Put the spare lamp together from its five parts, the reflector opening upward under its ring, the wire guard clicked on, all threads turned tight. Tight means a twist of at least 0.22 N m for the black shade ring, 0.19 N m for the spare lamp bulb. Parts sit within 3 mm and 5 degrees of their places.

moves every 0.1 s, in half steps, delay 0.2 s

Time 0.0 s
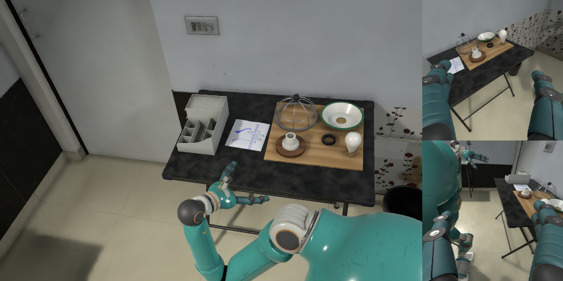C545 R629741403410524537535489593126t500425646i512574647m488574647e695786337 L491747437569535563560520423126t500575645i512426647m488426647e464798384

hold
B500501500
B501503500
B502506500
B502509500
B503511500
B504514500
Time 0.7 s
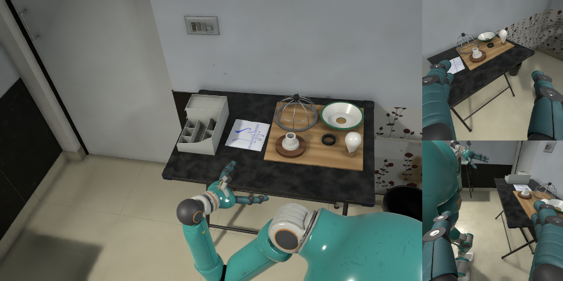C545 R629741403410524537535489593126t500425646i512574647m488574647e694786338 L490747438569535563560521423126t500575645i512426647m488426647e463798385

B504517500
B505520500
B506522500
B507524500
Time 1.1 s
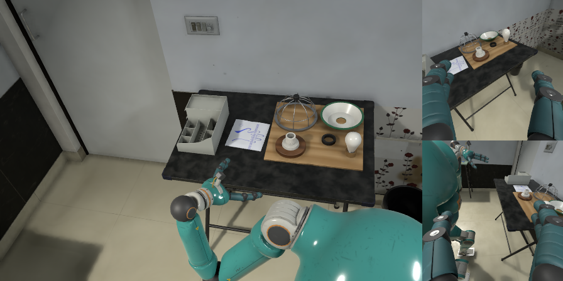C545 R623741407410524537535489593126t500425646i512574647m488574647e689786342 L485747442569535563560521423126t500575645i512426647m488426647e458798388

B507527499
B507529499
B508531500
B508532500
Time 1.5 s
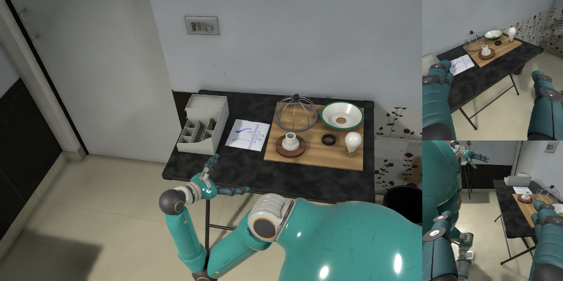C545 R615741414410524537535489593126t500425646i512574647m488574647e680786348 L476747449569535563560521423126t500575645i512426647m488426647e450798395

B509534500
B509535500
B510536500
B510537500
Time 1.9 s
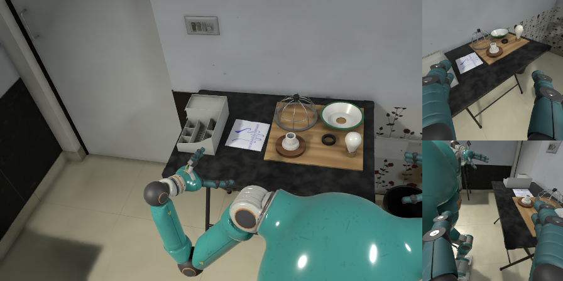C545 R603741423410524537535489593126t500425646i512574647m488574647e668786357 L464747457569535563560520423126t500575645i512426647m488426647e438798403

B510539500
B510539499
B510539499
B510539500
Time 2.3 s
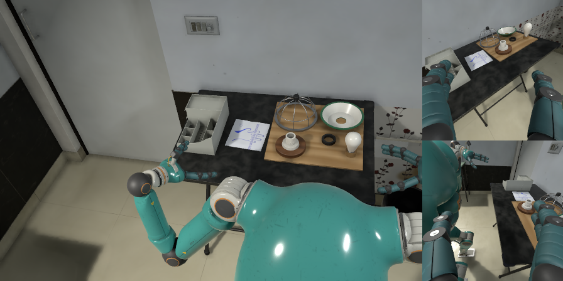C545 R589741433410524537535489593126t500425646i512574647m488574647e654786367 L451747467569535563560521423126t500575645i512426647m488426647e424798414

B510539500
B510539500
B510538500
B510537500
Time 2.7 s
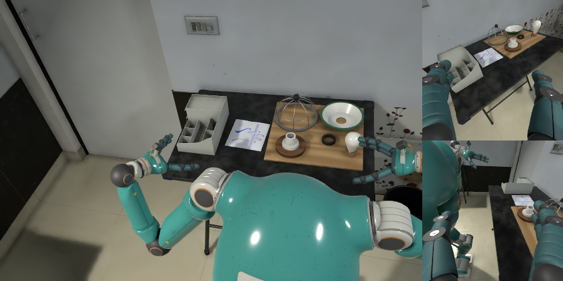C545 R574741443410524537535489593126t500425646i512574647m488574647e640786377 L436747478569535563560520423126t500575645i512426647m488426647e410798424

B510537499
B510536499
B509534500
B508533500
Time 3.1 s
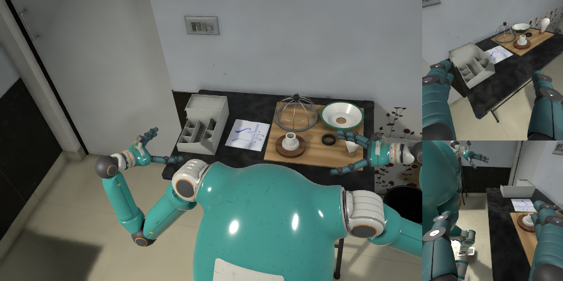C545 R561741453410524537535489593126t500425646i512574647m488574647e626786387 L423747488569535563560521423126t500575645i512426647m488426647e396798435

B508531500
B508529500
B507527500
B506525500
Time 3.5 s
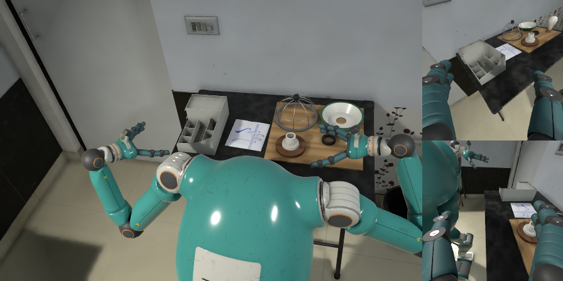C545 R550741461410524537536489593126t500425646i512574647m488574647e614786396 L412747496569535563560520423126t500575645i512426647m488426647e384798444

B506522500
B505520500
B505517499
B504515499
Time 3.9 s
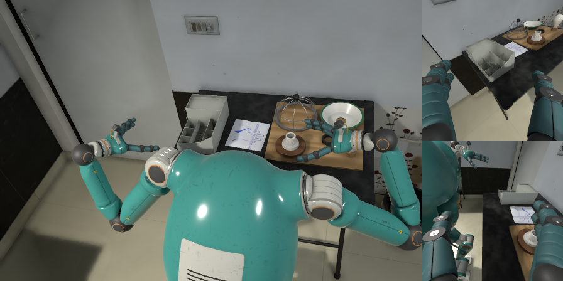C545 R540741468410524537535489593126t500425646i512574647m488574647e605786403 L402747503569535563560520423126t500575645i512426647m488426647e375798450

B503512500
B502509500
B502506500
B501504500
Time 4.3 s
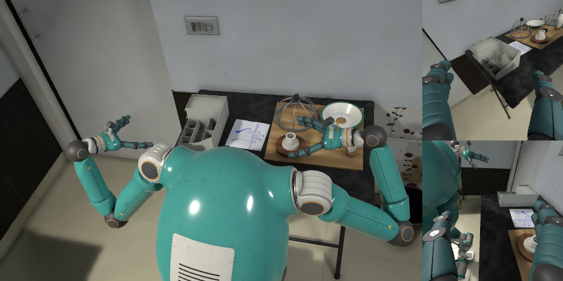C545 R534741473410524537536489593126t500425646i512574647m488574647e599786407 L396747509569535563560520423126t500575645i512426647m488426647e369798455

hold
hold
hold
hold
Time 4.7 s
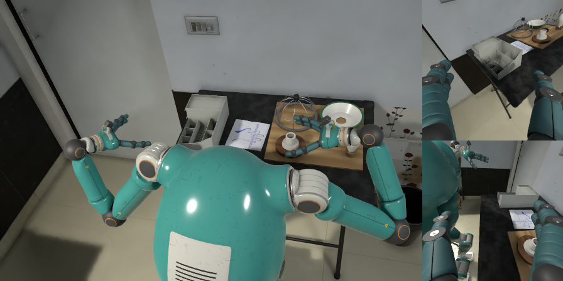C545 R532741474410524537536489593126t500425646i512574647m488574647e598786408 L394747510569535563560520423126t500575645i512426647m488426647e367798456

hold
hold
R512502509491504501500t500507500i500493500m500493500
R527506518481508500500t500512500i500488500m500488500
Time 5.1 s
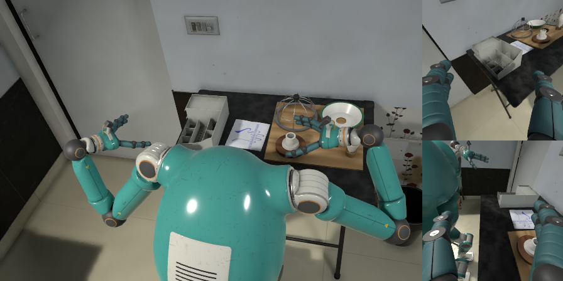C545 R532741474410524537536489593126t500425646i512574647m488574647e598786408 L394747510569535563560520423126t500575645i512426647m488426647e368798456

R538510524475510499500t500511500i500489500m500489500
R545512529470512502500t500509499i500490499m500490499
R548512532468516501500t500507500i500489500m500489500
R550510533466518500500t500506500i500489500m500489500
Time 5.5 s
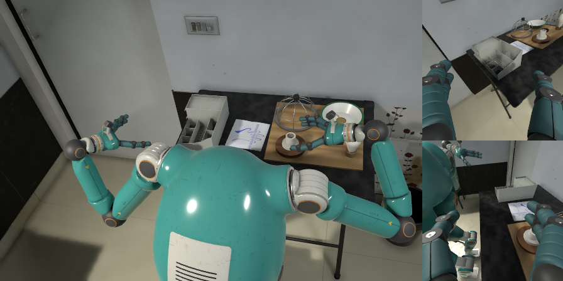C545 R539742478413530538541503591108t500437646i512562647m488562647e600781407 L394747510569535563560520423126t500575645i512426647m488426647e367798456

R548510532468518501500t500506500i500488500m500488500
R548512532468518501500t500507500i500489500m500489500
R548512532468520501500t500507500i500489500m500489500
R550512533470520500500t500508500i500488500m500488500
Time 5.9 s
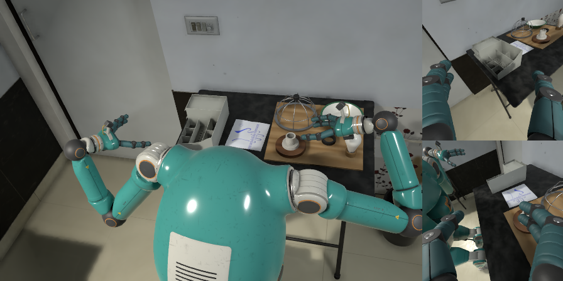C545 R548744485417537541551523583090t500443646i512551647m488551647e605772406 L394747510569535563560520423126t500575645i512426647m488426647e367798456

R548512532472520501500t500508500i500488500m500488500
R548512532471522502500t500509500i500488500m500488500
R548510532471524502500t500509500i500488500m500488500
R548512532471524502500t500509500i500488500m500488500
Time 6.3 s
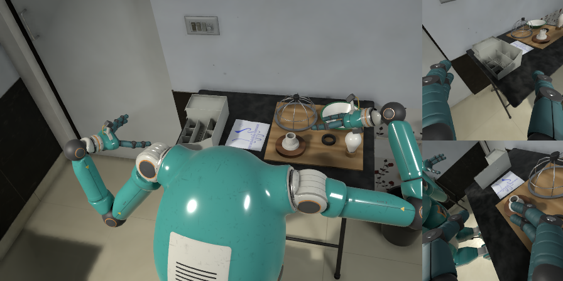C545 R559747492422547542561541567068t500452646i512537647m488537647e609763406 L394747510569535563560520423126t500575645i512426647m488426647e367798456

R548512532473524503500t500511500i500494500m500494500
R548510532474524501500t500512500i500494500m500494500
R548512532474526501500t500512500
R548512532476526502500t500506500i500498500m500498500
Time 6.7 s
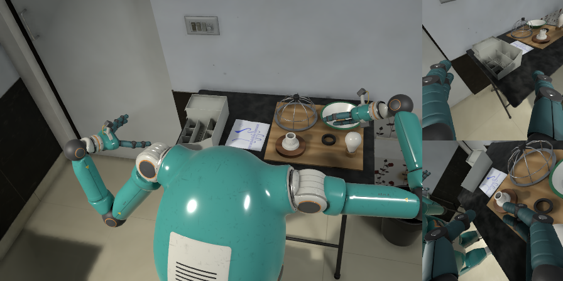C545 R571750500430555545571557542042t500465646i512524647m488524647e612753407 L394747510569535563560520423126t500575645i512426647m488426647e367798456

R548512532475526504500t500510497i500490497m500490497
R548510532475528504500t500504500i500499500m500499500
R548510532478530503500t500510497i500493498m500493498
R548512532478530503500t500520492i500487495m500487495
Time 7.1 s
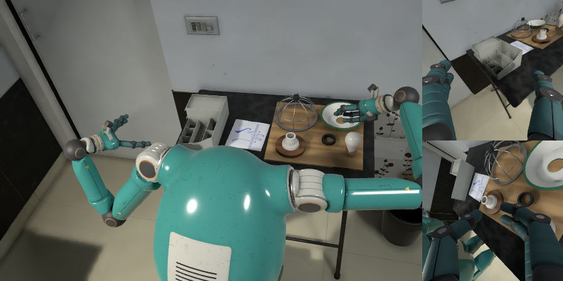C545 R582753508437562546575564516025t500476645i512518646m488518646e614745410 L394747510569535563560520423126t500575645i512426647m488426647e367798456

R548514532480528503500t500500501i500503501m500503501
R546512531480528503500
R544518531480532503500
R539522527482532504500
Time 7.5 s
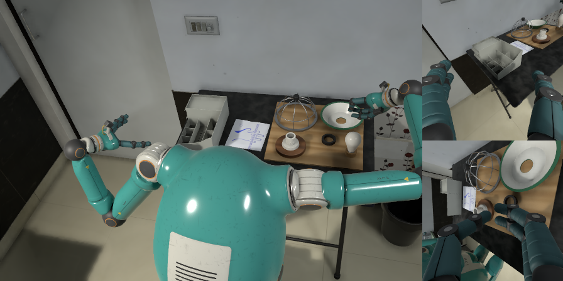C545 R593756515446569548574567488010t500487642i512513645m488513645e614739415 L394747510569535563560520423126t500575645i512426647m488426647e367798456

R532532522483532505500
R527542518483532505500
R522552514483532505500
R519556513485534505500
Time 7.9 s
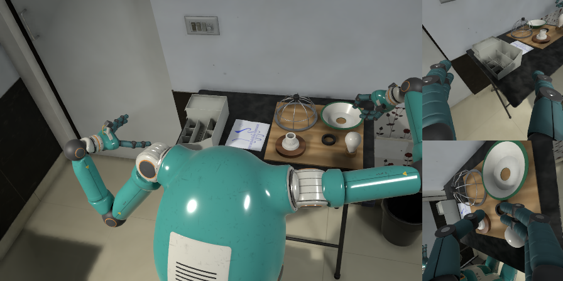C545 R601762521455574550565566462024t500479646i512520647m488520647e614739420 L394747510569535563560520423126t500575645i512426647m488426647e367798456

R515556512485534505500
R516554510486532503500
R514546509490526503500
R510534508492520504500
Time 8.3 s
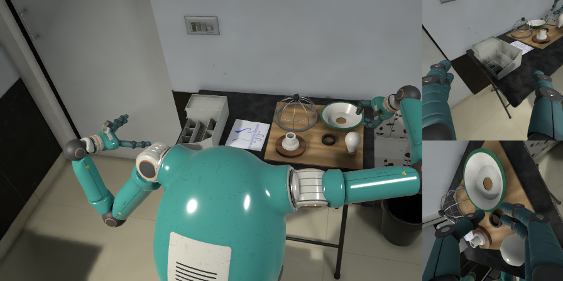C545 R605774524464578551550562440025t500479646i512520647m488520647e614741421 L394747510569535563560520423126t500575645i512426647m488426647e367798456

R505518504496512501500
hold
hold
hold
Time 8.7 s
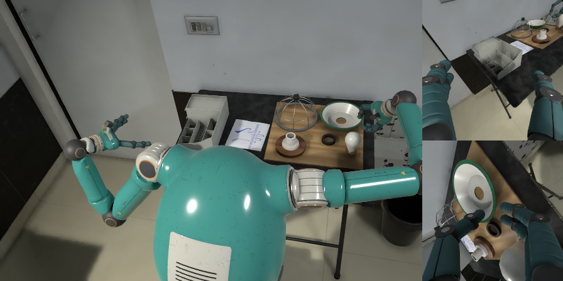C545 R607780525470580552541560431025t500479646i512520647m488520647e614743421 L394747510569535563560520423126t500575645i512426647m488426647e367798456

R495522513
R491544526
R487550531
R485546529
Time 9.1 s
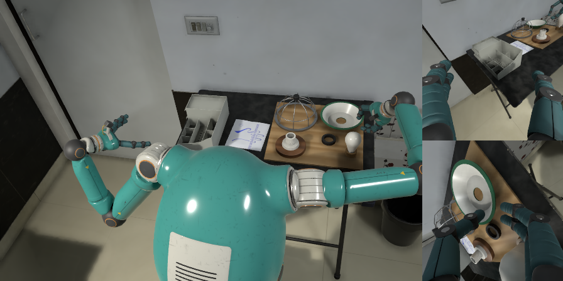C545 R607782526470580552541560431025t500479646i512520647m488520647e614744422 L394747509569535563560520423126t500575645i512426647m488426647e367798456

R487538525
R488532521
R493518512
hold
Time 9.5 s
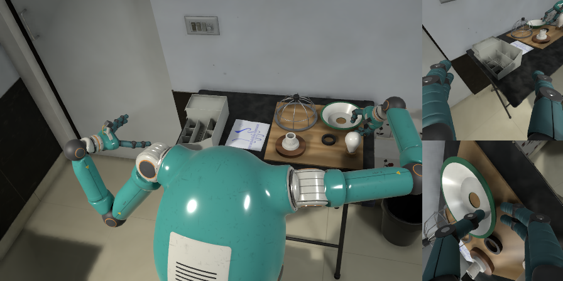C545 R604793533470580552541560431025t500479646i512520647m488520647e613751428 L394747510569535563560520423126t500575645i512426647m488426647e367798456

hold
Rt500505500i500495500m500495500
hold
Rt500506500i500494500m500494500
Rt500506500i500494500m500494500
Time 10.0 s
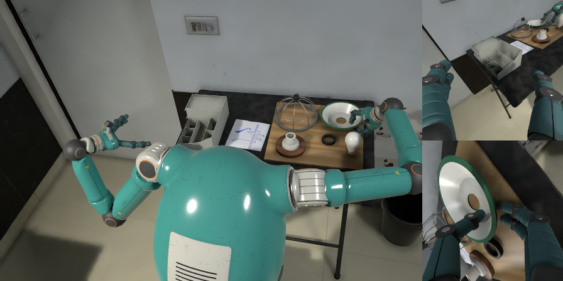C545 R603794534470580552541560431023t500479646i512520647m488520647e612752429 L394747510569535563560520423126t500575645i512426647m488426647e367798456

Rt500506500i500494500m500494500
Rt500506500i500494500m500494500
Rt500506500i500494500m500494500
Rt500506500i500494500m500494500
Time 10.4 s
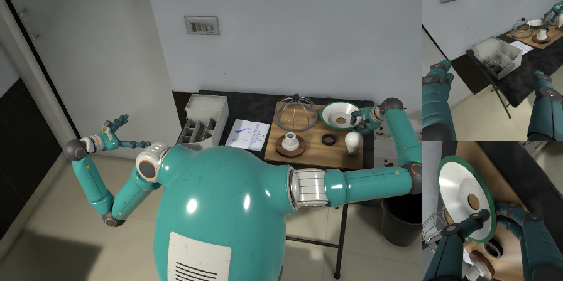C545 R603794534470580552541560431007t500488646i512512647m488512647e612752429 L394747510569535563560520423126t500575645i512426647m488426647e367798456

Rt500502499i500499499m500499499
Rt500515492i500489494m500489494
R500502500t500527482i500479488m500479488
Rt500535474i500471483m500472483
Rt500533475i500472483
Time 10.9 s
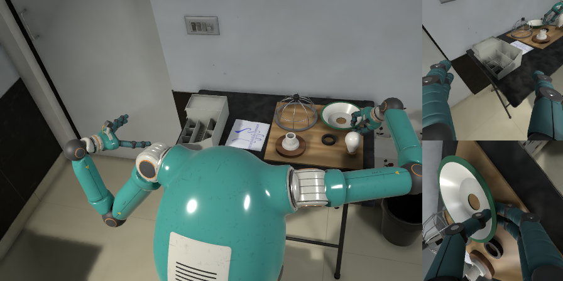C545 R603794534470580552541560431000t500492646i512508647m488508647e612752429 L394747510569535563560520423126t500575645i512426647m488426647e367798456

R500496500
R500476500t500532476
R498452499500498500500
R487430495500492500500
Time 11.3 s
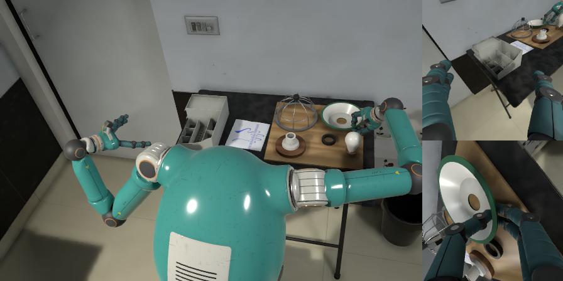C545 R603794534470580551541560431000t500494644i512507646m488507646e612752429 L394747510569535563560520423126t500575645i512426647m488426647e367798456

R474416491500484500500
R464410487498478499500
R454414481498476499500
R437438473498474499500
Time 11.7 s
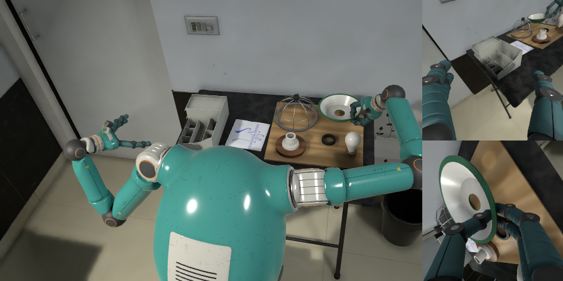C545 R599778532466581549547559434000t500494644i512507646m488507646e613747430 L394747510569535563560520423126t500575645i512426647m488426647e367798456

R424458468499474502500
R413478464499474502500e502488488
R409494463499476502500
R407500462501478503500
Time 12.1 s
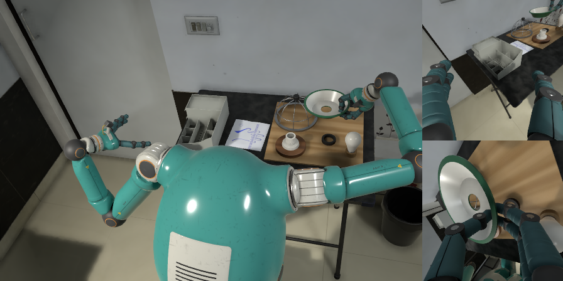C545 R585766526458581540559558444000t500494644i512507646m488507646e613742431 L394747510569535563560520423126t500575645i512426647m488426647e367798456

R410504461501478503500
R414516462501476503500
R420532467501476504500
R444542478501484504500
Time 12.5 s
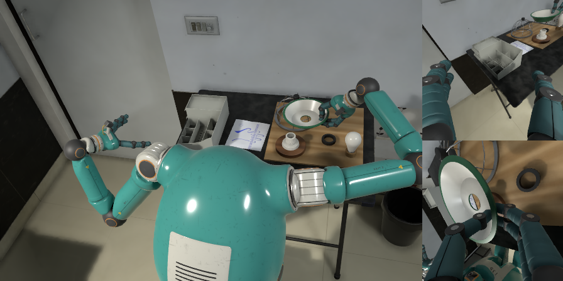C545 R564766517452581533568558455000t500494644i512507646m488507646e614741429 L394747510569535563560520423126t500575645i512426647m488426647e368798456

R469542487501490503500
R488526493
R496508499
hold
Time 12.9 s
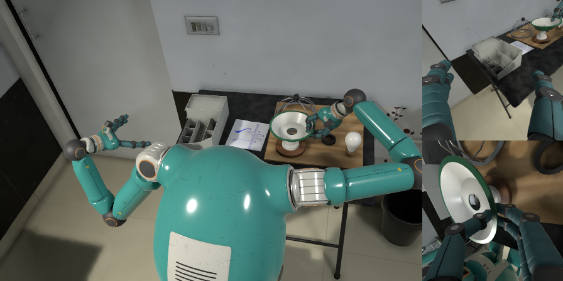C545 R554775512447580527571560463000t500494644i512507646m488507646e613746429 L394747510569535563560520423126t500575645i512426647m488426647e368798456

hold
R499508497
R495518496
R495524496
R499524497
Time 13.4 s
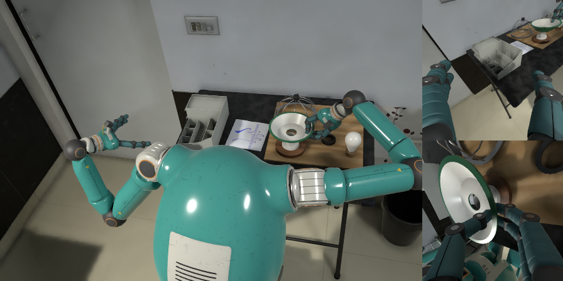C545 R553776512447580528571560463000t500494644i512507646m488507646e613747429 L394747510569535563560520423126t500575645i512426647m488426647e368798456

R500532500
R500538500
R500532500
R500522500t500525484i500478488m500478488
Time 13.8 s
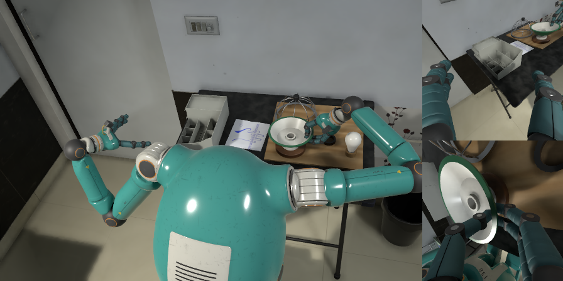C545 R553782511447580528571560463000t500494644i512507646m488507646e613749428 L394747510569535563560520423126t500575645i512426647m488426647e368798456

R500512500t500509496i500492497m500492497
Rt500499500i500501500m500501500
Rt500498500i500502500m500502500
Rt500498500i500503500m500503500
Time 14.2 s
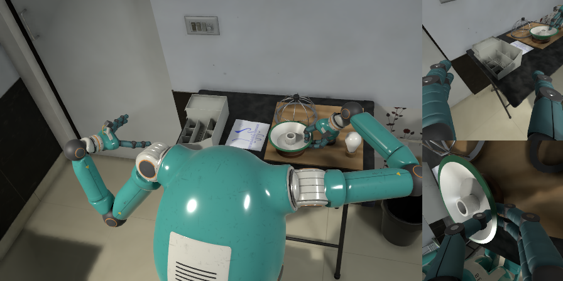C545 R553787512447580528571560463000t500493644i512507646m488507646e612752427 L394747510569535563560520423126t500575645i512426647m488426647e368798456

Rt500497500i500504500m500504500
Rt500490500i500510500m500510500
hold
Ri500506500
hold
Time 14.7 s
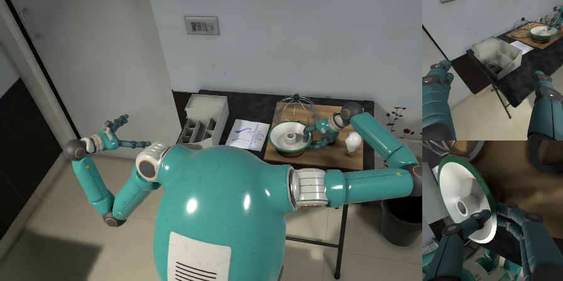C545 R553787511447580528571560463008t500487645i512513646m488512646e612752427 L394747510569535563560520423126t500575645i512426647m488426647e368798456

hold
hold
R513480492
R527462489501498498500t500494500i500506500m500505500
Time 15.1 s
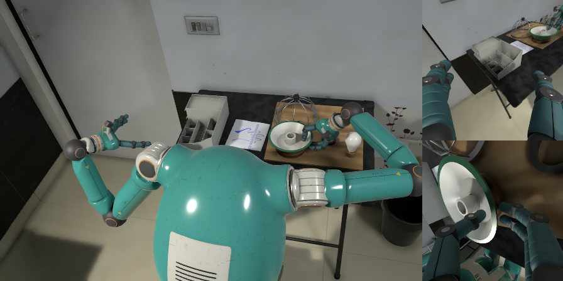C545 R553787511447580528571560463021t500480645i512518646m488519646e612752427 L394747510569535563560520423126t500575645i512426647m488426647e368798456

R530464494503490491500t500486501i500514501m500513501
R525476502505482485500t500479500i500522500m500521500
R520488509507476479500t500481500i500520500m500520500
R517498512508472477500t500487500
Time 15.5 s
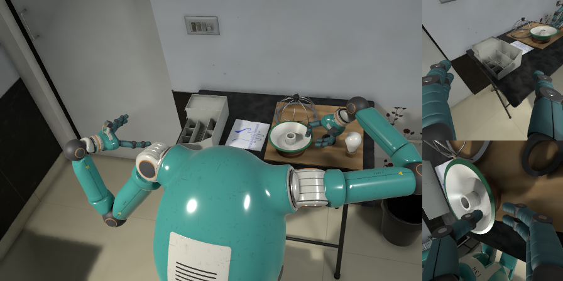C545 R558781510449582527575557468037t500472645i512526647m488526647e613748425 L394747509569535563560521423126t500575645i512426647m488426647e368798456

R516500514508470477500
R515500516506470479500
R515498516506470479500
R514500514506470479500
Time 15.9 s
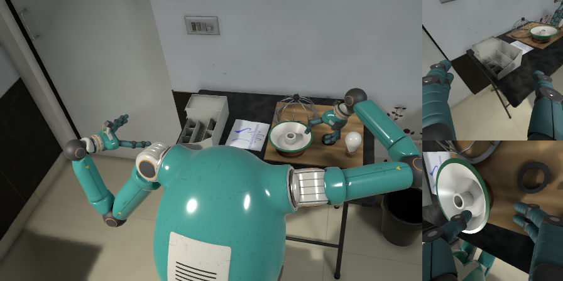C545 R562780513458588522589545489069t500456646i512542646m488542646e613747431 L394747510569535563560520423126t500575645i512426647m488426647e368798456

R514500514504470478500
R516500514503470480500
R516500514503468480500
R514500514500468481500
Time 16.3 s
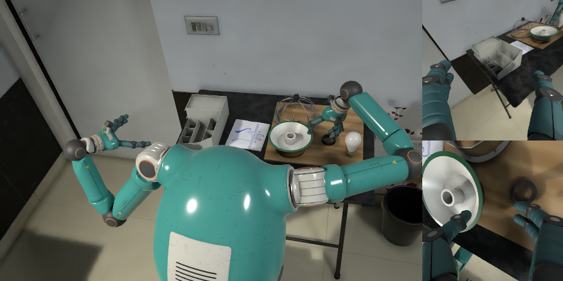C545 R565780516468593516595530511070t500456646i512543646m488543646e611746439 L394747509569535563560520423126t500575645i512426647m488426647e368798456

R514500516500468481500
R515500516500468481500
R516502514498468482500
R514504514498466482500
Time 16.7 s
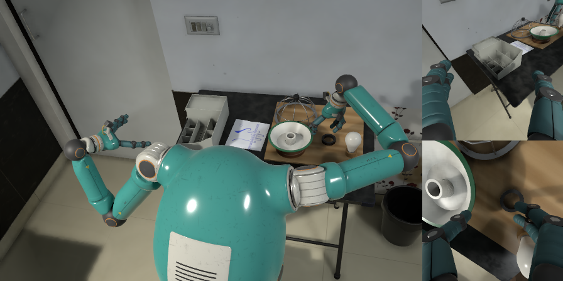C545 R569780519479597511592516535070t500456646i512543646m488543646e609746446 L394747510569535563560520423126t500575645i512426647m488426647e368798456

R512506513497466484500
R511508510495468483500
R511510510495468483500e492482523
R511514510495468485500e496474518
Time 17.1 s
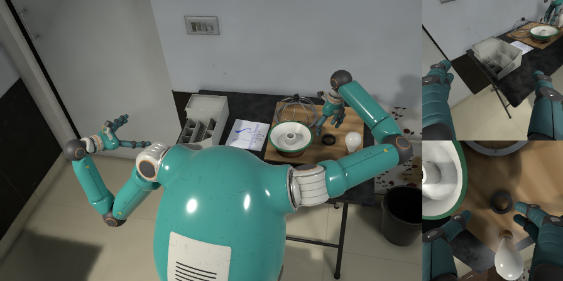C545 R572781522489599505582506557070t500456646i512543646m488543646e607745452 L394747510569535563560520423126t500575645i512426647m488426647e368798456

R509520510496476488500
R506522506496484492500
R503514503499492497500
R500506500
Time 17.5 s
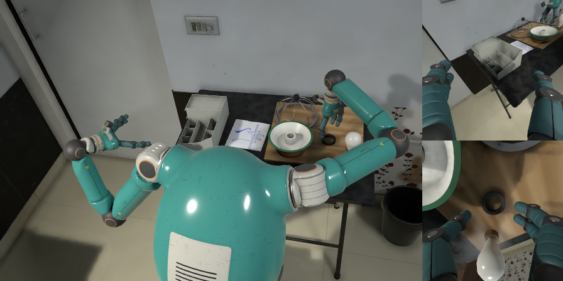C545 R575785524499600500569500573070t500456646i512543646m488543646e605742456 L394747510569535563560520423126t500575645i512426647m488426647e367798456

hold
hold
R499522496
R498542493
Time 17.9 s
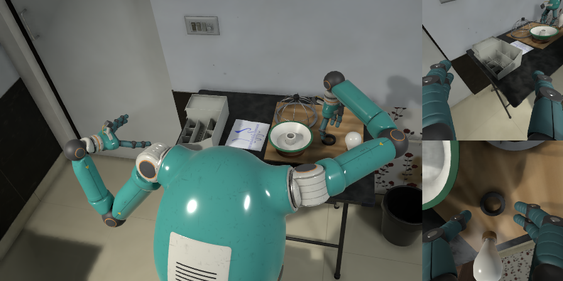C545 R575786524500600500567500574070t500456646i512543646m488543646e605742457 L394747510569535563560520423126t500575645i512426647m488426647e367798456

R499550496
R499544497
R498528499
hold
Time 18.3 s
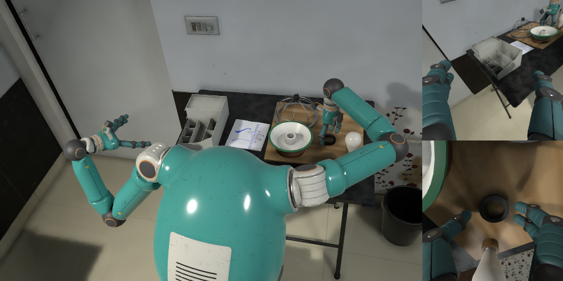C545 R575795523500600500567500574070t500456646i512543646m488543646e605746456 L394747510569535563560520423126t500575645i512426647m488426647e367798456

hold
Rt500504500i500496500m500496500
Rt500512500i500488500m500488500
Rt500512500i500488500m500488500
Rt500512500i500488500m500488500
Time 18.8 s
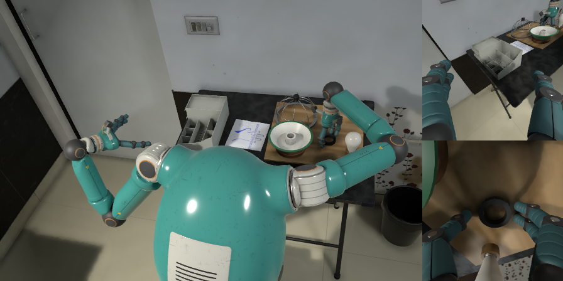C545 R574797523500600500567500574069t500456646i512542646m488543646e605747455 L394747510569535563560520423126t500575645i512426647m488426647e367798456

Rt500511500i500489500m500488500
Rt500507498i500496499m500496499
Rt500517495i500489497m500489497
Rt500526490i500482494m500482494
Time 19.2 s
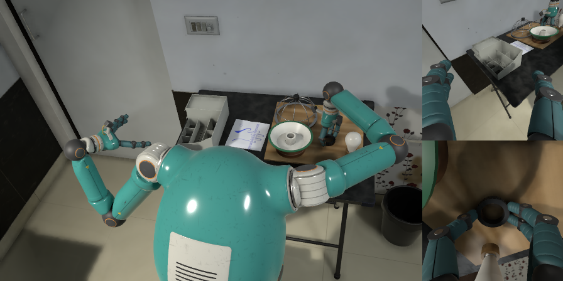C545 R575797523500600500567500574046t500467646i512531647m488531647e605747455 L394747510569535563560520423126t500575645i512426647m488426647e367798456

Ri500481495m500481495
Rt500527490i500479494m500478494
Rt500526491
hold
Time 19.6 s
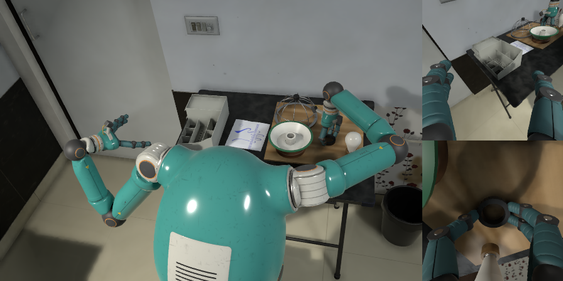C545 R575797523500600500567500574044t500470645i512531646m488531646e605747455 L394747510569535563560520423126t500575645i512426647m488426647e367798456

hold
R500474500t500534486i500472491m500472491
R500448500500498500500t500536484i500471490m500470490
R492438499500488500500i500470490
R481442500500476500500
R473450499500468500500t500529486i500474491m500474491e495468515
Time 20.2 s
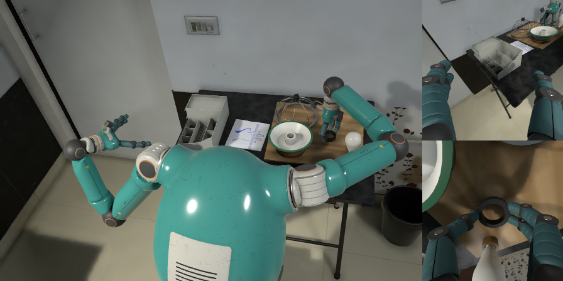C545 R575791523500600500567500574044t500470645i512531646m488531646e605745456 L394747510569535563560520423126t500575645i512426647m488426647e367798456

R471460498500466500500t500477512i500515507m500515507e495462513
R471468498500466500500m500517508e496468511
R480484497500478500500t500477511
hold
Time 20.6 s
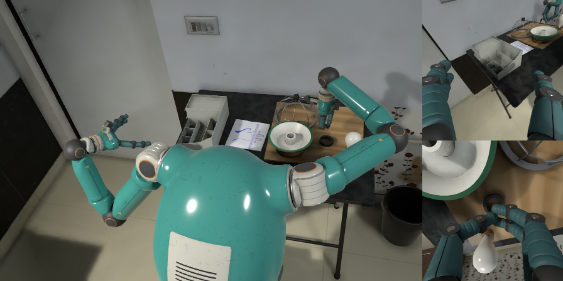C545 R569779523500600501546499589001t500493639i512511642m488511642e604738458 L394747510569535563560520423126t500575645i512426647m488426647e368798456

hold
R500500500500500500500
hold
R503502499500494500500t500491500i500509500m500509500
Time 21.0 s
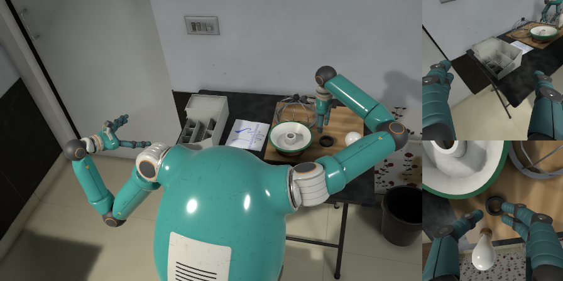C545 R567778522500600501540499591029t500476646i512522646m488522646e604736459 L394747510569535563560520423126t500575645i512426647m488426647e368798456

R506506500500486500500t500483500i500517500m500517500
R509510499500480500500t500481500i500519500m500519500
R513512498500474500500
R514514497500468500500
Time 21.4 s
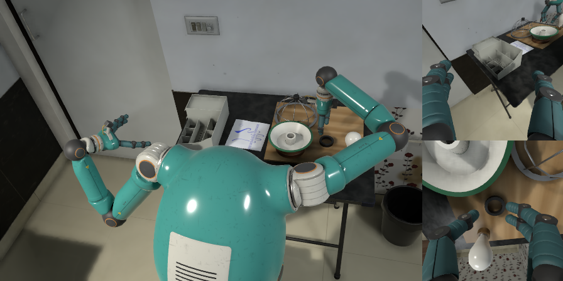C545 R568779522500600501536499593043t500469646i512529647m488529647e604736459 L394747510569535563560520423126t500575645i512426647m488426647e368798456

R513514498500468500500
R513514498497468501500
R513514498497470501500
R511518498500476500500
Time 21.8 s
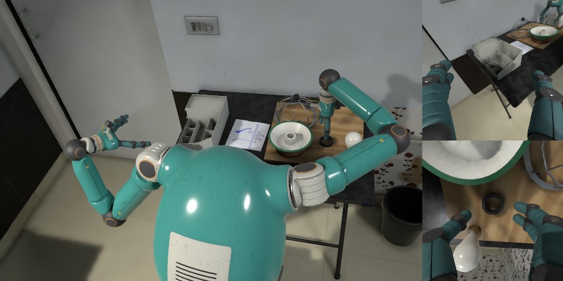C545 R571782522500600501511499599069t500456646i512542646m488542647e605738457 L394747510569535563560520423126t500575645i512426647m488426647e368798456

R507522498500484500500
R503518499500490500500
hold
hold
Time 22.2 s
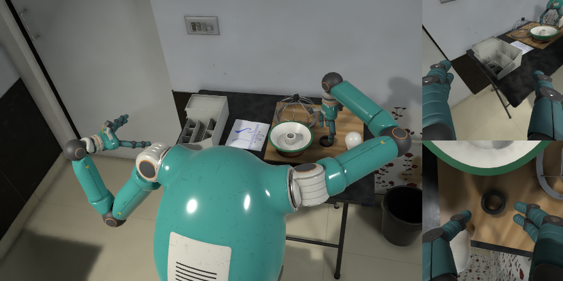C545 R573786521500600500495500600069t500456646i512543646m488542647e606739456 L394747509569535563560520423126t500575645i512426647m488426647e368798456

R498520499
R499542497
R499550497
R501544498
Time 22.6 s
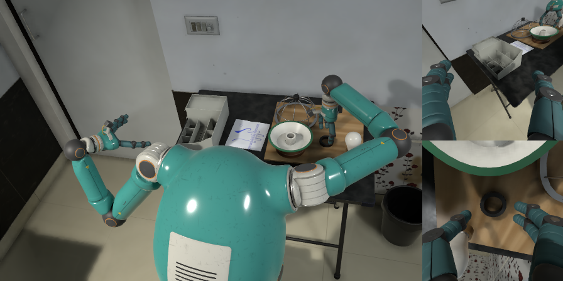C545 R572790521500600500494500600069t500456646i512543646m488542647e606740455 L394747510569535563560520423126t500575645i512426647m488426647e368798456

R501528498
hold
hold
Rt500504500i500496500m500496500
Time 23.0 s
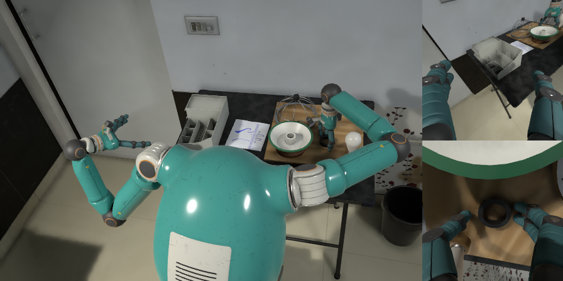C545 R573797521500600500494500600069t500456646i512543646m488542647e606744454 L394747510569535563560520423126t500575645i512426647m488426647e368798456

Rt500512500i500488500m500488500
Rt500512500i500488500m500488500
Rt500512500i500488500m500488500
Rt500508500i500492500
Rt500509498i500494499m500494499
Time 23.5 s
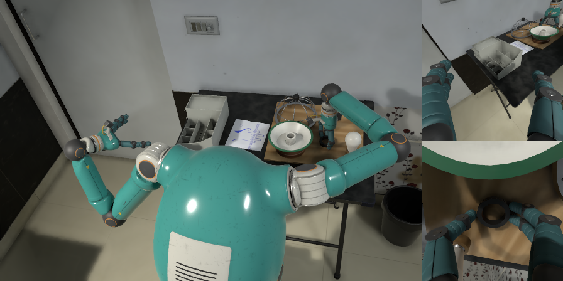C545 R573797521500600500494500600050t500466646i512533647m488533647e606744454 L394747510569535563560520423126t500575645i512426647m488426647e368798456

Rt500519494i500488497m500486497
Rt500527490i500482494m500480494
Rt500525491
Rt500526491i500479494m500477493
hold
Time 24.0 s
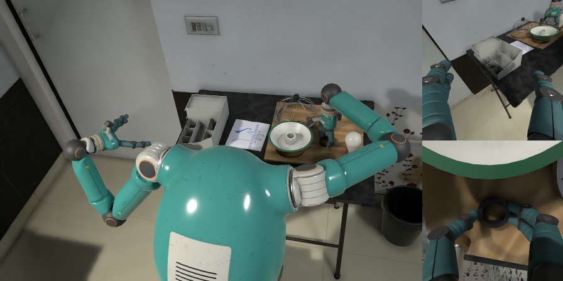C545 R573797521500600500494500600045t500469645i512531647m488532647e606744454 L394747510569535563560520423126t500575645i512426647m488426647e368798456

hold
R499472502t500534485i500472491m500470490
R499442502t500536484i500471490m500469489
R500422500i500470490e499462508
R496418499500498500500m500468489e499458508
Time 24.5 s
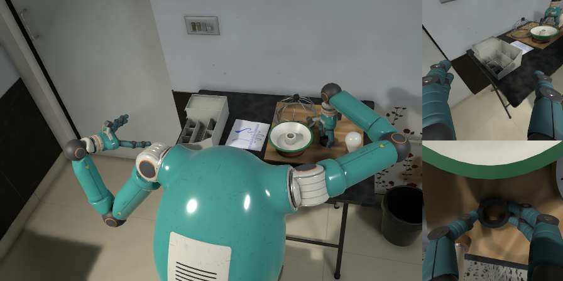C545 R573797521500600500494500600044t500470645i512531646m488531647e606744454 L394747510569535563560520423126t500575645i512426647m488426647e368798456

R479428499500488500500e495466515
R462446499500476500500e491468520
R447466500500468500500e487468525
R439482499499464502500e483480530
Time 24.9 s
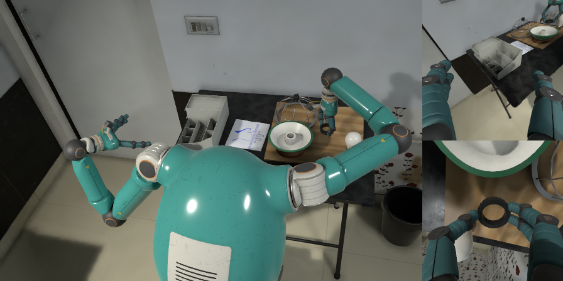C545 R571778521500600500490500600044t500470645i512530646m488531647e606736456 L394747510569535563560520423126t500575645i512426647m488426647e368798456

R437494498499462502500
R435498498500462500500e480492531
R435500498500464500500e481486529
R435502498500462500500e478490532
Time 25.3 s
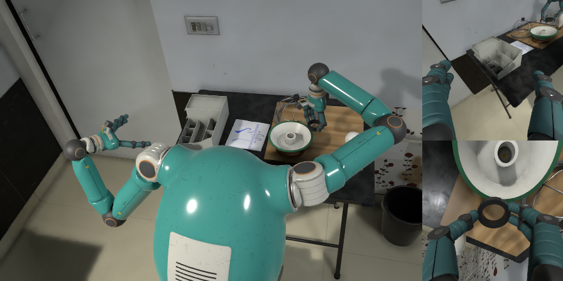C545 R560773521500600500468500595044t500470645i512530646m488531647e602731462 L394747510569535563560520423126t500575645i512426647m488426647e368798456

R437508498499462502500
R439510497499464502500
R454520498500472500500
R470524500500474500500
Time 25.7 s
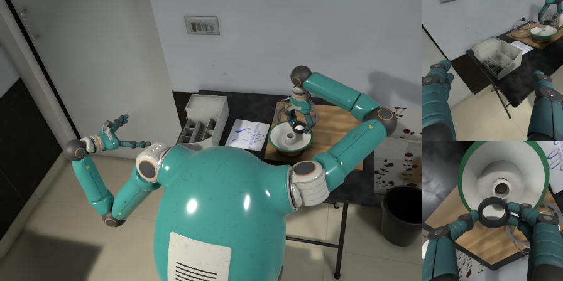C545 R544774520500600500439500579044t500470645i512530646m488531647e597730469 L394747510569535563560520423126t500575645i512426647m488426647e367798456

R487516500499446502500
R496506501499410502500
R499500502500392500500
R501500503500390500500e500498500
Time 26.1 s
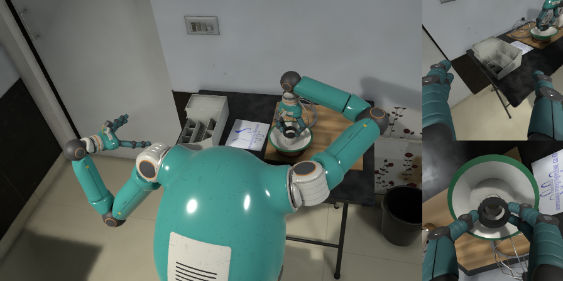C545 R537778520500600500419500558044t500470645i512530646m488531647e594733473 L394747510569535563560520423126t500575645i512426647m488426647e367798456

R501500503500390500500
R502500501500398500500
R500500500500436500500
R500500500500476500500
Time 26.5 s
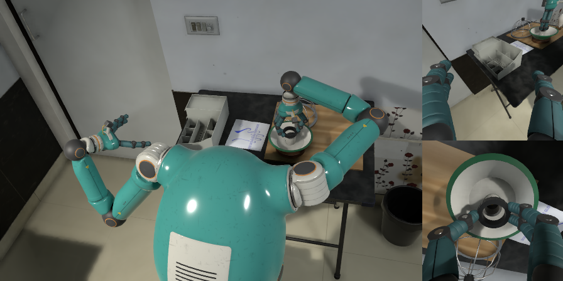C545 R537778520500600500402500480044t500470645i512530646m488531647e594733474 L394747510569535563560520423126t500575645i512426647m488426647e367798456

hold
hold
R503506499
R504512499
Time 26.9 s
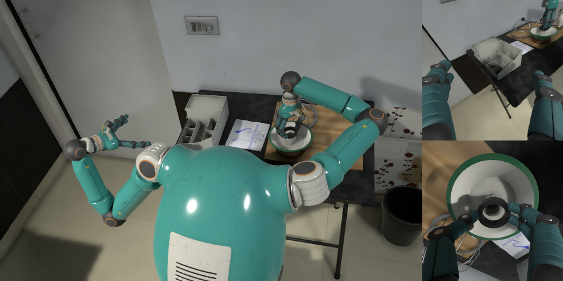C545 R537778520500600500412500453044t500470645i512530646m488531647e594734474 L394747510569535563560520423126t500575645i512426647m488426647e368798456

R504514499
R503510499
R501508498
R500508500
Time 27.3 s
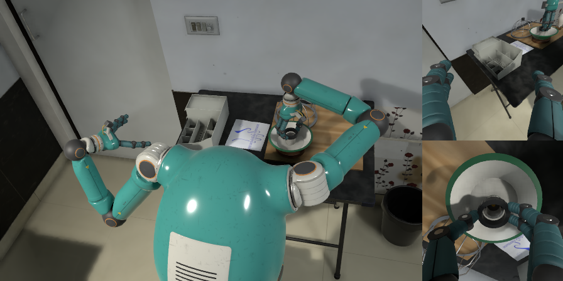C545 R537780520500600500412500453044t500470645i512530646m488531647e594735473 L394747510569535563560520423126t500575645i512426647m488426647e368798456

R500506500
hold
hold
hold
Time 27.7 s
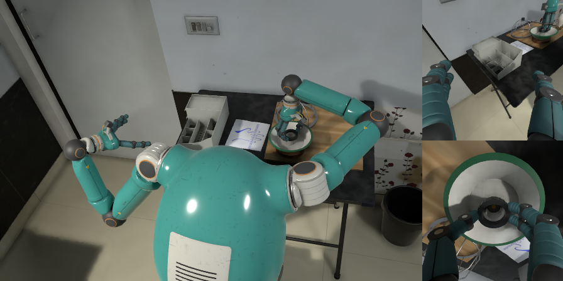C545 R538782520500600500412500453044t500470645i512530646m488531647e594736473 L394747510569535563560520423126t500575645i512426647m488426647e368798456

R500510500
R500522500
R500528500
R500526500500506500500
R500516500500542500500
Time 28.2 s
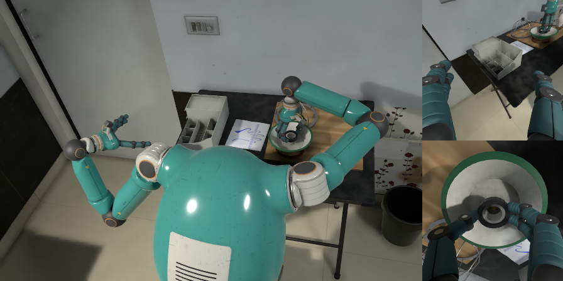C545 R538784520500600500412500453044t500470645i512530646m488531647e595737473 L394747510569535563560520423126t500575645i512426647m488426647e368798456

R501508498500578500500
R501508498500596500500e501502498
R501510498501602498500e500498500
R501510498499602497500
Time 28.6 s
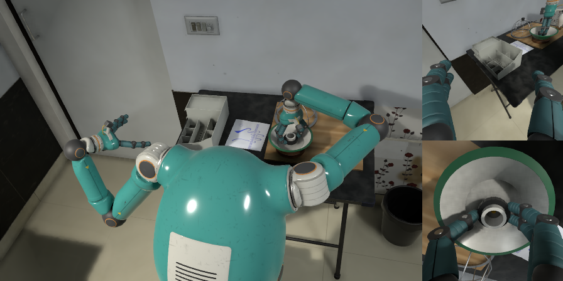C545 R537787520500600500402500482044t500470645i512530646m488531646e595739472 L394747509569535563560521423126t500575645i512426647m488426647e368798456

R501510498498600499500
R501510498498602499500
R501510498499602497500
R501510498499602497500
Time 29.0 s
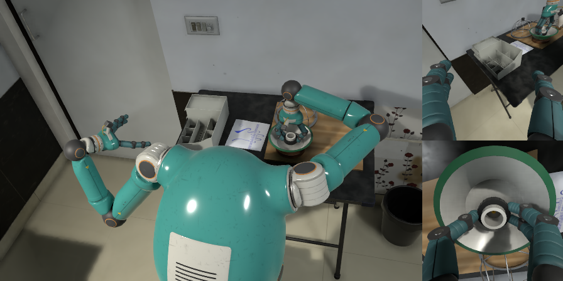C545 R537787519500600500415499553044t500470645i512530646m488531646e595739472 L394747509569535563560520423126t500575645i512426647m488426647e368798456

R501510498498602499500e500502500
R501510498498602499500
R501510498498602499500
R501510498498602499500
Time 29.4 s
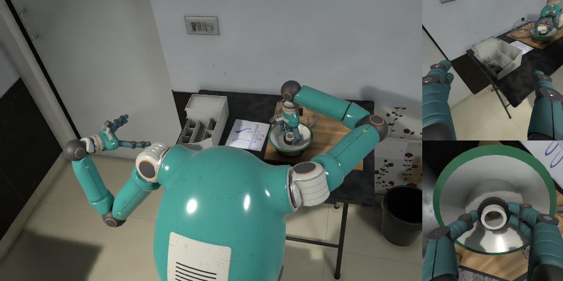C545 R537787519500600501476499597044t500470645i512530646m488531646e595740472 L394747509569535563560520423126t500575645i512426647m488426647e368798456

R501510498498600499500
R501510498498602499500e500502500
R501510498498602499500
R501510498498602499500
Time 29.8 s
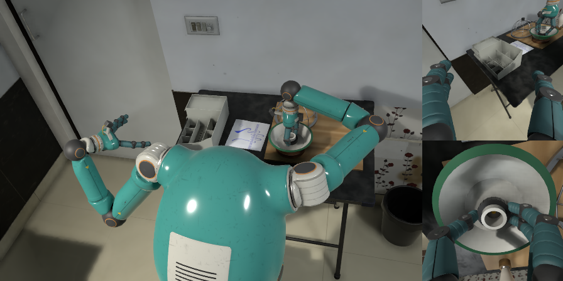C545 R537787519500600501540499591044t500470645i512530646m488531646e594741473 L394747509569535563560520423126t500575645i512426647m488426647e367798456

R501510498498602499500
R501510498500602500500
R501510498500596500500t500527491i500477494m500475493
R501504498497560501500t500510498i500492499m500491499
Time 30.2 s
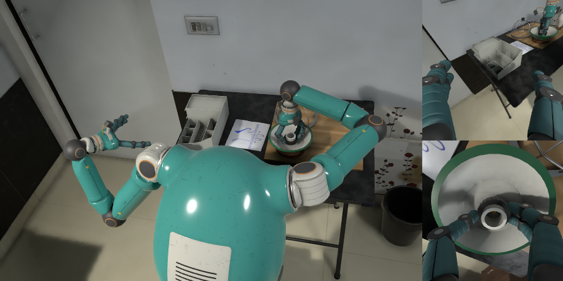C545 R536787520500600501592500539044t500470645i512530646m488531646e594741473 L394747510569535563560520423126t500575645i512426647m488426647e367798456

R501498496497522501500t500499500i500501500m500501500
R501498496t500498500i500502500m500502500
R501498498t500498500i500503500m500503500
Rt500497500i500504500m500504500
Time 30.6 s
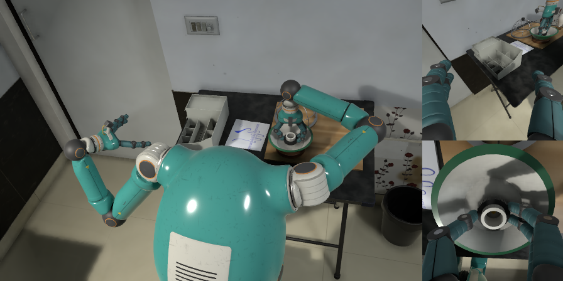C545 R537787520500600500599500485046t500468645i512531646m488532647e594742473 L394747510569535563560520423126t500575645i512426647m488426647e367798456

Rt500494500i500506500m500505500
Rt500494500i500504500m500504500
Rt500496500m500502500
Ri500501500
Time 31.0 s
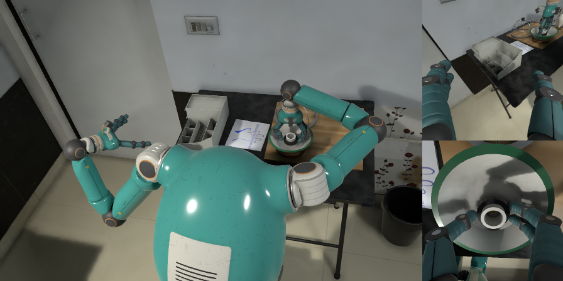C545 R537787520500600500599500485054t500464645i512535646m488536647e594742473 L394747510569535563560520423126t500575645i512426647m488426647e367798456

R500500500500494500500
R500502500500454500500e500492500
R499502497500412500500
R501502498500394500500
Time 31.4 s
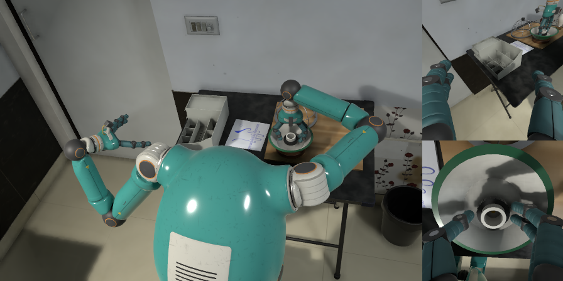C545 R537787520500600500599500487060t500461645i512537646m488538647e594742473 L394747510569535563560520423126t500575645i512426647m488426647e367798456

R501502498499390502500
R501500498499390502500
R501500498500390500500
R502500501500388500500e503492499
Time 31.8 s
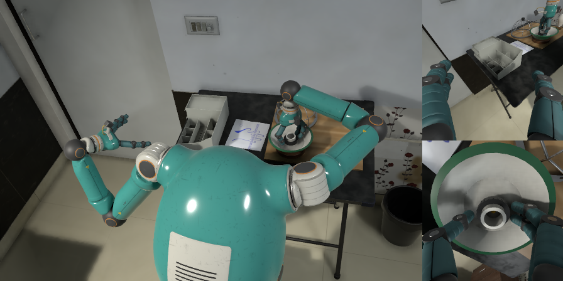C545 R537787519500600500582500557060t500461645i512538646m488538647e594741473 L394747510569535563560520423126t500575645i512426647m488426647e368798456

R502500501500388500500
R502500501500390500500
R502500501497390501500
R502500501497390501500
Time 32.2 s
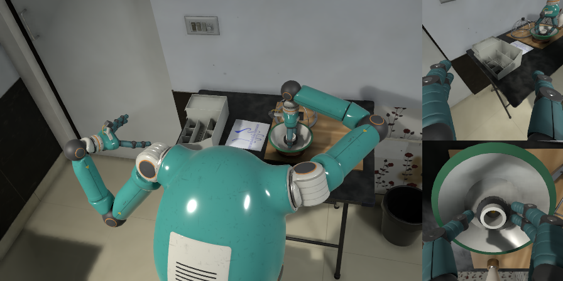C545 R537787519500600500513500599060t500461645i512538646m488538647e595740472 L394747510569535563560520423126t500575645i512426647m488426647e368798456

R502500501500390500500
R502500501500388500500e503492499
R500500500500388500500
R499500502499388502500
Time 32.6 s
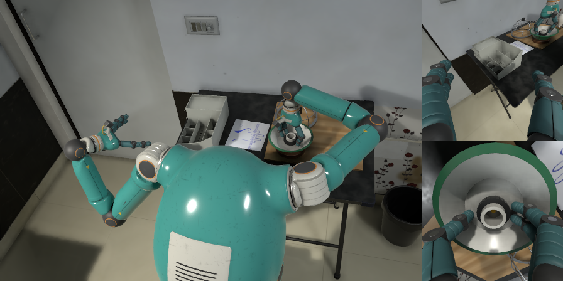C545 R537787519500600500444500583060t500461645i512538646m488538647e595740472 L394747510569535563560520423126t500575645i512426647m488426647e368798456

R499500502499390502500
R499500502500390500500
R499500502500388500500
R499500502500390500500e497492503
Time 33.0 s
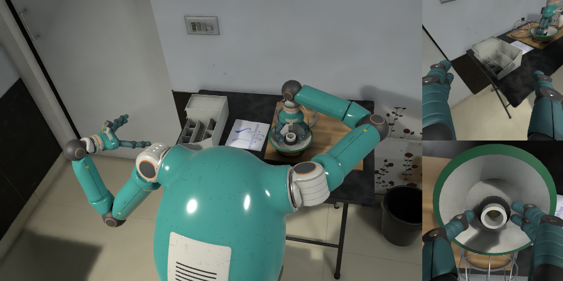C545 R537787520500600500400500504060t500461645i512538646m488538647e595739472 L394747510569535563560520423126t500575645i512426647m488426647e367798456

R500500500500390500500
R500500500500390500500
R497502501498390499500
R497500501498390499500
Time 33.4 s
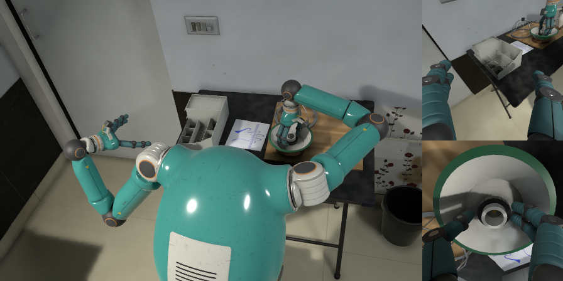C545 R537787520500600500430500428060t500461645i512538646m488538647e595738472 L394747510569535563560520423126t500575645i512426647m488426647e368798456

R498500499499390502500
R500500500499390502500e500494500
R500500500500398500500
R498500499500436500500
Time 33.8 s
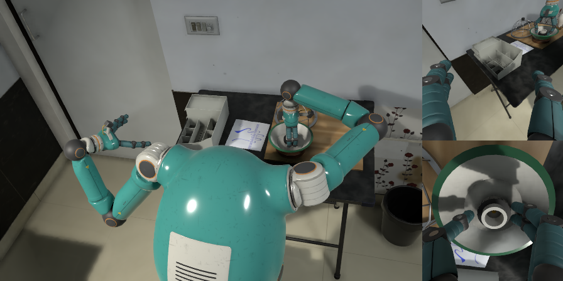C545 R537787520500600500506500400060t500461645i512538646m488538647e594739473 L394747510569535563560520423126t500575645i512426647m488426647e368798456

R498500499500476500500
hold
hold
R502500501t500501500m500499500
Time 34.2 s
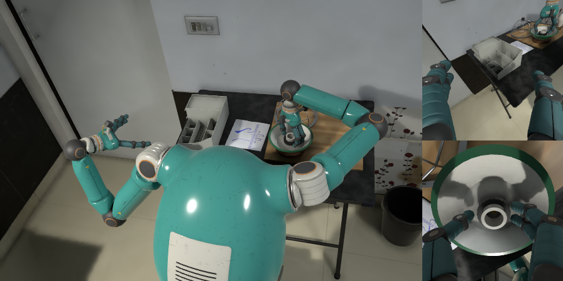C545 R537787520500600500553500415060t500461645i512538646m488538647e594738473 L394747510569535563560520423126t500575645i512426647m488426647e368798456

Rt500507500i500495500m500495500
R503500499t500503500i500497500m500497500
Rt500510500i500489500m500489500
Rt500511500i500488500m500488500
Rt500510498i500493499m500493499
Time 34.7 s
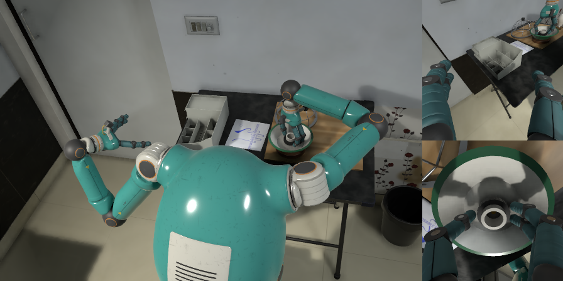C545 R537787520500600500553500415053t500465645i512535646m488535647e594738473 L394747510569535563560520423126t500575645i512426647m488426647e368798456

Rt500522493i500485496m500484495
Rt500535485i500475491m500474491
Rt500536484i500473491m500473490
R500500500500508500500t500538484i500471490m500470490
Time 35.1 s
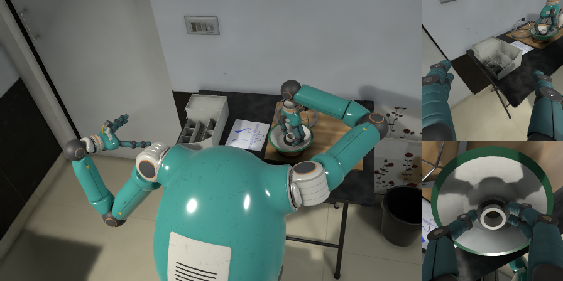C545 R537787520500600500553500415046t500468646i512531647m488531647e594738473 L394747510569535563560520423126t500575645i512426647m488426647e368798456

R500502500500546500500t500537484
R500502500500588500500i500470490
R502504501500608500500
R502506501502610501500e503498497
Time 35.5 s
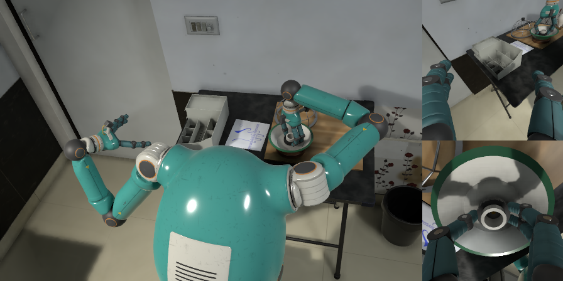C545 R537788520500600500540500409044t500469645i512531646m488531646e594738473 L394747510569535563560520423126t500575645i512426647m488426647e368798456

R502506501503610499500
R502508501501612498500
R502510501500612500500
R502510501501612498500
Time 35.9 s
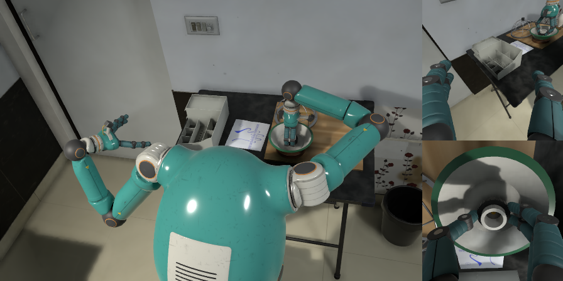C545 R538788520500600500461500408044t500470645i512531646m488531646e595738472 L394747509569535563560520423126t500575645i512426647m488426647e367798456

R502512501501612498500
R502512501501610498500e501504498
R502512501501610498500e501502498
R502512501501612498500e501508498
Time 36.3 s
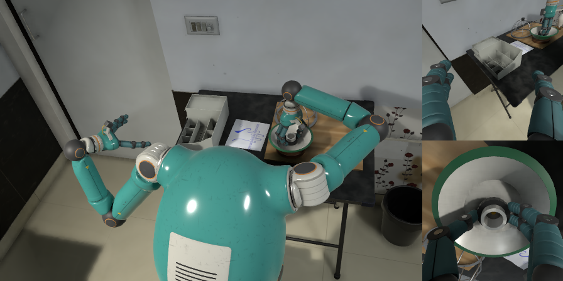C545 R538788519500600500409500458044t500470645i512531646m488531646e595740472 L394747509569535563560521423126t500575645i512426647m488426647e367798456

R502512501501612498500e500508500
R502512501499612497500e497506503
R502512501499612497500e497508501
R502512501499612497500e497508501
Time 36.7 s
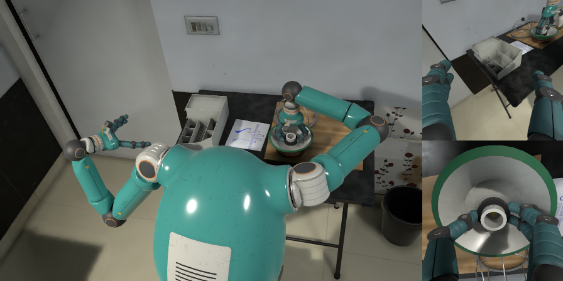C545 R537788519499600500412499548044t500469645i512531646m488531646e595740472 L394747509569535563560521423126t500575645i512426647m488426647e368798456

R502512501499610497500e497506503
R502512501499612497500
R502512501499612497500
R502512501498610499500
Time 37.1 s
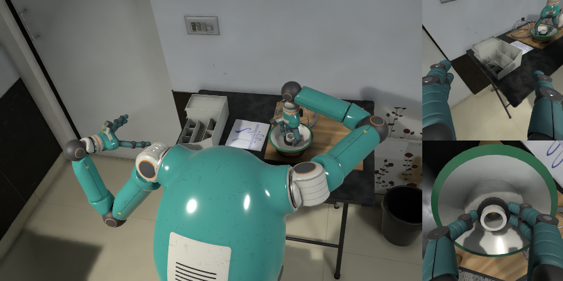C545 R537788519499600501477499597044t500469645i512530646m488530646e595741472 L394747509569535563560520423126t500575645i512426647m488426647e368798456

R502512501498610499500
R502512501498612499500
R502512501498612499500e500504500
R503512499498612499500
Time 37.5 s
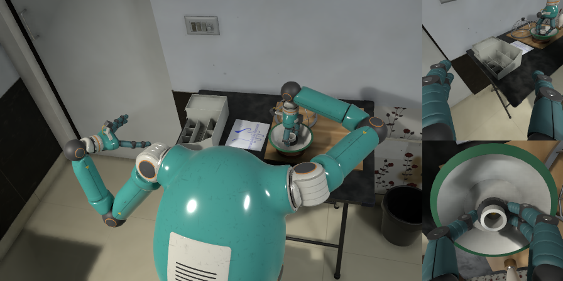C545 R537788519500600501556499583044t500469645i512530646m488531646e594742472 L394747509569535563560520423126t500575645i512426647m488426647e368798456

R503512499498610499500
R502512501498604499500t500528490i500477494m500477494
R501506498498564499500t500510498i500492499m500492499
R501500498500524500500t500499500i500501500m500501500
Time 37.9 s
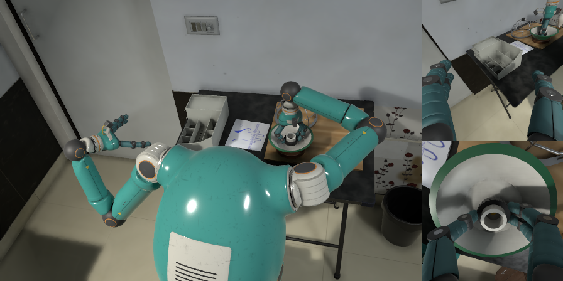C545 R537788520500600501599500513044t500469645i512530646m488531646e594743473 L394747509569535563560520423126t500575645i512426647m488426647e367798456

R501498498t500498500i500502500m500502500
Rt500497500i500503500m500503500
Rt500497500i500504500m500504500
Rt500495500i500505500m500505500
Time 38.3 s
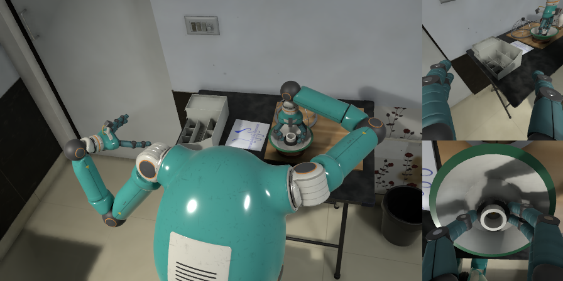C545 R537788520501600500599500484048t500467645i512532647m488532647e594743473 L394747510569535563560520423126t500575645i512426647m488426647e367798456

hold
hold
hold
R500500500500492500500
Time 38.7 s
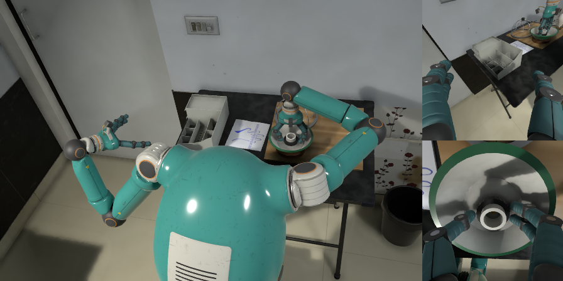C545 R537788519500600500599500484058t500462645i512537647m488537647e594743473 L394747510569535563560520423126t500575645i512426647m488426647e367798456

R500500500499454502500
R500500500499412502500
R501502498500394500500e500490500
R501502498500388500500
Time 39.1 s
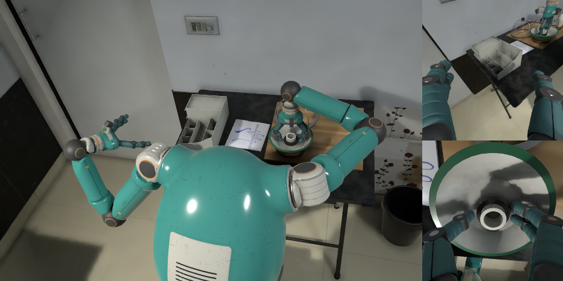C545 R537788519500600500600500499059t500461645i512538647m488538647e594743473 L394747510569535563560520423126t500575645i512426647m488426647e367798456

R501500498500388500500
R501500498498388499500
R503500499498390499500
R502500501499390502500
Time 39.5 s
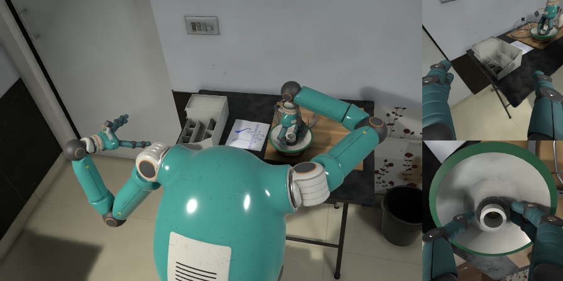C545 R537788519500600500576500565059t500461645i512538647m488538647e594742472 L394747510569535563560520423126t500575645i512426647m488426647e368798456

R502500501499390502500
R502500501500390500500e503490499
R502500501500390500500
R502498501500388500500
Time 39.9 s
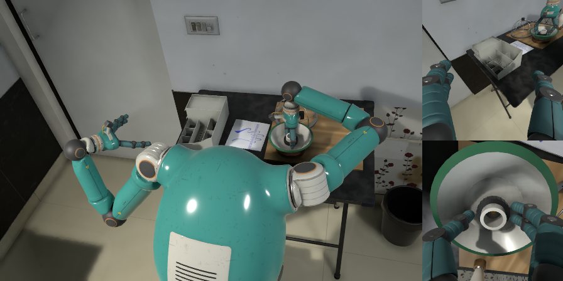C545 R537788519500600500503500600059t500461645i512538647m488538647e594742472 L394747510569535563560520423126t500575645i512426647m488426647e368798456

R502500501499390502500
R502500501497388501500
R501500503500390500500
R499500502500388500500
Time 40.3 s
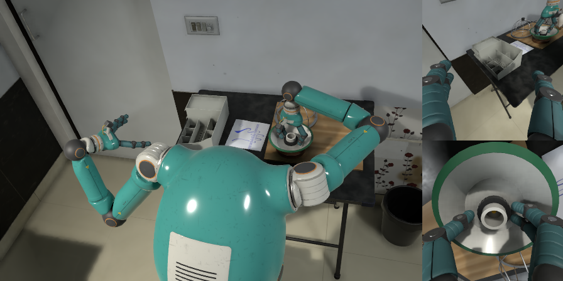C545 R538788519500600500421500561059t500461645i512538647m488538647e595741472 L394747510569535563560520423126t500575645i512426647m488426647e368798456

R499500502500390500500e499492502
R499500502500390500500
R499500502500388500500
R499500502499388502500
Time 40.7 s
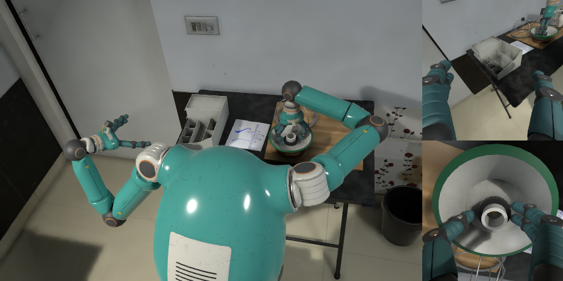C545 R538788520500600500401500483059t500461645i512538647m488538647e595740472 L394747510569535563560520423126t500575645i512426647m488426647e368798456

R497500501499390502500
R498500499500390500500
R498500499500390500500e499492502
R498500499500388500500
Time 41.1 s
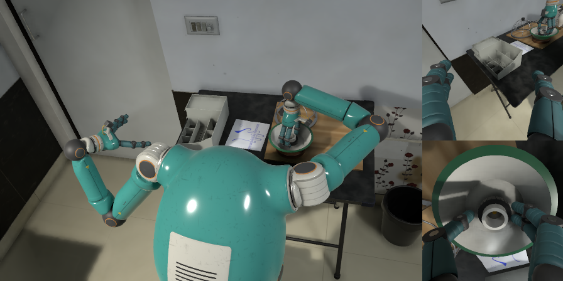C545 R538788520499600500447500415059t500461645i512538647m488538647e595740472 L394747510569535563560520423126t500575645i512426647m488426647e368798456

R500500500500390500500
R498500499500396500500
R498500499500436500500
hold
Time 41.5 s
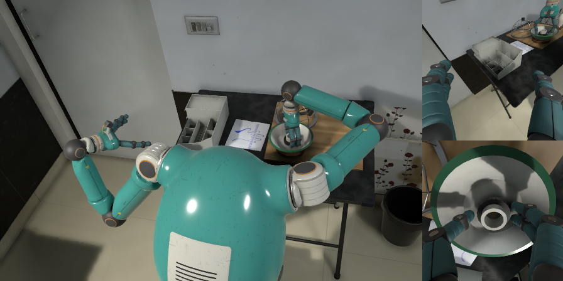C545 R537788520500600500527500404059t500461645i512538647m488538647e595739473 L394747510569535563560520423126t500575645i512426647m488426647e367798456

R500500500500496500500
hold
hold
Ri500499500m500499500
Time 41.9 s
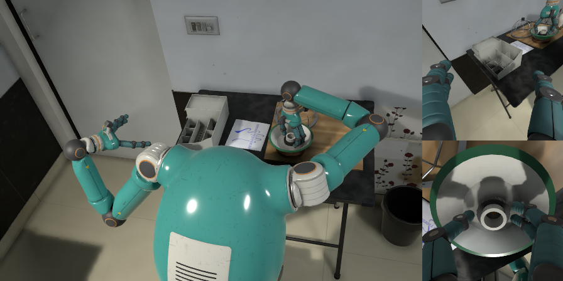C545 R537788520500600500554500416059t500461645i512538647m488538647e594739473 L394747510569535563560520423126t500575645i512426647m488426647e367798456

Rt500505500i500496500m500496500
R502500501t500503500i500497500m500497500
Rt500511500i500489500m500489500
Rt500512500i500488500m500488500
Rt500503500i500499500m500498500
Rt500513496i500492498m500489497
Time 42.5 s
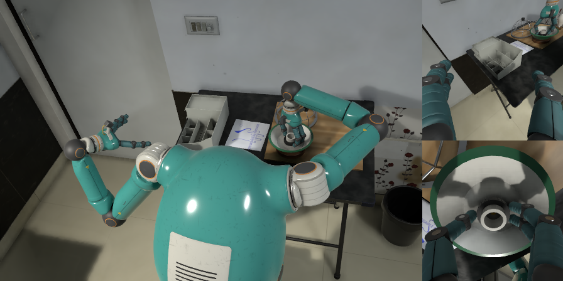C545 R537788520500600500553500415048t500467645i512532647m488533647e595739473 L394747510569535563560520423126t500575645i512426647m488426647e367798456

R500502500t500527490i500481494m500478493
R500502500500508500500t500535485i500473491m500471490
R500502500500546500500
R500502500500588500500t500536484i500472490m500468489e500498500
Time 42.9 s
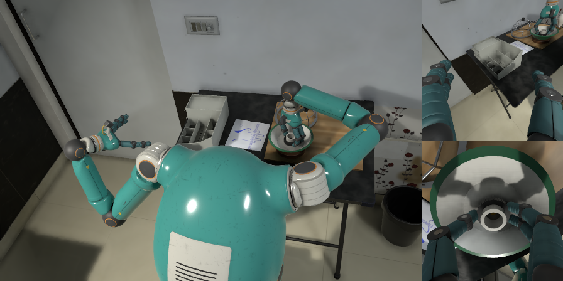C545 R537788520500600500553500415044t500469645i512530646m488532647e595739472 L394747510569535563560520423126t500575645i512426647m488426647e367798456

R502504501500608500500
R502506501500610500500
R502506501501610498500i500472491
R502508501501612498500
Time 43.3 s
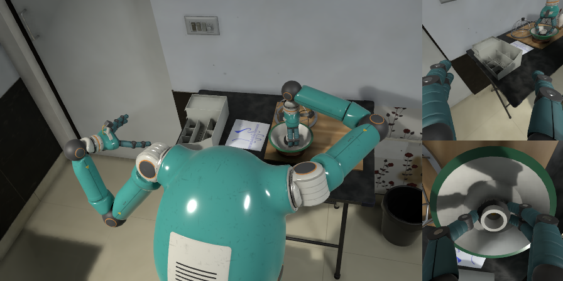C545 R538788520500600500491500400044t500470644i512530646m488532646e595739472 L394747509569535563560520423126t500575645i512426647m488426647e368798456

R502510501501612498500e503502497
R502510501501612498500
R502512501501612498500
R502512501501610498500
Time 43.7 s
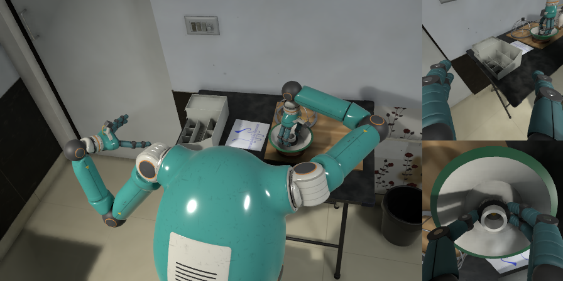C545 R538788519500600500427500432043t500470644i512530646m488532646e595740472 L394747509569535563560521423126t500575645i512426647m488426647e368798456

R502512501501612498500
R504512501501612498500
R504512501501612498500e501504498
R504512501499610497500
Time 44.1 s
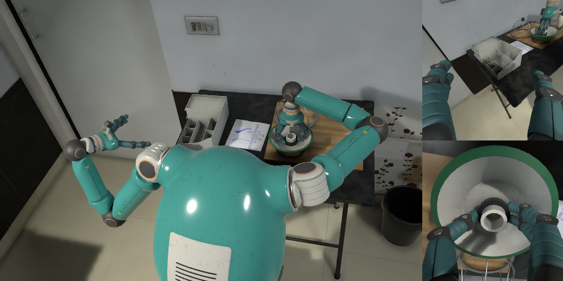C545 R537789519499600500400499508043t500470644i512530646m488532646e595741472 L394747509569535563560521423126t500575645i512426647m488426647e367798456

R504512501499612497500
R504512501499610497500
R504512501499612497500
R504512501499612497500
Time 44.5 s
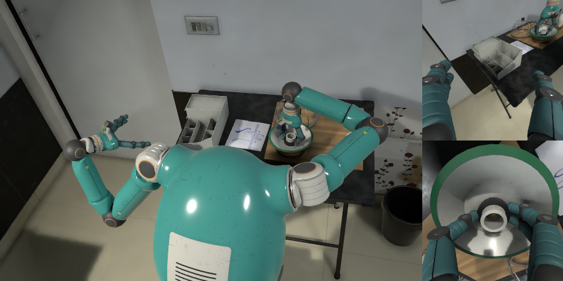C545 R537789519499600500448499585043t500470644i512530646m488532646e595742472 L394747509569535563560520423126t500575645i512426647m488426647e368798456

R504512499499612497500e500504500
R504512499499612497500e500504500
R504512499498612499500e498508499
R504512499498612499500e498510499
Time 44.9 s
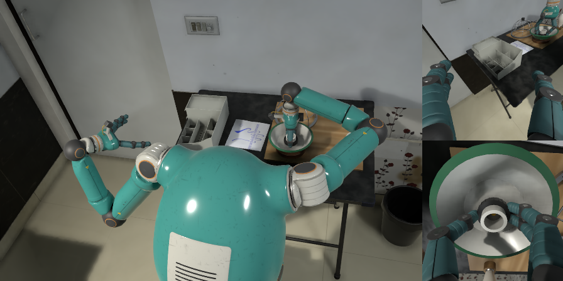C545 R537789519500600501528499596043t500470644i512530646m488532646e594743472 L394747509569535563560520423126t500575645i512426647m488426647e367798456

R504512499498610499500e497508501
R504512499498612499500
R504512499498612499500
R503512499498602499500t500528490i500478494m500476493
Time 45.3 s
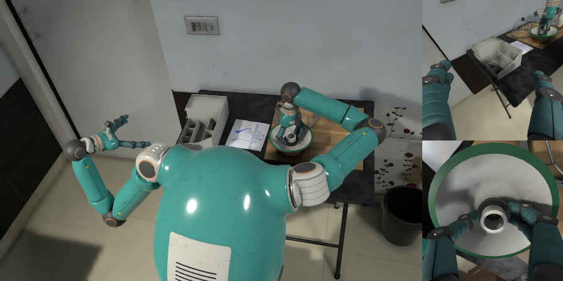C545 R537789520500600501590500543043t500470644i512530646m488532646e594744473 L394747509569535563560520423126t500575645i512426647m488426647e368798456

R503506497498564499500t500510498i500492499m500491499
R503500497t500499500i500501500m500501500
R501500496t500498500i500502500m500502500
Rt500498500i500503500m500503500
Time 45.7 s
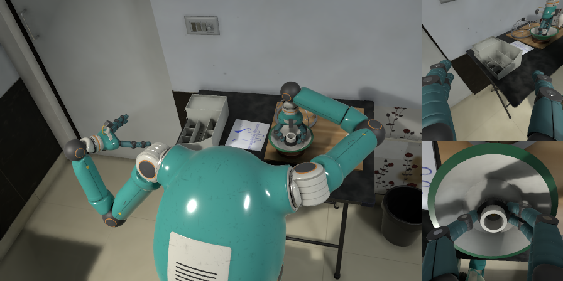C545 R537789520500600501599500486044t500470645i512530646m488532646e593745473 L394747510569535563560520423126t500575645i512426647m488426647e368798456

R501500498500500500500t500497500i500504500m500504500
Rt500494500i500507500m500505500
Rt500494500i500506500m500503500
Ri500504500
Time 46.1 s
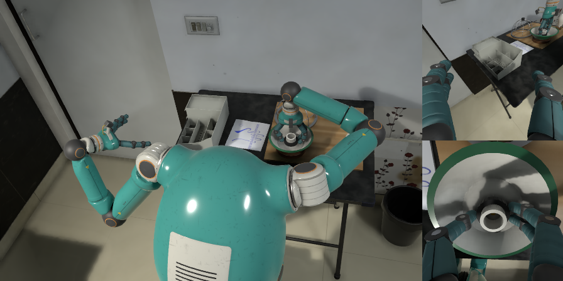C545 R537789519500600500599500484051t500466645i512533646m488535647e593745473 L394747510569535563560520423126t500575645i512426647m488426647e367798456

Rt500499501i500501500
R500500500500492500500
R500500500499454502500
R500500500499414502500
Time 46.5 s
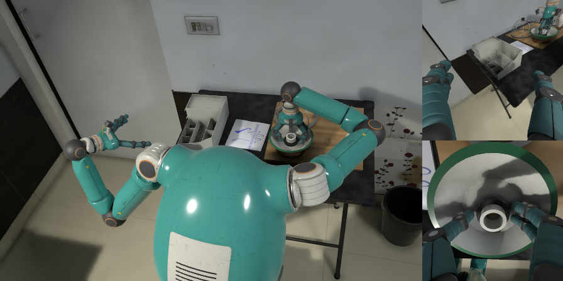C545 R537789519500600500599500485060t500461645i512538646m488538647e593745473 L394747510569535563560520423126t500575645i512426647m488426647e367798456

R501500498500394500500
R501500498500390500500e503488499
R503500499500390500500
R502500501499390502500
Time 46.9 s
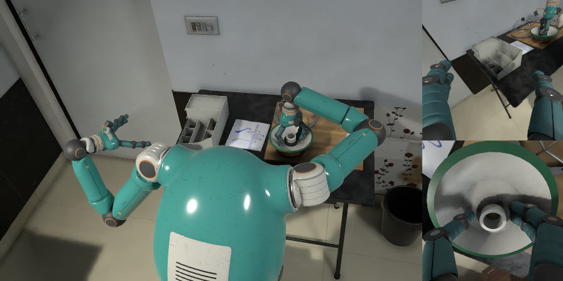C545 R537789519500600500588500547060t500461646i512538646m488538647e594745473 L394747510569535563560520423126t500575645i512426647m488426647e367798456

R500500500499390502500
R501500498500390500500
R503500499500390500500
R502500501500390500500
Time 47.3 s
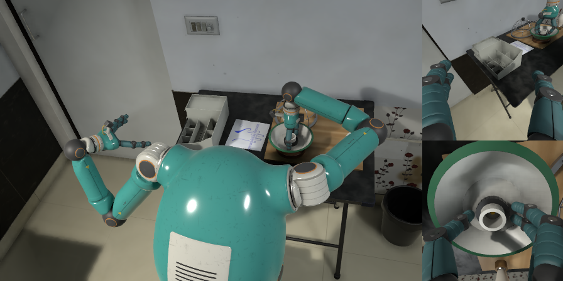C545 R537789519500600500525500597060t500461646i512538646m488538647e594743472 L394747510569535563560520423126t500575645i512426647m488426647e368798456

R502500501498390499500
R502500501498388499500e502490501
R501500503499390502500
R502500501499392502500
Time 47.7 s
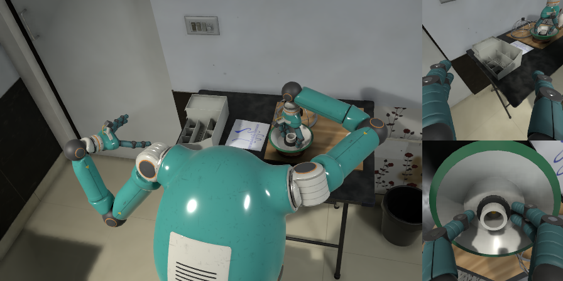C545 R538789519501600500444500583060t500461646i512538646m488538647e595743472 L394747510569535563560520423126t500575645i512426647m488426647e368798456

R499500502499390502500
R499500502500390500500
R499500502500388500500
R499500502500388500500e499490502
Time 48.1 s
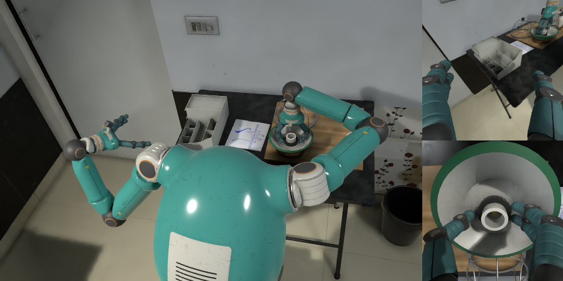C545 R538789519500600500401500516060t500461646i512538646m488538647e595742472 L394747510569535563560520423126t500575645i512426647m488426647e367798456

R499500502500390500500
R499500502500390500500
R500502500498390499500
R500500500498388499500
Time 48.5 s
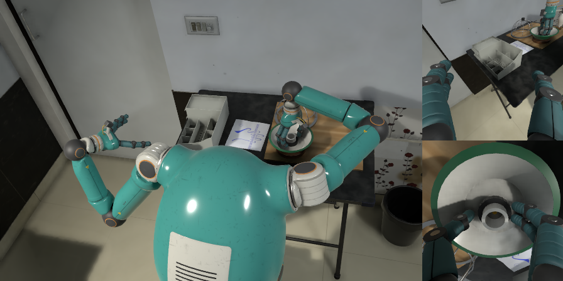C545 R538789520500600500422500438060t500461646i512538646m488538647e595741472 L394747510569535563560520423126t500575645i512426647m488426647e367798456

R498500499499390502500
R497500501499398502500
R500500500500436500500
R500500500500476500500
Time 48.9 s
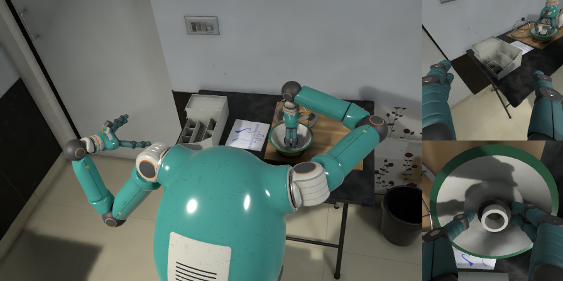C545 R538789520500600500493500400060t500461646i512538646m488538647e595741472 L394747510569535563560520423126t500575645i512426647m488426647e367798456

hold
hold
R501500498t500501500m500499500
Rt500507499i500495500m500495500
R501500498t500503500i500497500m500497500
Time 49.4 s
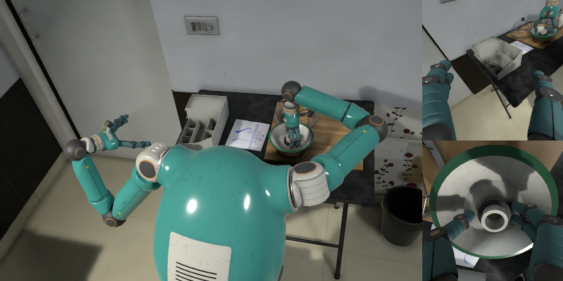C545 R538789520500600500512500401060t500461646i512538646m488538647e594741472 L394747510569535563560520423126t500575645i512426647m488426647e367798456

Rt500510500i500489500m500489500
Rt500511500i500488500m500488500
Rt500503500i500495500m500495500
Rt500516495i500490498m500489497
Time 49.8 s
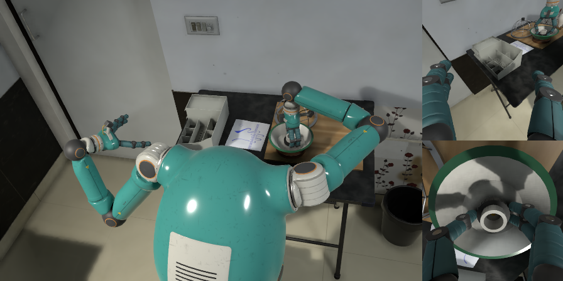C545 R538789520500600500512500401048t500467646i512532646m488532647e595741472 L394747510569535563560520423126t500575645i512426647m488426647e367798456

Rt500530488i500480494m500478493
Rt500538483i500474491m500472490
R500500500500508500500t500536484i500474491
R501500498500544500500t500538483i500471490m500469489e503494497
R501502498501584498500
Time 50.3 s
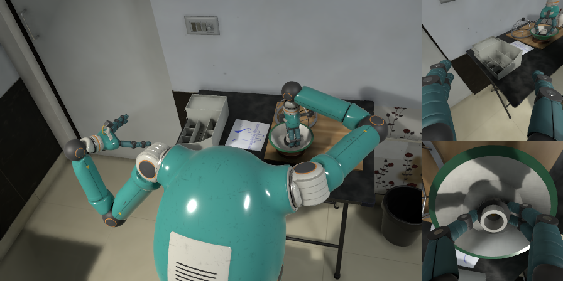C545 R538789520500600500512500401045t500469645i512531647m488531647e595741472 L394747510569535563560520423126t500575645i512426647m488426647e367798456

R503504499501602498500
R502506501502604501500
R502506501503606499500
R502508501501606498500e500500500
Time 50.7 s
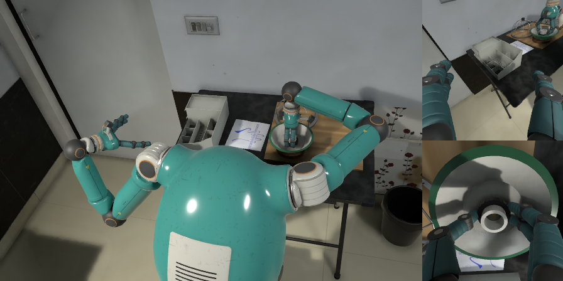C545 R538789519500600499461500408044t500470645i512531646m488531647e595740472 L394747509569535563560520423126t500575645i512426647m488426647e368798456

R502510501501606498500
R502510501501606498500
R502512501501606498500
R502512501501608498500
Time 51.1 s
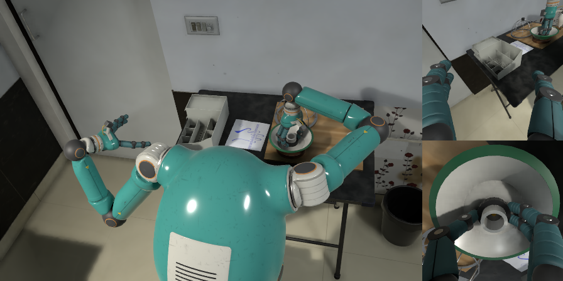C545 R538789519500600500407500464044t500470645i512531646m488531646e595741472 L394747509569535563560520423126t500575645i512426647m488426647e368798456

R502512501501606498500
R502512501501606498500
R502512501499606497500e500504500
R502512501499606497500
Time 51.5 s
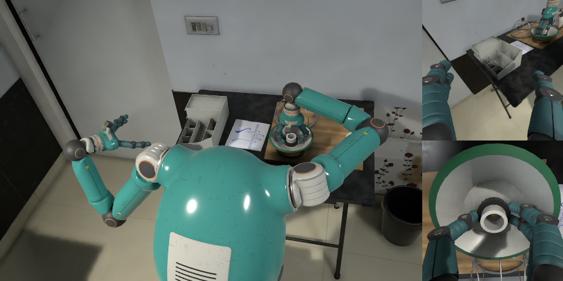C545 R538789519499600500405499532044t500470645i512531646m488531646e595743471 L394747509569535563560520423126t500575645i512426647m488426647e368798456

R504512501499606497500
R504512501499608497500
R504512501498608499500
R504512501498604499500
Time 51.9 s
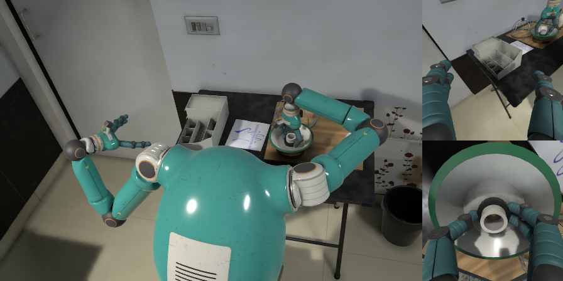C545 R537789519500600501465499594044t500469645i512531646m488531646e595743472 L394747509569535563560520423126t500575645i512426647m488426647e368798456

R503514499499592497500
R503514499499580497500e500504500
R503516499498574499500
R503518499497574501500
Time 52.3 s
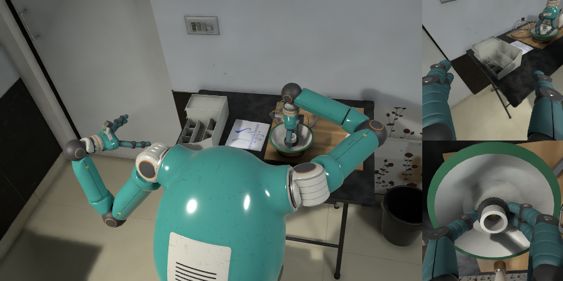C545 R537789519500600501539499592044t500469645i512531646m488531646e594745472 L394747509569535563560520423126t500575645i512426647m488426647e368798456

R503518499498574499500
R503518499498574499500
R501518498497572501500e501508496
R501518498498568499500e503488499
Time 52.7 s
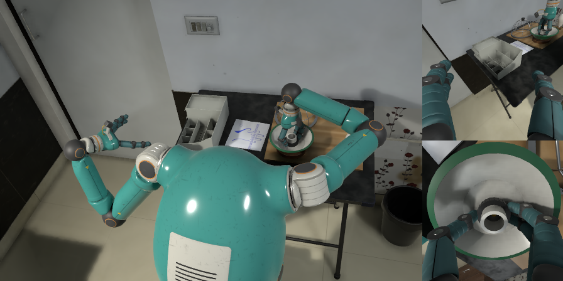C545 R537790519500600501582499557044t500470645i512531646m488531646e594746472 L394747509569535563560520423126t500575645i512426647m488426647e367798456

R503518497498544499500e505484498
hold
R503518499
hold
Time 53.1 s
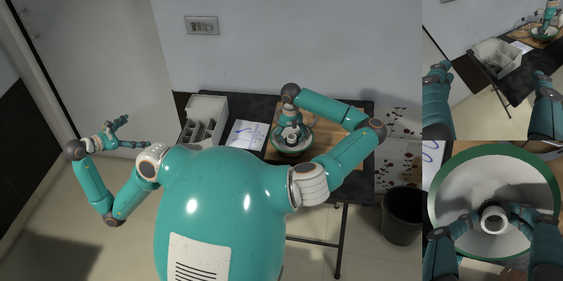C545 R537790519500600501599499516044t500470645i512530646m488532646e594743472 L394747509569535563560520423126t500575645i512426647m488426647e368798456

R501516498t500528490i500478494m500476494
R501508498t500510498i500492499m500492499
R501500498t500499500i500501500m500501500
R501498498t500498500i500502500m500502500
Rt500497500i500503500m500503500
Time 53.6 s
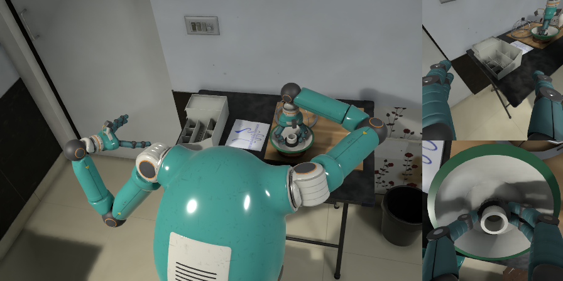C545 R537789519501600500599499515046t500469645i512531646m488532646e594743472 L394747510569535563560520423126t500575645i512426647m488426647e367798456

Rt500497500i500504500m500503500
Rt500494500i500505500m500505500
Rm500503500
hold
hold
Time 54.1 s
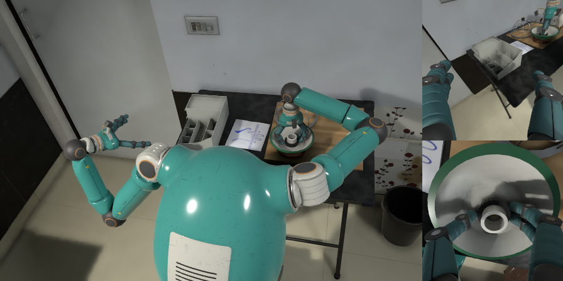C545 R537789519500600500599500514054t500464645i512536646m488536646e594743472 L394747510569535563560520423126t500575645i512426647m488426647e367798456

hold
hold
R500476500
R502452501t500496500i500504500m500504500
R511444498500492500500t500492500i500508500m500508500e508450495
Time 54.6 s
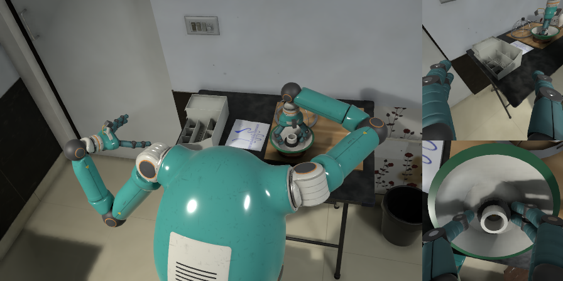C545 R537789519500600500599500514060t500461645i512538646m488538646e594743472 L394747510569535563560520423126t500575645i512426647m488426647e367798456

R524450494499484502500e517446483
R536464489499474502500
R545480487500468500500
R548486485500464500500
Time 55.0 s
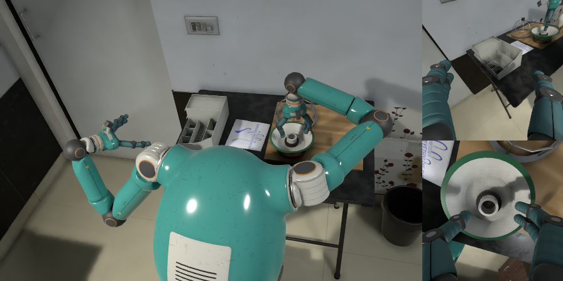C545 R541778518500600500597500523073t500454645i512544646m488544646e596734471 L394747510569535563560520423126t500575645i512426647m488426647e368798456

R548486485498464499500
R550486486498466499500
R550486486500466500500
R550486486500464500500
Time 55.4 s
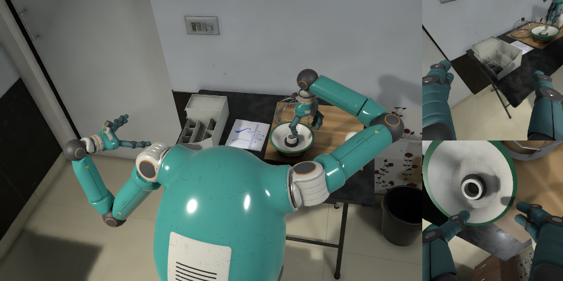C545 R551774515500600500588500548075t500453645i512545646m488545646e602731463 L394747510569535563560520423126t500575645i512426647m488426647e368798456

R550488486500464500500
R550488484500464500500
R548486485500466500500
R550486486498464499500
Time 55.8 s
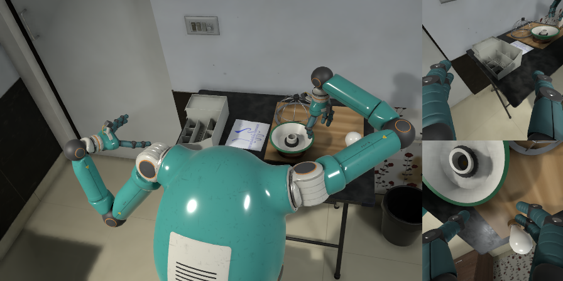C545 R562771512500600500572500569075t500453645i512545646m488545646e606730455 L394747510569535563560520423126t500575645i512426647m488426647e368798456

R550486486498464499500
R550486486500466500500
R548486485500466500500
R548486485500464500500
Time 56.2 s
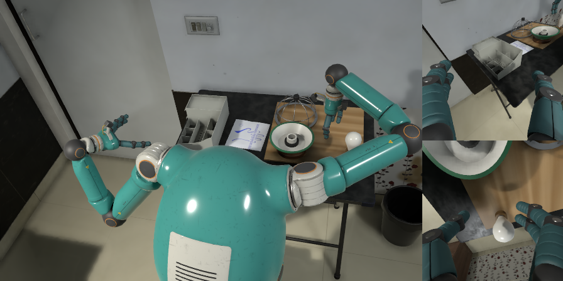C545 R573768509500600500551500586075t500453645i512545646m488545646e609728447 L394747510569535563560520423126t500575645i512426647m488426647e368798456

R548488485500464500500e506484466
R550486486500464500500
R548488485500466500500
R536500489500474500500
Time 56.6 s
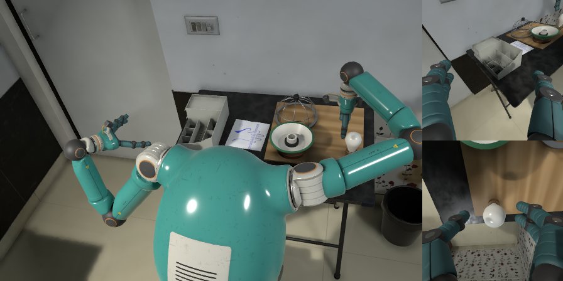C545 R583765506500600500530500596075t500453645i512545646m488545646e612725439 L394747510569535563560520423126t500575645i512426647m488426647e368798456

R524510494500484500500
R511510498500492500500
hold
hold
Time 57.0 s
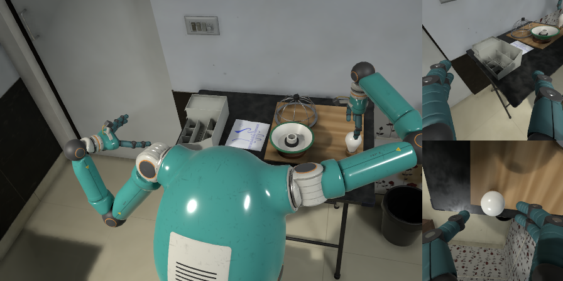C545 R591765503500600500509500600075t500453645i512545646m488545646e612724434 L394747510569535563560520423126t500575645i512426647m488426647e367798456

hold
R503518499
R505534498
R505542498
R503542499
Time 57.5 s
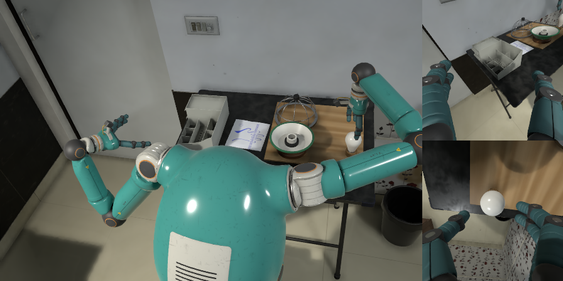C545 R591767503500600500509500600075t500453645i512545646m488545646e613724433 L394747510569535563560520423126t500575645i512426647m488426647e367798456

R500542500
R500536500
R500522500
hold
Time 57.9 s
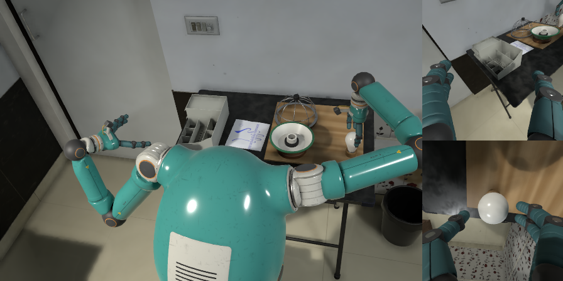C545 R592776503500600500509500600075t500453645i512545646m488545646e613727432 L394747510569535563560520423126t500575645i512426647m488426647e367798456

hold
Rt500505500i500495500m500495500
Rt500513500i500488500m500488500
Ri500488500m500488500
Rt500512500i500488500m500488500
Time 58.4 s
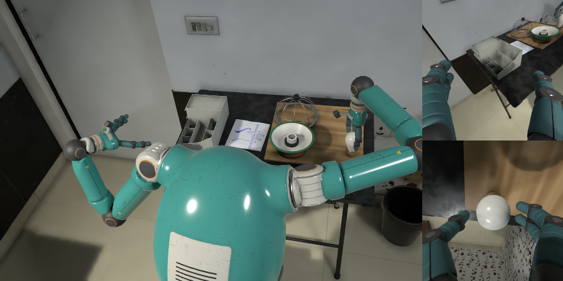C545 R592779503500600500509500600074t500454645i512545646m488545646e613728432 L394747510569535563560520423126t500575645i512426647m488426647e367798456

Rt500511500i500488500m500488500
Rt500500501i500496500m500496500
Rt500509498i500494499m500494499
Rt500520494i500488497m500488497
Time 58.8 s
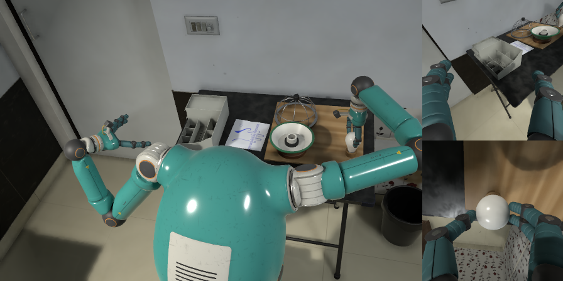C545 R592779503500600500509500600050t500466645i512533647m488533647e613728432 L394747510569535563560520423126t500575645i512426647m488426647e367798456

Rt500528490i500482495m500482495
Rt500526491i500481495m500481495
Rt500527491i500479494m500478494
Rt500526492
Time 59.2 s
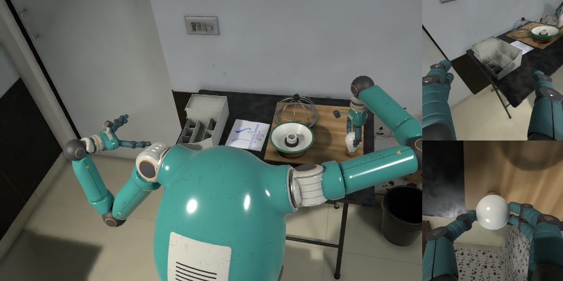C545 R592779503500600500509500600048t500467645i512532647m488532647e613728432 L394747510569535563560520423126t500575645i512426647m488426647e367798456

hold
R500496500t500527491i500478494
R500474500
R497448501500498500500t500528491i500477494m500477494
R489434502500488500500
R478432507500476500500
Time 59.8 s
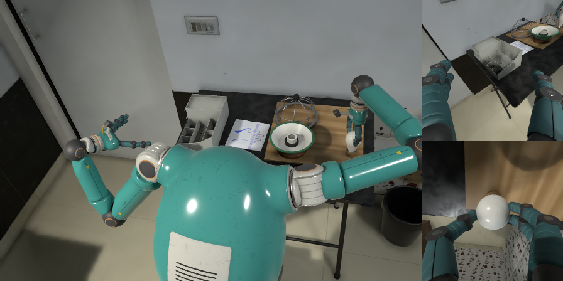C545 R592776503500600500509500600047t500468645i512532647m488532647e613727432 L394747510569535563560520423126t500575645i512426647m488426647e367798456

R471438509498468499500
R467446509498464499500e491482531
R462456512500462500500e489474530
R455466513499462502500e489478530
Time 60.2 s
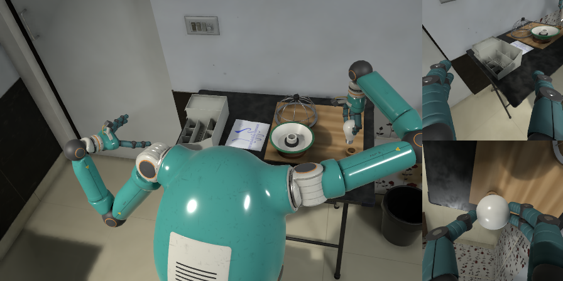C545 R588762504500600500493500600047t500468645i512532647m488532647e612724436 L394747510569535563560520423126t500575645i512426647m488426647e367798456

R447480517499464502500e488482532
R445490518500464500500e488486534
R440496519500462500500e484486539
R438500518500464500500e481484540
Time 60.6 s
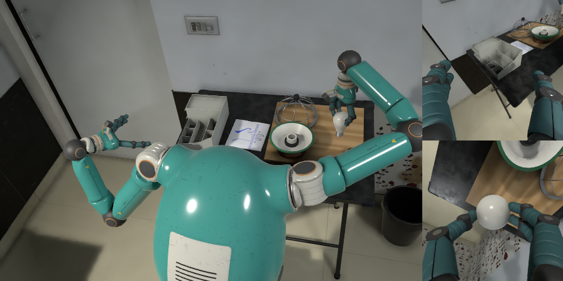C545 R578755507500600500465500594047t500468645i512532647m488532647e610719443 L394747510569535563560520423126t500575645i512426647m488426647e368798456

R436500517500464500500e481490542
R438498518501464503500
R438500520501464503500
R438502520500462500500e474484542
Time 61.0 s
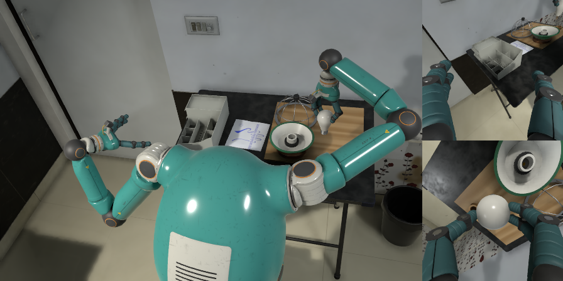C545 R565754511501600500440501580047t500468645i512532647m488532647e606717452 L394747510569535563560520423126t500575645i512426647m488426647e367798456

R438502518500462500500e472484541
R436502517500464500500e472494543
R438510518499464502500
R443516518501464503500
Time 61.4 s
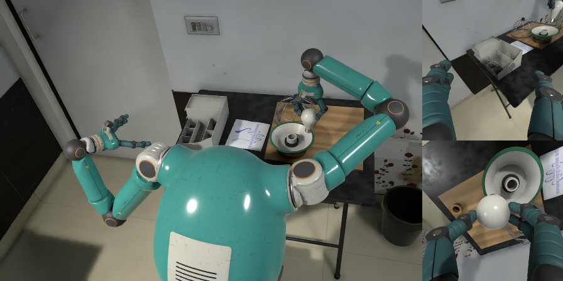C545 R551754515500600500420500560047t500468645i512532647m488532647e600715462 L394747510569535563560520423126t500575645i512426647m488426647e368798456

R457524512502472501500
R471526509500474500500
R486516503500444500500
R497506501500410500500
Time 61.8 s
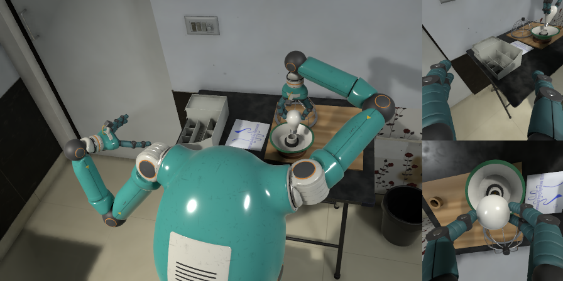C545 R539758518500600500408500538047t500468645i512532647m488532647e594717471 L394747510569535563560520423126t500575645i512426647m488426647e368798456

R503500499500394500500e501496496
R502500501500398500500e502486494
R500498500500436500500
R500500500500478500500
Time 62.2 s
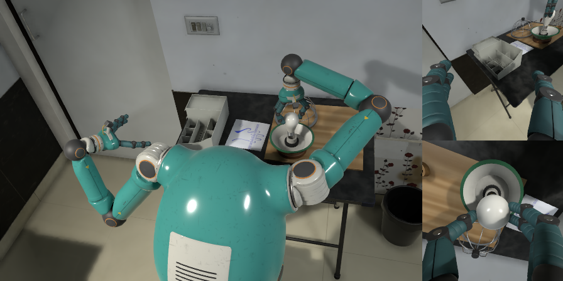C545 R537760519500600500402500481047t500468645i512532647m488532647e593719472 L394747510569535563560520423126t500575645i512426647m488426647e368798456

hold
R500500500500500500500
R500502500
R503510499
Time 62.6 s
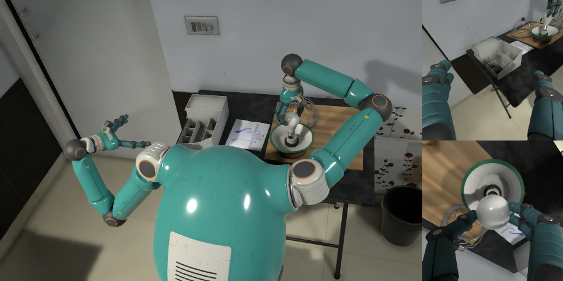C545 R537760519500600500411500454047t500468645i512532647m488532647e594718472 L394747510569535563560520423126t500575645i512426647m488426647e368798456

R505518498
R503518499
R500516500
R500518500
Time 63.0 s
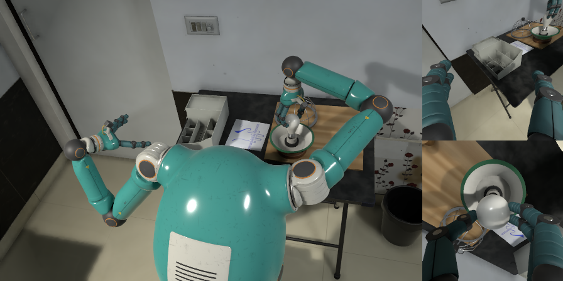C545 R538763519500600500411500454047t500468645i512532647m488532647e594719472 L394747510569535563560520423126t500575645i512426647m488426647e368798456

R500520500500506500500
R500514500500542500500e503496497
R502512501500580500500e503492497
R502514501500598500500e501496496
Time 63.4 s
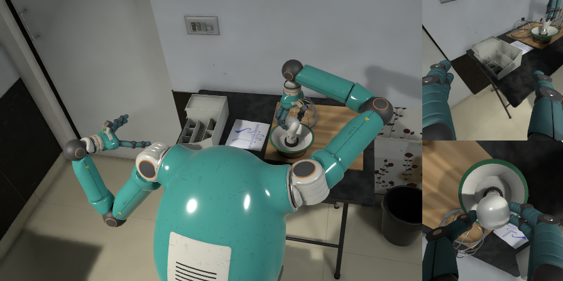C545 R538766519500600501409500459047t500468645i512532646m488532647e595721472 L394747509569535563560521423126t500575645i512426647m488426647e368798456

R502514501498602499500e501498498
R503514499498602499500e501492496
R503514499500602500500
R503514499500602500500
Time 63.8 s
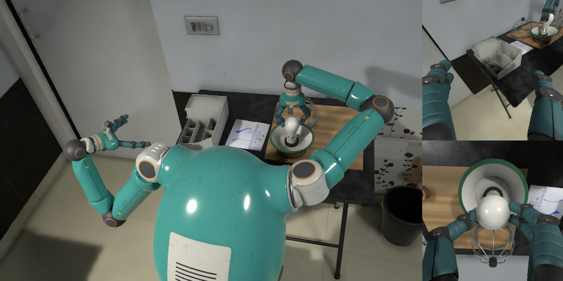C545 R538766518500600500404500529047t500468645i512532646m488532647e595719471 L394747509569535563560520423126t500575645i512426647m488426647e368798456

R503514499498602499500
R503514499498602499500
R503514499500602500500e501494496
R503514499500602500500e502490494
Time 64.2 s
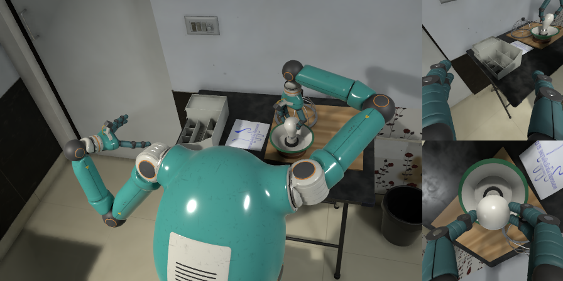C545 R538766518500600500442500582047t500468645i512532646m488532647e595717470 L394747509569535563560520423126t500575645i512426647m488426647e368798456

R503514499498602499500e501492496
R503514499498602499500e501496498
R503514497498602499500e501494496
R501514496500602500500e499492497
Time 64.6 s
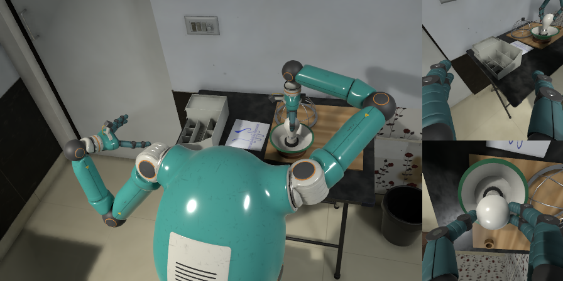C545 R538766518500600500523500597047t500468645i512532646m488532647e595714470 L394747509569535563560520423126t500575645i512426647m488426647e368798456

R501514498498602499500e499490497
R501514498498602499500
R501514498498602499500
R501514498498602499500
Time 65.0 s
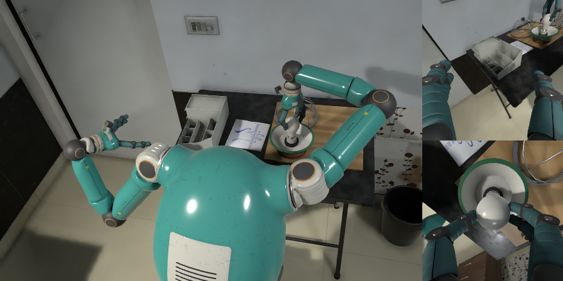C545 R538766518500600501578500562047t500468645i512532646m488532647e594712469 L394747509569535563560520423126t500575645i512426647m488426647e367798456

R501512498498596499500t500521495i500482496m500482496
R501508496498560499500t500507499i500494499m500494499
R501502496498522499500t500499500i500501500m500501500
Rt500498500i500502500m500502500
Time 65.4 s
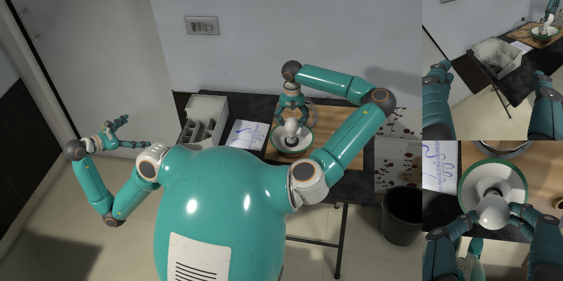C545 R537766518500600500600500493047t500468645i512532646m488532647e594710469 L394747509569535563560520423126t500575645i512426647m488426647e367798456

R499502497t500497500i500503500m500503500
R499502497500500500500t500497500i500504500m500504500
Rt500493500i500507500m500507500
Rm500505500
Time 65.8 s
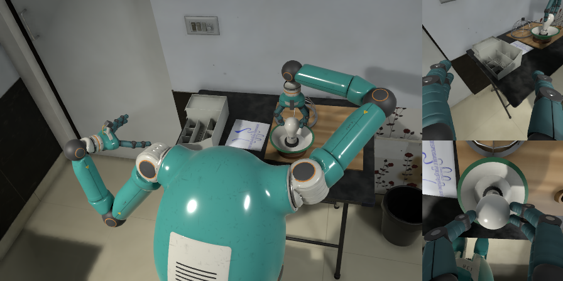C545 R538766518500600500599500483053t500465645i512535647m488535647e594710469 L394747510569535563560520423126t500575645i512426647m488426647e367798456

Ri500504500
Ri500501500
R500500500500492500500
R500500500500454500500t500500501e500500500
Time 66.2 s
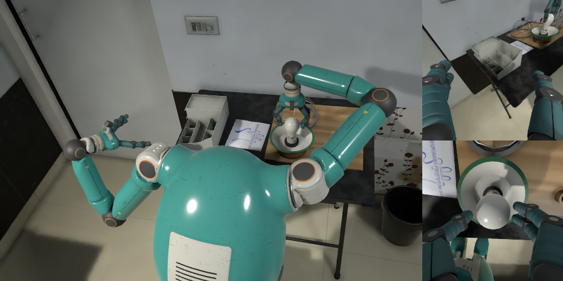C545 R537766518500600500599500483065t500459645i512541647m488540647e594710469 L394747510569535563560520423126t500575645i512426647m488426647e367798456

R500502500500414500500
R502500501500394500500
R503500499500390500500
R503500499500388500500e502508501
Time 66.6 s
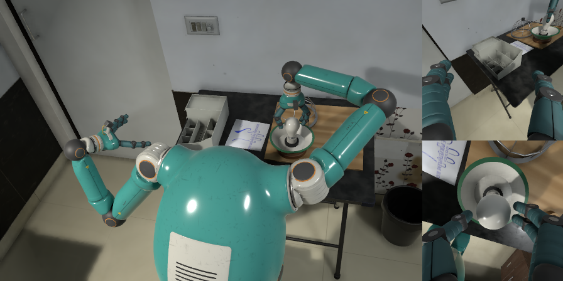C545 R538766518500600500599500517065t500458646i512541647m488540647e594710469 L394747510569535563560520423126t500575645i512426647m488426647e367798456

R502502501499390502500
R502500501499388502500
R502500501500390500500
R502500501500390500500e499508504
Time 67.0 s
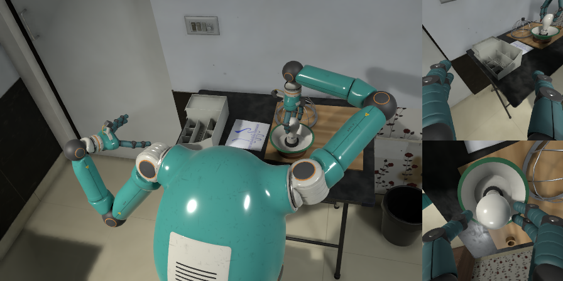C545 R538767518500600500545500589065t500458646i512541647m488540647e595713469 L394747510569535563560520423126t500575645i512426647m488426647e367798456

R501502503500388500500
R501500503500388500500
R501500503500390500500
R499500502498390499500e498510506
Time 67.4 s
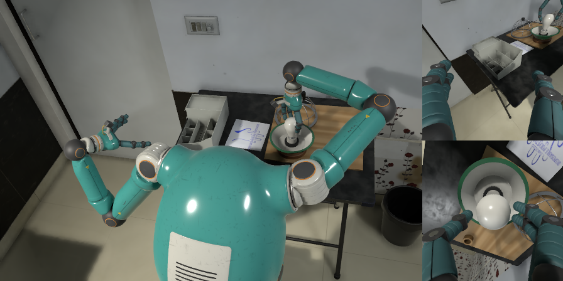C545 R538766518500600500463500593065t500458646i512541647m488540647e595716470 L394747510569535563560520423126t500575645i512426647m488426647e367798456

R499500502498390499500
R499500502500390500500e499508504
R499502502499390502500
R497500501500388500500
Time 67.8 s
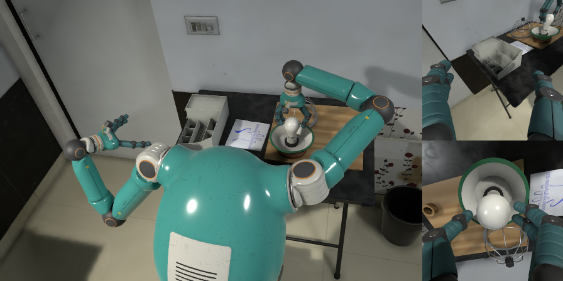C545 R538766518500600500406500535065t500458646i512541647m488540647e595719471 L394747510569535563560520423126t500575645i512426647m488426647e367798456

R497500501500390500500e499506504
R498500499500390500500
R498500499499390502500
R498500499499390502500
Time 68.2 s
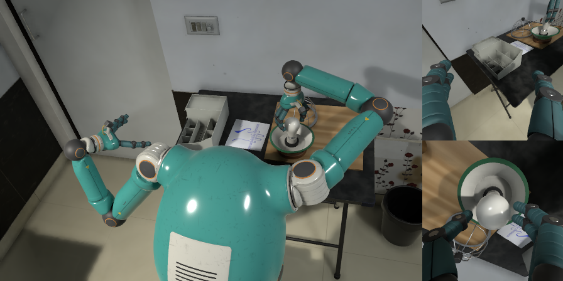C545 R538766519500600500411500454065t500458646i512541647m488540647e595721472 L394747510569535563560520423126t500575645i512426647m488426647e367798456

R498500499500388500500e496506505
R498500499500390500500
R498500499500390500500
R500502500500390500500
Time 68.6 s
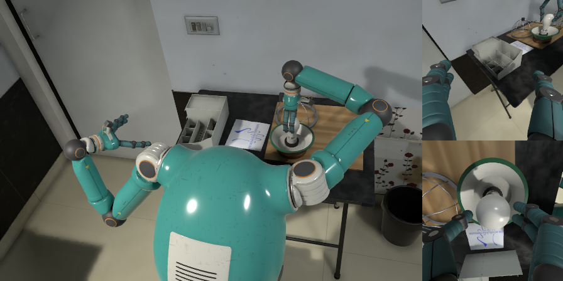C545 R538766519500600500475500403065t500458646i512541647m488540647e594723472 L394747510569535563560520423126t500575645i512426647m488426647e367798456

R501500498500396500500e500502500
R499500497500436500500
R498500499500478500500
hold
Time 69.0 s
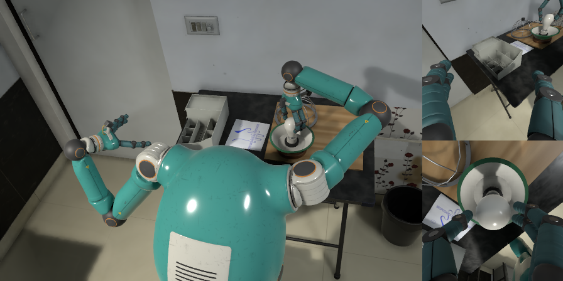C545 R537766518500600500549500413065t500458646i512541647m488540647e594725473 L394747510569535563560520423126t500575645i512426647m488426647e368798456

R502500501
Rm500499500
R503500499t500506499i500495500m500495500
R504500499t500503500i500497500m500497500
Rt500511500i500489500m500489500
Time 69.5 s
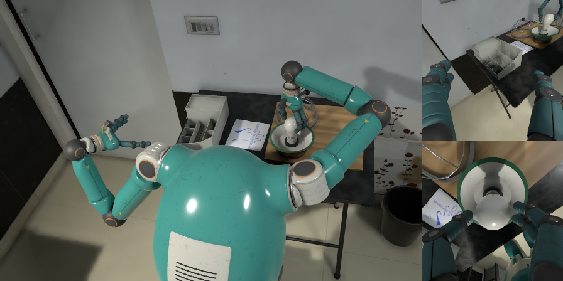C545 R537767518500600500552500415065t500458646i512541647m488540647e594725473 L394747510569535563560520423126t500575645i512426647m488426647e368798456

Rt500512500i500488500m500488500
Rt500505500i500488500m500488500
Rt500506498i500497499m500496499
Rt500517495i500490497m500488496
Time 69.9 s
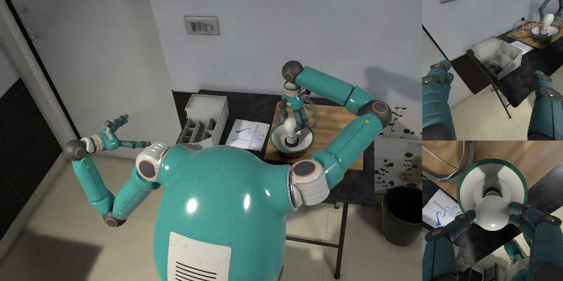C545 R538766518500600500552500415052t500465646i512533647m488533647e595725472 L394747510569535563560520423126t500575645i512426647m488426647e368798456

Rt500529491i500483495m500481494
Rt500531490i500479495m500478494
R500500500500508500500i500479494m500477494
R500502500500546500500i500478494
R500504500500588500500
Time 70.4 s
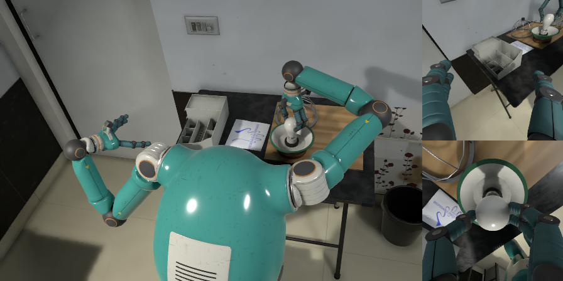C545 R538767518500600500552500414049t500466645i512532646m488532646e594725472 L394747510569535563560520423126t500575645i512426647m488426647e368798456

R502504501500606500500
R503506499500612500500e505488493
R503508499501612498500
R502510501501612498500
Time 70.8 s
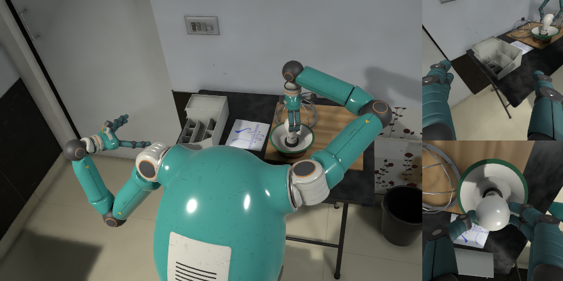C545 R538767518500600500490500400049t500466645i512532646m488532646e595725472 L394747509569535563560520423126t500575645i512426647m488426647e368798456

R502510501500610500500
R503512499500610500500
R503512499501612498500e501490496
R503512499499612497500e501486496
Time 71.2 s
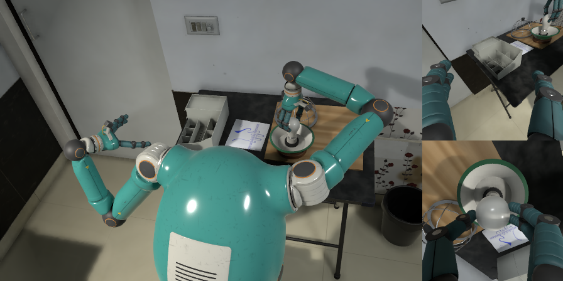C545 R538767518500600500420500440049t500466645i512532646m488532646e595723471 L394747509569535563560520423126t500575645i512426647m488426647e367798456

R503512499500610500500
R503512499500610500500
R503512499498610499500
R503512499498612499500e499490497
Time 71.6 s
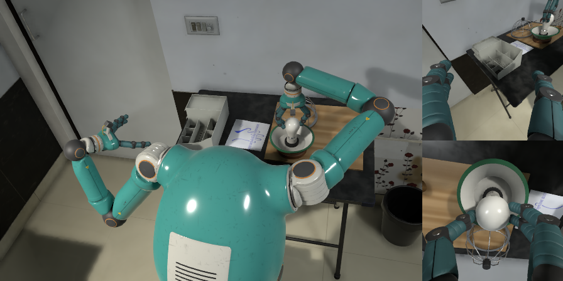C545 R538767518499600501402499520049t500466645i512532646m488532646e595720471 L394747509569535563560520423126t500575645i512426647m488426647e368798456

R503512499499612497500
R503512499499610497500
R503512499498612499500
R503512499498612499500e498492499
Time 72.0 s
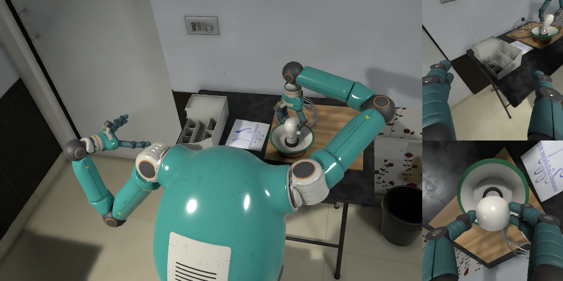C545 R538767518500600501449499586049t500466645i512532646m488532646e595718470 L394747509569535563560520423126t500575645i512426647m488426647e368798456

R501512498498610499500e499488497
R501512498498610499500
R503512499498612499500
R503512499498610499500
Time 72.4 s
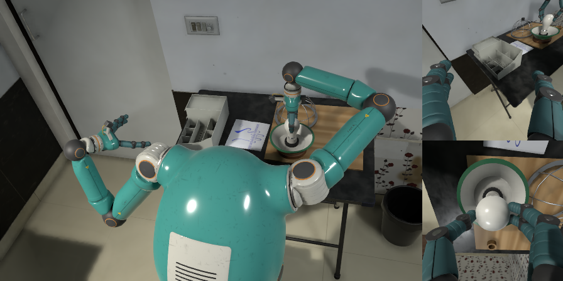C545 R538767518500600501530500595049t500466645i512532646m488532646e595715470 L394747509569535563560520423126t500575645i512426647m488426647e368798456

R501512498498610499500e498492499
R501512498498612499500e499488497
R501512498500612500500e499490497
R501510498500604500500t500522494i500483496m500482496e498494499
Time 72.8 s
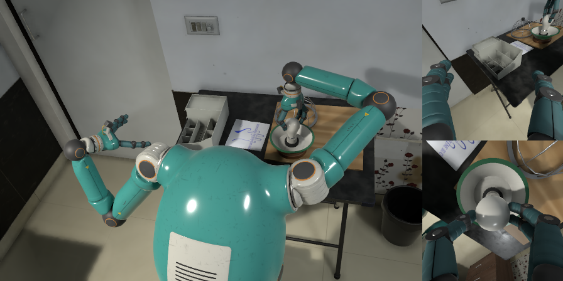C545 R538767518500600500591500542049t500466645i512532646m488532646e595713469 L394747509569535563560520423126t500575645i512426647m488426647e368798456

R500504500498566499500t500508499i500494499m500494499e498492499
R500500500t500499500i500501500m500501500
R501498498500504500500t500498500i500502500m500502500
Rt500497500i500503500m500503500
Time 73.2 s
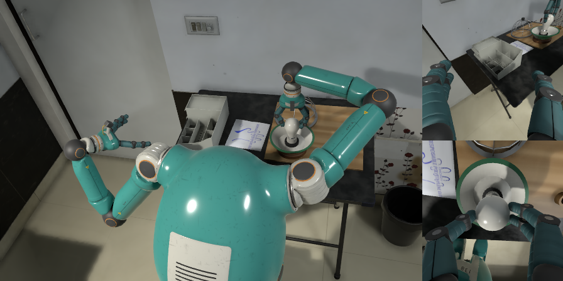C545 R538767518500600500599500484050t500466645i512533646m488533646e594711469 L394747510569535563560520423126t500575645i512426647m488426647e368798456

R500500500t500497500i500504500m500504500
Rt500494500i500506500m500506500
Rt500496500
hold
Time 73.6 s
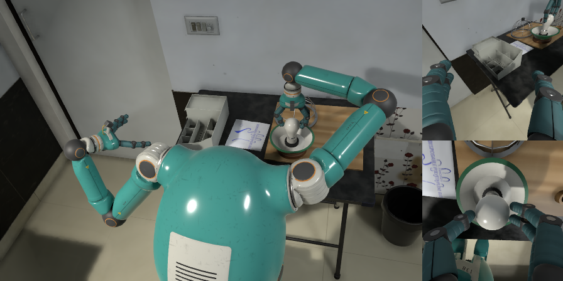C545 R538767518500600500599500483057t500462645i512536646m488536647e594710469 L394747510569535563560520423126t500575645i512426647m488426647e367798456

hold
R500500500500492500500
R500500500500454500500
R500500500500412500500
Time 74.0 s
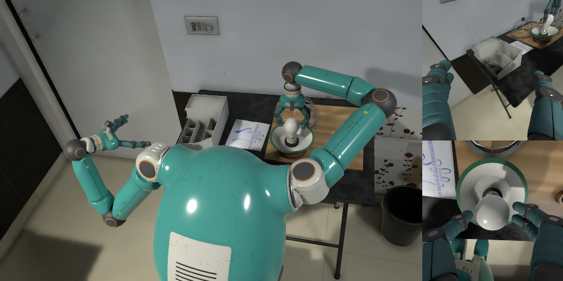C545 R538767518500600500599500483064t500459645i512540646m488540646e594710469 L394747510569535563560520423126t500575645i512426647m488426647e367798456

R501502498497394501500
R501500498497390501500e501510503
R500500500500390500500
R500500500500388500500
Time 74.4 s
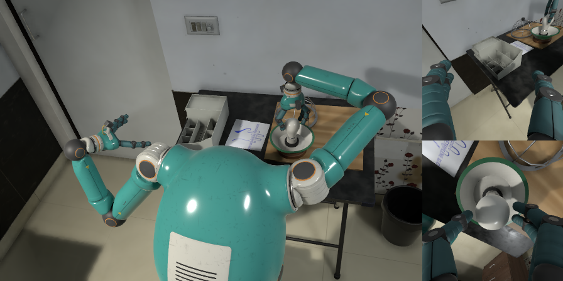C545 R538767518500600500589500546064t500459645i512540646m488540646e594713469 L394747510569535563560520423126t500575645i512426647m488426647e368798456

R501502498500388500500
R502500501499390502500e502510501
R502500501499390502500
R501500498500390500500
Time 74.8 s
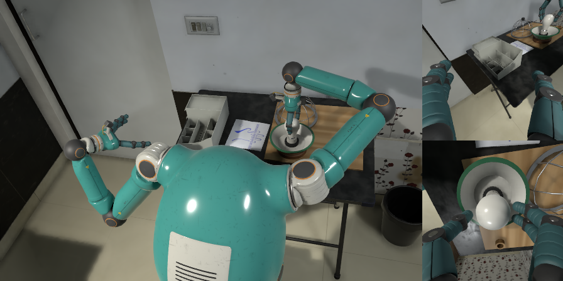C545 R538767518500600500525500597064t500459645i512540646m488540646e595716470 L394747510569535563560520423126t500575645i512426647m488426647e368798456

R501500498500390500500e499510504
R500500500500388500500
R499500502500390500500
R501500503500390500500e499506502
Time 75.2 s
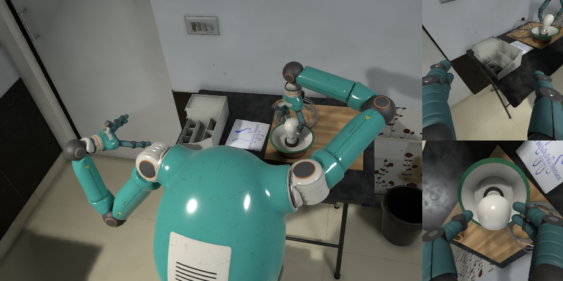C545 R538767518500600500445500583064t500459645i512540646m488540646e595718470 L394747510569535563560520423126t500575645i512426647m488426647e368798456

R502500501500388500500
R500500500500390500500
R498502499498390499500
R499502502498388499500e499508504
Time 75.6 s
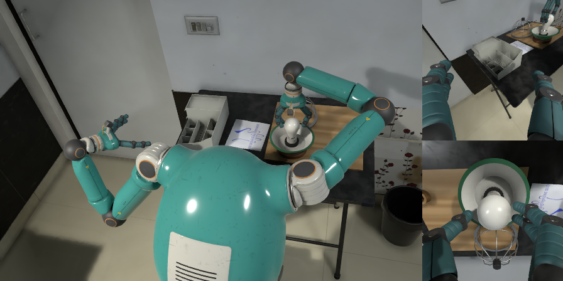C545 R539767518500600500401500515064t500459645i512540646m488540646e595720470 L394747510569535563560520423126t500575645i512426647m488426647e367798456

R499500502499390502500
R500500500499390502500
R500500500500388500500
R499500502500390500500e499504502
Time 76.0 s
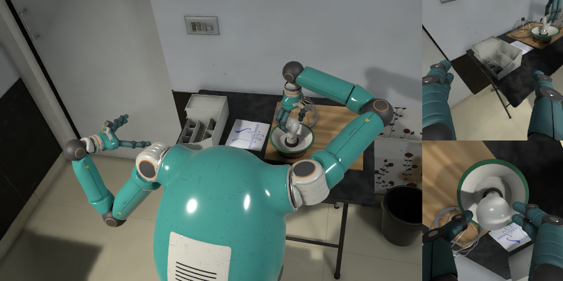C545 R538767518500600500416500445064t500459645i512540646m488540646e595722471 L394747510569535563560520423126t500575645i512426647m488426647e368798456

R497500501500390500500
R500500500500390500500
R500500500500388500500
R500500500500396500500
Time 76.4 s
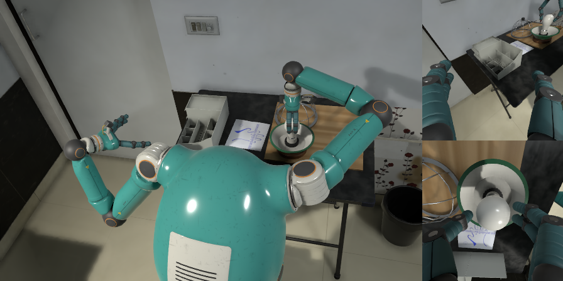C545 R538767518500600500484500401064t500459645i512540646m488540646e595724472 L394747510569535563560520423126t500575645i512426647m488426647e368798456

R498500499500436500500e500498500
R500500500500478500500
hold
hold
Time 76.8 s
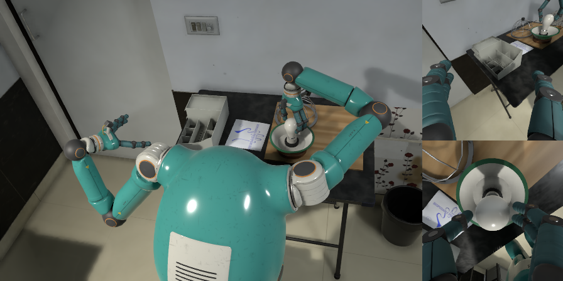C545 R538767518500600500552500414064t500459645i512540646m488540646e594726473 L394747510569535563560520423126t500575645i512426647m488426647e368798456

Rt500501500i500499500m500499500
hold
R501500498t500504500i500496500m500496500
Rt500512500i500488500m500488500
Rt500512500i500488500m500488500
Rt500504500i500488500m500488500
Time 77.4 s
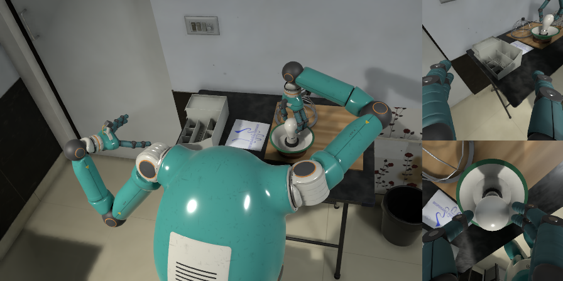C545 R538767518500600500552500415060t500461645i512538646m488538647e595726472 L394747510569535563560520423126t500575645i512426647m488426647e367798456

Rt500505499i500497499m500496499
Rt500517495i500490497m500489497
R499502502t500528491i500483495m500482495
Rt500530490i500480495m500479494
R500500500500508500500t500530491i500478495m500477494
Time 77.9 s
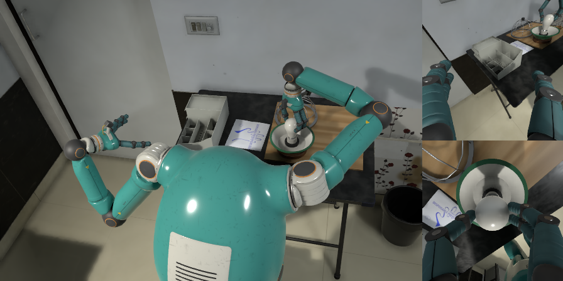C545 R538767518500600500552500415050t500465645i512532646m488533647e595726472 L394747510569535563560520423126t500575645i512426647m488426647e367798456

R500502500500546500500t500529491
R502504501500588500500
R502506501500608500500i500478494
R502508501500612500500e505490493
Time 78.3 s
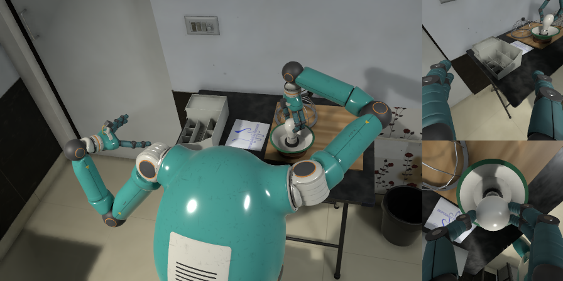C545 R538767518500600500531500405049t500467645i512532646m488533647e595726472 L394747510569535563560520423126t500575645i512426647m488426647e367798456

R502508501500610500500
R502510501501612498500
R502512501501612498500
R502512501501612498500
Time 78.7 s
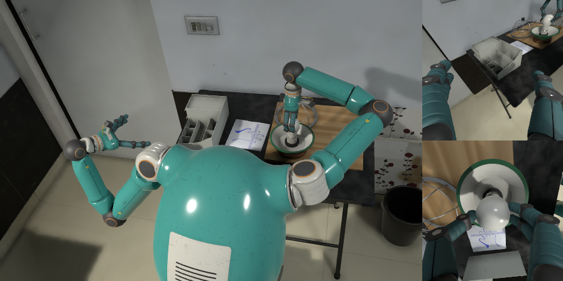C545 R538767518500600500451500413049t500467645i512532646m488533646e595724472 L394747509569535563560521423126t500575645i512426647m488426647e368798456

R502512501501612498500e504492495
R502512501501612498500e505488493
R502512501501610498500
R504512501501610498500
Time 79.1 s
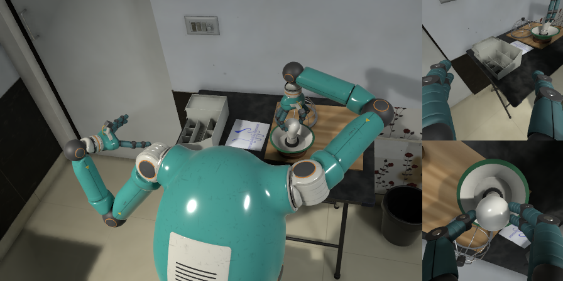C545 R538768518500600500405500469049t500467645i512532646m488533646e595722471 L394747509569535563560521423126t500575645i512426647m488426647e368798456

R504512499501612498500
R503512499498612499500e503496497
R502512501498612499500e499490497
R502512501499612497500e498488499
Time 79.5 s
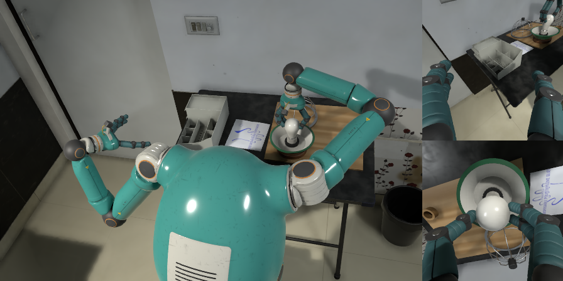C545 R538768518500600501413499549049t500467645i512532646m488533646e595721470 L394747509569535563560520423126t500575645i512426647m488426647e368798456

R503512499499612497500
R503512499498612499500
R503512499498612499500
R503512499498612499500
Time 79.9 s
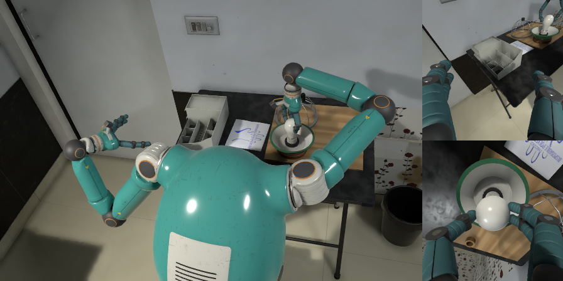C545 R538768518500600501478499597049t500466645i512532646m488533646e595718470 L394747509569535563560520423126t500575645i512426647m488426647e368798456

R503512499498612499500e498492499
R503512499498612499500e499488497
R503512499498612499500e499488497
R503512499498612499500
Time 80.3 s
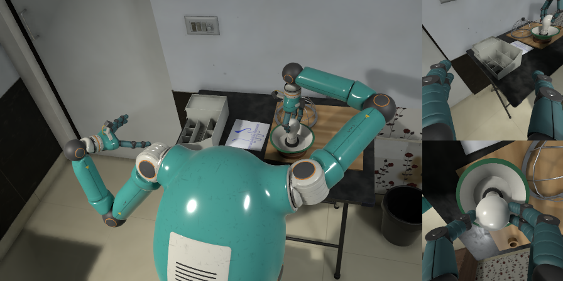C545 R538768518500600501566499576049t500466645i512532646m488533646e595716470 L394747509569535563560520423126t500575645i512426647m488426647e368798456

R503512499498612499500
R502512501500604500500t500522494i500483496m500482496
R503506499500564500500t500508499i500494499m500494499
R503500499t500499500i500501500m500501500
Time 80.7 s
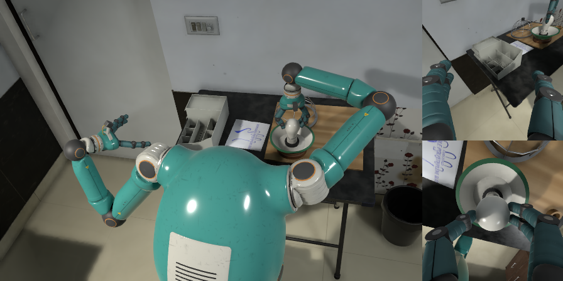C545 R538768518500600501600500502049t500466645i512532646m488533646e595713469 L394747509569535563560520423126t500575645i512426647m488426647e367798456

R501500498497504501500t500498500i500502500m500502500
Rt500498500i500504500m500503500
R500500500500500500500t500497500i500504500m500504500
R500500500t500494500i500507500m500506500
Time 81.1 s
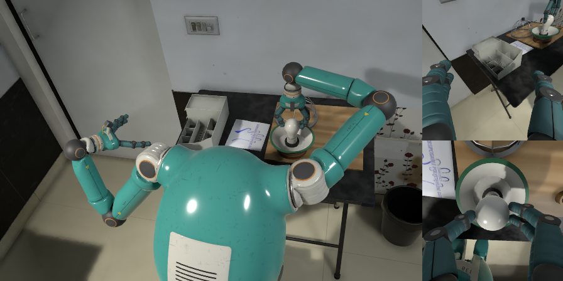C545 R538768518500600500599500483053t500463645i512533646m488534647e595713469 L394747510569535563560520423126t500575645i512426647m488426647e367798456

hold
Rt500497500
hold
R500500500500494500500
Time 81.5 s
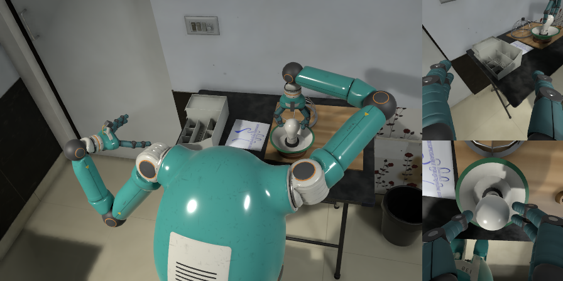C545 R538768518500600500599500483064t500458645i512540646m488539647e595713469 L394747510569535563560520423126t500575645i512426647m488426647e367798456

R500500500500456500500e500500500
R500500500500416500500
R501502498500400500500
R501502498500398500500
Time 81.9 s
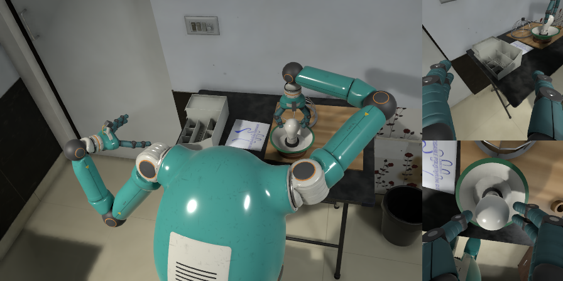C545 R538768518500600500600500506065t500458645i512540646m488540646e595713469 L394747510569535563560520423126t500575645i512426647m488426647e367798456

R500500500500398500500e499504502
R500500500498396499500
R500498500497396501500
R500500500499398502500
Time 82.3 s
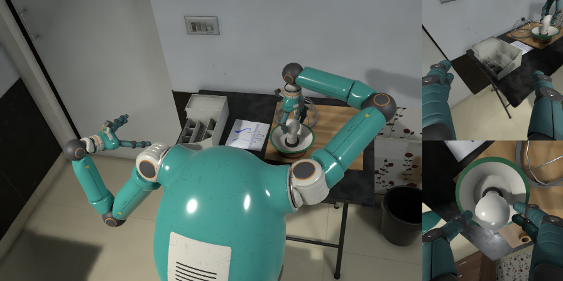C545 R538768518500600500574500567065t500458645i512540646m488540646e595715469 L394747510569535563560520423126t500575645i512426647m488426647e367798456

R502502501500396500500
R503500499500394500500e499506502
R500500500499396502500
R500500500499398502500
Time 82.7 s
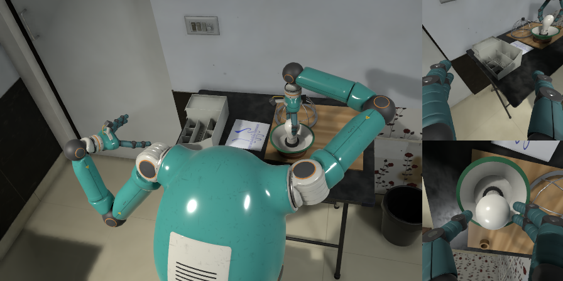C545 R538768518500600500495500600065t500458645i512540646m488540646e595718470 L394747510569535563560520423126t500575645i512426647m488426647e368798456

R502502501500398500500
R502500501500396500500e499506504
R500500500500396500500
R499500502500396500500
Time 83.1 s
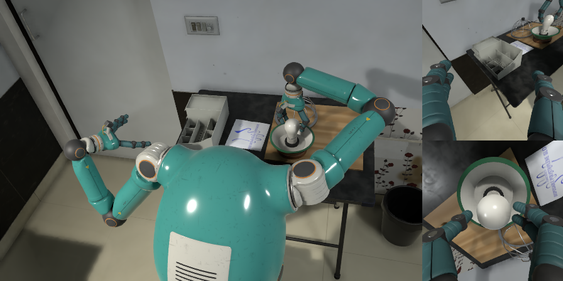C545 R539768518500600500426500567065t500458645i512540646m488540646e596720470 L394747510569535563560520423126t500575645i512426647m488426647e368798456

R499500502500396500500
R500500500500396500500e499506502
R500500500500396500500
R500500500500396500500
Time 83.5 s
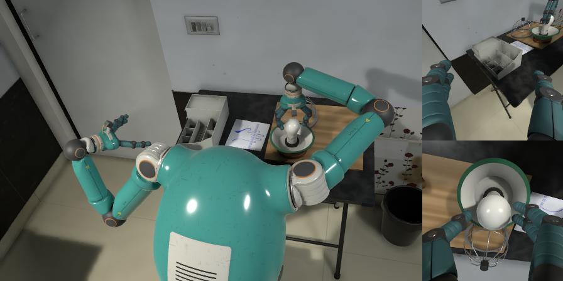C545 R539768518500600500400500496065t500458645i512540646m488540646e595722471 L394747510569535563560520423126t500575645i512426647m488426647e368798456

R499500502498398499500
R499500502498398499500e499502502
R498502499499396502500
R498500499499402502500
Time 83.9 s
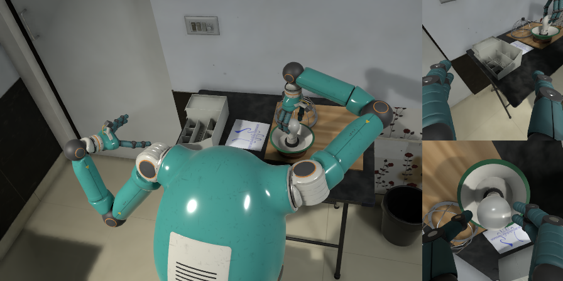C545 R539768518500600500432500426065t500458645i512540646m488540646e595724472 L394747510569535563560520423126t500575645i512426647m488426647e368798456

R500500500500438500500
hold
R500500500500498500500
hold
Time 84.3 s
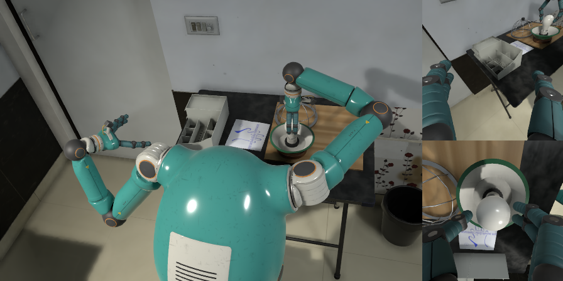C545 R538768518500600500482500402065t500458645i512540646m488540646e595726472 L394747510569535563560520423126t500575645i512426647m488426647e368798456

Rt500501500i500499500m500499500
R501500498t500506500i500496500m500496500
R499500497t500504500m500497500
Rt500511500i500489500m500489500
Rt500512500i500488500m500488500
Rt500501500i500488500m500488500
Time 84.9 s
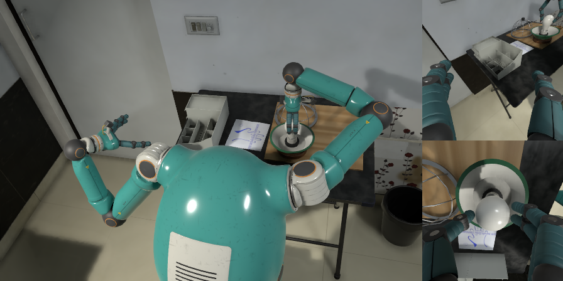C545 R538768518500600500482500402059t500462645i512538646m488538647e595726472 L394747510569535563560520423126t500575645i512426647m488426647e368798456

Rt500505499i500497500m500496499
Rt500517495i500490497m500489497
Rt500530491i500484495m500483495
Rt500531490i500481494m500480494
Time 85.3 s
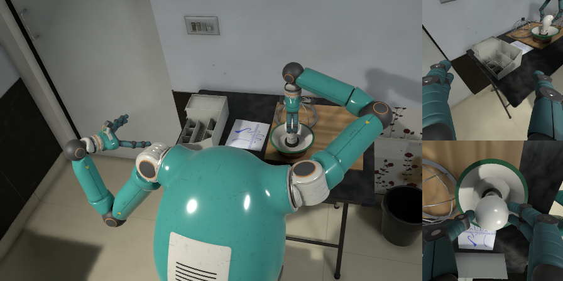C545 R538768518500600500482500402052t500463646i512531647m488532647e595726472 L394747509569535563560520423126t500575645i512426647m488426647e368798456

R501500498500506500500t500530490i500479494m500478494
R501502498500544500500
R501504498501588498500
R500506500501606498500m500477494e501490498
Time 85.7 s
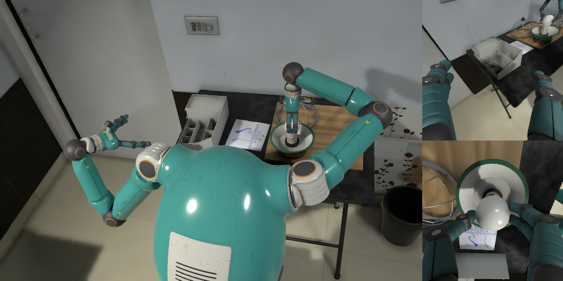C545 R538768518500600500476500403049t500466645i512531646m488532647e595726472 L394747510569535563560520423126t500575645i512426647m488426647e368798456

R500506500500610500500
R503508499500610500500
R503510499501610498500e501490496
R503512499501610498500
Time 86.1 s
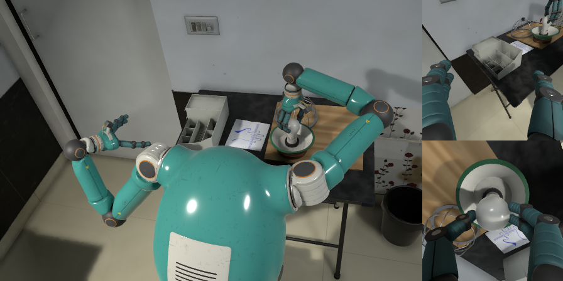C545 R538768518500600500415500448049t500466645i512531646m488532646e595724471 L394747509569535563560520423126t500575645i512426647m488426647e367798456

R503512499501612498500
R503512499498612499500
R503512499498610499500e501492498
R503512499499610497500
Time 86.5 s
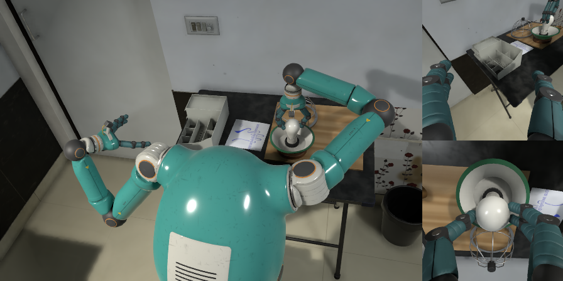C545 R538768518500600501404499528049t500466645i512531646m488533646e596722471 L394747509569535563560520423126t500575645i512426647m488426647e368798456

R503512499499610497500
R503512499498610499500
R503512499498610499500e499492497
R503512499498610499500e498490499
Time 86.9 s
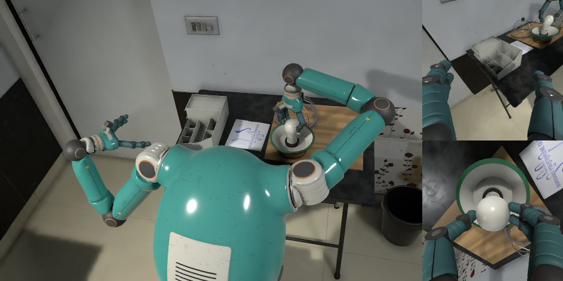C545 R538769518500600501455499589049t500466645i512532646m488533646e596720470 L394747509569535563560520423126t500575645i512426647m488426647e368798456

R503512499498608499500e498492499
R503514499498596499500
R501516496498582499500
R501516496498574499500
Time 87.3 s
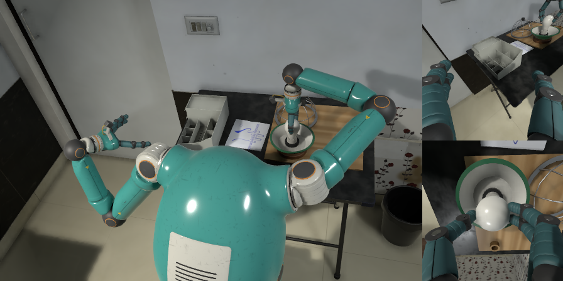C545 R538769518500600501533499594049t500466645i512532646m488533646e595718470 L394747509569535563560520423126t500575645i512426647m488426647e367798456

R503516499498574499500
R503516499497574501500
R503516499497574501500e501496498
R503516497498572499500e498492499
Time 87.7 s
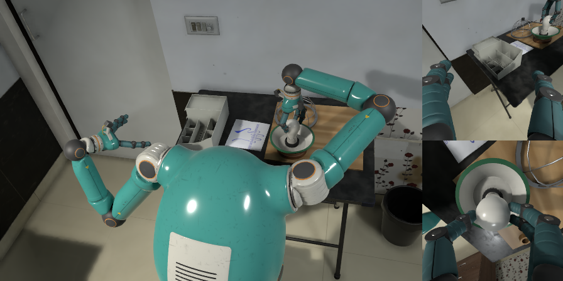C545 R538769518500600501574499567049t500467645i512532646m488533646e595717470 L394747509569535563560520423126t500575645i512426647m488426647e367798456

R501516498498568499500
R501516496497546501500
hold
R503516499
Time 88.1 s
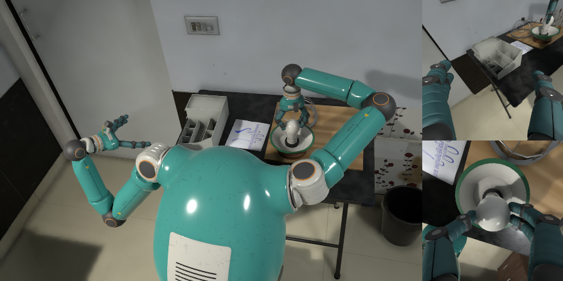C545 R538769518501600501599499517049t500467644i512532646m488533646e595715469 L394747509569535563560520423126t500575645i512426647m488426647e367798456

hold
R503516499497504501500
R503516499497522501500
R502516501498536499500
R502516501498528499500
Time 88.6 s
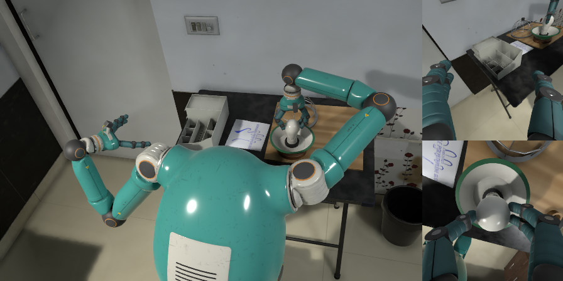C545 R538769518500600501599500513049t500467644i512532646m488533646e595715469 L394747509569535563560520423126t500575645i512426647m488426647e367798456

hold
hold
R503506499t500521495i500483497m500482496
R503500499t500507499i500494499m500494499
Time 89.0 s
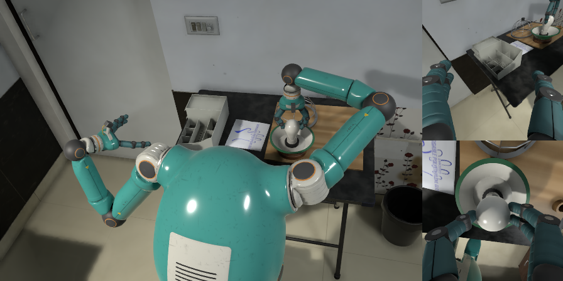C545 R538769518501600500600499496049t500467644i512532646m488533646e595714470 L394747509569535563560520423126t500575645i512426647m488426647e367798456

R503500499t500499500i500501500m500501500
R500500500t500498500i500502500m500502500
R500500500t500498500i500503500m500504500
Rt500497500i500504500m500504500
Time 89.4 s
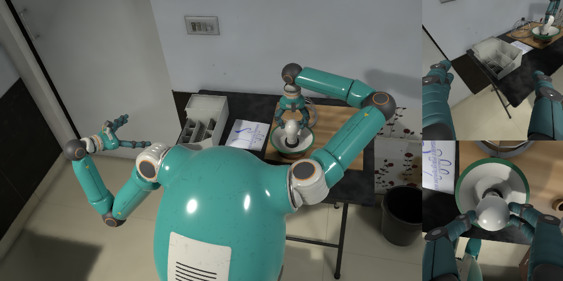C545 R538769518500600500600500495051t500465645i512532646m488534647e595714469 L394747510569535563560520423126t500575645i512426647m488426647e367798456

Rt500494500i500507500m500506500
Ri500506500m500504500
Rt500497500
hold
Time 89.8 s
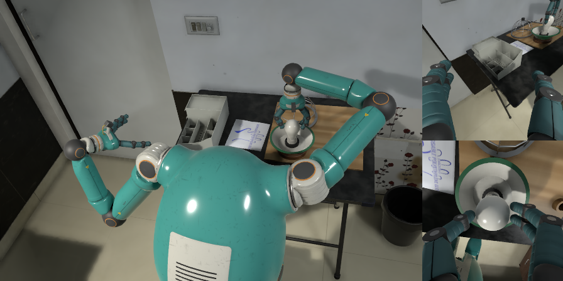C545 R538769518500600500600500495059t500461645i512537646m488538647e595714469 L394747510569535563560520423126t500575645i512426647m488426647e367798456

hold
R500478500
R502460505502498501500t500505501i500496501m500496500
R509460529506492502500t500507501i500494501m500494500
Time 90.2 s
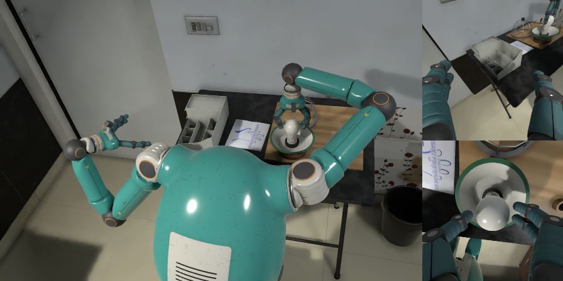C545 R538768518500600500600500495065t500459645i512541646m488540647e595714469 L394747510569535563560520423126t500575645i512426647m488426647e367798456

R518474555508484503500t500508500i500494500
R526488575511478504500t500502500i500497500m500497500e492500510
R529498585513474505500t500504500i500495500m500495500
R528502587516474504500t500503500i500495500m500495500
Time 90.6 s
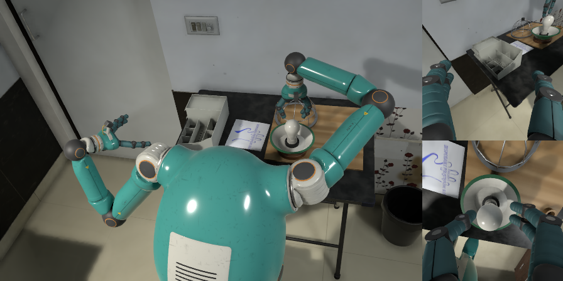C545 R541761526498600504600501504053t500465645i512535647m488535647e593712470 L394747509569535563560520423126t500575645i512426647m488426647e367798456

R529504585516474502500t500508498i500494499m500494499
R529502585516474502500t500519495i500486497m500486497
R528500582516476502500t500505499i500496499m500496499
R522502568513480498500t500495502i500502501m500502501
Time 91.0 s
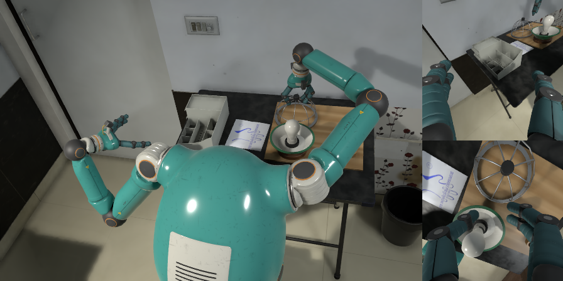C545 R546761543494599513598503521045t500469645i512531646m488531646e591715474 L394747510569535563560520423126t500575645i512426647m488426647e368798456

R516502550511484500500
R509500527
hold
Rt500499500
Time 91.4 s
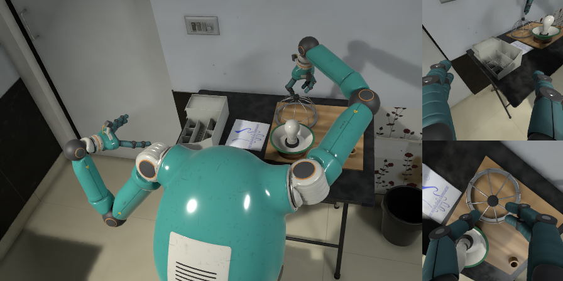C545 R551761558491597521593501536040t500471645i512528646m488528646e587718479 L394747510569535563560520423126t500575645i512426647m488426647e368798456

hold
R500502500t500505500i500496500m500496500
R497506503500508500500t500506498i500496499m500496499
R494512504500516500500t500518495i500487497m500487497e495494502
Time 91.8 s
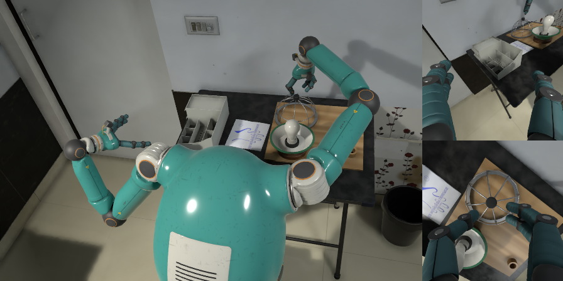C545 R551761559491597522593500537043t500469646i512530647m488529647e587718479 L394747510569535563560520423126t500575645i512426647m488426647e368798456

R492518504501524498500t500505499i500497499m500497499
R492518504501530498500t500515495i500488497m500488497
R492522505500530500500t500492503i500504502m500504502
R494524506500528500500
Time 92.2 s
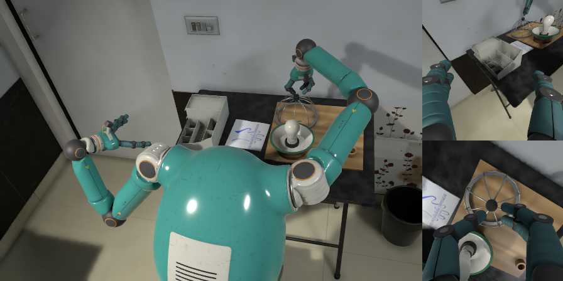C545 R550764560495597524597500524023t500481643i512521645m488521645e586717480 L394747510569535563560520423126t500575645i512426647m488426647e367798456

R495528507500520500500
R497530508500510500500
R498520506500504500500t500499500
hold
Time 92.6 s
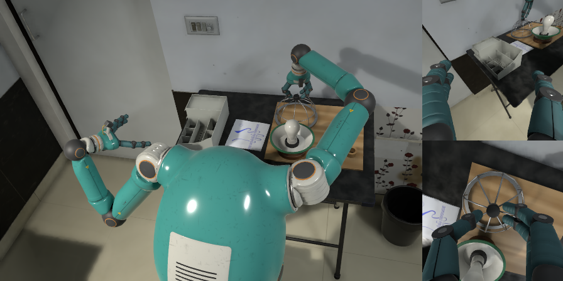C545 R549768561499597524600500507032t500475645i512524647m488524647e584719481 L394747510569535563560520423126t500575645i512426647m488426647e367798456

hold
Rt500504500i500495500m500496500
Rt500505500m500495500
Rt500505500i500494500
Rt500505500i500494500m500495500
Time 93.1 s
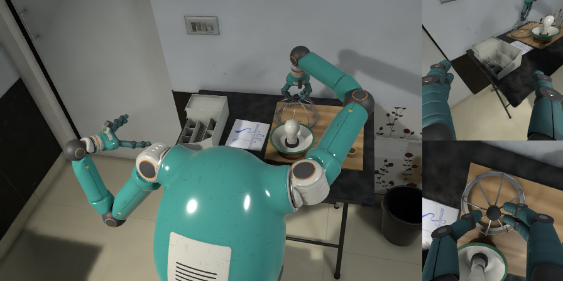C545 R549771562499597524600500505033t500475645i512524647m488524646e584720482 L394747509569535563560520423126t500575645i512426647m488426647e367798456

Rt500505500i500495500m500495500
Rt500505500i500494500
Rt500499500i500494500m500494500
Ri500499500m500494500
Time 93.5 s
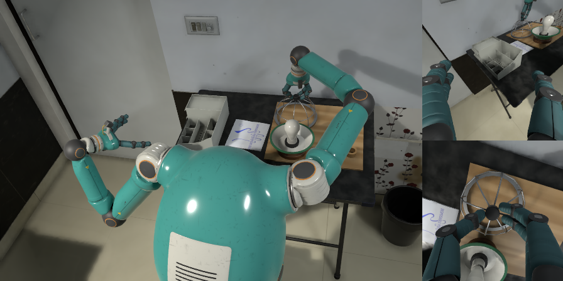C545 R549770562499597524600499505022t500480646i512517647m488522647e584720482 L394747509569535563560520423126t500575645i512426647m488426647e367798456

hold
Rm500494499
Rm500493499
hold
Rt500501500m500494500
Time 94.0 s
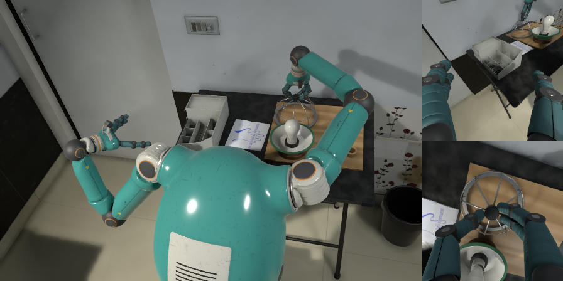C545 R549770562499597524600499505021t500479646i512515647m488519647e584720482 L394747509569535563560520423126t500575645i512426647m488426647e367798456

Rm500495500
Rm500495500
Rm500494500
Rt500508497i500494498m500495498
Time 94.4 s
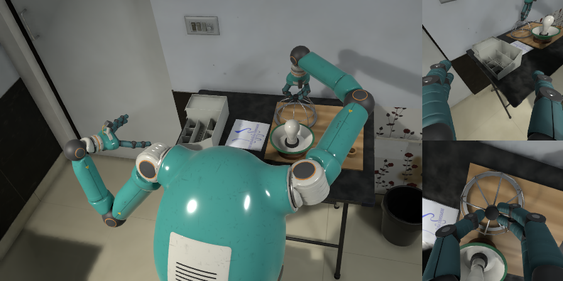C545 R549770562499597524600500505019t500479646i512515647m488514647e584720482 L394747509569535563560520423126t500575645i512426647m488426647e367798456

Rt500523490i500482493m500485493
Rt500535480i500473486m500475486
Rt500530483i500477488m500478488
Rt500527486i500479490m500480490
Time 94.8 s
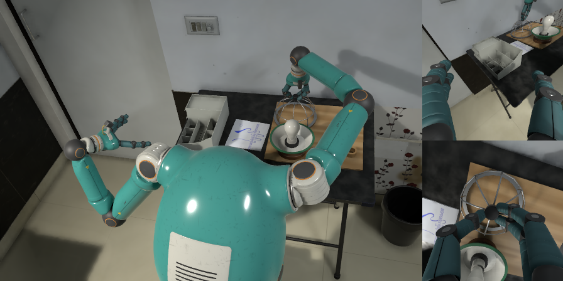C545 R549771562499597524600500505013t500481645i512513646m488510646e584720482 L394747510569535563560520423126t500575645i512426647m488426647e367798456

hold
hold
R504484512501500496500
R505464521501500492500
R502434518
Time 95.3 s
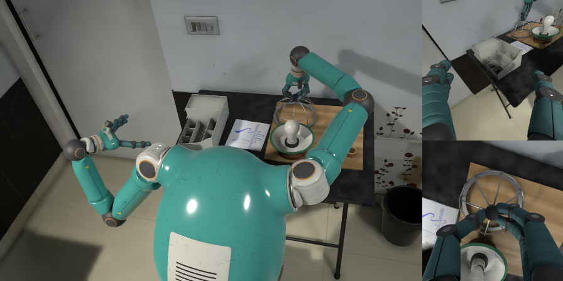C545 R549771562499597524600500505013t500482645i512513646m488510646e584720482 L394747510569535563560520423126t500575645i512426647m488426647e367798456

R499412504t500528486i500477489m500478489
R495402483t500531483i500474487m500476487e493448491
R493404468t500534480i500472485m500473485e503448480
R489410454t500535478i500470484m500472483e508452477
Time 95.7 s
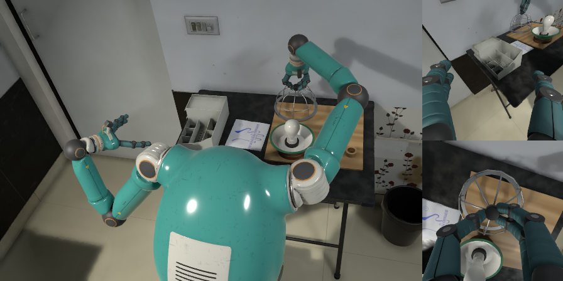C545 R550758565503597524600496505012t500482645i512513646m488510646e579714484 L394747510569535563560520423126t500575645i512426647m488426647e367798456

R483418441e515458471
R483428430t500535479e521462465
R479440422
R476464413
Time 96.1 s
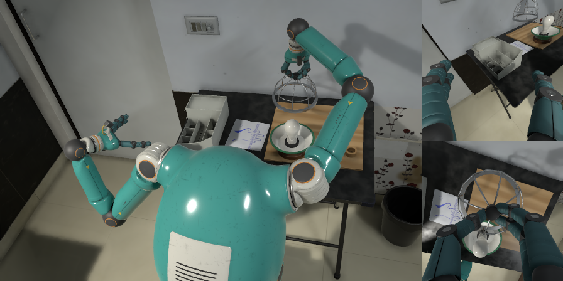C545 R547738555503597525600496505012t500483644i512514646m488510646e581704479 L394747510569535563560520423126t500575645i512426647m488426647e368798456

R475484404
R476502402
R476516406e536496453
R480546427
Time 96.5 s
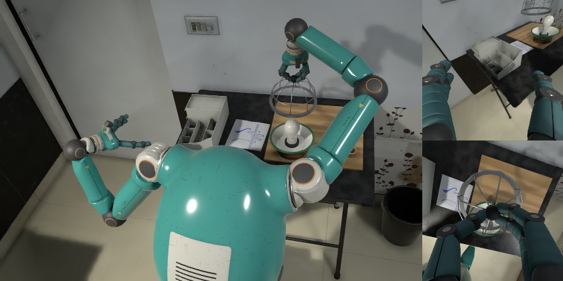C545 R543730539503597525600495505012t500483644i512514647m488511646e588699470 L394747510569535563560520423126t500575645i512426647m488426647e368798456

R485572448
R493574472
R498560489
R499532497
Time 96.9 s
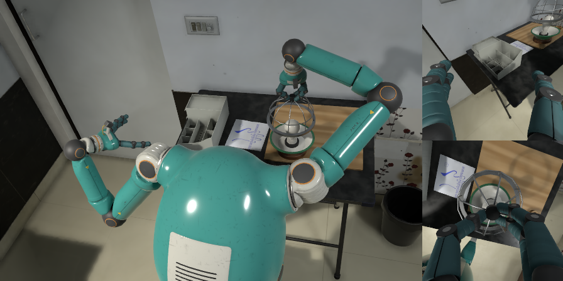C545 R538739520503597525600495505012t500483644i512514647m488511646e595701463 L394747509570535563560520423126t500575645i512426647m488426647e367798456

hold
Rt500534480i500469483m500471483
hold
R500502500
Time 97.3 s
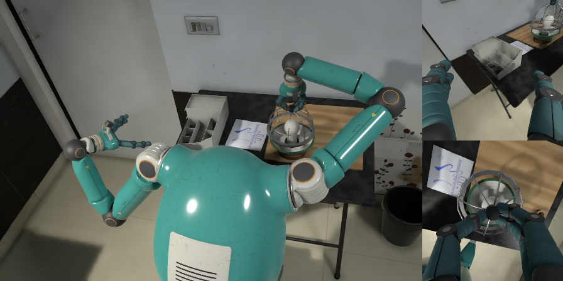C545 R538747518503597524600496505012t500483644i512514647m488511646e597704462 L394747510569535563560520423126t500575645i512426647m488426647e367798456

R499518496498500495500
R496534492495500490500
R496534494496500492500
R498526499497500497500
R500520500
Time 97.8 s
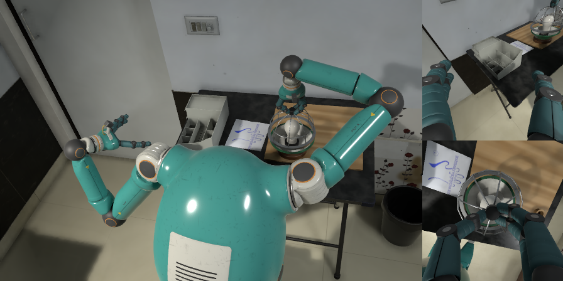C545 R538751517507597522600492505012t500483644i512514646m488510646e596705464 L394747510569535563560520423126t500575645i512426647m488426647e367798456

R500518500
R500520500
R500520500e503500497
R500528500t500533481m500470482e503504499
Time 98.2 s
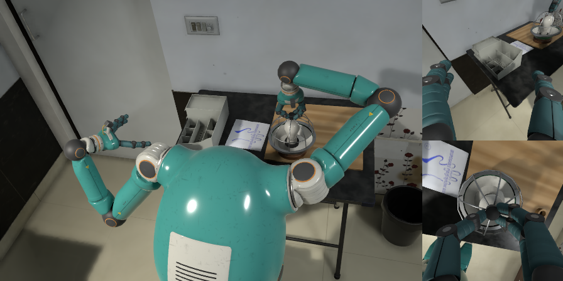C545 R537755517508597521599491505012t500483644i512514646m488510646e596707465 L394747510569535563560520423126t500575645i512426647m488426647e367798456

R499534502t500534479i500470484m500471484
R500534500
R499530502
R499516502
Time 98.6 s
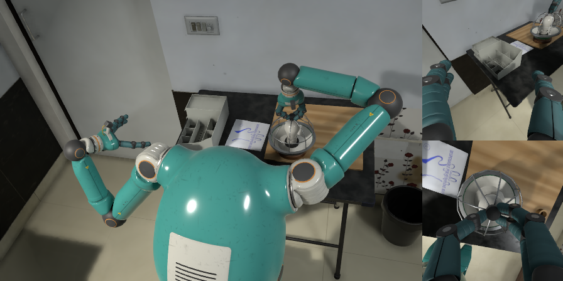C545 R537757517508597523599491505012t500484643i512514647m488511646e596707464 L394747509569535563560521423126t500575645i512426647m488426647e368798456

R499500502
R499494502
R499490502
R500488500
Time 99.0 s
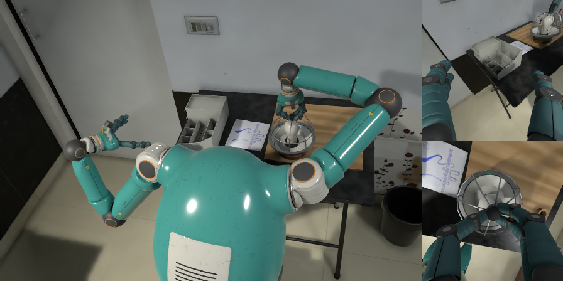C545 R537757517508597521599490505012t500485643i512515647m488512646e596707465 L394747510569535563560520423126t500575645i512426647m488426647e368798456

R500488500
R500492500
hold
hold
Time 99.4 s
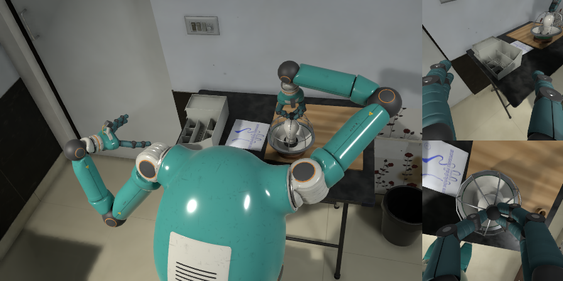C545 R537755517508597521599491505011t500484643i512515647m488511647e596706465 L394747510569535563560520423126t500575645i512426647m488426647e367798456

hold
R500502500
R500508500t500526487i500476489m500477489
Rt500509496i500491497m500492497
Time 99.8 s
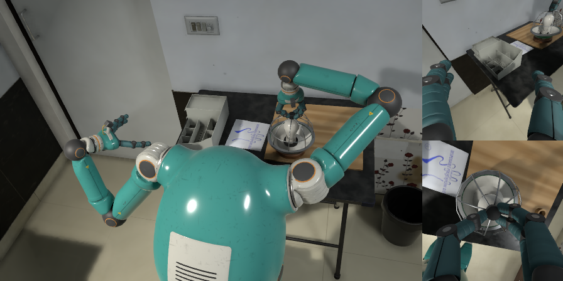C545 R537755517508597521599491505011t500485643i512515647m488511647e596706465 L394747510569535563560520423126t500575645i512426647m488426647e368798456

Rt500499500i500501500m500501500
R500500500t500498500i500502500m500502500
Rt500498500i500503500m500504500
Rt500497500i500504500m500504500
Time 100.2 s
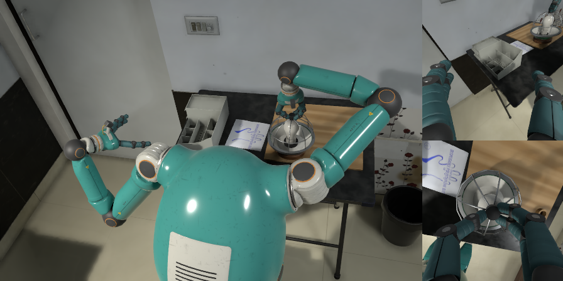C545 R537756517508597521599491505014t500483644i512515647m488512647e596707465 L394747510569535563560520423126t500575645i512426647m488426647e368798456

Rm500504500
Rt500499499
Rt500500499m500501500
hold
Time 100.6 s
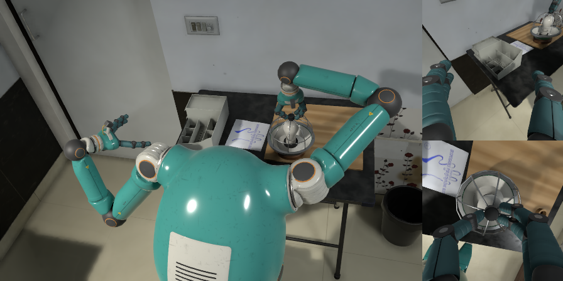C545 R537756517508597521599491505022t500478644i512519647m488516647e596707465 L394747510569535563560520423126t500575645i512426647m488426647e368798456

R500498500t500496500i500506500m500507500
R501480498t500484501i500514499m500517500
R503462497502500501500t500474501i500521499m500524499
R520452492506500502500t500481501i500518499m500520499
R541452487509500505500t500492501m500513500
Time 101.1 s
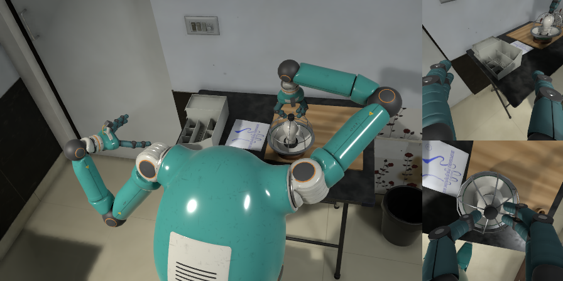C545 R537753517508597521599491505041t500469644i512528647m488526647e595706465 L394747510569535563560520423126t500575645i512426647m488426647e368798456

R559454479512498507500m500506500
R566458475514498507500i500502500
R559468479512500507500
R541478485508500503500
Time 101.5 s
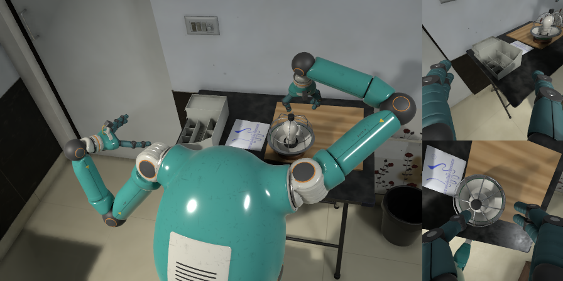C545 R547743514504596529600494505069t500456645i512542646m488542647e601704454 L394747510569535563560520423126t500575645i512426647m488426647e368798456

R521488495504498501500
R507496498
hold
hold
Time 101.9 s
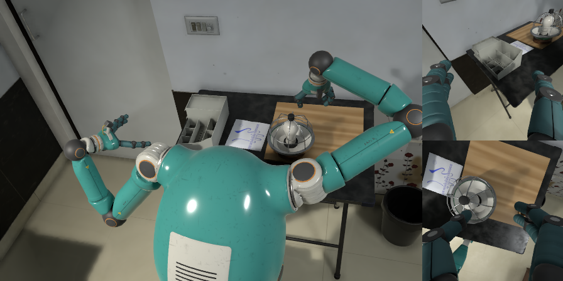C545 R555738511501594534600497506069t500456646i512543646m488543647e606705442 L394747510569535563560520423126t500575645i512426647m488426647e368798456

hold
hold
hold
hold
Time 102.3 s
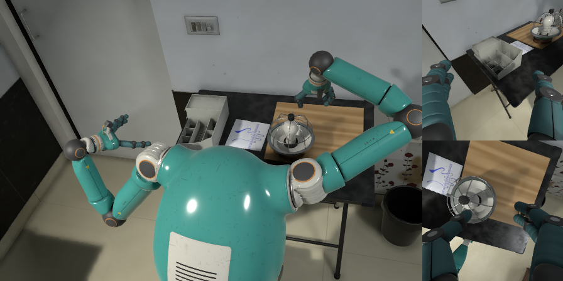C545 R555738511501594534600497506069t500456646i512543646m488543647e606705442 L394747510569535563560520423126t500575645i512426647m488426647e368798456

hold
hold
hold
hold
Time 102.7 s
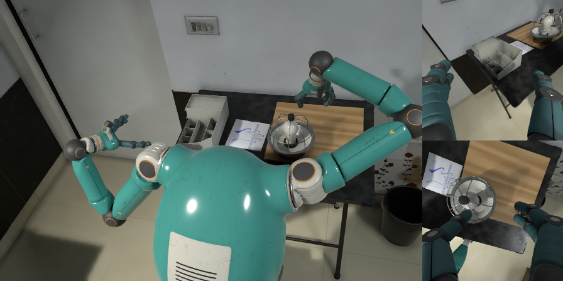C545 R555738511501594534600497506069t500456646i512543646m488543647e606705442 L394747510569535563560520423126t500575645i512426647m488426647e368798456

done
